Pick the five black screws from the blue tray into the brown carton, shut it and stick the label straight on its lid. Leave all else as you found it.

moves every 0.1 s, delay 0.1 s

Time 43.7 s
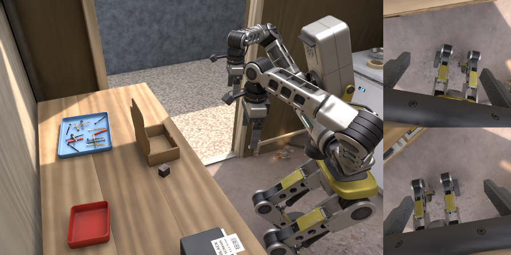C535 R543647520500600500495500600110e584606578 L546640435500600500495500600110e596600385

hold
R500498500 L500498500
R500492500e500492500 L500492500e500492500
R500485500e500484500 L500485500e500484500
R500479500e500479500 L500479500e500479500
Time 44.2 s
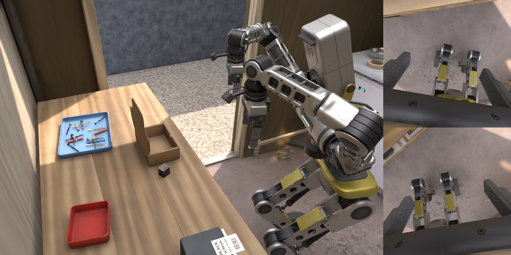C535 R543644520500600500495500600110e584603577 L546636435500600500495500600110e596596385

R500475500e500478499 L500475500e500478501
R500475500e500478499 L500475500e500478501
R500477500e500479499 L500477500e500479500
R500479500e500479500 L500479500e500480500
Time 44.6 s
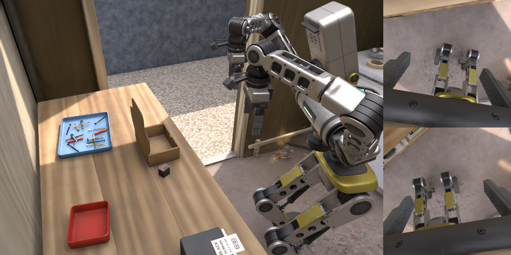C535 R543633520500600500495500600110e584593577 L546625435500600500495500600110e596587386

R500481500e500480500 L500481500e500480500
R500481500e500480500 L500481500e500480500
R500480500e500480500 L500480500e500480500
R500480500e500480500 L500480500e500480500
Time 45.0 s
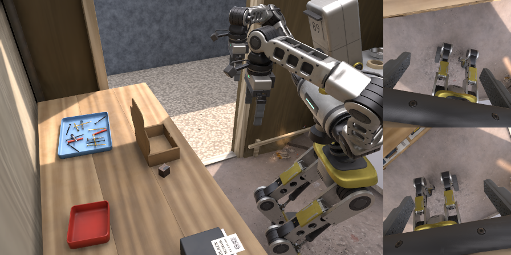C535 R543624520500600500495500600110e584584577 L546616435500600500495500600110e596578386

R500481500e500480500 L500481500e500480500
R500484500e500481501 L500484500e500481499
R500491500e499486502 L500490500e500485498
hold
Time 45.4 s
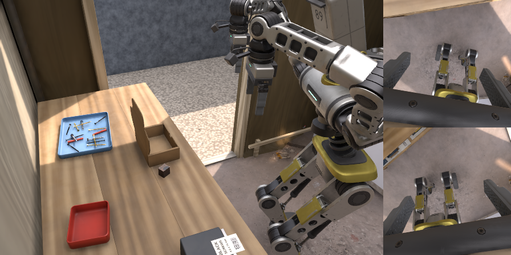C535 R543617520500600500495500600110e584576577 L546610435500600500495500600110e596570385

hold
R500499500
hold
hold
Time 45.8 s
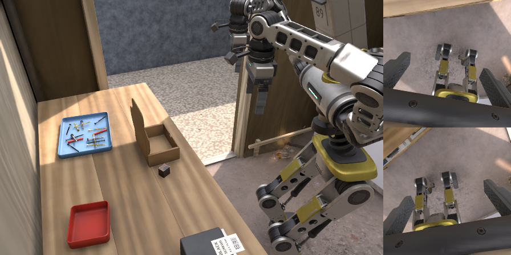C535 R543617520500600500495500600110e584576578 L546610435500600500495500600110e596570385

B500500498
L500500500 B500500490
B501500478
R500500501 B501500465
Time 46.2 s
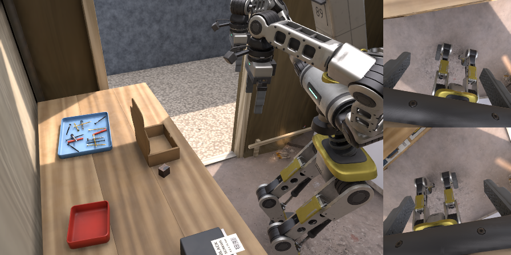C535 R544617523500600500498500600110e587576579 L544610438500600500498500600110e593570386

L499500501 B502500454
B502500445
B502500437
R501500501 L500500501 B502500430
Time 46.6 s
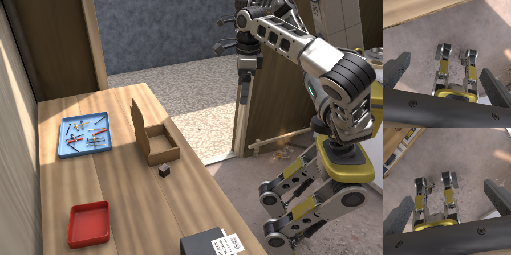C535 R551617537500600500514500599110e603576586 L537610453500600500514500599110e577570395

B502500426
B503500424
B503500424
B502499426
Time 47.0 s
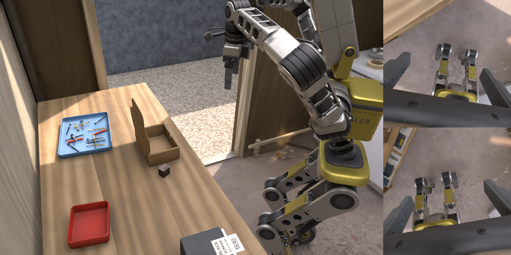C535 R565617555500600500537500593110e627576591 L533610477500600500537500593110e558570411

B502499430
B502500436
B502500443
R499500499 B502500452
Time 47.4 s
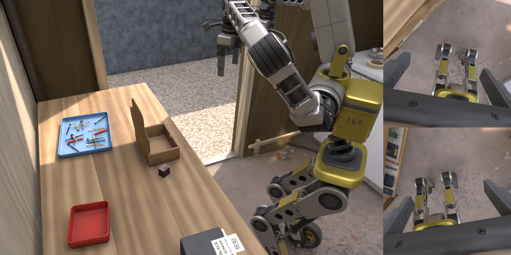C535 R581617568500600500554500584110e648576591 L533610497500600500554500584110e545570427

B501500463
L500500499 B501500475
R499499499 B500500488
B503500497
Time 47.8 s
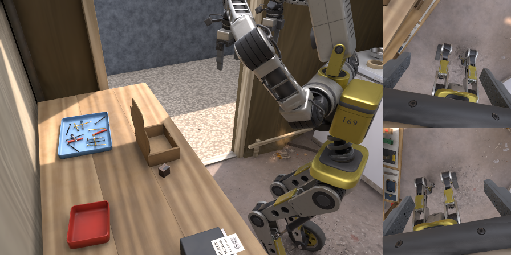C535 R587617572500600500561500579110e656576589 L534610505500600500561500579110e540570435

L499500499 B511500501
L499500500 B522500501
B534500500
B543500500
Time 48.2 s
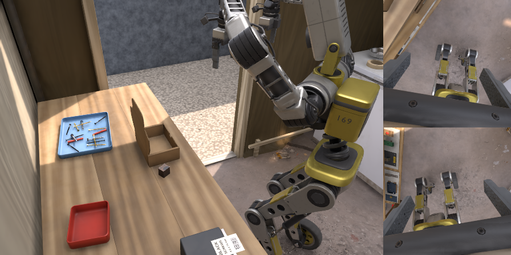C535 R581617577500600500561500579110e649576594 L528610510500600500561500579110e534570440

B551500501
B558500501
B563500500
B565500500
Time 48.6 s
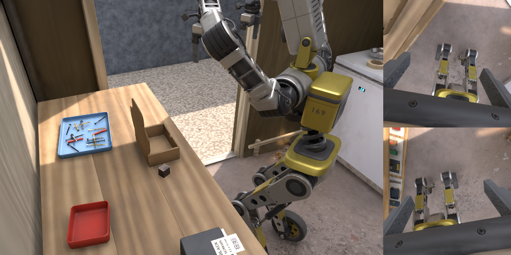C535 R561617592500600500561500579110e629576609 L508610525500600500561500579110e514570455

B565500501
B564500501
B562500501
B557500500
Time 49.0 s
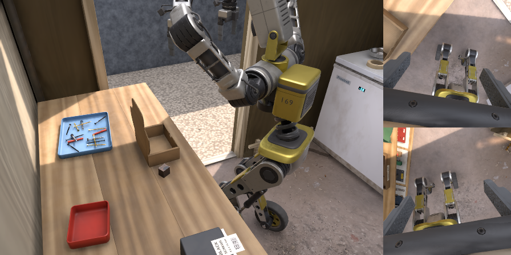C535 R538617609500600500561500580110e607576627 L485610542500600500561500580110e492570472

B550500500
B542500500
B533500501
B522500501
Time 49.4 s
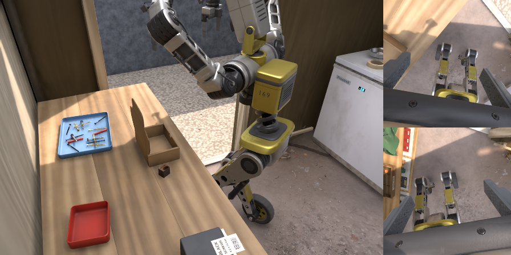C535 R522617621500600500561500580110e591576638 L470610554500600500560500580110e477570483

B511500500
B502500501
B499500506
B499500513
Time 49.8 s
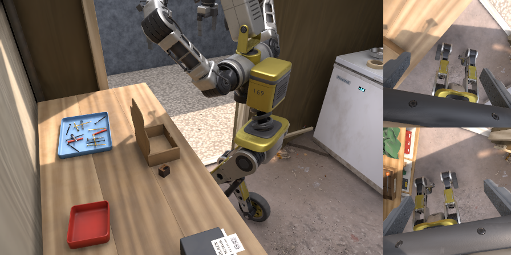C535 R520617622500600500560500580110e588576640 L468610554500600500560500580110e475570484

B500500520
B501500526
R499500499 L500500499 B501500532
B501500538
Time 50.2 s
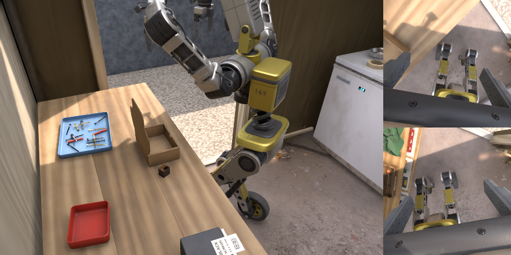C535 R513617618500600500554500584110e580576641 L466610547500600500554500584110e479570477

B500500544
R500500500 B500500549
B500500554
L500500499 B500500559
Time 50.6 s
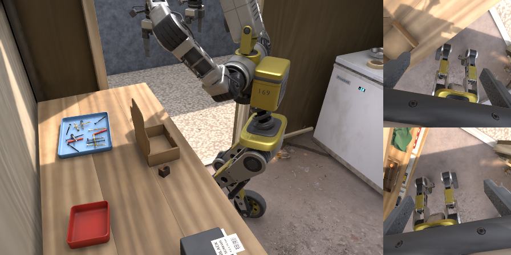C535 R501617609500600500541500591110e563576642 L465610532500600500541500591110e488570465

B500500563
B500500567
B500500571
B500500575
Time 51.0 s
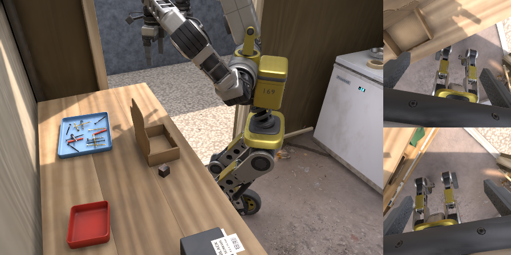C535 R487617594500600500521500598110e541576639 L467610511500600500521500598110e503570450

R500500499 B500500578
B500500580
B500500582
B500500583
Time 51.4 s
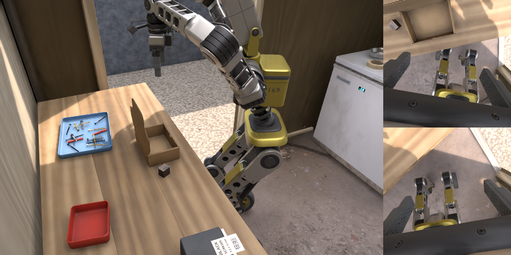C535 R474617573500600500497500600110e516576630 L475610488500600500497500600110e525570437

B500500584
B500500584
B500500584
B500500584
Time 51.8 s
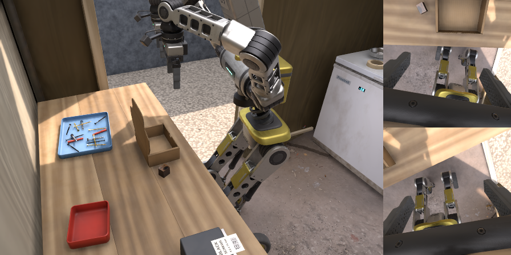C535 R467617548500600500472500596110e493576614 L490610466500600500472500596110e550570430

B500500583
B500500581
B500500579
B500500576
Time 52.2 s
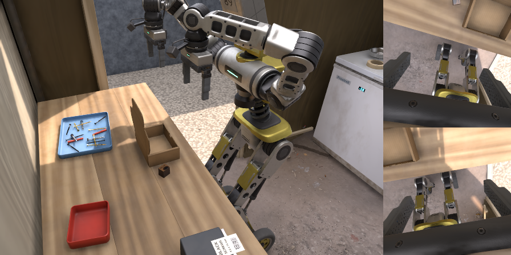C535 R466617523500600500449500586110e475576593 L508610450500600500449500586110e576570429

B500500573
B500500570
B500500566
B500500561
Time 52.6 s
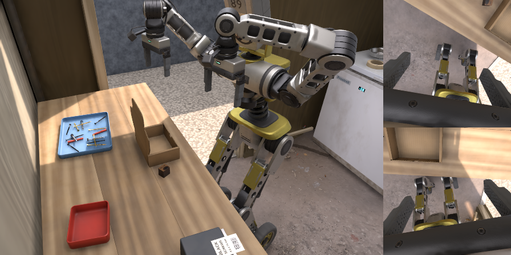C535 R470617502500600500432500573110e464576572 L528610439500600500432500573110e598570434

B500500557
B500500552
B500500547
B500500541
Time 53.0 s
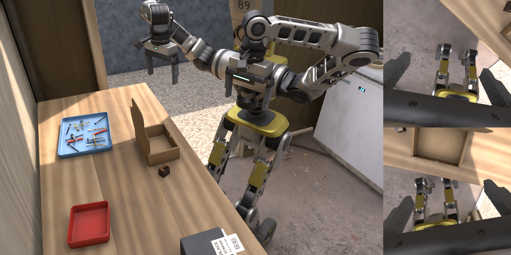C535 R476617487500600500421500561110e459576555 L543610434500600500421500561110e614570440

R499500501 L499500500 B500500535
B500500529
B500500523
B500500517
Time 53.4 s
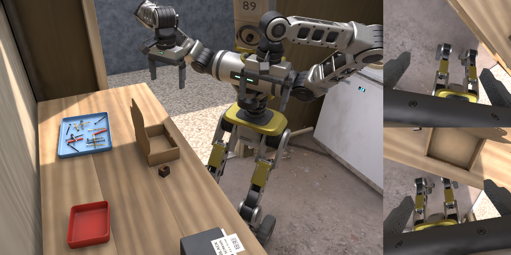C535 R481617479500600500416500553110e457576546 L552610432500600500415500553110e622570445

B500500511
L499500500
hold
hold
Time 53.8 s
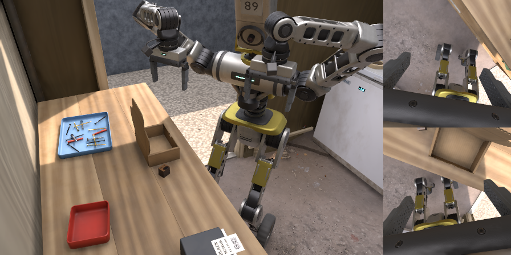C535 R482617477500600500414500552110e457576543 L554610432500600500414500552110e623570446

hold
hold
R486499506500504500500
R471499513500509500500
R459499519500513500500
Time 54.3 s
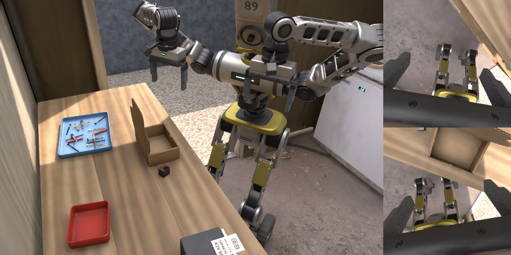C535 R478617479500600500417500555110e455578547 L554610432500600500414500552110e623570446

R454498521500515500500e490513525
R452499521500516500500e492512525
R452499522500516500500e492514522
R451501522500516500500e492515519
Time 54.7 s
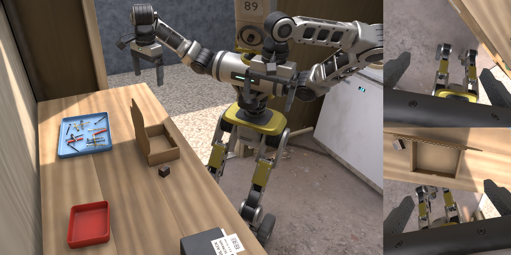C535 R458617488500600500431500573110e450585558 L554610432500600500414500552110e623570446

R451503522500515501500e493515516
R453509521501515501500e493516515
R454515520501516501500e493517513
R457521519500515500500
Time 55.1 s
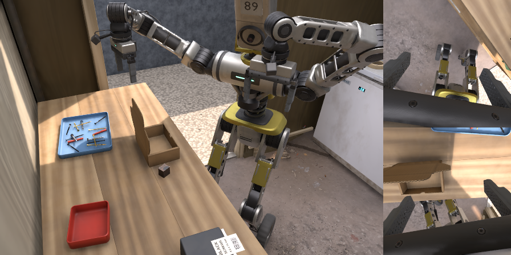C535 R437619498500600500450500587110e447592564 L554610432500600500414500552110e623570446

R461525517500514500500
R468523514500512501500
R475518511500510501500
R486510506
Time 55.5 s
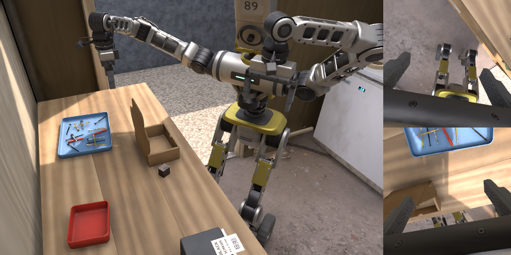C535 R421629505500600500469500595110e445599569 L554610432500600500414500552110e623570446

R496503502500502500500
hold
hold
hold
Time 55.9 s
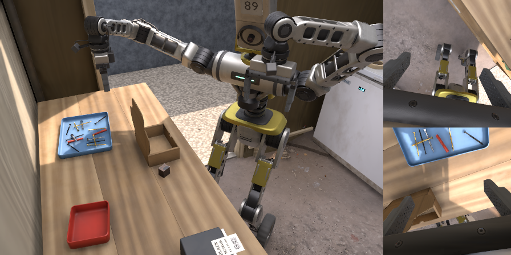C535 R419631506500600500472500596110e445600569 L554610432500600500414500552110e623570446

hold
R496508504502513500480
R491516509503527499464
R489520512503533499500
R488519513504533500483
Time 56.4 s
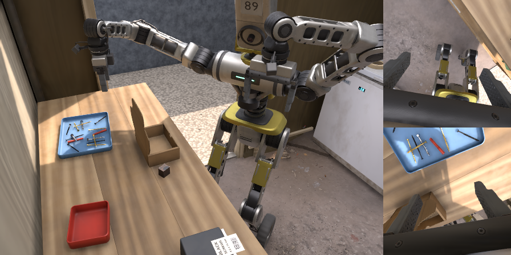C535 R417635508501600502498498600074e444603570 L554610432500600500414500552110e623570446

R487516514504533500500e497513503
R485513516504533500480
R484510517504533501500
R484507517505533502484
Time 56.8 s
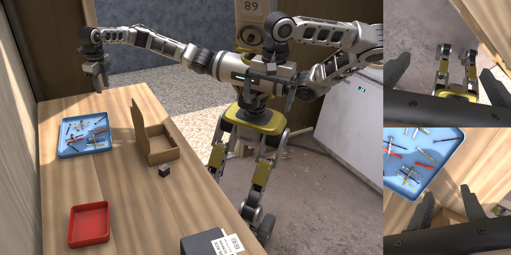C535 R410642515504600507546492588037e443607571 L554610432500600500414500552110e623570446

R486511516505533502500
R488516514504533502492
R490520511505533502500
R492522509505532503500
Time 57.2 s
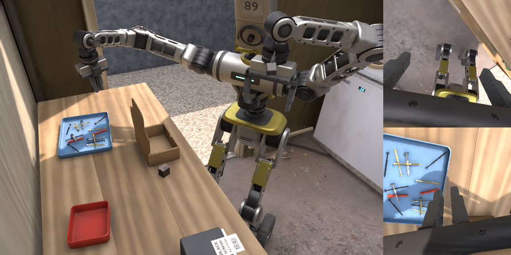C535 R405647521506599512583489554013e443609572 L554610432500600500414500552110e623570446

R493523507505532503500
R494524507506532503500
R495524506506533504500
R495523506506533505500
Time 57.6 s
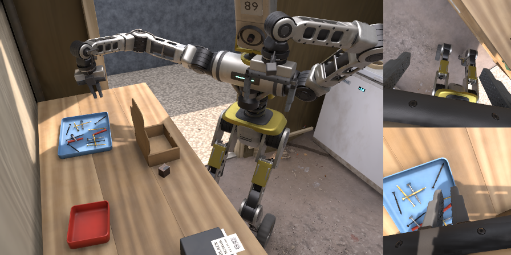C535 R402658525509598517599490508013e442612571 L554610432500600500414500552110e623570446

R495523506506532505500
R495524506506530505500
R497525504504522504500e498511499
R498524502502513502500e498511499
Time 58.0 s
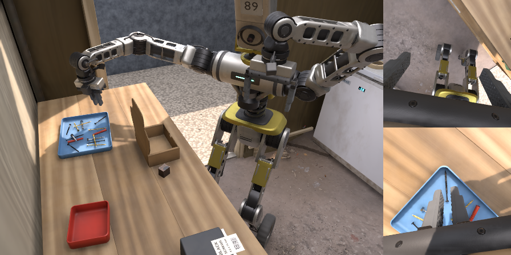C535 R400668527510597521593498462013e441615570 L554610432500600500414500552110e623570446

R500515501501506501500e499507500
hold
hold
hold
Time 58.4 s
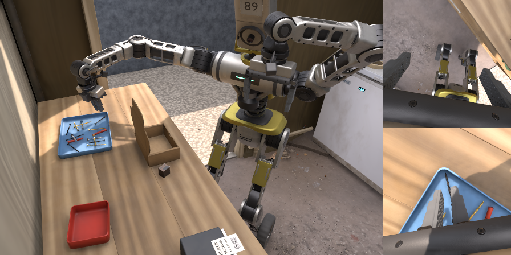C535 R400673528511597522589500455013e441617570 L554610432500600500414500552110e623570446

R499511498500499500500
R498522495
R498526495500499500500
R499522496
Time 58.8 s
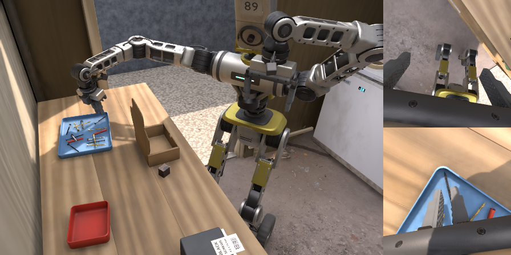C535 R399679526511597522589500455013e440618568 L554610432500600500414500552110e623570446

R500516498
R500511500
R500506500
R500503500
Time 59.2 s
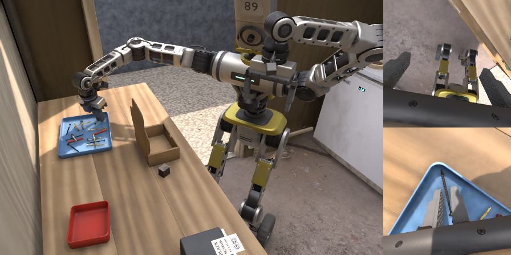C535 R399685526510597522590500456013e440619567 L554610432500600500414500552110e623570446

hold
R500503500500500500487
hold
hold
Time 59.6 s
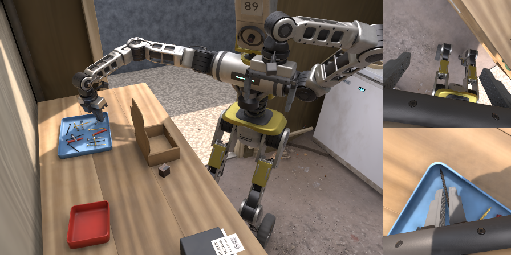C535 R399685525510597522590500456003e440619567 L554610432500600500414500552110e623570446

R499503501
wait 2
R499497501
R499488501
R500473500
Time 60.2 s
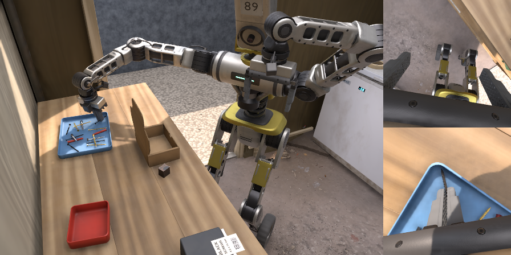C535 R399683526510597522590500456003e440619568 L554610432500600500414500552110e623570446

R501464500
R500475500
R500491500
R500499500
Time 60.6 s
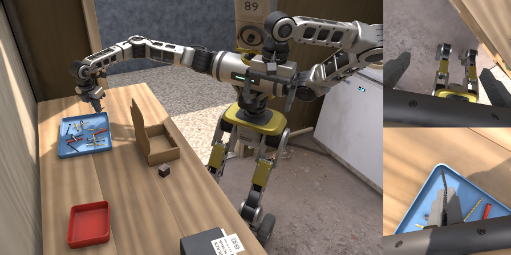C535 R399673526510597522590500456003e440617568 L554610432500600500414500552110e623570446

hold
R501498500500499500500
R506488499499494499500
R514476497497488499500
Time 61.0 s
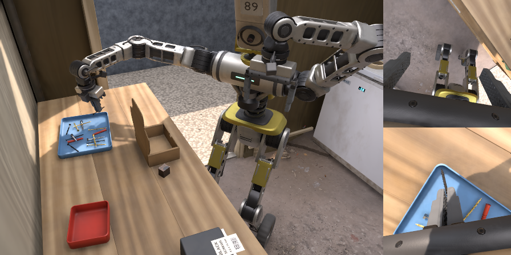C535 R400671525510597522591500459003e441617569 L554610432500600500414500552110e623570446

R525469494495479499500
R534467492494471498500
R539467491495468498500
R541468490495467498500
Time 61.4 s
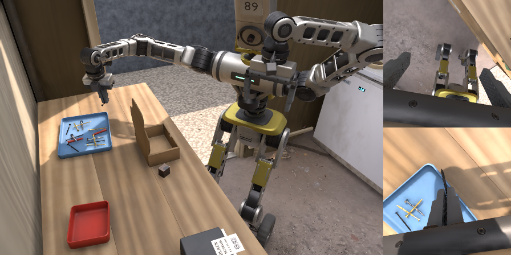C535 R413657522504599516600497497003e443618576 L554610432500600500414500552110e623570446

R542471487495467499500
R543475483496467499500
R544480479496467500500
R545485476497467500500
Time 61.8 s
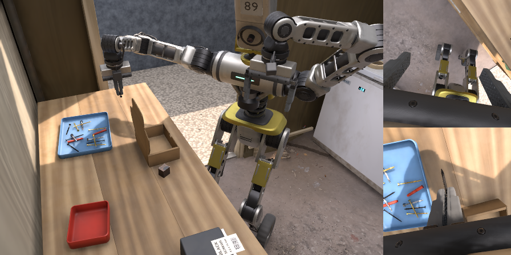C535 R432646515497599510589498546003e443616577 L554610432500600500414500552110e623570446

R545492473498467501500
R544498469498466501500e497481481
R543503467498466501500
R541507465498467502500
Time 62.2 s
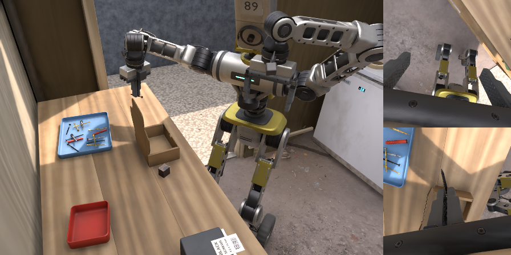C535 R451644503490599504556502583003e442609569 L554610432500600500414500552110e623570446

R538512463499467503500
R535516461500467504500
R532520459500467504500e502485457
R529524459501467504500e504488455
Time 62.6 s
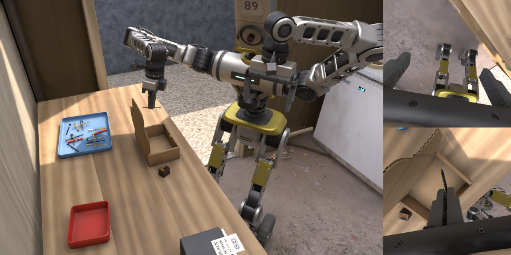C535 R466650486484599497509504599003e442602552 L554610432500600500414500552110e623570446

R525526460501467505500e505494455
R523527462501469505500e507498456
R518526471501476504500
R512522480501484503500
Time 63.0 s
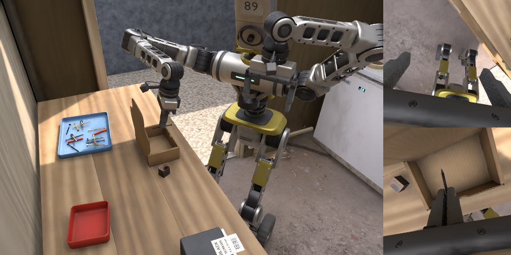C535 R475661471479597491466501594003e444600534 L554610432500600500414500552110e623570446

R506513490500492502500
R502505497
hold
hold
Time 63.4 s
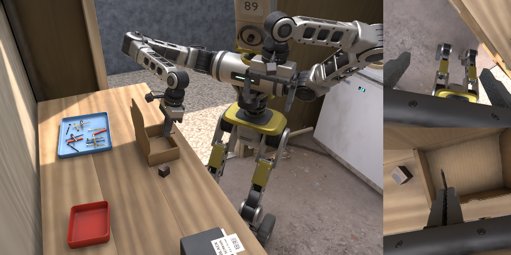C535 R477664468477597490459500591003e445601530 L554610432500600500414500552110e623570446

R493510497
R488522495
R489532495
R493536497
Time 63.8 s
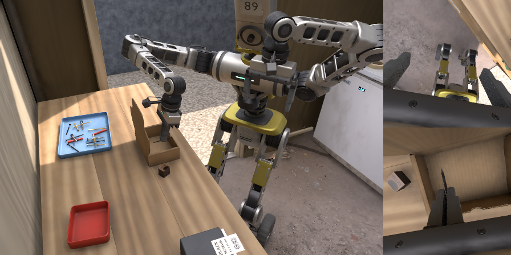C535 R473673467478597490459500591003e444606529 L554610432500600500414500552110e623570446

R497533499500499500500
R499525500
R500515500
R500509500500500500510
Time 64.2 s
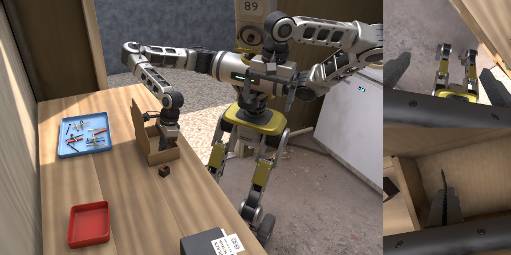C535 R472684467478597490459500591003e443611528 L554610432500600500414500552110e623570446

hold
hold
R500500500
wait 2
R503484501e501489503
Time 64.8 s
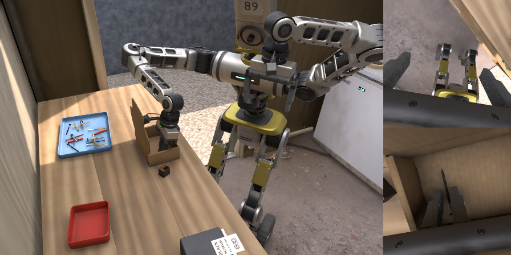C535 R472685467478597490459500591013e443612527 L554610432500600500414500552110e623570446

R505467503500501500500
R506455507500502500500
R506451513500504499500
R505452522500508499500
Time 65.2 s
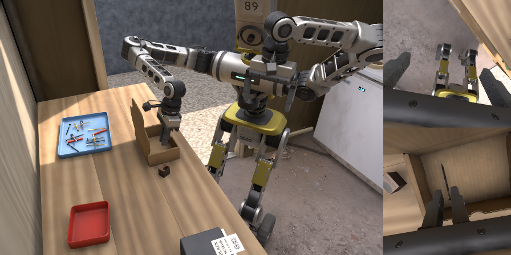C535 R474667470478597490462501592013e443603532 L554610432500600500414500552110e623570446

R504455531501511499500
R502458536501512499500e500484531
R498459537501512499500e501486534
R488462536500512499500
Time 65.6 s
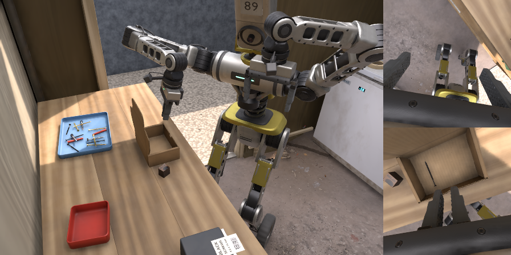C535 R475648484478597494478501597013e444597545 L554610432500600500414500552110e623570446

R476466533501513499500
R463475526501513499500
R453484519501512500500
R446492512501512500500
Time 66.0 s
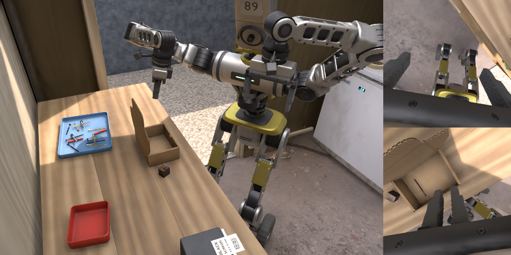C535 R461637496479598498496501600013e442601560 L554610432500600500414500552110e623570446

R444498506501513500500e498512516
R444504501501513500500e499507509
R444508498500512501500
R445513493500512501500
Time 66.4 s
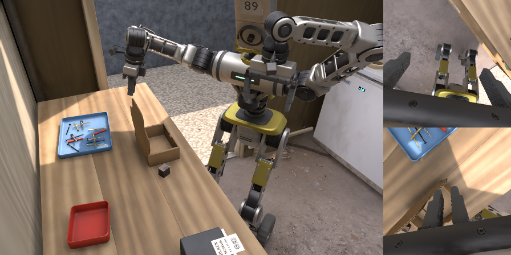C535 R437638497480598503514500599013e442606564 L554610432500600500414500552110e623570446

R446517489501513501500
R449521485501513502500
R451525483500512502500
R453528481500512502500
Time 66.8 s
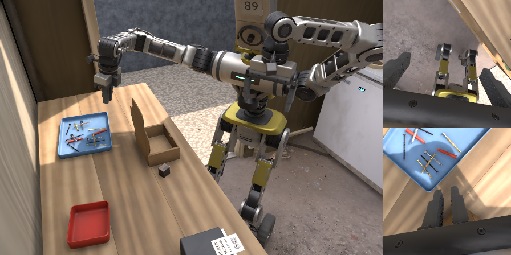C535 R415646492481598507533499595013e440607557 L554610432500600500414500552110e623570446

R455530479501512502500
R458531476500512502500
R459532476500512502500
R462530479500511502500
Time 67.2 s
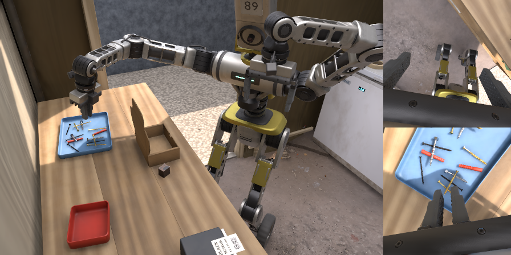C535 R397658483481598512549499587013e440609540 L554610432500600500414500552110e623570446

R465528480500510502500
R473528484500508502500
R483529489501505502500
R490522495
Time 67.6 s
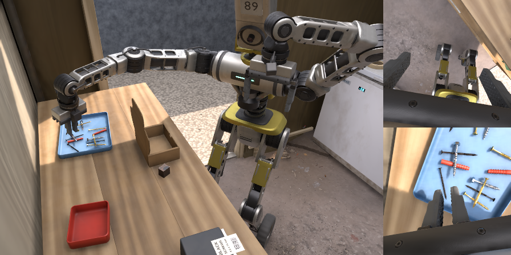C535 R386670476482597515560499580013e444617522 L554610432500600500414500552110e623570446

R496510498
hold
hold
R499502500
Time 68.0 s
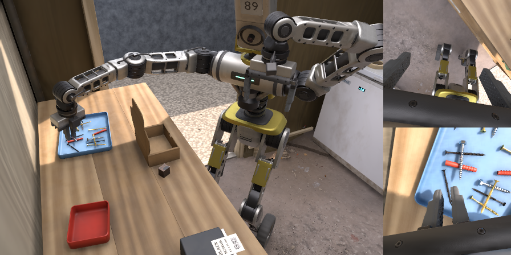C535 R385673476481597515560500580013e444618521 L554610432500600500414500552110e623570446

R499511500500501500500
R500520499500502500500
R500523499
R500521500500502500500
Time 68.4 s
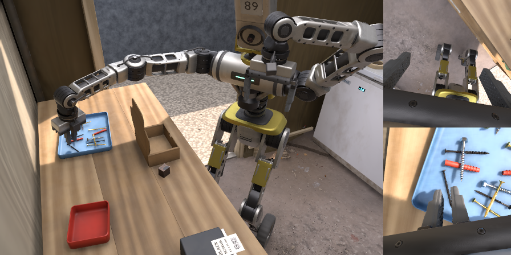C535 R385680476481597515561499579013e444622520 L554610432500600500414500552110e623570446

R500516500
R500511500
R500506500
R500503500
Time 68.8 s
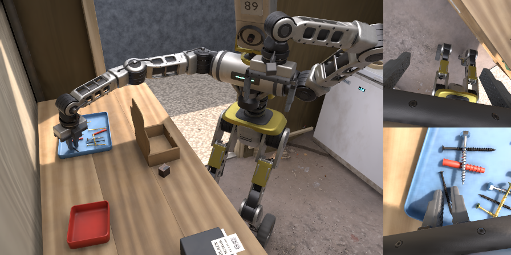C535 R385685476481597515562499578013e444624519 L554610432500600500414500552110e623570446

hold
hold
R500500500500500500487
hold
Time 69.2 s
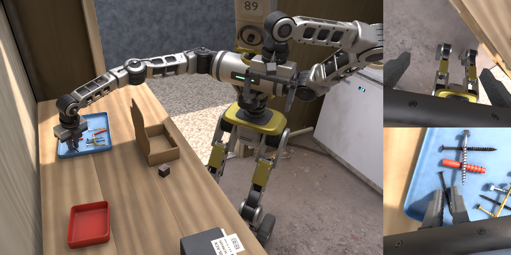C535 R385685476481597515562500578004e444624519 L554610432500600500414500552110e623570446

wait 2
R500499500
R500494500
R500487500
R500474500
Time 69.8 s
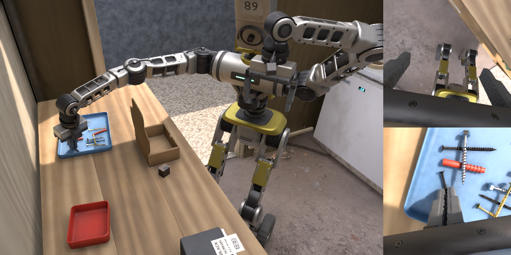C535 R385684476481597515562500578003e444623520 L554610432500600500414500552110e623570446

R500465500
R500475500
R500492500
hold
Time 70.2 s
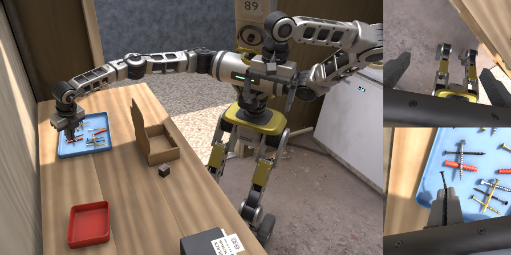C535 R385673476481597515562500578003e445619520 L554610432500600500414500552110e623570446

hold
R506487500500498500500
R513473499499495500500
R523464500499492499500e494474526
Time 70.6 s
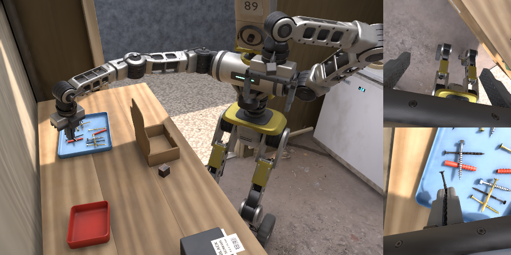C535 R386669475481597515560500580003e443615524 L554610432500600500414500552110e623570446

R531463500500489498500
R535462500500488499500
R536462500500488499500
R537462499500488498500
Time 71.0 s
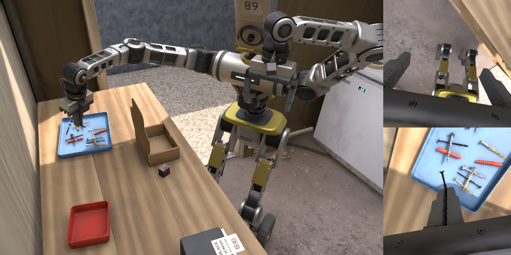C535 R400653475479597511547500588003e442605535 L554610432500600500414500552110e623570446

R538463499500488498500
R539465499500488499500
R541468499500488499500
R544472499500488499500
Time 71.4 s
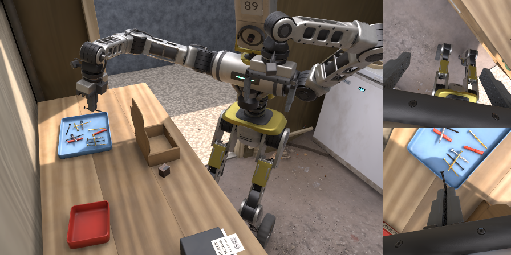C535 R417637475479598507530500596003e443599540 L554610432500600500414500552110e623570446

R547476499500488499500e505486507
R549481499500488499500e507483506
R550486499500488499500e508483505
R551491499500488499500e507487502
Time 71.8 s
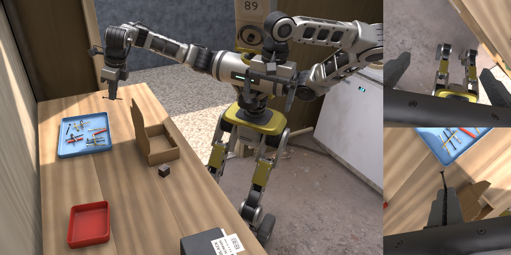C535 R437627475479598503511500599003e446592543 L554610432500600500414500552110e623570446

R552497499500488500500e505490499
R552503499500488500500e504493496
R551510499500488500500e504495493
R546521499500488500500e502499492
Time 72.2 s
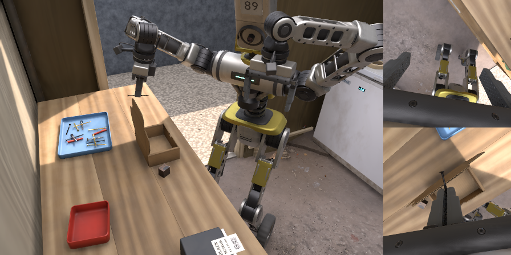C535 R460627474478598498493500600003e448589541 L554610432500600500414500552110e623570446

R538531499500487500500e499504491
R525542499500487500500e495510493
R513549499499488500500e492517495
R504551499499489500500e490523496
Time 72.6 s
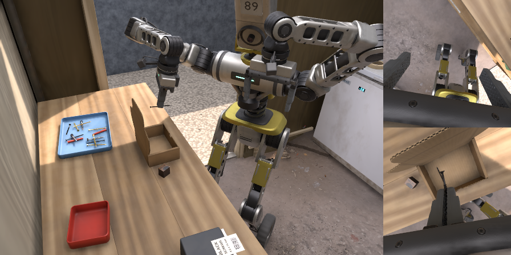C535 R474642474478597494474500597003e447592538 L554610432500600500414500552110e623570446

R501548499500489501500e490524496
R500541500500491501500e493519496
R500532500500494500500
R500517500500497500500
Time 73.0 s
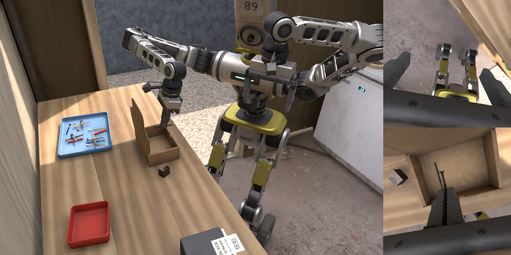C535 R475662474478597491460500592003e443601536 L554610432500600500414500552110e623570446

R499505500
R500500500
hold
R499501499
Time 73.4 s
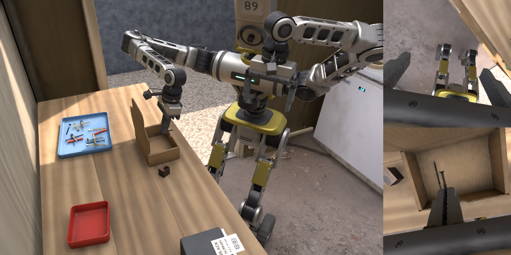C535 R475665474478597490459500591003e443602536 L554610432500600500414500552110e623570446

R493510497
R488521495
R489531495
R493536497
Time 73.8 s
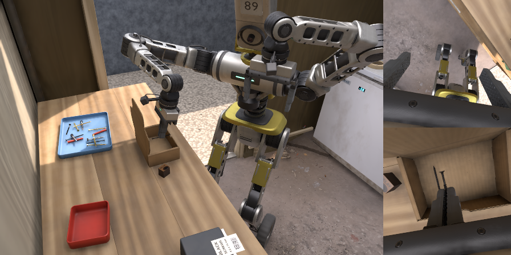C535 R471673472478597490459500591003e442606535 L554610432500600500414500552110e623570446

R497533499
R499525499
R500515500
R500508500500500500510
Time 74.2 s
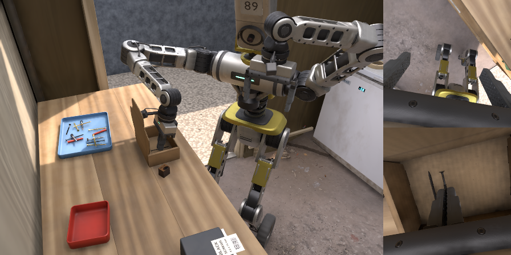C535 R470684472478597490459500591003e441611533 L554610432500600500414500552110e623570446

R500504500
hold
hold
R500500500
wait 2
R502484501e502490502
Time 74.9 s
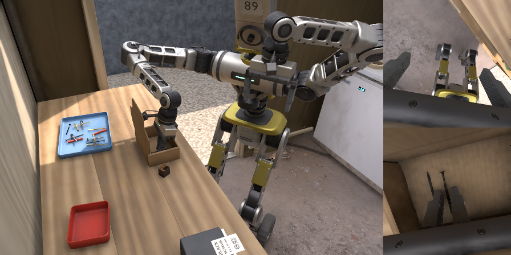C535 R470685472478597490459500591013e441612533 L554610432500600500414500552110e623570446

R504468503e502482507
R503457508499503500500
R499455514499507499500
R490460525498513498500
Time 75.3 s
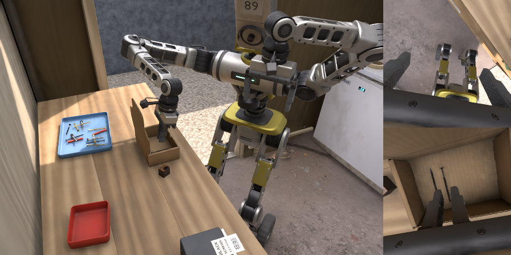C535 R471668475478597490464501593013e442604539 L554610432500600500414500552110e623570446

R481468534497518498500
R475473540497520497500
R474475541497521497500
R472477540497521498500
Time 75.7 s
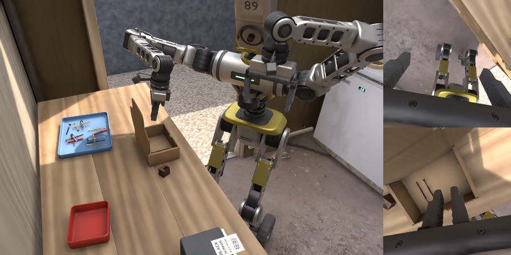C535 R461655491479597491492507599013e441607561 L554610432500600500414500552110e623570446

R469479539497521498500
R464482537497521498500
R460484534497521498500
R456488530498521498500
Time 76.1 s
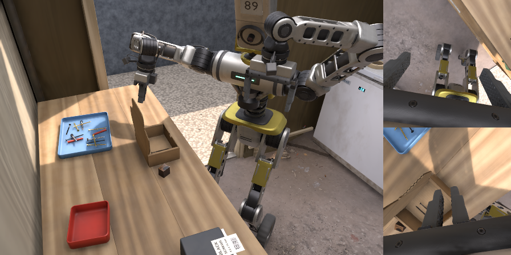C535 R446647507480598492523512597013e444617578 L554610432500600500414500552110e623570446

R452492526498521498500
R449496522497521498500
R448500518497522498500
R447505512498521499500
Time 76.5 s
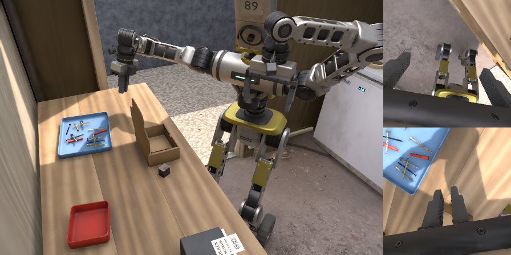C535 R425645517482598493552515584013e446623585 L554610432500600500414500552110e623570446

R445509507498521499500
R446513501498521499500
R447517496498521499500
R449520491498521500500e493486479
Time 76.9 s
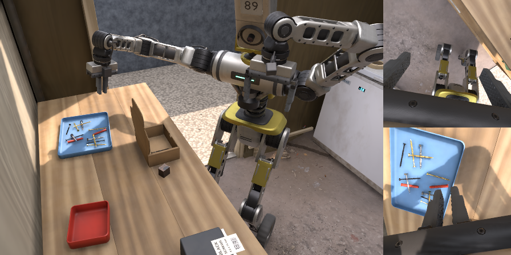C535 R403650519484599495576515563013e444621581 L554610432500600500414500552110e623570446

R450523487497522500500e492484474
R452524485497522500500
R454526483498521500500
R456526482498520500500
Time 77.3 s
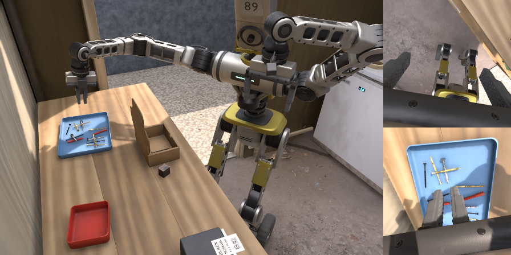C535 R382660513485599497592515535013e440615566 L554610432500600500414500552110e623570446

R459526483498519500500
R470527487499514500500
R482526492499508501500
R491517497
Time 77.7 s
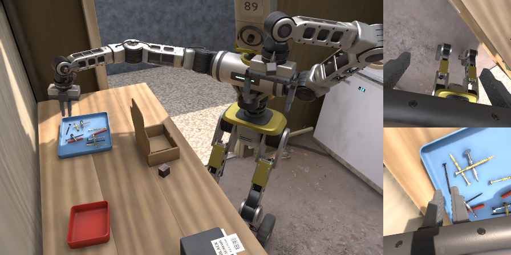C535 R370671508485599498598515514013e438617548 L554610432500600500414500552110e623570446

R497507499
hold
hold
R500511499500501500500
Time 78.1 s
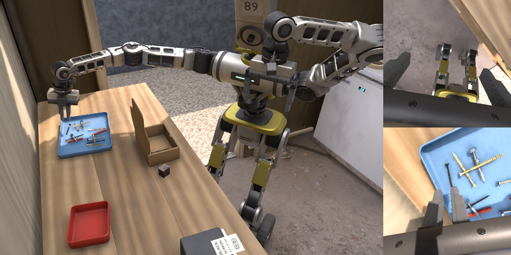C535 R369673507485599498598516514013e438617548 L554610432500600500414500552110e623570446

R500521497500502500500
R500524497
R500521498500501500500
R500516499
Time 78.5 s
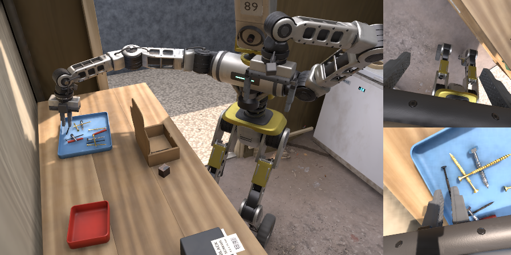C535 R369682506485599498598515512013e438621547 L554610432500600500414500552110e623570446

R500511499
R500506500
R500502500
hold
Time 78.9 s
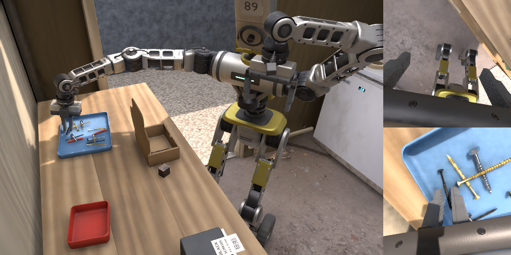C535 R369685506485599498598516512013e438622546 L554610432500600500414500552110e623570446

R500500500500500500487
hold
hold
hold
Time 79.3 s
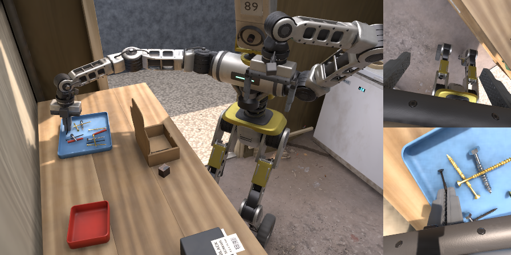C535 R369685506484599498598516511003e438622546 L554610432500600500414500552110e623570446

R500500500
R500495500
R500487500
R500474500
R500465500
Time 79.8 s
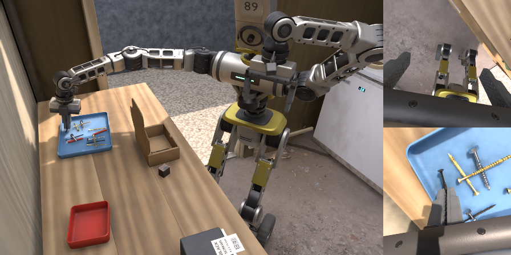C535 R369679506484599498598516512003e438620547 L554610432500600500414500552110e623570446

R501475500
hold
hold
hold
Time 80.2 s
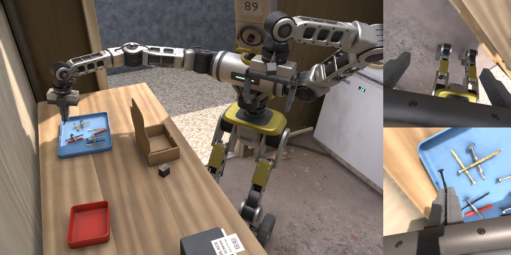C535 R369673506485599498598516511003e438618547 L554610432500600500414500552110e623570446

R507488500501496500500
R517475500501492500500
R530469500502487499500
R540469500503482498500
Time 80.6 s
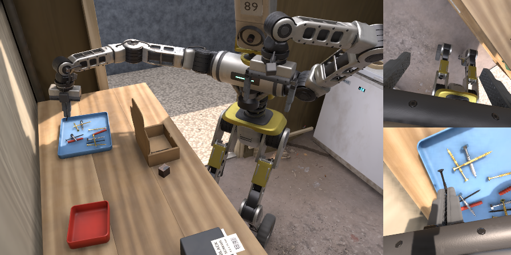C535 R376664506485599498596515523003e439614555 L554610432500600500414500552110e623570446

R544468500503479498500e504491529
R545468501503479498500e505492525
R546470500503479498500
R547472499504479498500
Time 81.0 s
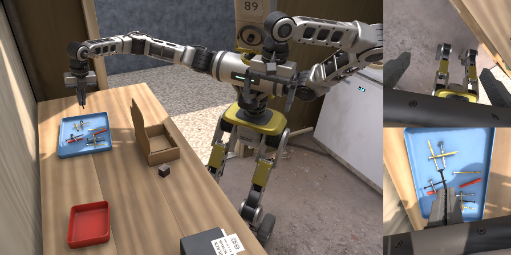C535 R396651506487599498584512552003e441611567 L554610432500600500414500552110e623570446

R548473498503479498500
R549475496503479497500
R550479495503479497500
R552482493503479498500
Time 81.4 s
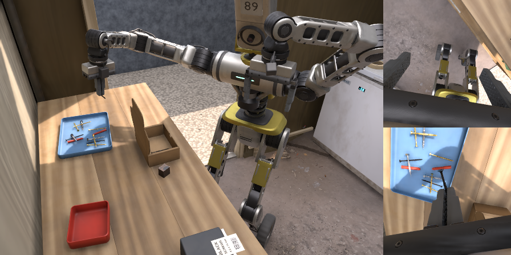C535 R417640505490599499564507576003e442610570 L554610432500600500414500552110e623570446

R553486491502479498500
R554489490502479497500e501489494
R554492488502479497500e501487492
R554496487502478497500e501486488
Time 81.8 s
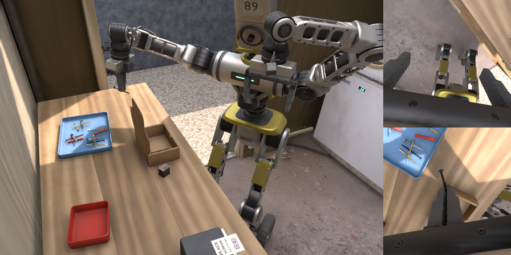C535 R440635501492600499538504593003e442607568 L554610432500600500414500552110e623570446

R554500485502478497500
R554503484501479497500
R552509482501479497500
R549516480501479497500
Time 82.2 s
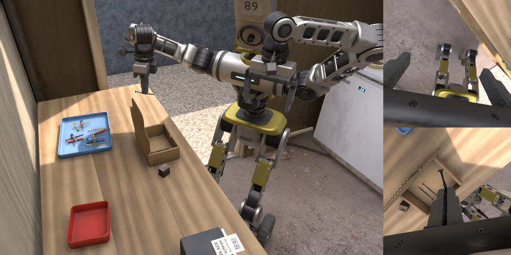C535 R462636494495600499507501600003e442601560 L554610432500600500414500552110e623570446

R539527477501479497500
R526537475501479497500e499499472
R512544476501479497500e498506476
R501546478500480498500e496513481
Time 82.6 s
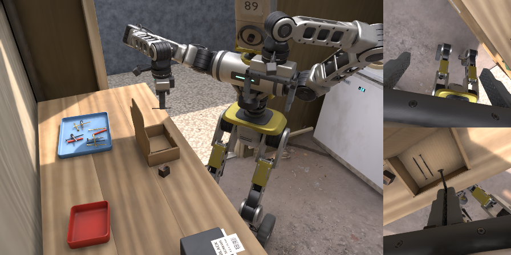C535 R474651484498600501475499597003e442600548 L554610432500600500414500552110e623570446

R497541483499484498500
R497532489500490499500
R499518495500495499500
hold
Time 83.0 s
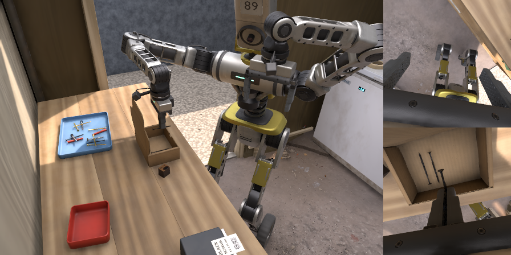C535 R473664479500600500459500591003e441606543 L554610432500600500414500552110e623570446

hold
hold
R493510496
R487521494
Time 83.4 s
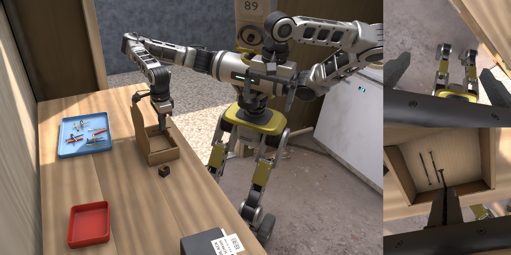C535 R472666478500600500459500591003e440607543 L554610432500600500414500552110e623570446

R489532495500500500500
R493537496
R497533498e499509495
R499525500
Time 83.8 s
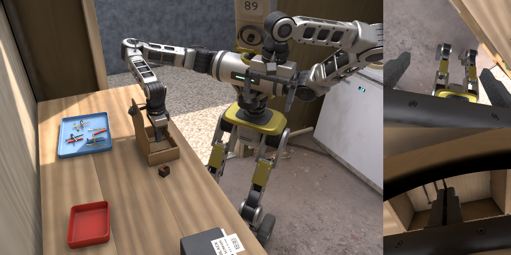C535 R468681477500600500459500591003e439612541 L554610432500600500414500552110e623570446

R500515500
R500508500500500500510
R500504500
hold
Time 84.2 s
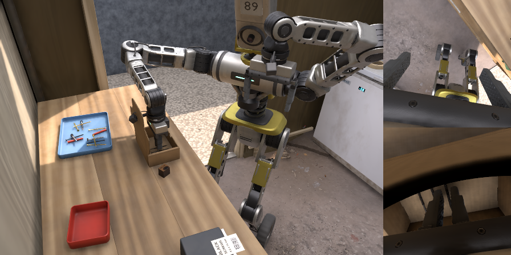C535 R468685477500600500459500591013e439613541 L554610432500600500414500552110e623570446

hold
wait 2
R503485501
R505470502
R506459506500502500500
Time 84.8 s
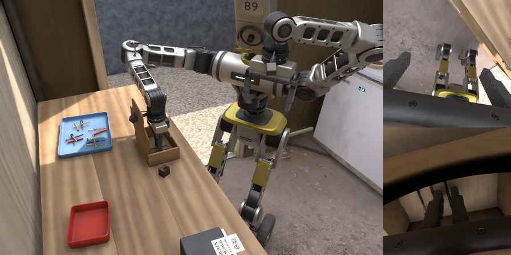C535 R469681477500600500459500591013e440611542 L554610432500600500414500552110e623570446

R507456512500506500500
R506460524500513500500
R505467536500519500500e501492535
R502473543501522500500
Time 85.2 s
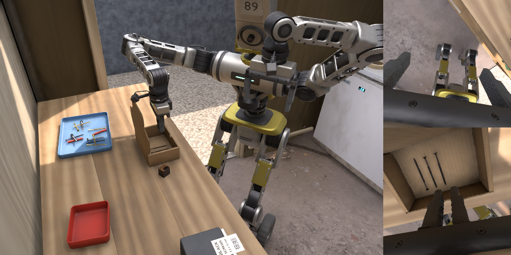C535 R472663485500600499472500596013e440607552 L554610432500600500414500552110e623570446

R497477544501523500500
R484481539501523500500
R469485533500523500500
R458491523500523499500
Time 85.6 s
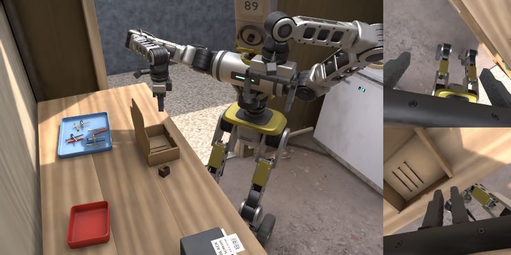C535 R468653502499600500506500600013e442612571 L554610432500600500414500552110e623570446

R451496513501523499500
R448501505501523500500
R447505499501523501500
R448508492501523501500
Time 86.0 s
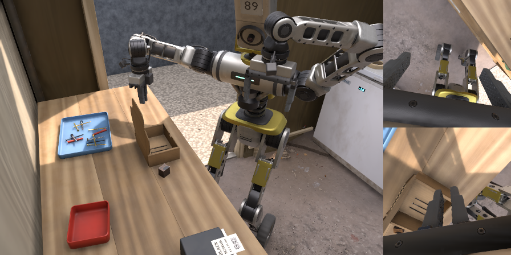C535 R447652507501600499539500592013e443617577 L554610432500600500414500552110e623570446

R450511486500523501500
R452514481500523501500e495491480
R454517477500523500500e495487475
R456518474500523501500
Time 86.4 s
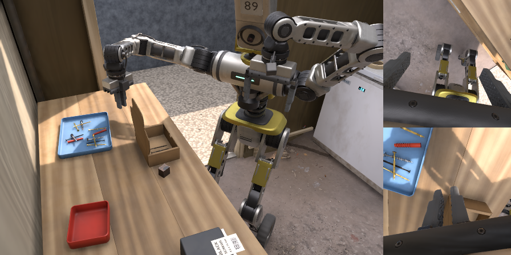C535 R426657501501600500568499573013e441614569 L554610432500600500414500552110e623570446

R458519472500523501500
R460520472500522501500
R463520474500520501500
R473522481500514501500
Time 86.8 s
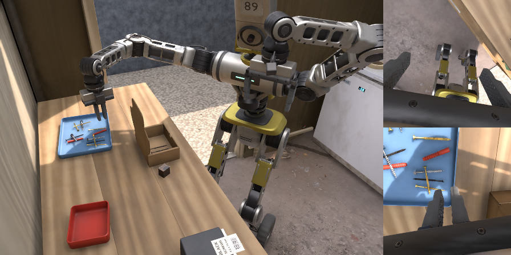C535 R409664490501600500588499547013e439612553 L554610432500600500414500552110e623570446

R485523490500508502500
R494516496
R498506499500501501500
hold
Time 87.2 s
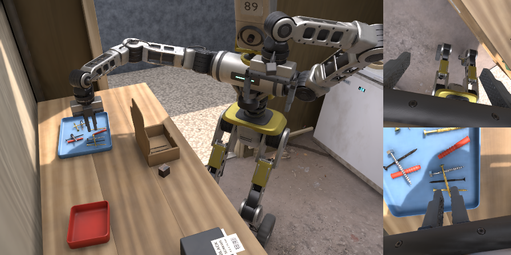C535 R403671486500600500593500537013e439613549 L554610432500600500414500552110e623570446

hold
R499511500
R500521500
R500525501500499500500
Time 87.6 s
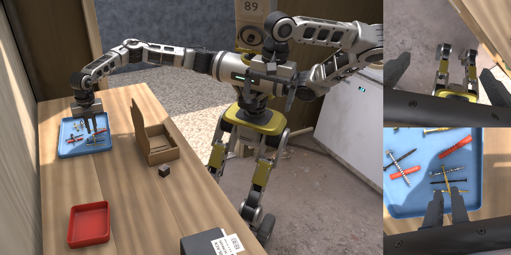C535 R403676486500600500593500537013e438615548 L554610432500600500414500552110e623570446

R500522500
R500516500
R500511500
R500506500
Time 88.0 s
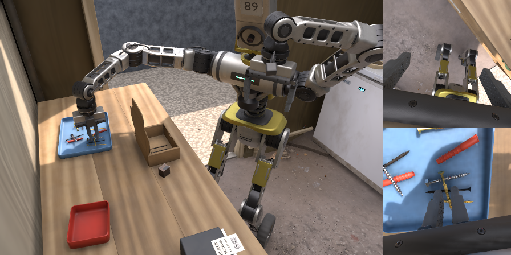C535 R403683486500600500593500538013e438618548 L554610432500600500414500552110e623570446

hold
hold
R500500500500500500487
hold
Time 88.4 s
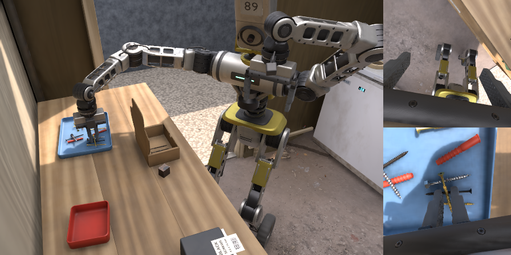C535 R403684486500600500593500538004e438618548 L554610432500600500414500552110e623570446

hold
hold
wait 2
R498493499
R494486497500501500500
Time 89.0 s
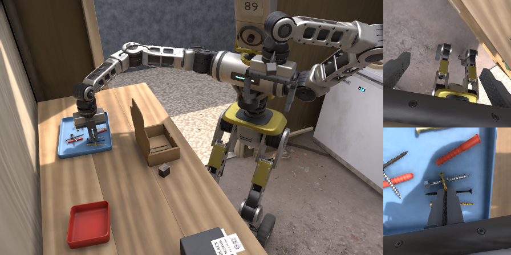C535 R403683486500600500593500538004e438618548 L554610432500600500414500552110e623570446

R486489491500502500500
R478497486500502500500
R478504487500502500500
R484508490
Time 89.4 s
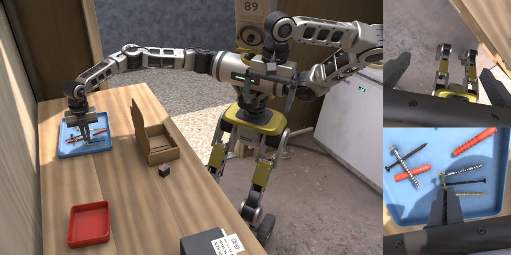C535 R395681481500600500594500535004e439618538 L554610432500600500414500552110e623570446

R492512495
R497513499500500500510
R499508500
R500503500
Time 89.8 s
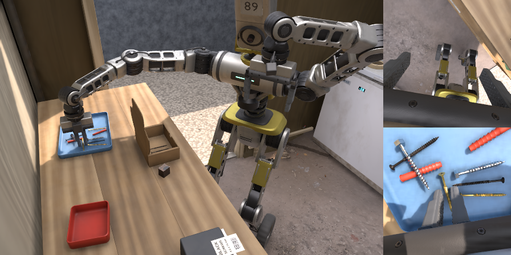C535 R393685480500600500594500535014e440621534 L554610432500600500414500552110e623570446

R500502500
hold
hold
R500489500500496500500
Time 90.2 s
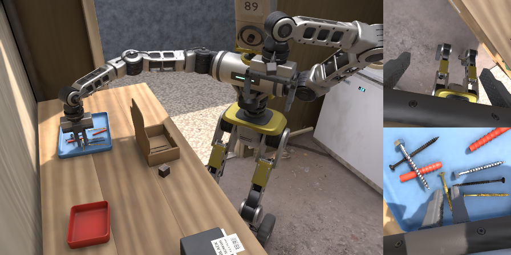C535 R393685480500600500594500535014e440621534 L554610432500600500414500552110e623570446

R500477500500491500500e501487502
R500472500500480501500e501485502
R500475500500470500500
R501478501500466500500
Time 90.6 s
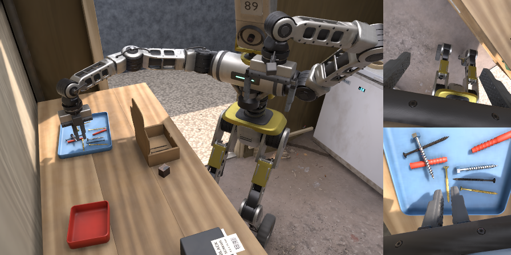C535 R393675480500600500580500560014e440616534 L554610432500600500414500552110e623570446

R504479502500465500500
R510482505500465500500
R515487507500465500500
R518493509500465500500
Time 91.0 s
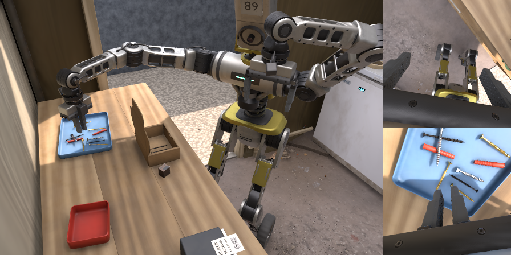C535 R397667482500600500539500592014e439613540 L554610432500600500414500552110e623570446

R519498510500465500500
R520502510500465500500
R518505509500466499500e499500518
R511514506501475499500
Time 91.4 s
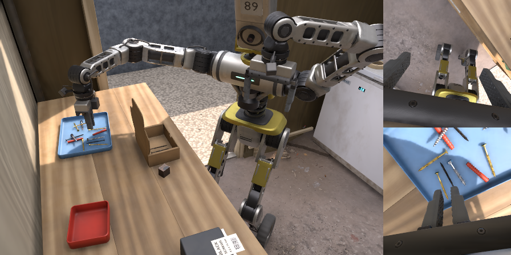C535 R405667486500600499487500599014e439613550 L554610432500600500414500552110e623570446

R503521502501485500500
R500516500500493500500
hold
hold
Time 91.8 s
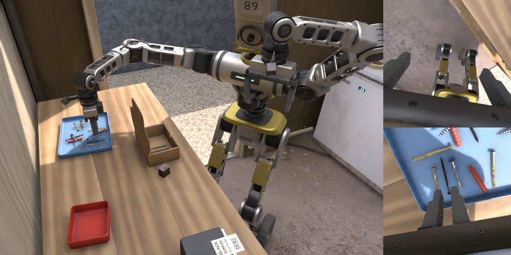C535 R406673486500600500473500596014e438615551 L554610432500600500414500552110e623570446

hold
R502511500
R503521501
R503524502
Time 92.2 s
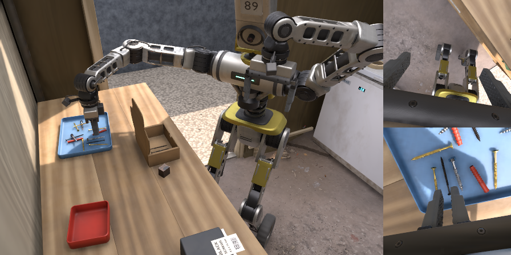C535 R407678487500600500473500596014e438616551 L554610432500600500414500552110e623570446

R502521501
R502516500
R501511500
R500506500
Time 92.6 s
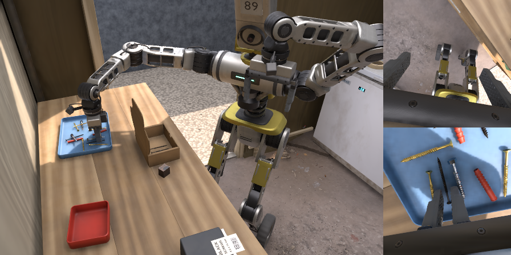C535 R408685487500600500473500596014e438619551 L554610432500600500414500552110e623570446

hold
R500501500
R500500500500500500487
hold
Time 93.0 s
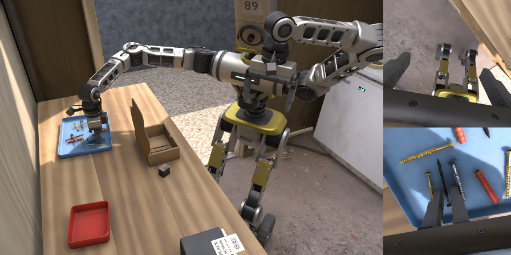C535 R408686487500600500473500596005e438619551 L554610432500600500414500552110e623570446

hold
hold
R500499500
R500495500
R500487500
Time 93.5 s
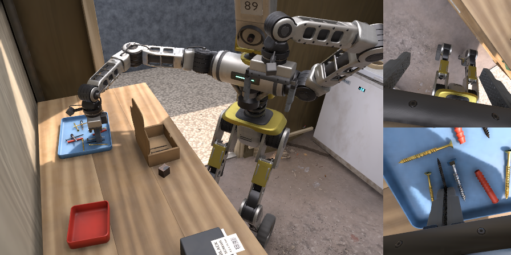C535 R407685487500600500473500596003e438619551 L554610432500600500414500552110e623570446

R500474500
R500465500
R500475500
hold
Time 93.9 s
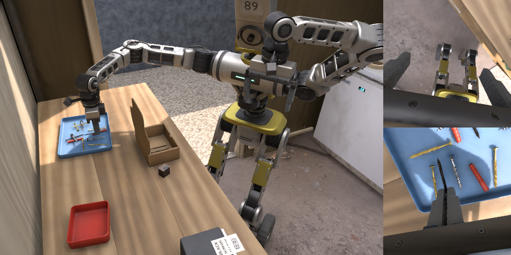C535 R407673487500600500473500596003e438616552 L554610432500600500414500552110e623570446

hold
hold
R506490507
R512481516500499500500
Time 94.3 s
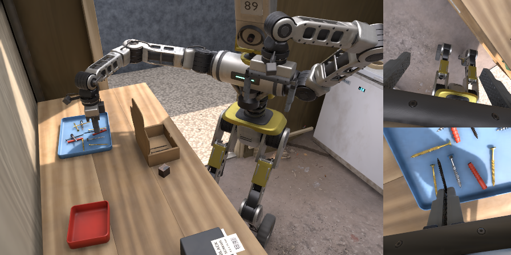C535 R408672488500600500473500596003e438615554 L554610432500600500414500552110e623570446

R520478528500498500500
R527481536500498500500
R532484539500498499500
R536485538501497499500
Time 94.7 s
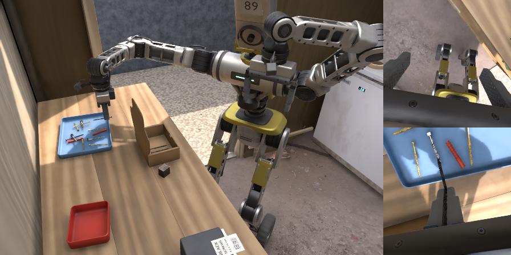C535 R419663502499600499470501596003e441618571 L554610432500600500414500552110e623570446

R541487533501497499500
R545490526501497499500
R549494514
R552498502501498499500
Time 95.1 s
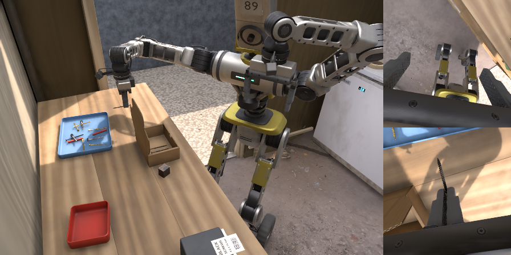C535 R438659513499600500467500594003e445622582 L554610432500600500414500552110e623570446

R552501490500497499500
R549503479500497499500e493483478
R543505468500497499500
R538505461500497500500
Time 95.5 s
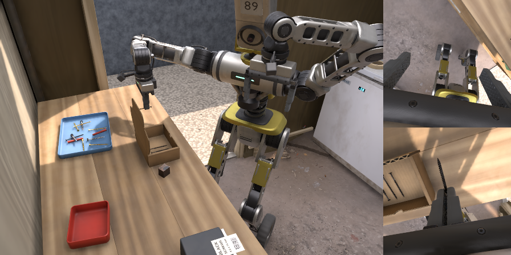C535 R459660504499600500463500593003e442616574 L554610432500600500414500552110e623570446

R534507458
R530507458500498499500
R523510467
R516512477499499499500
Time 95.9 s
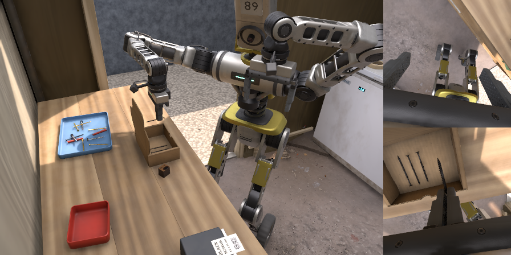C535 R471663488499600501460499592003e440608553 L554610432500600500414500552110e623570446

R508508488499499499500e501495487
R503503496e501496496
hold
hold
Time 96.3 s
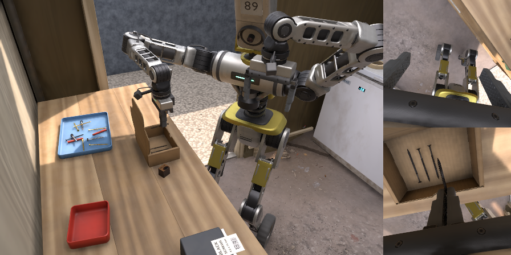C535 R474665485500600500459500591003e440607549 L554610432500600500414500552110e623570446

R493510497
R487521494
R488532495
R493537497
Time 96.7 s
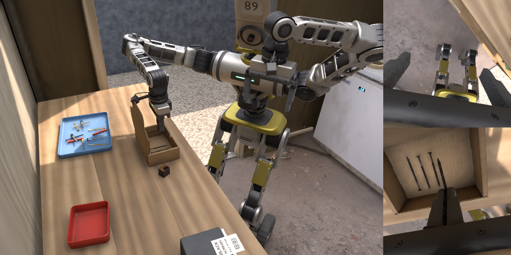C535 R470673483500600500459500591003e439610548 L554610432500600500414500552110e623570446

R497533498
R499525499
R500515500
R500508501500500500510
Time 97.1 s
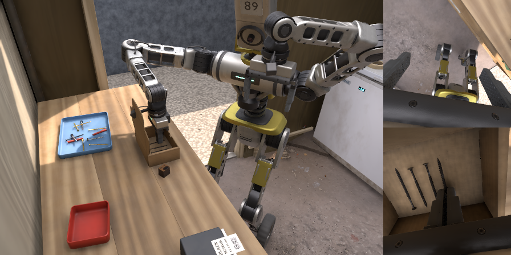C535 R469685483500600500459500591003e439615547 L554610432500600500414500552110e623570446

R501504500
hold
R500500500
hold
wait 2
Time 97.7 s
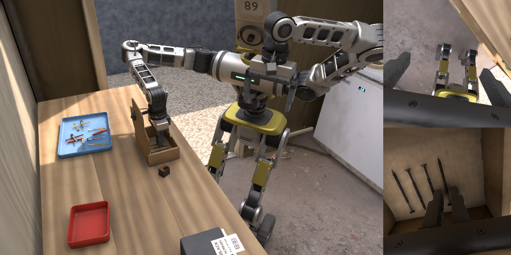C535 R469686483500600500459500591013e438615547 L554610432500600500414500552110e623570446

R502484501e501491503
R505466502
R506454505500503501500
R506449508501506501500
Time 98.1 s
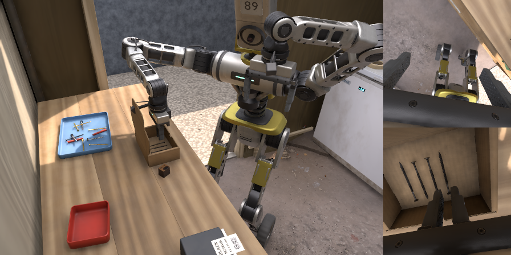C535 R470673484500600500461500592013e439610549 L554610432500600500414500552110e623570446

R504447513502511501500
R502448518502515502500e506480513
R497449520502517502500
R489451520503517502500
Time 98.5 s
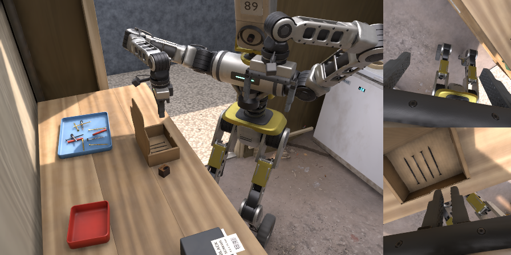C535 R471650491497600502480497598013e441603555 L554610432500600500414500552110e623570446

R474460518503517502500
R460470515502517502500
R450482511502517503500
R445491507502517504500e500504508
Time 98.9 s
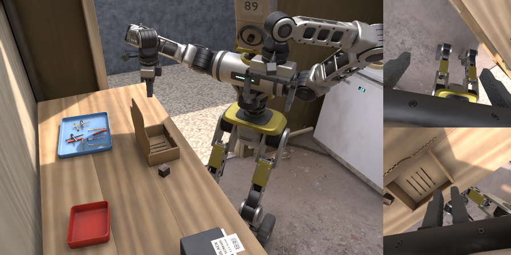C535 R456636498495600506506494600013e442603561 L554610432500600500414500552110e623570446

R443499504502517504500e500503505
R443504502502517504500e499503500
R443510499502516504500e498503495
R443514497502516504500e498502491
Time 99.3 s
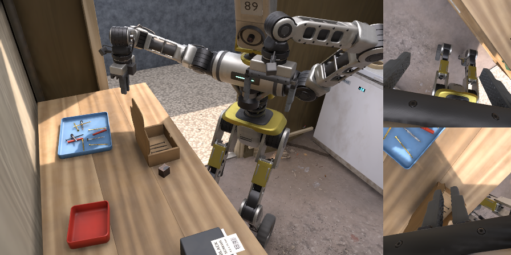C535 R431637499493599511531492595013e442604562 L554610432500600500414500552110e623570446

R445519496501516505500
R447523494501517506500
R449527492501517505500
R451530490501516505500
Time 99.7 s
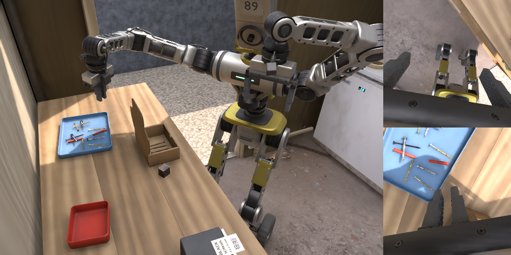C535 R409646497491599514555493583013e441606555 L554610432500600500414500552110e623570446

R452533490501516506500
R454534489500516506500
R457534489500515506500
R460533490500514506500
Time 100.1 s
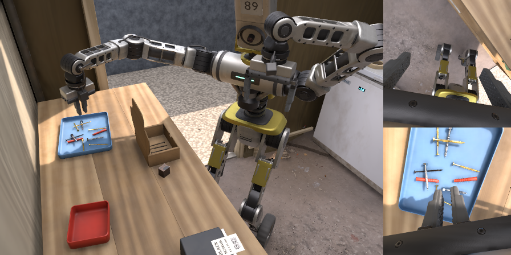C535 R390659493488598518574497568013e440610540 L554610432500600500414500552110e623570446

R470532492500510505500
R481530495500506503500
R490520498500503502500
R496508499
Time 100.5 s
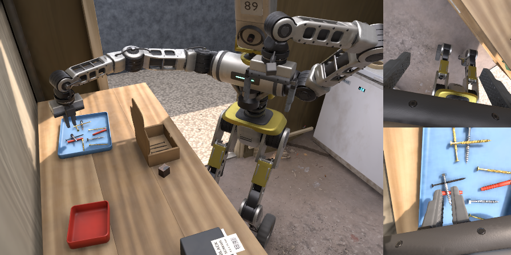C535 R381671491487597519581499559013e441616529 L554610432500600500414500552110e623570446

hold
hold
R500512500501498500500
R499522501500497500500
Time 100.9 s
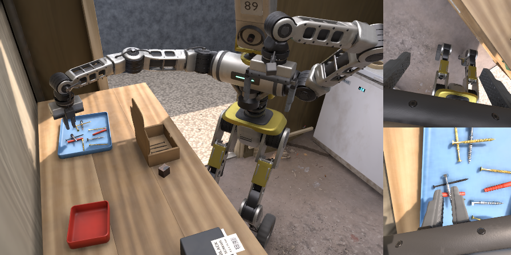C535 R380673491486597519580500559013e441617529 L554610432500600500414500552110e623570446

R499525502500497500500
R499522502500498500500
R499517501
R499511500
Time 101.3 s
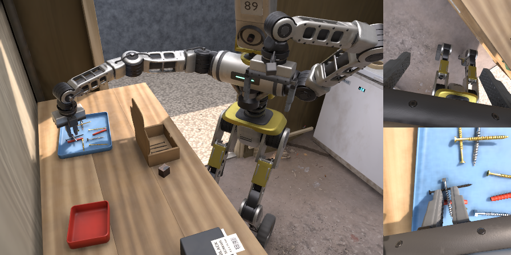C535 R380682492485597519579500562013e441621530 L554610432500600500414500552110e623570446

R500506499
hold
hold
R500500500500500500487
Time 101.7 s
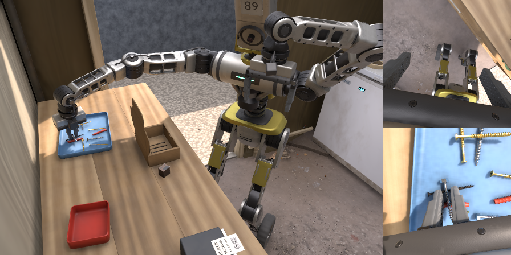C535 R380684491485597519579500562013e441622529 L554610432500600500414500552110e623570446

hold
hold
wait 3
R500493499
R500486496501498501500
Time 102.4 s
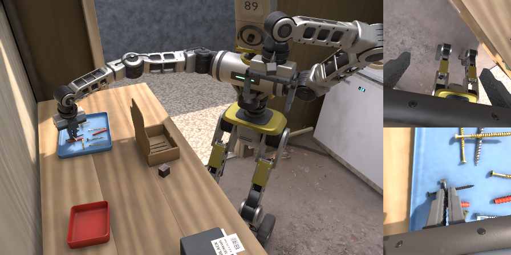C535 R380684491485597519579500562006e441622529 L554610432500600500414500552110e623570446

R499488485503489504500
R498496475506480507500
R498503472506479507500
R498507477505483505500
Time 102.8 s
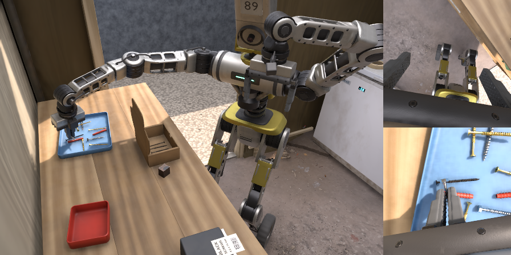C535 R379680484475594521565501576006e443621524 L554610432500600500414500552110e623570446

R499511488503491503500
R499512496501497501510
R500509500500500500507
hold
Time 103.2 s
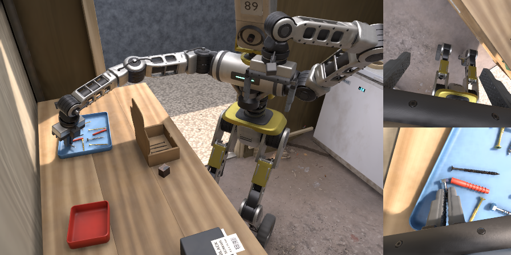C535 R379684479469593521555499583013e444623520 L554610432500600500414500552110e623570446

hold
hold
hold
R500488500498503500500
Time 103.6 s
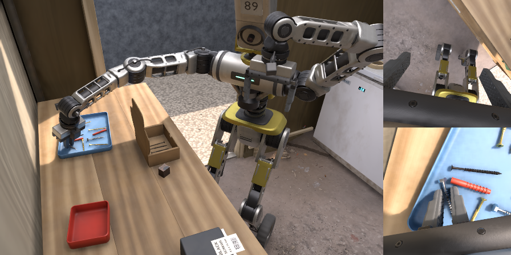C535 R379685479469593521556500583013e444623521 L554610432500600500414500552110e623570446

R500477500496508501500
R501476499492518501500
R501481499489527500500
R501484499488531500500
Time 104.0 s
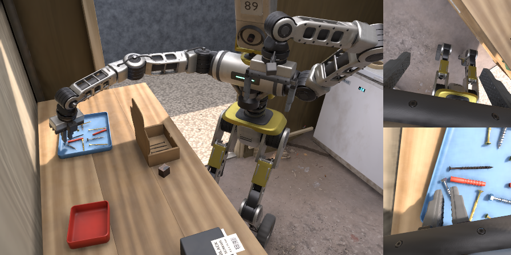C535 R379676479473595518575509566013e444619521 L554610432500600500414500552110e623570446

R502484499488532500500
R502484501489532500500
R501484503490532499500
R501487507490532498500
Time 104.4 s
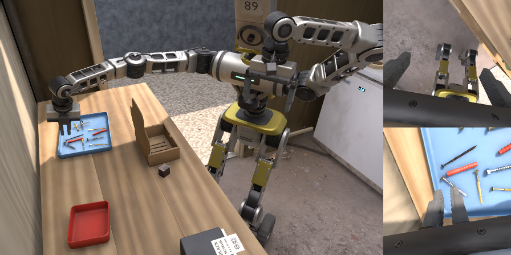C535 R380669480481597513596516521013e445617519 L554610432500600500414500552110e623570446

R501491510491533498500
R500496515492533498500
R501500516492533497500
R501502516493533497500
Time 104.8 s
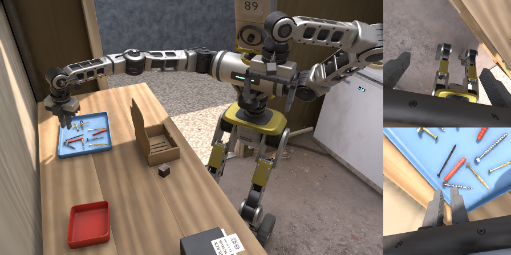C535 R380666485490599507595512470013e442616526 L554610432500600500414500552110e623570446

R500503516494533497500e494498516
R500504515494534496500e496498515
R501506514495532495500
R501513510497524496500
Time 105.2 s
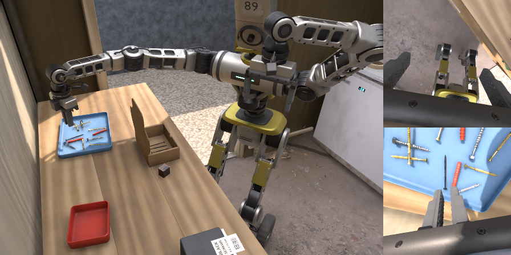C535 R380668492498600501569503428013e440616532 L554610432500600500414500552110e623570446

R500519506498514498500
R500513502499506499500
R500505501
R500500500
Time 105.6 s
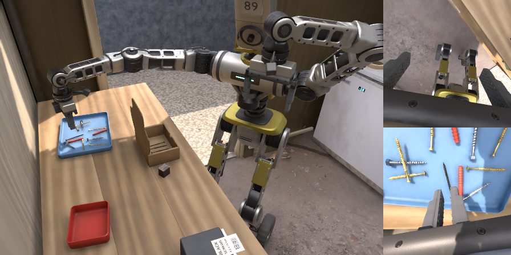C535 R380673493500600500559500419013e440618534 L554610432500600500414500552110e623570446

hold
R500501500
R501510500
R502520500500499500500
R502524501500498500500
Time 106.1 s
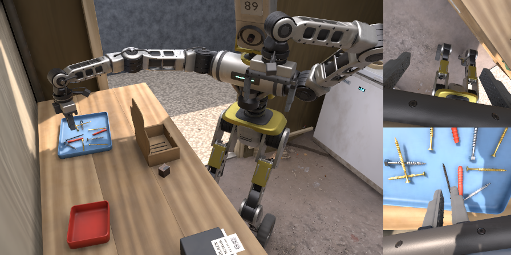C535 R381676493500600500559500420013e439620535 L554610432500600500414500552110e623570446

R501522500
R501516500
R501510500
R500506500
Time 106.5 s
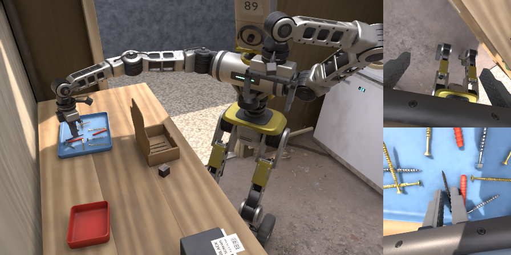C535 R381685493500600500561500421013e439623536 L554610432500600500414500552110e623570446

hold
hold
R500500500500500500488
hold
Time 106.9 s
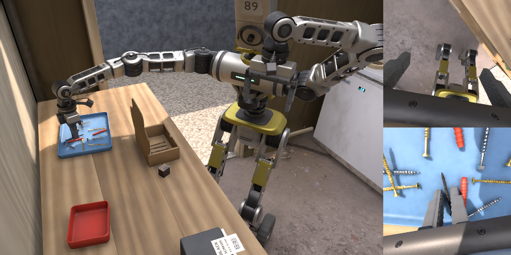C535 R381686493500600500561500421013e439623536 L554610432500600500414500552110e623570446

hold
hold
R500499500
R500494500
R500487500
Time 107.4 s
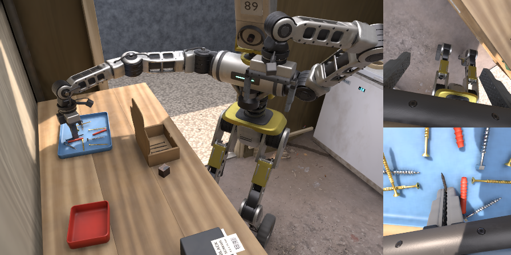C535 R381685493500600500561500421003e439623536 L554610432500600500414500552110e623570446

R500474500
R500466500
R500475500
hold
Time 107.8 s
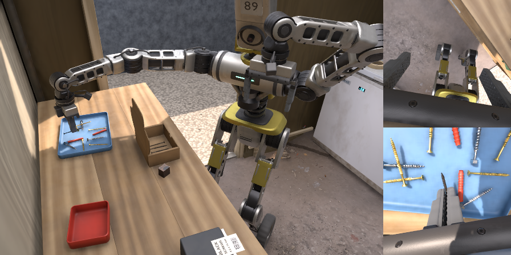C535 R381674493500600500561500421003e439618536 L554610432500600500414500552110e623570446

hold
hold
R506488502500494500500
R514475504500486500500
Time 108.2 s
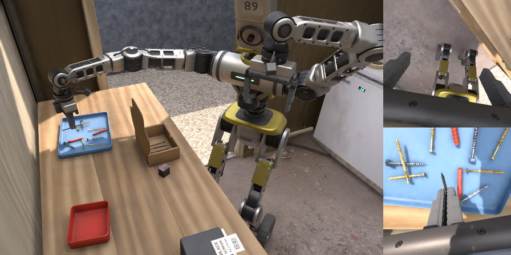C535 R382673493500600500562500421003e439617538 L554610432500600500414500552110e623570446

R525467507500477500500
R534466509500469500500
R538466510500465499500
R539466510500464499500
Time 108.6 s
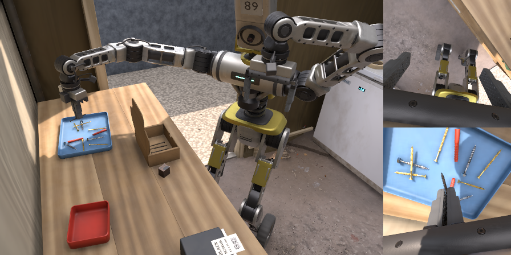C535 R393659497499600500587501450003e439612554 L554610432500600500414500552110e623570446

R540468510501464499500
R541469509501464499500e504494521
R543471508500464499500e504495519
R545474507500464499500
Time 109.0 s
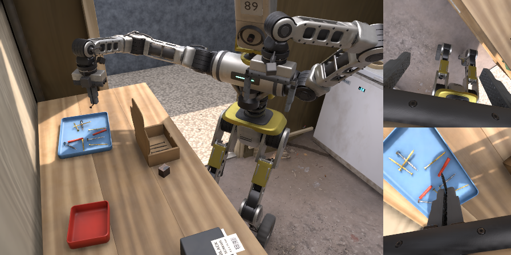C535 R411645500499600500600501502003e441610564 L554610432500600500414500552110e623570446

R548479505501464499500
R549483503501464499500
R551488501500464499500
R552493500500464499500
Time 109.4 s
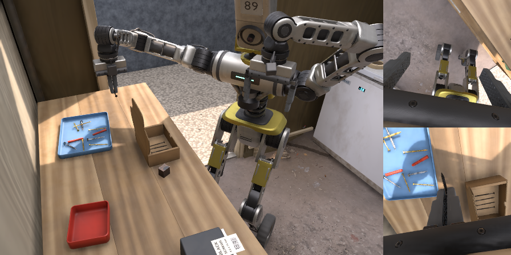C535 R431636502499600500585501553003e442610568 L554610432500600500414500552110e623570446

R552497498501464499500
R552502496501464499500e501492495
R551510492500463499500
R547517489500463499500
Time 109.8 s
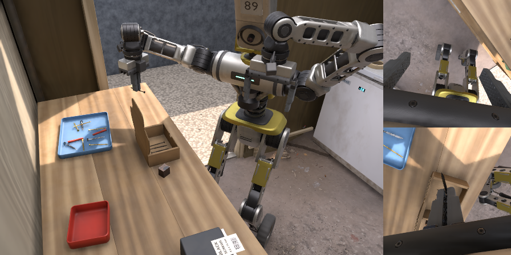C535 R454636501499600500545501589003e442607567 L554610432500600500414500552110e623570446

R536529485501464499500
R524539480501464499500
R511544479500465498500
R503544480500467499500e496508486
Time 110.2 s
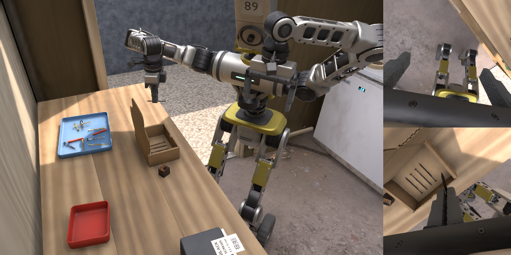C535 R467650494499600501492499600003e440609559 L554610432500600500414500552110e623570446

R500538485499475500500e497508490
R499530490499483500500e498507493
R499517495500491500500
hold
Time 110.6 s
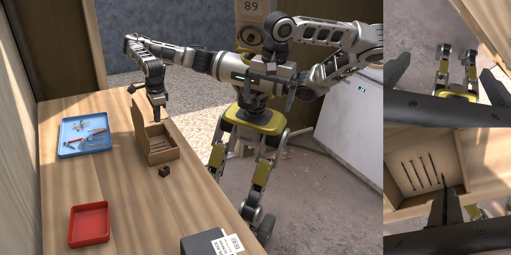C535 R467665489500600500460500591003e439611555 L554610432500600500414500552110e623570446

hold
hold
hold
R494510497
R488521494
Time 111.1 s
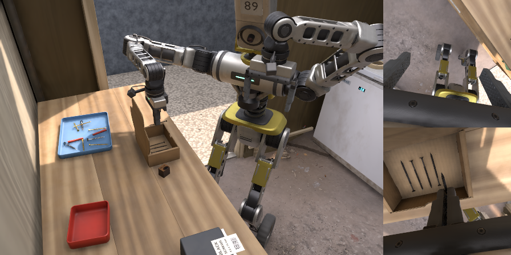C535 R467665488499600500459500591003e439612555 L554610432500600500414500552110e623570446

R488532495
R492537497
R497533499
R499525499
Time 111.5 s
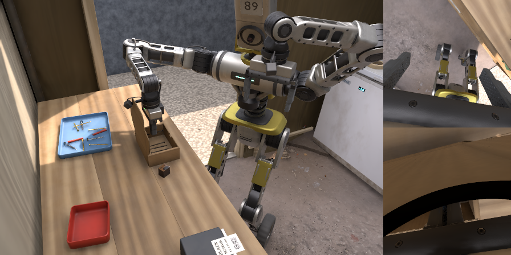C535 R462679486500600501459499591003e438617554 L554610432500600500414500552110e623570446

R500516500
R500508500500500500510
R500503500
R500501500
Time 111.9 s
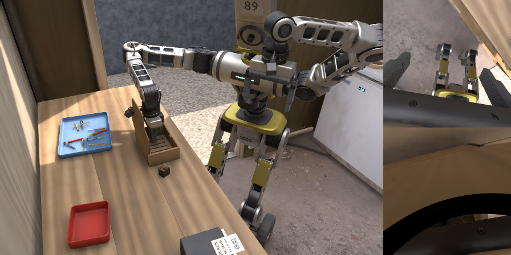C535 R462685486500600500459500591013e438619553 L554610432500600500414500552110e623570446

hold
hold
R500500500
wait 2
R500492500
R501482500
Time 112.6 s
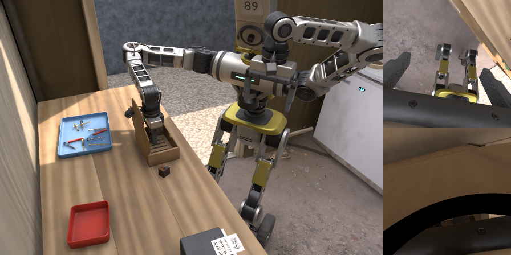C535 R462685486500600501459499591013e438618553 L554610432500600500414500552110e623570446

R501472500e501489504
R502465501e502486503
R507462503e502486503
R513463506
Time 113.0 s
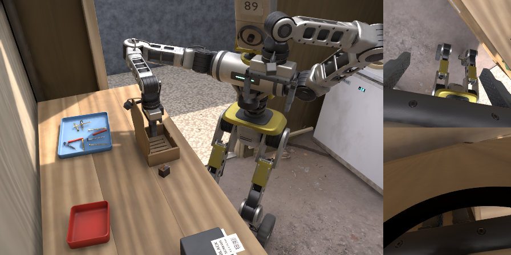C535 R463672487500600500459500591013e439613554 L554610432500600500414500552110e623570446

R515470507
R514480506
R508491504
hold
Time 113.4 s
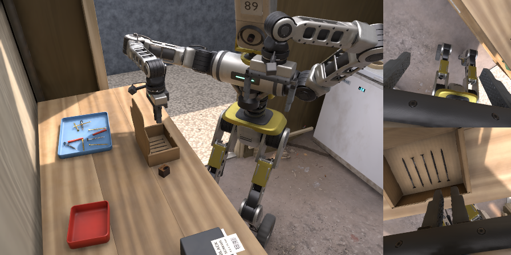C535 R469661489499600500459500591013e439610555 L554610432500600500414500552110e623570446

R500500500
hold
hold
R500495500e500494501 L500495500e500495500
R500487500e500486501 L500487500e500487500
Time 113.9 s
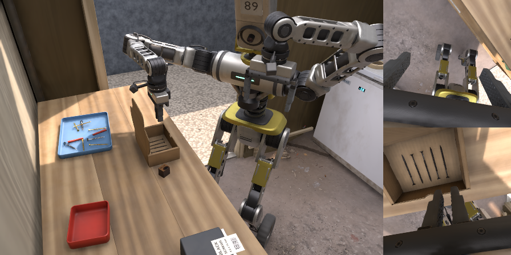C535 R469661490500600500459499591013e439609555 L554610432500600500414500552110e623569446

R500479500e500480501 L500479500e500480500
R500476500e500478500 L500476500e499478500
R500477500e500478500 L500477500e499478500
R500481500e500480501 L500481500e500479500
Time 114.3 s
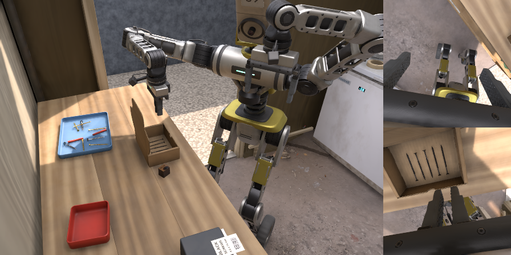C535 R469651489500600500459500591013e440600555 L554600432500600500414500552110e623560446

R500488500e500485501 L500488500e501484499
hold
hold
hold
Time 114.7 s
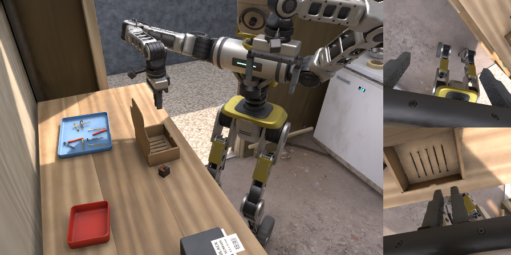C535 R469647490500600500459499591013e439596555 L554596432500600500414500552110e623556446

hold
hold
B500500498
B500500490
B500500478
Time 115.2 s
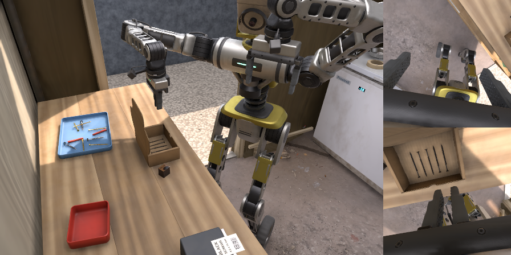C535 R469647490500600500460500591013e440596556 L553596432500600500415500552110e622556445

B500500465
L499500501 B500500454
R499500501 B500500444
L499500500 B500500436
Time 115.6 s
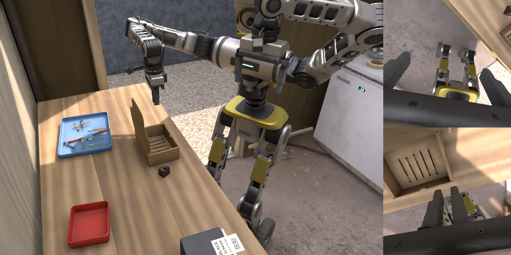C535 R465647501500600500470499596013e444596573 L542596434500600500421500562110e610556439

R500500501 B500500430
B500500426
B500500424
B500500424
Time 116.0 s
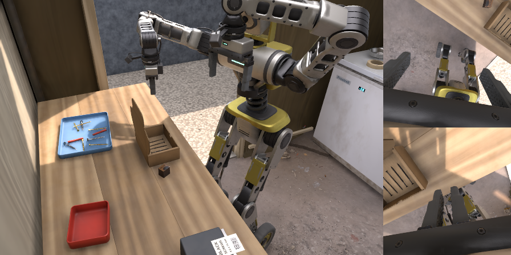C535 R461647524500600500492500600013e456596599 L521596442500600500436500577110e588556431

B500500426
B500500430
B500500436
B500500444
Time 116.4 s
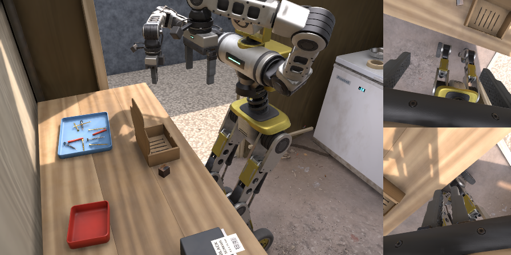C535 R461647548500600500514500599013e473596621 L502596454500600500455500589110e566556429

B500500454
B500500464
R500500499 B500500476
B500500489
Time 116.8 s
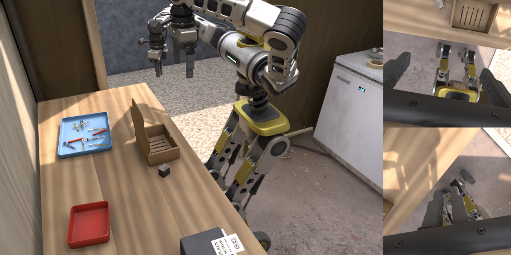C535 R464647561500600500527500596013e484596631 L492596463500600500467500594110e554556430

R500500499 L501500499 B494500502
R500500499 B480500513
B465499522
B455499527
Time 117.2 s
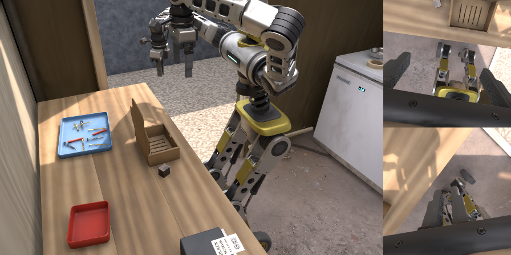C535 R468647561500600501525499597013e488596631 L498596463500600500466500594110e565556432

R501499500 B454499528
L500500500 B462499524
B477499514
R498501500
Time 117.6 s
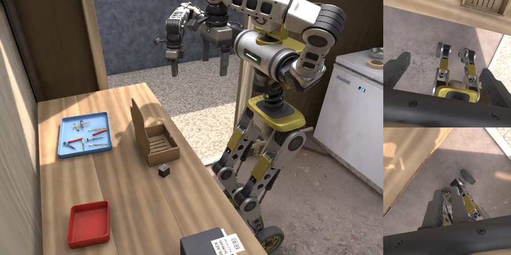C535 R484647560500600501518500598013e496596631 L522596465499600500459500591110e587556438

hold
L497501499
hold
hold
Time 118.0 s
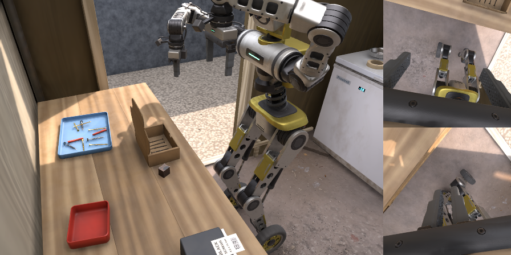C535 R484647560500600501518499598013e496596631 L521596465500600500458500591110e586556438

hold
hold
B502500504
B506500515
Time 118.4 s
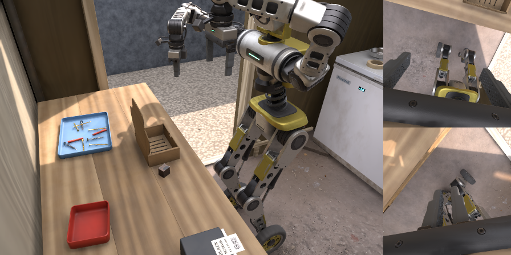C535 R484647560500600501518499598013e496596631 L521596465500600500458500591110e587556438

B511500527
B513500531
B509500521
hold
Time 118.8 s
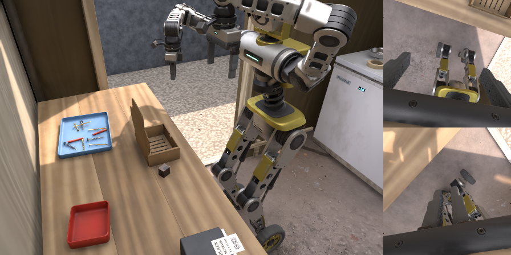C535 R479647550500600501510499599013e485596621 L523596458500600500452500588110e590556436

hold
hold
hold
hold
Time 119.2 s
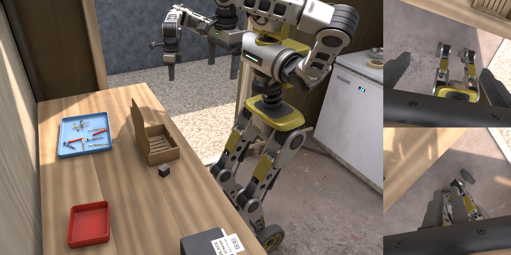C535 R479647550500600501510499600013e485596621 L523596458500600500451500587110e590556436

hold
R500501500 L500501500
R500506500e500506500 L500506500e500506500
R500513500e500514500 L500513500e500514500
R500518500e500518500 L500518500e500518500
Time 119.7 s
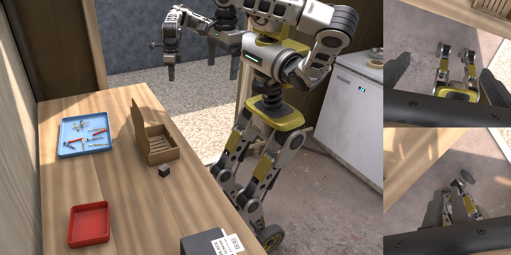C535 R479649550500600501510499600013e485599621 L523598458500600500451500587110e590559436

R500516500e500516500 L500516500e500517500
R500509500e500510500 L500509500e500510500
hold
hold
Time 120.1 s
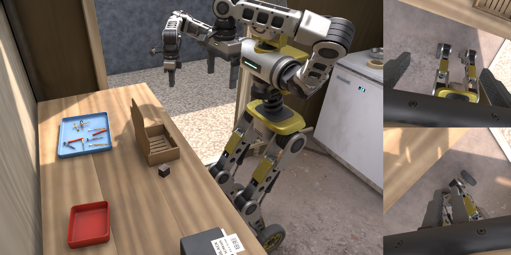C535 R479654550500600500510500600013e485604621 L523603458500600500451500587110e590564436

hold
R500501500
R500501500500500500504 L500501500500500500483
R500500494497509498500 L492506497502494500500
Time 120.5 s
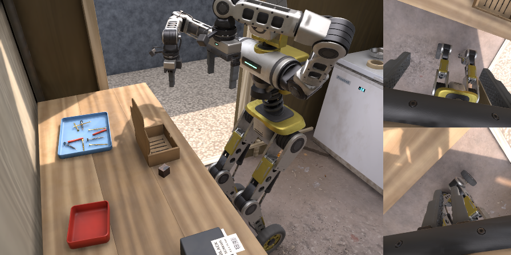C535 R479654550500600501510499600017e485604621 L523603458500600500451500587098e590564436

R500498485493523496500 L480514493504485501474
R499497480491531493500 L468521489506476502500
R499497478490533491504 L461526486507471502475
R499497478490533490500 L457528486508468501500
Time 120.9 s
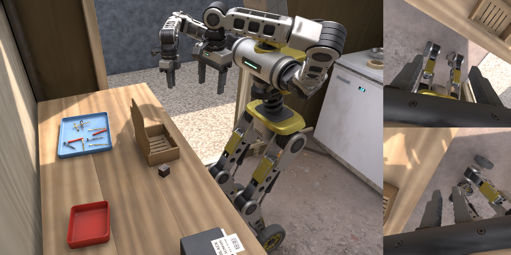C535 R478653542507599487549508587021e484604621 L511612454497600508426492567048e583567435

R498497478491533489500e500499499 L456528485509467500483
R498497479492533487500 L456528485510467499500
R498496479493532486504 L457529485510468499500e466526495
R497496479494531485500 L456529485510468498500e465530496
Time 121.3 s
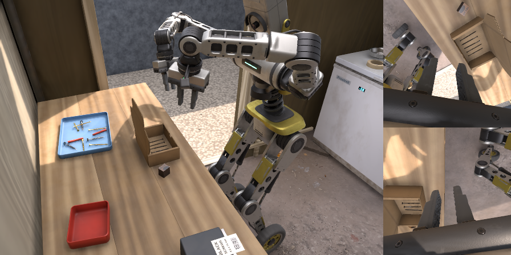C535 R478652533514594470586504552025e484605620 L492624448492598519403488523031e568575434

R496496479494531483500 L456528485511468497500e463529502
R495496480494531482500 L457528486511469495500e462529509
R494495481495530481500 L458528487511469495500e459532513
R493495481496528479500 L465527490510475496500
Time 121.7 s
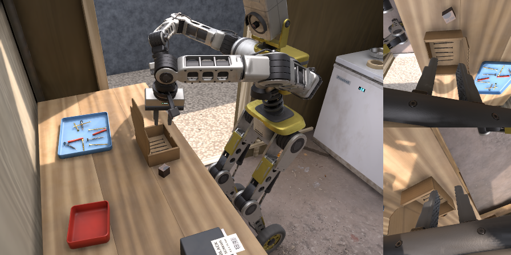C535 R475650524521586454598481508025e483605619 L473636441487594530404495474031e551588437

R491495481496528478505 L476524496507484497500
R491495481496527477500 L486516500503492498500
R491494483497526476500 L495507501501497500500
R490494484498525475500
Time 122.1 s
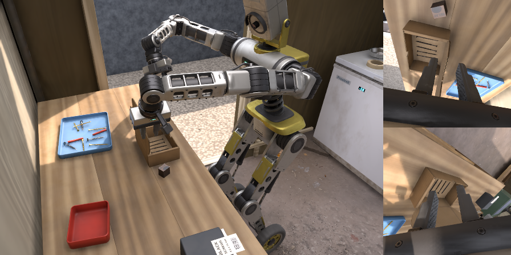C535 R471648516528575440581448473030e481607617 L466644441485593535409501459031e544597441

R489494483498524474500
R488495484499522472500
R487495485499521471500e496501492 L499500500
R487494486500520471500e496502492
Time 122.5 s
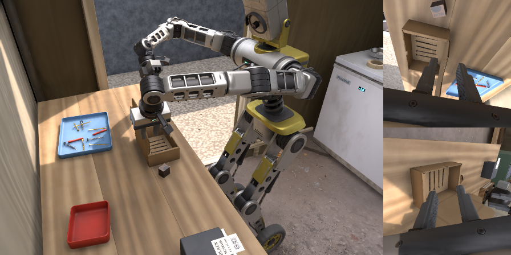C535 R466645509533561428539421452030e480609613 L466644440485593535409500459031e544596440

R486494487500519470500e495506491
R485495488500518469500
R485495489501516469500
R485494489501514468500
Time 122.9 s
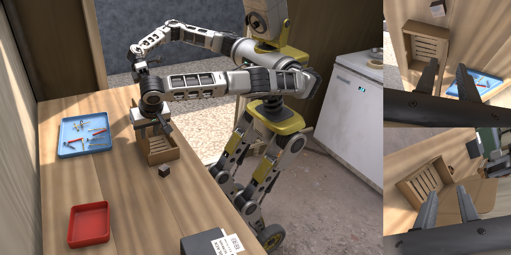C535 R460643504537545419486416448030e477612609 L466644441485593535409500459031e544596441

R484494490501513467500
R483494492502512467500
R483494493502511467500
R483494494502509466500
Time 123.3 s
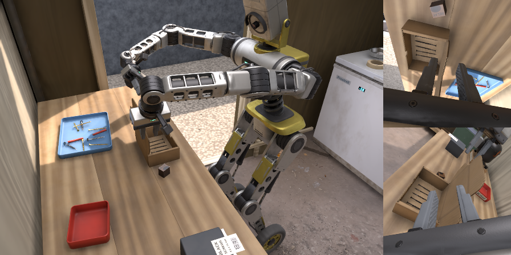C535 R452640500540527412439437453030e475616604 L466644441485593535409500459031e544596441

R482494494502507465500
R482494494502506465500
R483494494502504465500
R487495491502502470500
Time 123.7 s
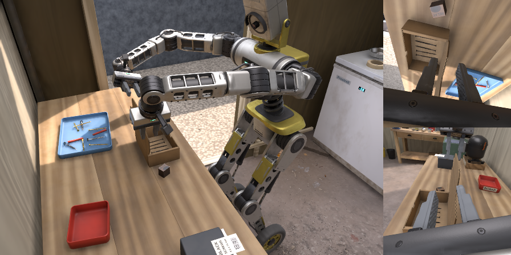C535 R445638497541508409412479458030e473620597 L466644441485593535409500459031e544596441

R493497486502501478500e497505481
R497498488501501487500e498501487
R499499494
hold
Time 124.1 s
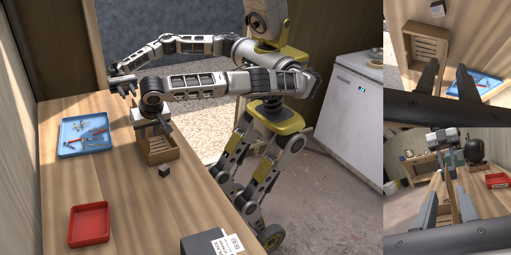C535 R443637493541500409409500459030e472622591 L466644440485593535409500459031e544596441

hold
R502500499500500500496 L500502501500500500496
R506500490 L499513504
R510500481500500500496 L498524507500500500496
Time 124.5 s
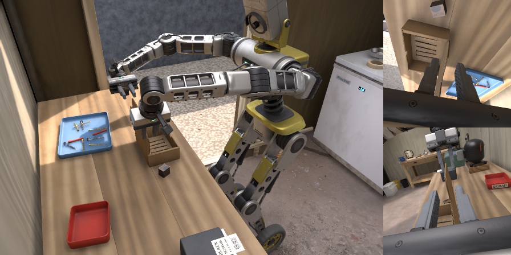C535 R444636491541500409409500459026e472622590 L466646441485593535409500459027e545597440

R511500477 L497528508
R509500480500500500496 L496524508500500500496
R507500485 L497518507
R505500490500500500496 L498512505500500500496
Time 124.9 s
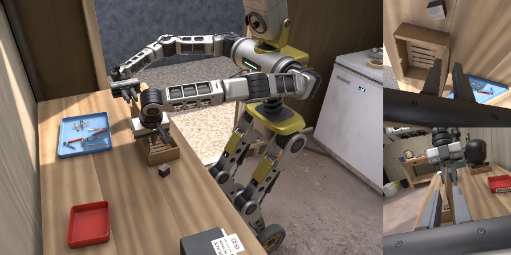C535 R448636483541500409409500459018e472622586 L465656445485593535409500459019e544601439

R503500495 L499506503
R501500498500500500496 L500503502500500500496
L500501500
hold
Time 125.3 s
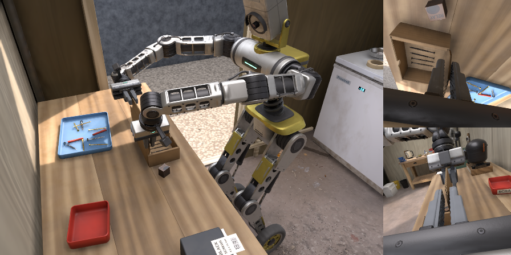C535 R448636481541500409409500459010e472622585 L465658445485593535409500459011e544601439

hold
R500500500500500500497 L500500501500500500497
hold
L500500500500500500497
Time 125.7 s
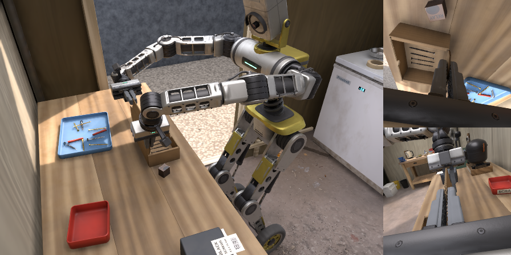C535 R448636481541500409409500459005e472622585 L465658446485593535409500459005e544601439

hold
hold
hold
R502501501496500509500
R505501502491500519500 L500500500500500500506
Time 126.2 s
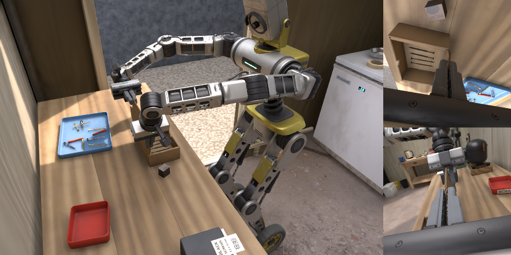C535 R449636481541500409409495459005e472622586 L465658445485593535409500459002e544601439

R509503504486500531500
R512505505481500541500e502508514
R512508506479500546500
R510512505479500547500
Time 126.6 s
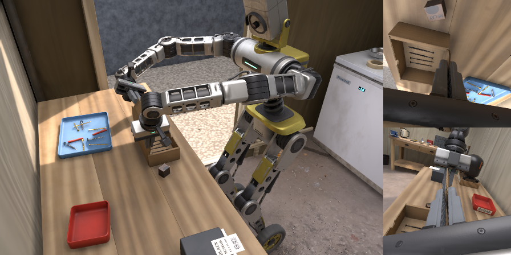C535 R453638483541499409428438469006e472626591 L465658445484593534409499459003e544601439

R508515504480500547500
R506517503480500547500
R503518502480500547500
R500518501480500547500e503516499
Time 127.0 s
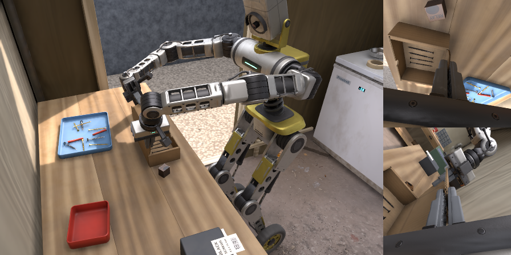C535 R456643484541500409488401495005e474634593 L465658445484593535409500459003e544601439

R497517499479501546500e503515496
R495516498479501546500
R494515497481500543500
R494512497485500535500
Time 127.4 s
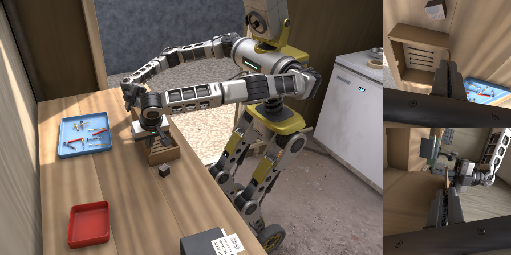C535 R455649484541499409553419524005e475640591 L465658445485593535409500459003e544601439

R498504499498501506500
R503496502512501476511
R505491502519500460500
R504489502519500458507
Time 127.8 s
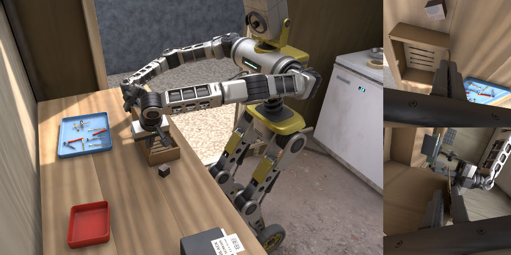C535 R455648484541500409535408515016e475639592 L465658445485593535409500459003e544601439

R502490503515500467500
R499493506510500479510
R493497514505500489500
R489499522500500500500e500494511
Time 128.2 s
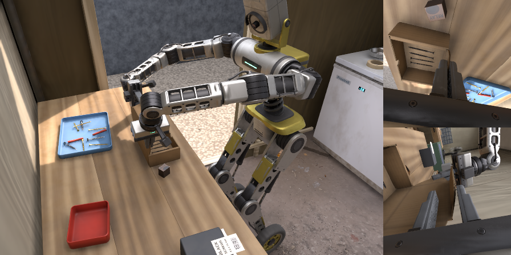C535 R455645487541500409500400500031e475635595 L465658445485593535409500459003e544601439

R486499523492500518500
R486497518484499533500
R487498515482499540500
R487497514481500542500
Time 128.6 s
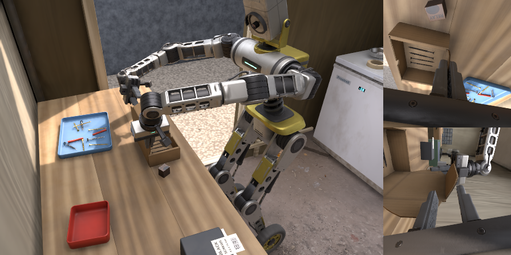C535 R449644496541500409540410518031e475636598 L464658445485593535409500459003e544601439

R488496512481500542500
R490496508484499541497
R493499504499494536500
R496502502517491531500e491465489
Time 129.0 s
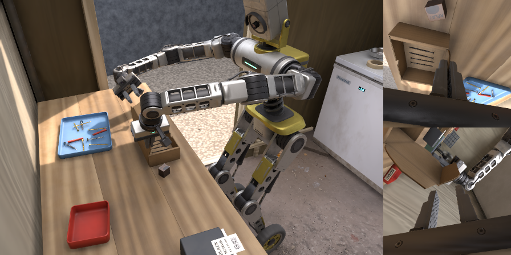C535 R444643500543509410581452534028e475636597 L464658446485593535409500459003e544601439

R497502500526490529500
R496502500528490529497
R496502499528490529500
R495502499528491529500
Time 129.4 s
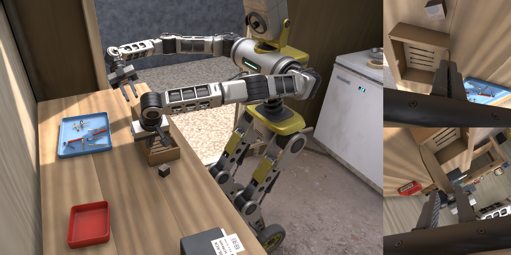C535 R443644500540561431592477533025e472617588 L464658446485593535409500459003e544601439

R495503499528490529500
R495505498527491527496
R498513493518494518500
R502522489508497509496
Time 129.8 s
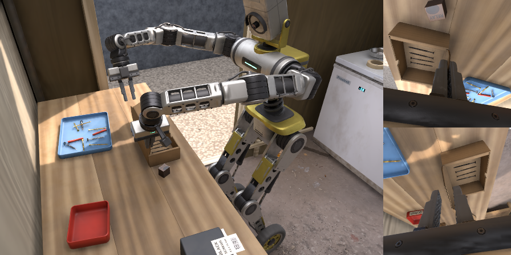C535 R441647498518591463592498540021e473606577 L465658445485593535409500459003e544601439

R504529488
R505529488501500501496
R503520492500500500500
R502508497500500500497
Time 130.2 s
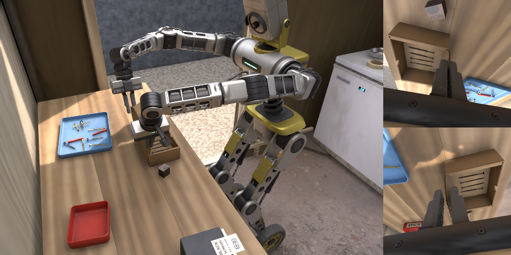C535 R443658494515593466591500541013e473610573 L464658445485592535409500459003e544601439

R500501500e501497501
R500500500500500500497
hold
R500500500499500500497
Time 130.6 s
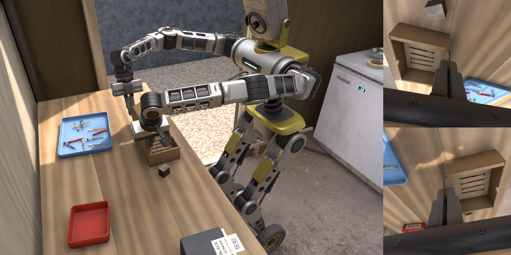C535 R443658494515593466591500541003e473609573 L464658445485593535409500459003e544601439

hold
hold
R502500500500508499506 L502500500500492500500
R504500501500516499500 L504500502500484500500
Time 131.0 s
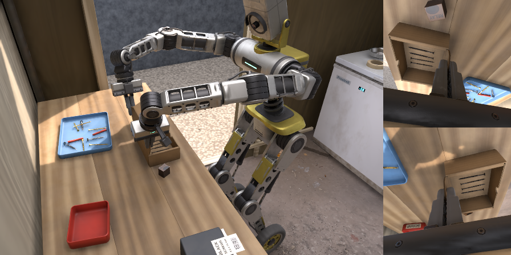C535 R443658494514593466593500537002e473609574 L465658446483593534411500455003e545600438

R506500501499523500500 L505500503500477500500e520485485
R507500501499529500500 L505500504500471499500e521484487
R508500500500531500500 L506500506500468499500e519485489
R508500500500532500500 L506500506500468499500e516486493
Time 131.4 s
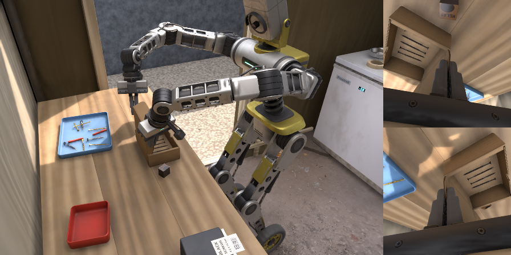C535 R446658494499593463600500498003e473605582 L467658447471593524436500424003e554593432

R508500499500532500500 L504500507500468500500e511489496
R507500498500532500500 L503500507500468499500e506489501
R507500496500532499500 L502500508500468499500e502489505
R507500495500532499500 L502500508500468499500e498490508
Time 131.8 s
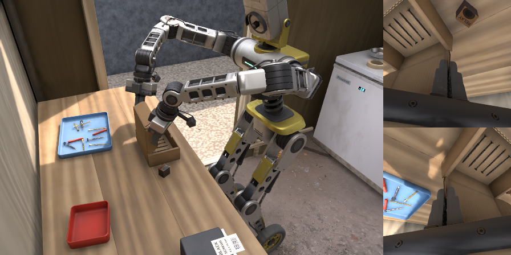C535 R449658493482593467588500452003e475598581 L469658450463593508478500403003e557588432

R506500495500532500500 L501500508500468500500e495494508
R506500495500532501500 L500500509500468501500e492495510
R508501495497532504500 L501502510499468505500e494494510
R510503496494530509500 L503503510498469510500e496494508
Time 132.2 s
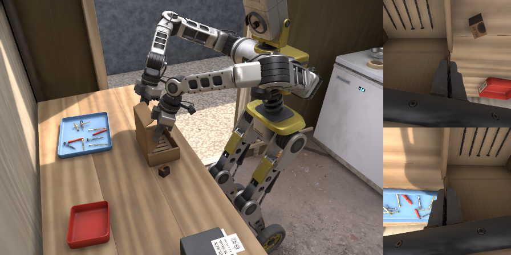C535 R452658491466591478555500417003e477592574 L469658454461591489525499403003e555585436

R510504497492524511500 L504504509497476513500e498496505
R508505498492517512500 L505505506497484514500e498501501
R507507501492509514500 L506507504495491515500e501505496
R508507503492503516500 L507507504493497516500e502511491
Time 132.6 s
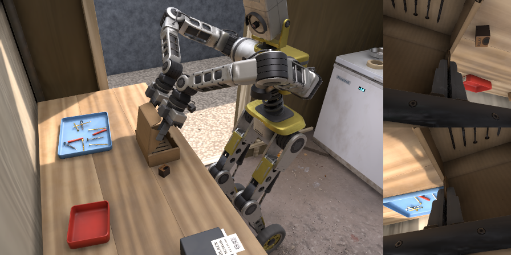C535 R456660491444580479532498405003e480588568 L471660457447580472549502413003e555585436

R508509504492501517500 L507508503492499517500e500514490
R506509503492500517500 L506509502493499517500e497514494
R506510503492500517500 L505510502492500517500e493515497
R505510502492501517500 L505509502492500517500e491518498
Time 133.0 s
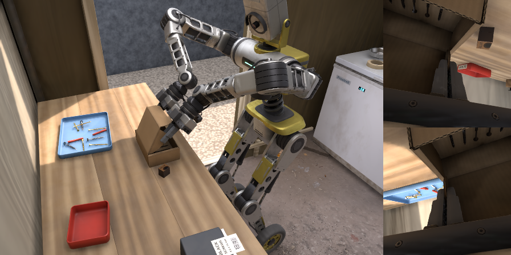C535 R459664492425560471533495406003e480589564 L474664458428560464549505413003e553591433

R504509501494501513500 L503508501494500513500e491516500
R503506501496500509518 L502505502496500509500
R501504501498500505500 L501502501498500505500
L500501501
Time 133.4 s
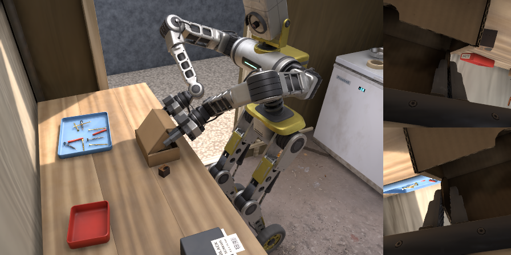C535 R460666493417545467534493406021e480594558 L476666459420546460548507412003e551597433

hold
R502498501
R512492506502497500500
R522487512504494502500
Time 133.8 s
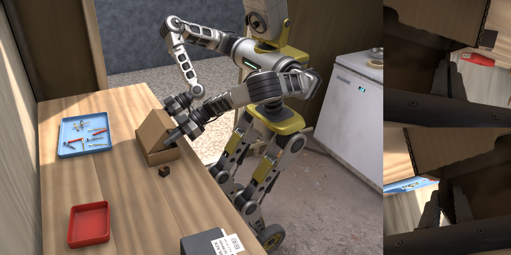C535 R463665494418546466535494407021e480592559 L476667459420546460548507412003e551597433

R524486516504495502500
R519488519503497501500e504485509
R506493525502499499500e501487519
R494496531501502495500e497490533
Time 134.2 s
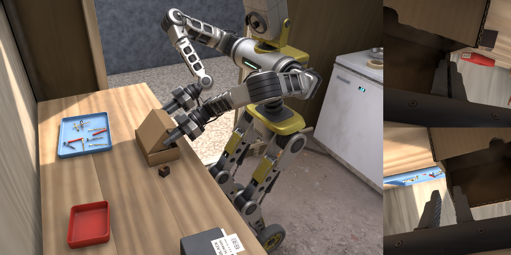C535 R470660502419546464540499408021e482586564 L476667459420545460548507412003e550597433

R488490527500509485500e500485545
R489480518500517475503e503484547
R492472503497524469500e502494532
R494469491496530467510e500499509
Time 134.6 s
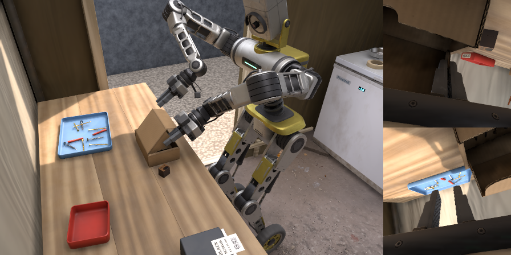C535 R465652510432570480516488402024e482582582 L476666459420545460548507412003e550597433

R498473480495535467500e501500483
R503478471494538467510e501502466
R505486466495539468500
R504494464495540468510
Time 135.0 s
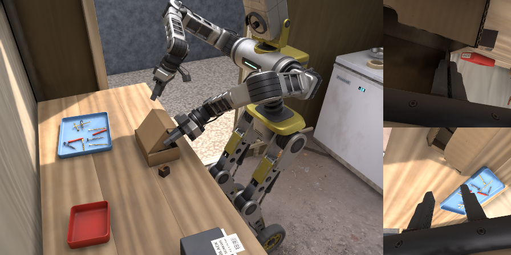C535 R466642499469595502455487412042e482583570 L476666459420545460548507412003e550597433

R504501464496540468500
R505505465497540467500
R505512470498533471500
R504519478499523477500
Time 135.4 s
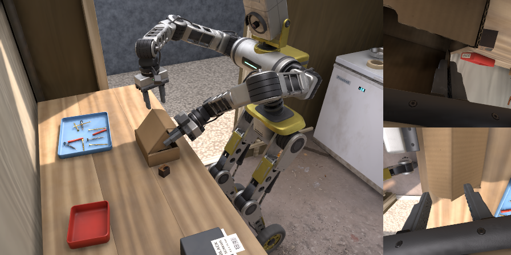C535 R468645484518598502415517450052e483595551 L476667459420546460548507412003e550597433

R504522487500514486500
R505521494
R504516498
R502511500
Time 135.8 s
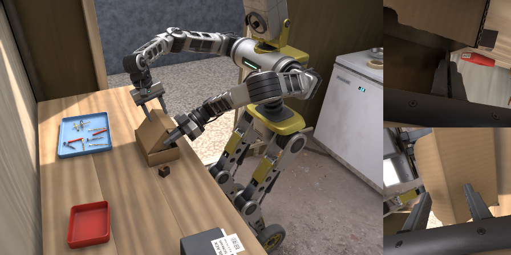C535 R470653480531595499412528461052e482602547 L476667459420545460548507412003e550597433

R501506501
hold
hold
L500500500501500500518
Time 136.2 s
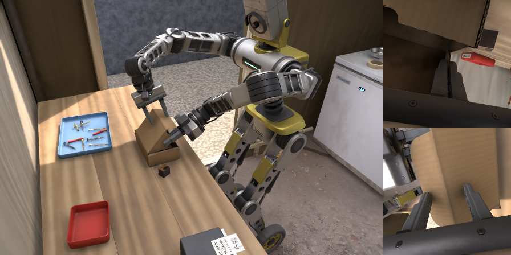C535 R471655480530595498412527461052e482603548 L476667459420545460548507412003e550597433

hold
hold
hold
hold
L507495503498501499500
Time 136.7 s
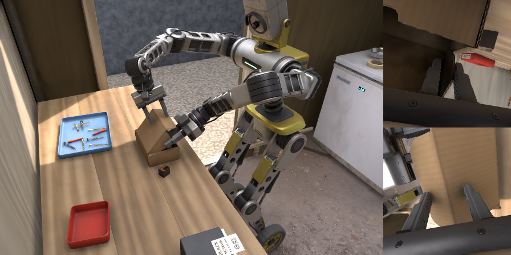C535 R471655481530595499412527461052e482603548 L476667459420546461547507412021e551597433

L520489507496504498500
L527486508495506498500e513483496
L528487505496505499500e514484496
L525491494499502499500
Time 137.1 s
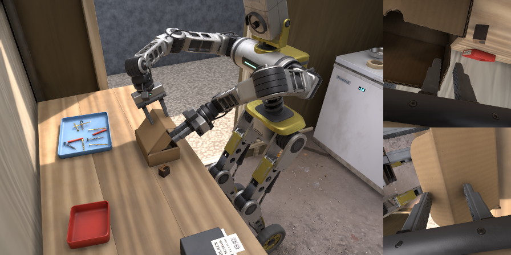C535 R471655481530595499412527461052e482603548 L486661462419545463541501409021e556591432

L522497480501500498505e531503476
L515501473508495494500e537513471
L508502475518488489509e534511477
L500501482525481487500
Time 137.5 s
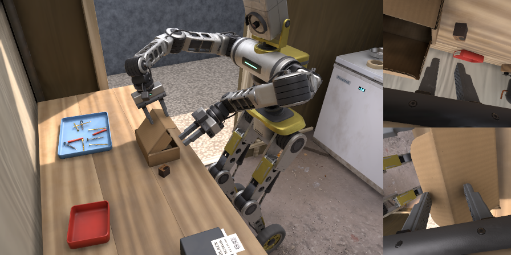C535 R471655481530595499412527461052e482603548 L493661452427557464549509413035e570594421

L493500489529475487509
L488501495532470487500
L487503499534466488509
L485505502535463488500e481507507
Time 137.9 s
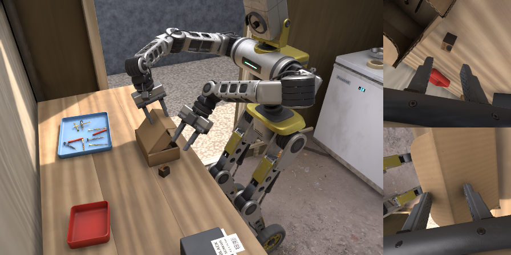C535 R471655481530595499412527461052e482603548 L488661449454584472583529453053e568594422

L484507505536462487507e479510508
L484509508536462486500e478518507
L485511508536463485500
L487514509531470487500
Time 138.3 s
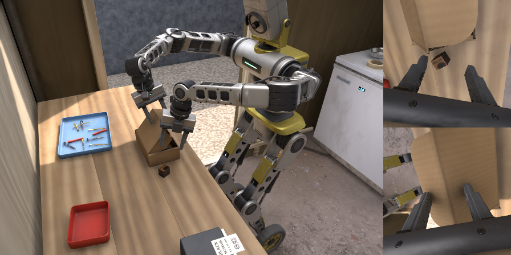C535 R471655481530595499412527461052e482603548 L481665452482598505597516520060e558602425

L490516509522480490500
L493517507512489494500
L496515505505496498500
L498512503
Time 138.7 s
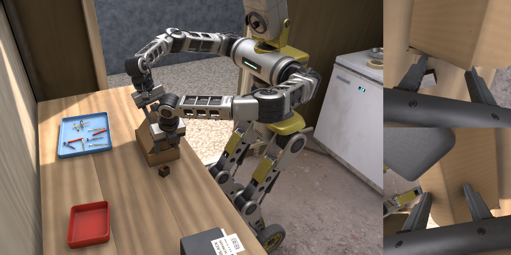C535 R471655481530595499412527461052e482603548 L478672455490597524591499541060e554609427

L499509502
L500506501
hold
hold
R503507499501500503510
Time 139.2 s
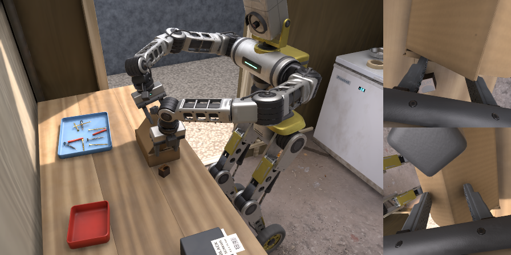C535 R471655481530595499412527461052e482603548 L478673455489596524591500541059e553610427

R505513498502500506523
R504516497503499507500
R501516496503499507500
R500517494503499509500
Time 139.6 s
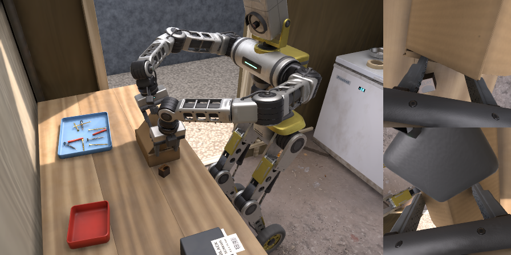C535 R472659480522598502410521461075e482602547 L478673455489596524591500541059e553610427

R499515494502499511495
R499512495499499511500
R498510497496500509493
R496509498496500508500
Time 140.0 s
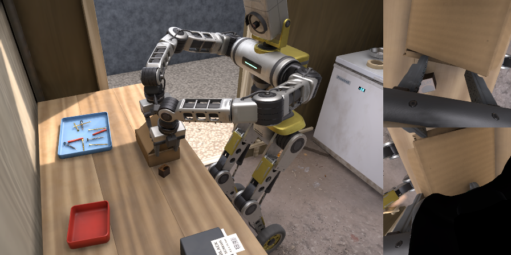C535 R472664478505600503409506460064e483600547 L478673455489596524591500541059e553610427

R497508499496500507495
R497506499497500506500
R498506499498500505500
R498506499498500504500
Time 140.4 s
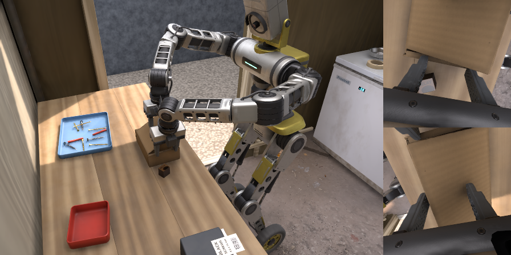C535 R471666478495600498409495460059e482599549 L478673456489596524591500541059e553610427

R499507500498500504500
R500508501498500503500
R501508501
R503508502501500497500
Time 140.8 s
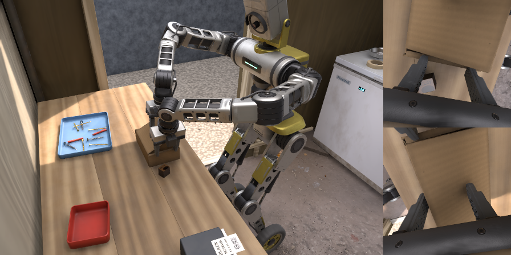C535 R472668478490599495409489460059e482598551 L478673456489596524591500541059e553610427

R504508502503500494500
hold
hold
hold
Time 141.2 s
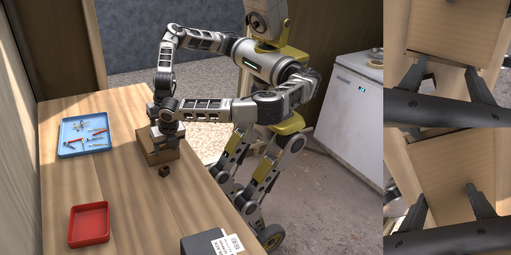C535 R473670478493600497409493460060e482599550 L478673456489596524591500541060e553610427

R501504501502500495504 L500498499
R501505501503500493509 L501491496499501500496
R501506501 L505483488500501502500
R502506501501501497506 L511480479500502504496
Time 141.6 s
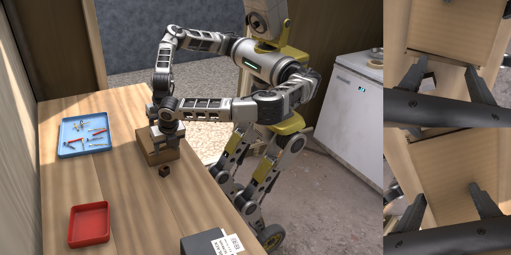C535 R473670478499600499409498460069e482601549 L478671454489596524592500540056e555609426

R503507501 L519486468500503510500
R503507501501500499500 L525493460500503515491
R503508501 L529496456499503517500
R502508501 L529496457499504517496
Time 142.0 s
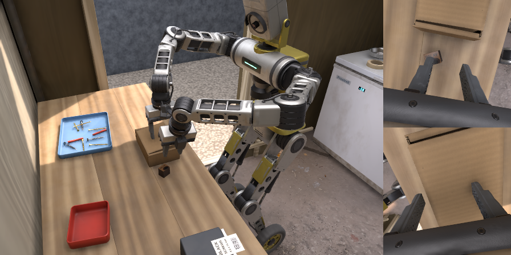C535 R474672479499600500408499460075e482602549 L487665440474593525592516537043e576609415

R501507501 L529497457499504517500
R501507501 L528497456498503517495
L528496456498503517500
R501505501 L529496456497503516492
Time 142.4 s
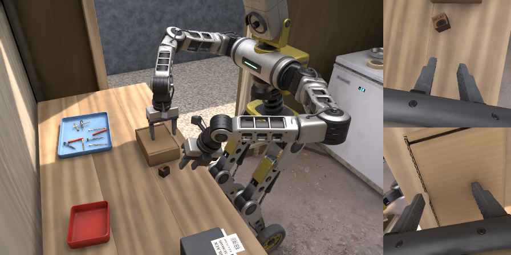C535 R474674479499600499408499460075e481602549 L500664421451584524586541531034e601615410

L529497456497502516500
L528496456497502517500
L529496456496502517500
L529496456495502517500
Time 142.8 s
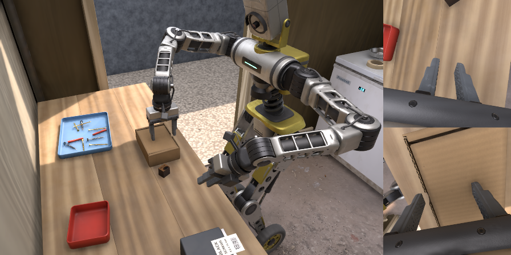C535 R474674479499600499408499460075e481602549 L512662401432570523574562526026e620620412

L529496456495502517500
L529495456495501517500
L530495456495501517500
L529494456494501517500
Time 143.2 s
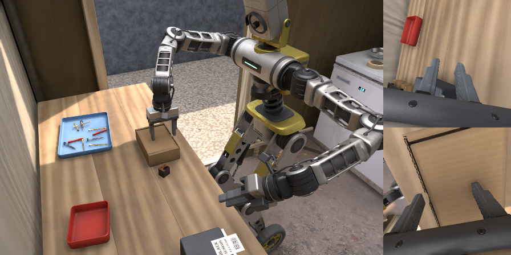C535 R474674479499600499408499460075e481602549 L526659382417552520556581520026e628621415

L529495457494500516500
L528495459494500516500
L523495465495500514500
L518496472496499511500
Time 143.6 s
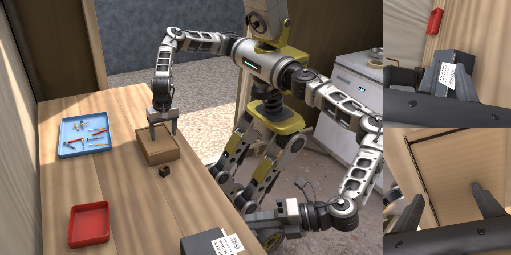C535 R474674479499600499408499460075e481602549 L539657364407532516534593513026e625623414

L509498485
L503500495
L499500500500500500500
hold
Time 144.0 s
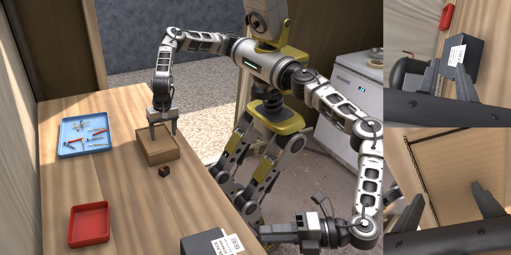C535 R474674479499600499408499460075e481602549 L542656358405526515527596510026e623624414

L498503500
L493513500
L487523502500501500500
L482523503
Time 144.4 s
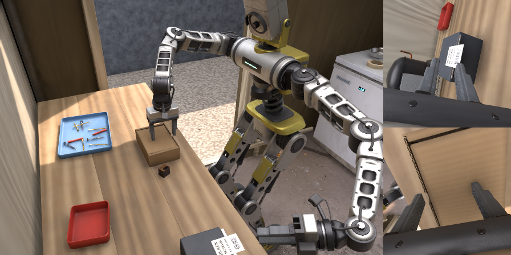C535 R474674479499600499408499460075e481602549 L539661359405526516527596510026e620626413

L479518503
L478512503
L479508503
L487504501
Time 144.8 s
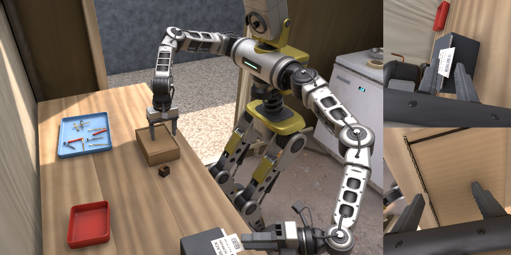C535 R474674479499600499408499460075e481602549 L530667360405526516527596510026e614629412

hold
hold
L500500500500500500475
hold
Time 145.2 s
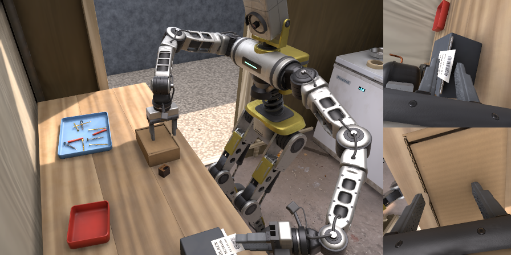C535 R474674479499600499408499460075e481602549 L529667360405526516527596510017e613630412

hold
hold
L499500500
L499498500
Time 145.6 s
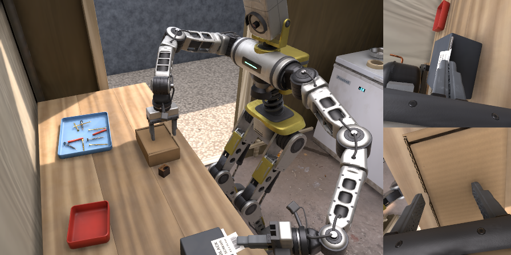C535 R474674479499600499408499460075e481602549 L529667360405526516527596510000e613629412

L500495500
L501492501
L503489501
L504482501
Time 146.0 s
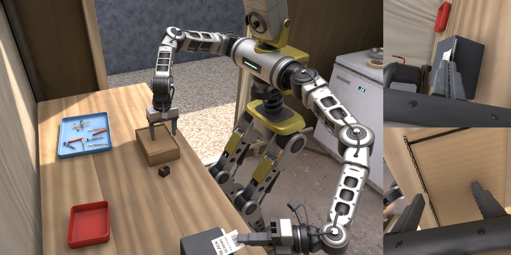C535 R474674479499600499408499460075e481602549 L530664360405526516527596510000e615628412

L504477501
L503484501
hold
hold
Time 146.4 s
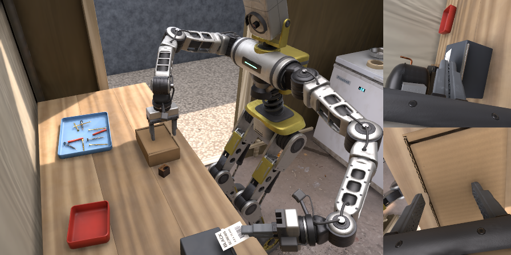C535 R474674479499600499408499460075e481602549 L531657361405526516527596510000e619625413

hold
hold
hold
L499501499
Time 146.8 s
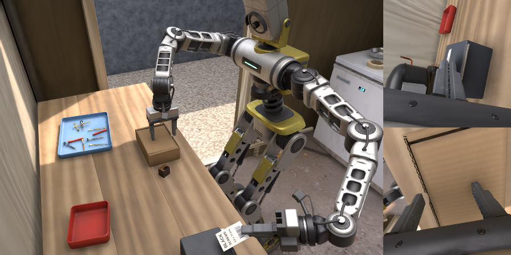C535 R474674479499600499408499460075e481602549 L531657361405526516527596510000e619625413

hold
hold
hold
R500494501 L488497495
R498483499501500498464 L476493492
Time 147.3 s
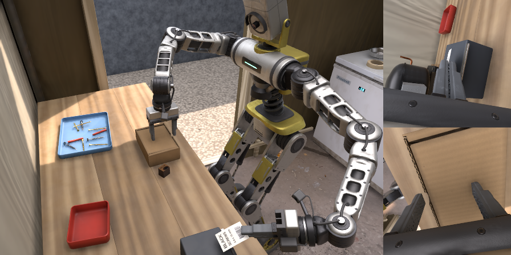C535 R474673479499600500408499460075e482602549 L531657360405526516527596510000e617626412

R487476494500500499500 L466495506
R477477490500500500460 L464499523
R471480487500500500468 L465501537
R472483487 L469502543
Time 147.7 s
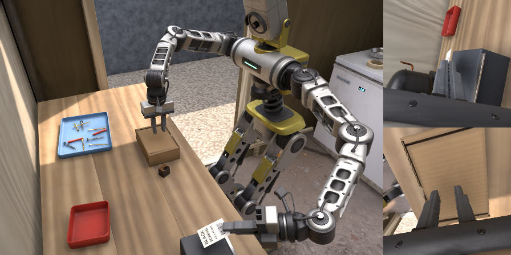C535 R467664476500600500408500460004e484601544 L516656366405525516527596510000e614626412

R483490492 L473502546
R494497498 L475501547
L475501548e503495500
L475502549
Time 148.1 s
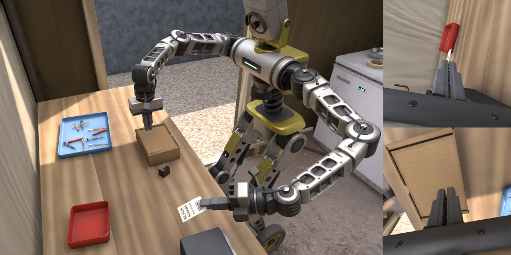C535 R461661473500600500408500460003e486603540 L504656386405526516527596510000e617625412

L476501549
L478502549
L478502549500500499500
L479502549500499499500
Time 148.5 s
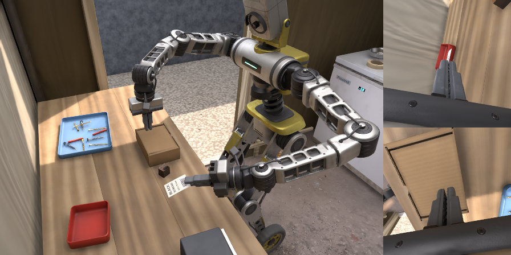C535 R461661473500600500408500460003e486603540 L494657407405526516528596510000e614624411

L480501550501499499500
L481502550501499498500
L481502550501499498500
L482502551501498498500
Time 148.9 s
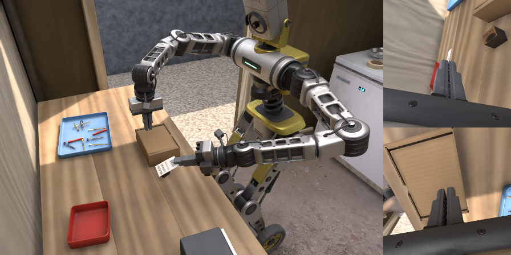C535 R461661473500600500408500460003e486603540 L485658430405528514529595512000e604621410

L484502551500498498500
L485502551500499498500
L486502551501499498500
L486502551501498498500
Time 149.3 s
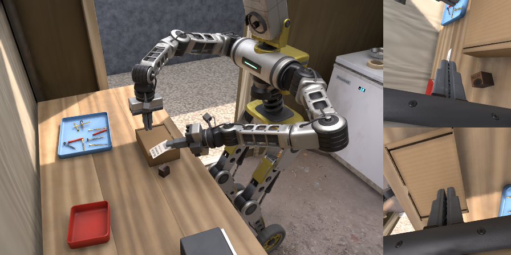C535 R461661473500600500408500460003e486603540 L478659452406530513532594513000e587618411

L486502551
L487503548501499499500
L490507537501499498500e464503514
L493510524e476505511
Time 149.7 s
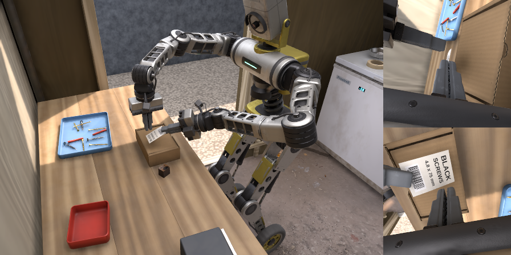C535 R461661473500600500408500460003e486603540 L473660474406533511534593515000e568620417

L497507511e488503506
Le497503502
hold
hold
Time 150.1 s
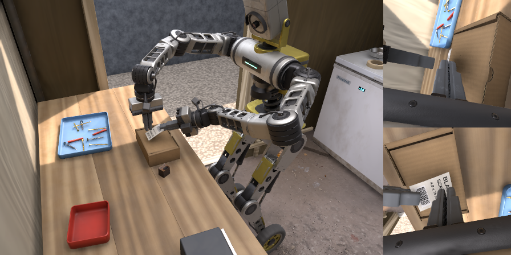C535 R461661473500600500408500460003e486603541 L471662478406533510535593515000e566621418

L500500500
hold
R501503500 L500504500500499500500
R503509501500499500500 L500509500
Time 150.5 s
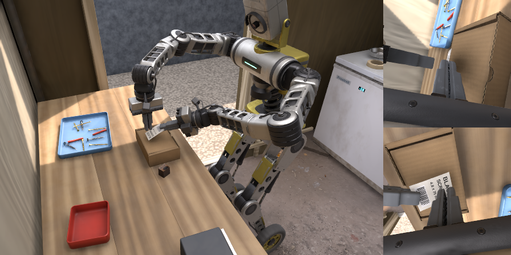C535 R461661473500600500408500460003e486603541 L472663478406533510534593515000e565622418

R503515502 L500511501500499500500
R501517501 L500510501501499499500
R500516501 L500507500502500496500
R500516500 L500506500503500493500
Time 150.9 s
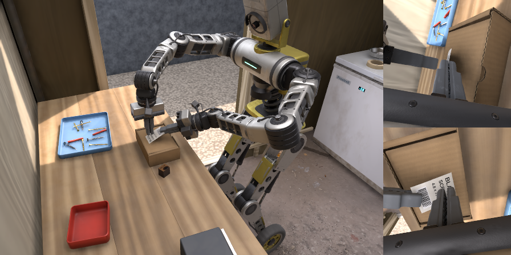C535 R462668474500600500409500459003e485605542 L471667478407535510537591517000e565624419

R500515500 L501505500503500492500
R500513500 L501504501503500492500e496485501
R501509500 L501503500503500494500
R500506500 L500501500
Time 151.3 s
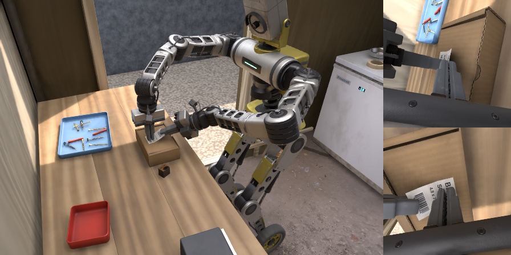C535 R462673474500600500409500459003e484608541 L472669478411545512546586521000e563619420

hold
R500504500
L500500500500500499513
L499499499
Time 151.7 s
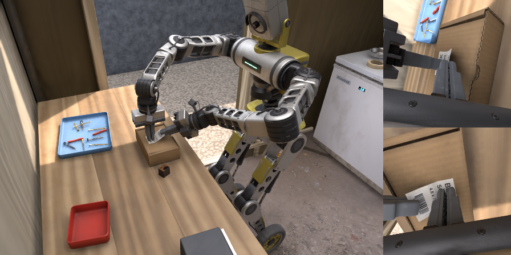C535 R462673474500600500409500459003e484608541 L472669478412546512547586521013e563619420

L500498500
hold
L504497502
L508495503
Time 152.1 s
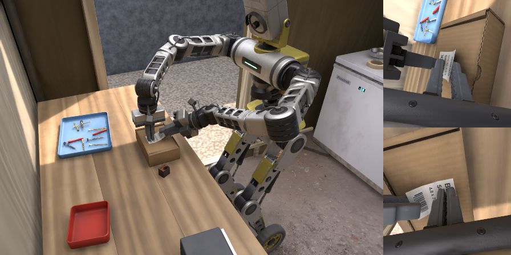C535 R462673474500600500409500459003e484608541 L472668479412546512547585521013e563618419

L512492505
L518488508
R500500500 L523482511
R500494500 L527476513
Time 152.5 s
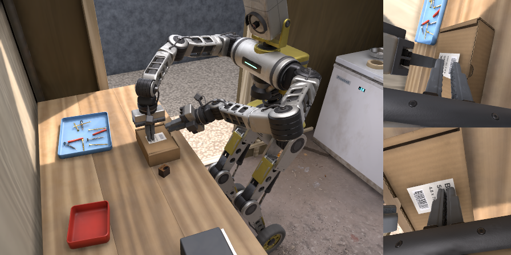C535 R462673474500600500409500459003e484608541 L480663482412546512547585521013e566615418

R503487501500500500513 L523478510e507485498
R508483504500500500500 L512489505e503491500
R514488507 Le500498501
R517496508
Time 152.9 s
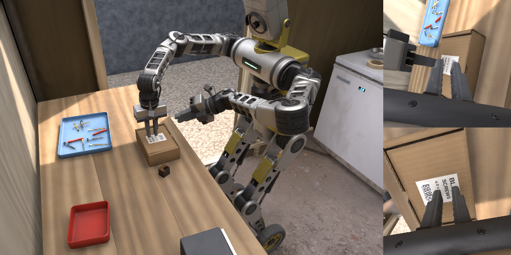C535 R465668475500600500409500459016e484604544 L486657484412546512547585521013e568611418

R515505507
R509513504
R504516501
R501514500
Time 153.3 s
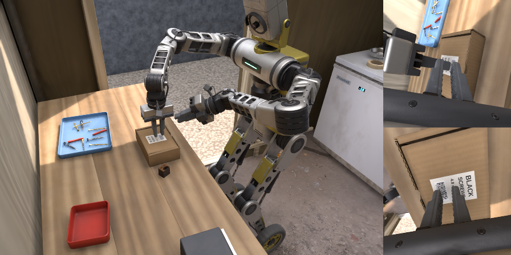C535 R470672477500600500409500459016e482604547 L486657485412546512547585521013e568611418

R500509500
hold
hold
hold
R499488502500500499503 L509494493500500500511
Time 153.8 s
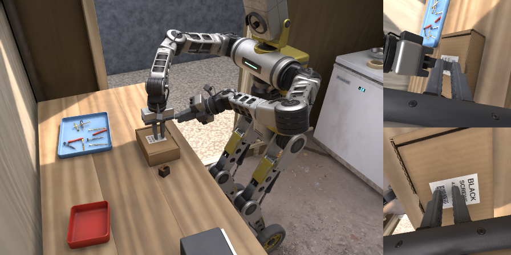C535 R470673477500600500409500459016e482604547 L486657485412546512547585521013e568611418

R498473506500500499540 L519486486500500500540
R494462514500500500540 L522479480500500501536
R491463521500500500512 L518478478
R493477515 L510486486e526488495
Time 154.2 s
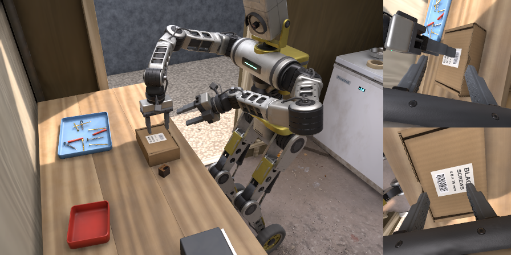C535 R468662481500600500409500459061e481597553 L494650478412545512547586521060e583607413

L503495495e508492500
R499500500 Le500497501
hold
hold
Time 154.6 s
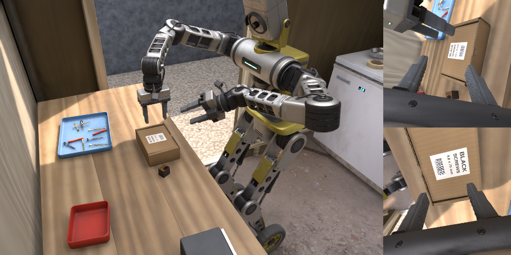C535 R466658484500600500409500459061e481596555 L495648475412545512547586521060e585605413

hold
hold
hold
hold
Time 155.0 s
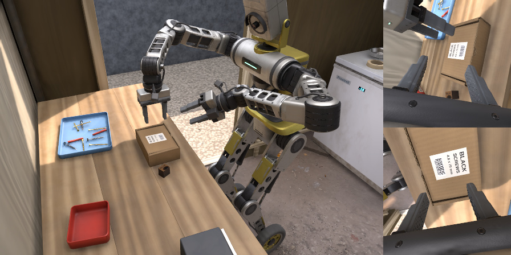C535 R467658484500600500409500459061e481596555 L495648475412545512547586521060e585605413

hold
hold
hold
hold
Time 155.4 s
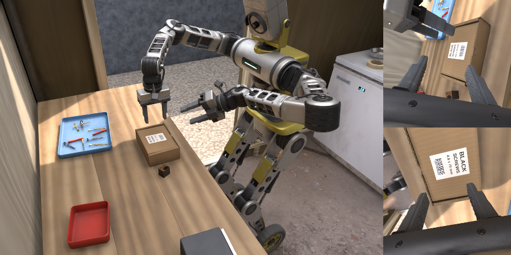C535 R467658484500600500409500459061e481596555 L495648475412545512547586521060e585605413

done
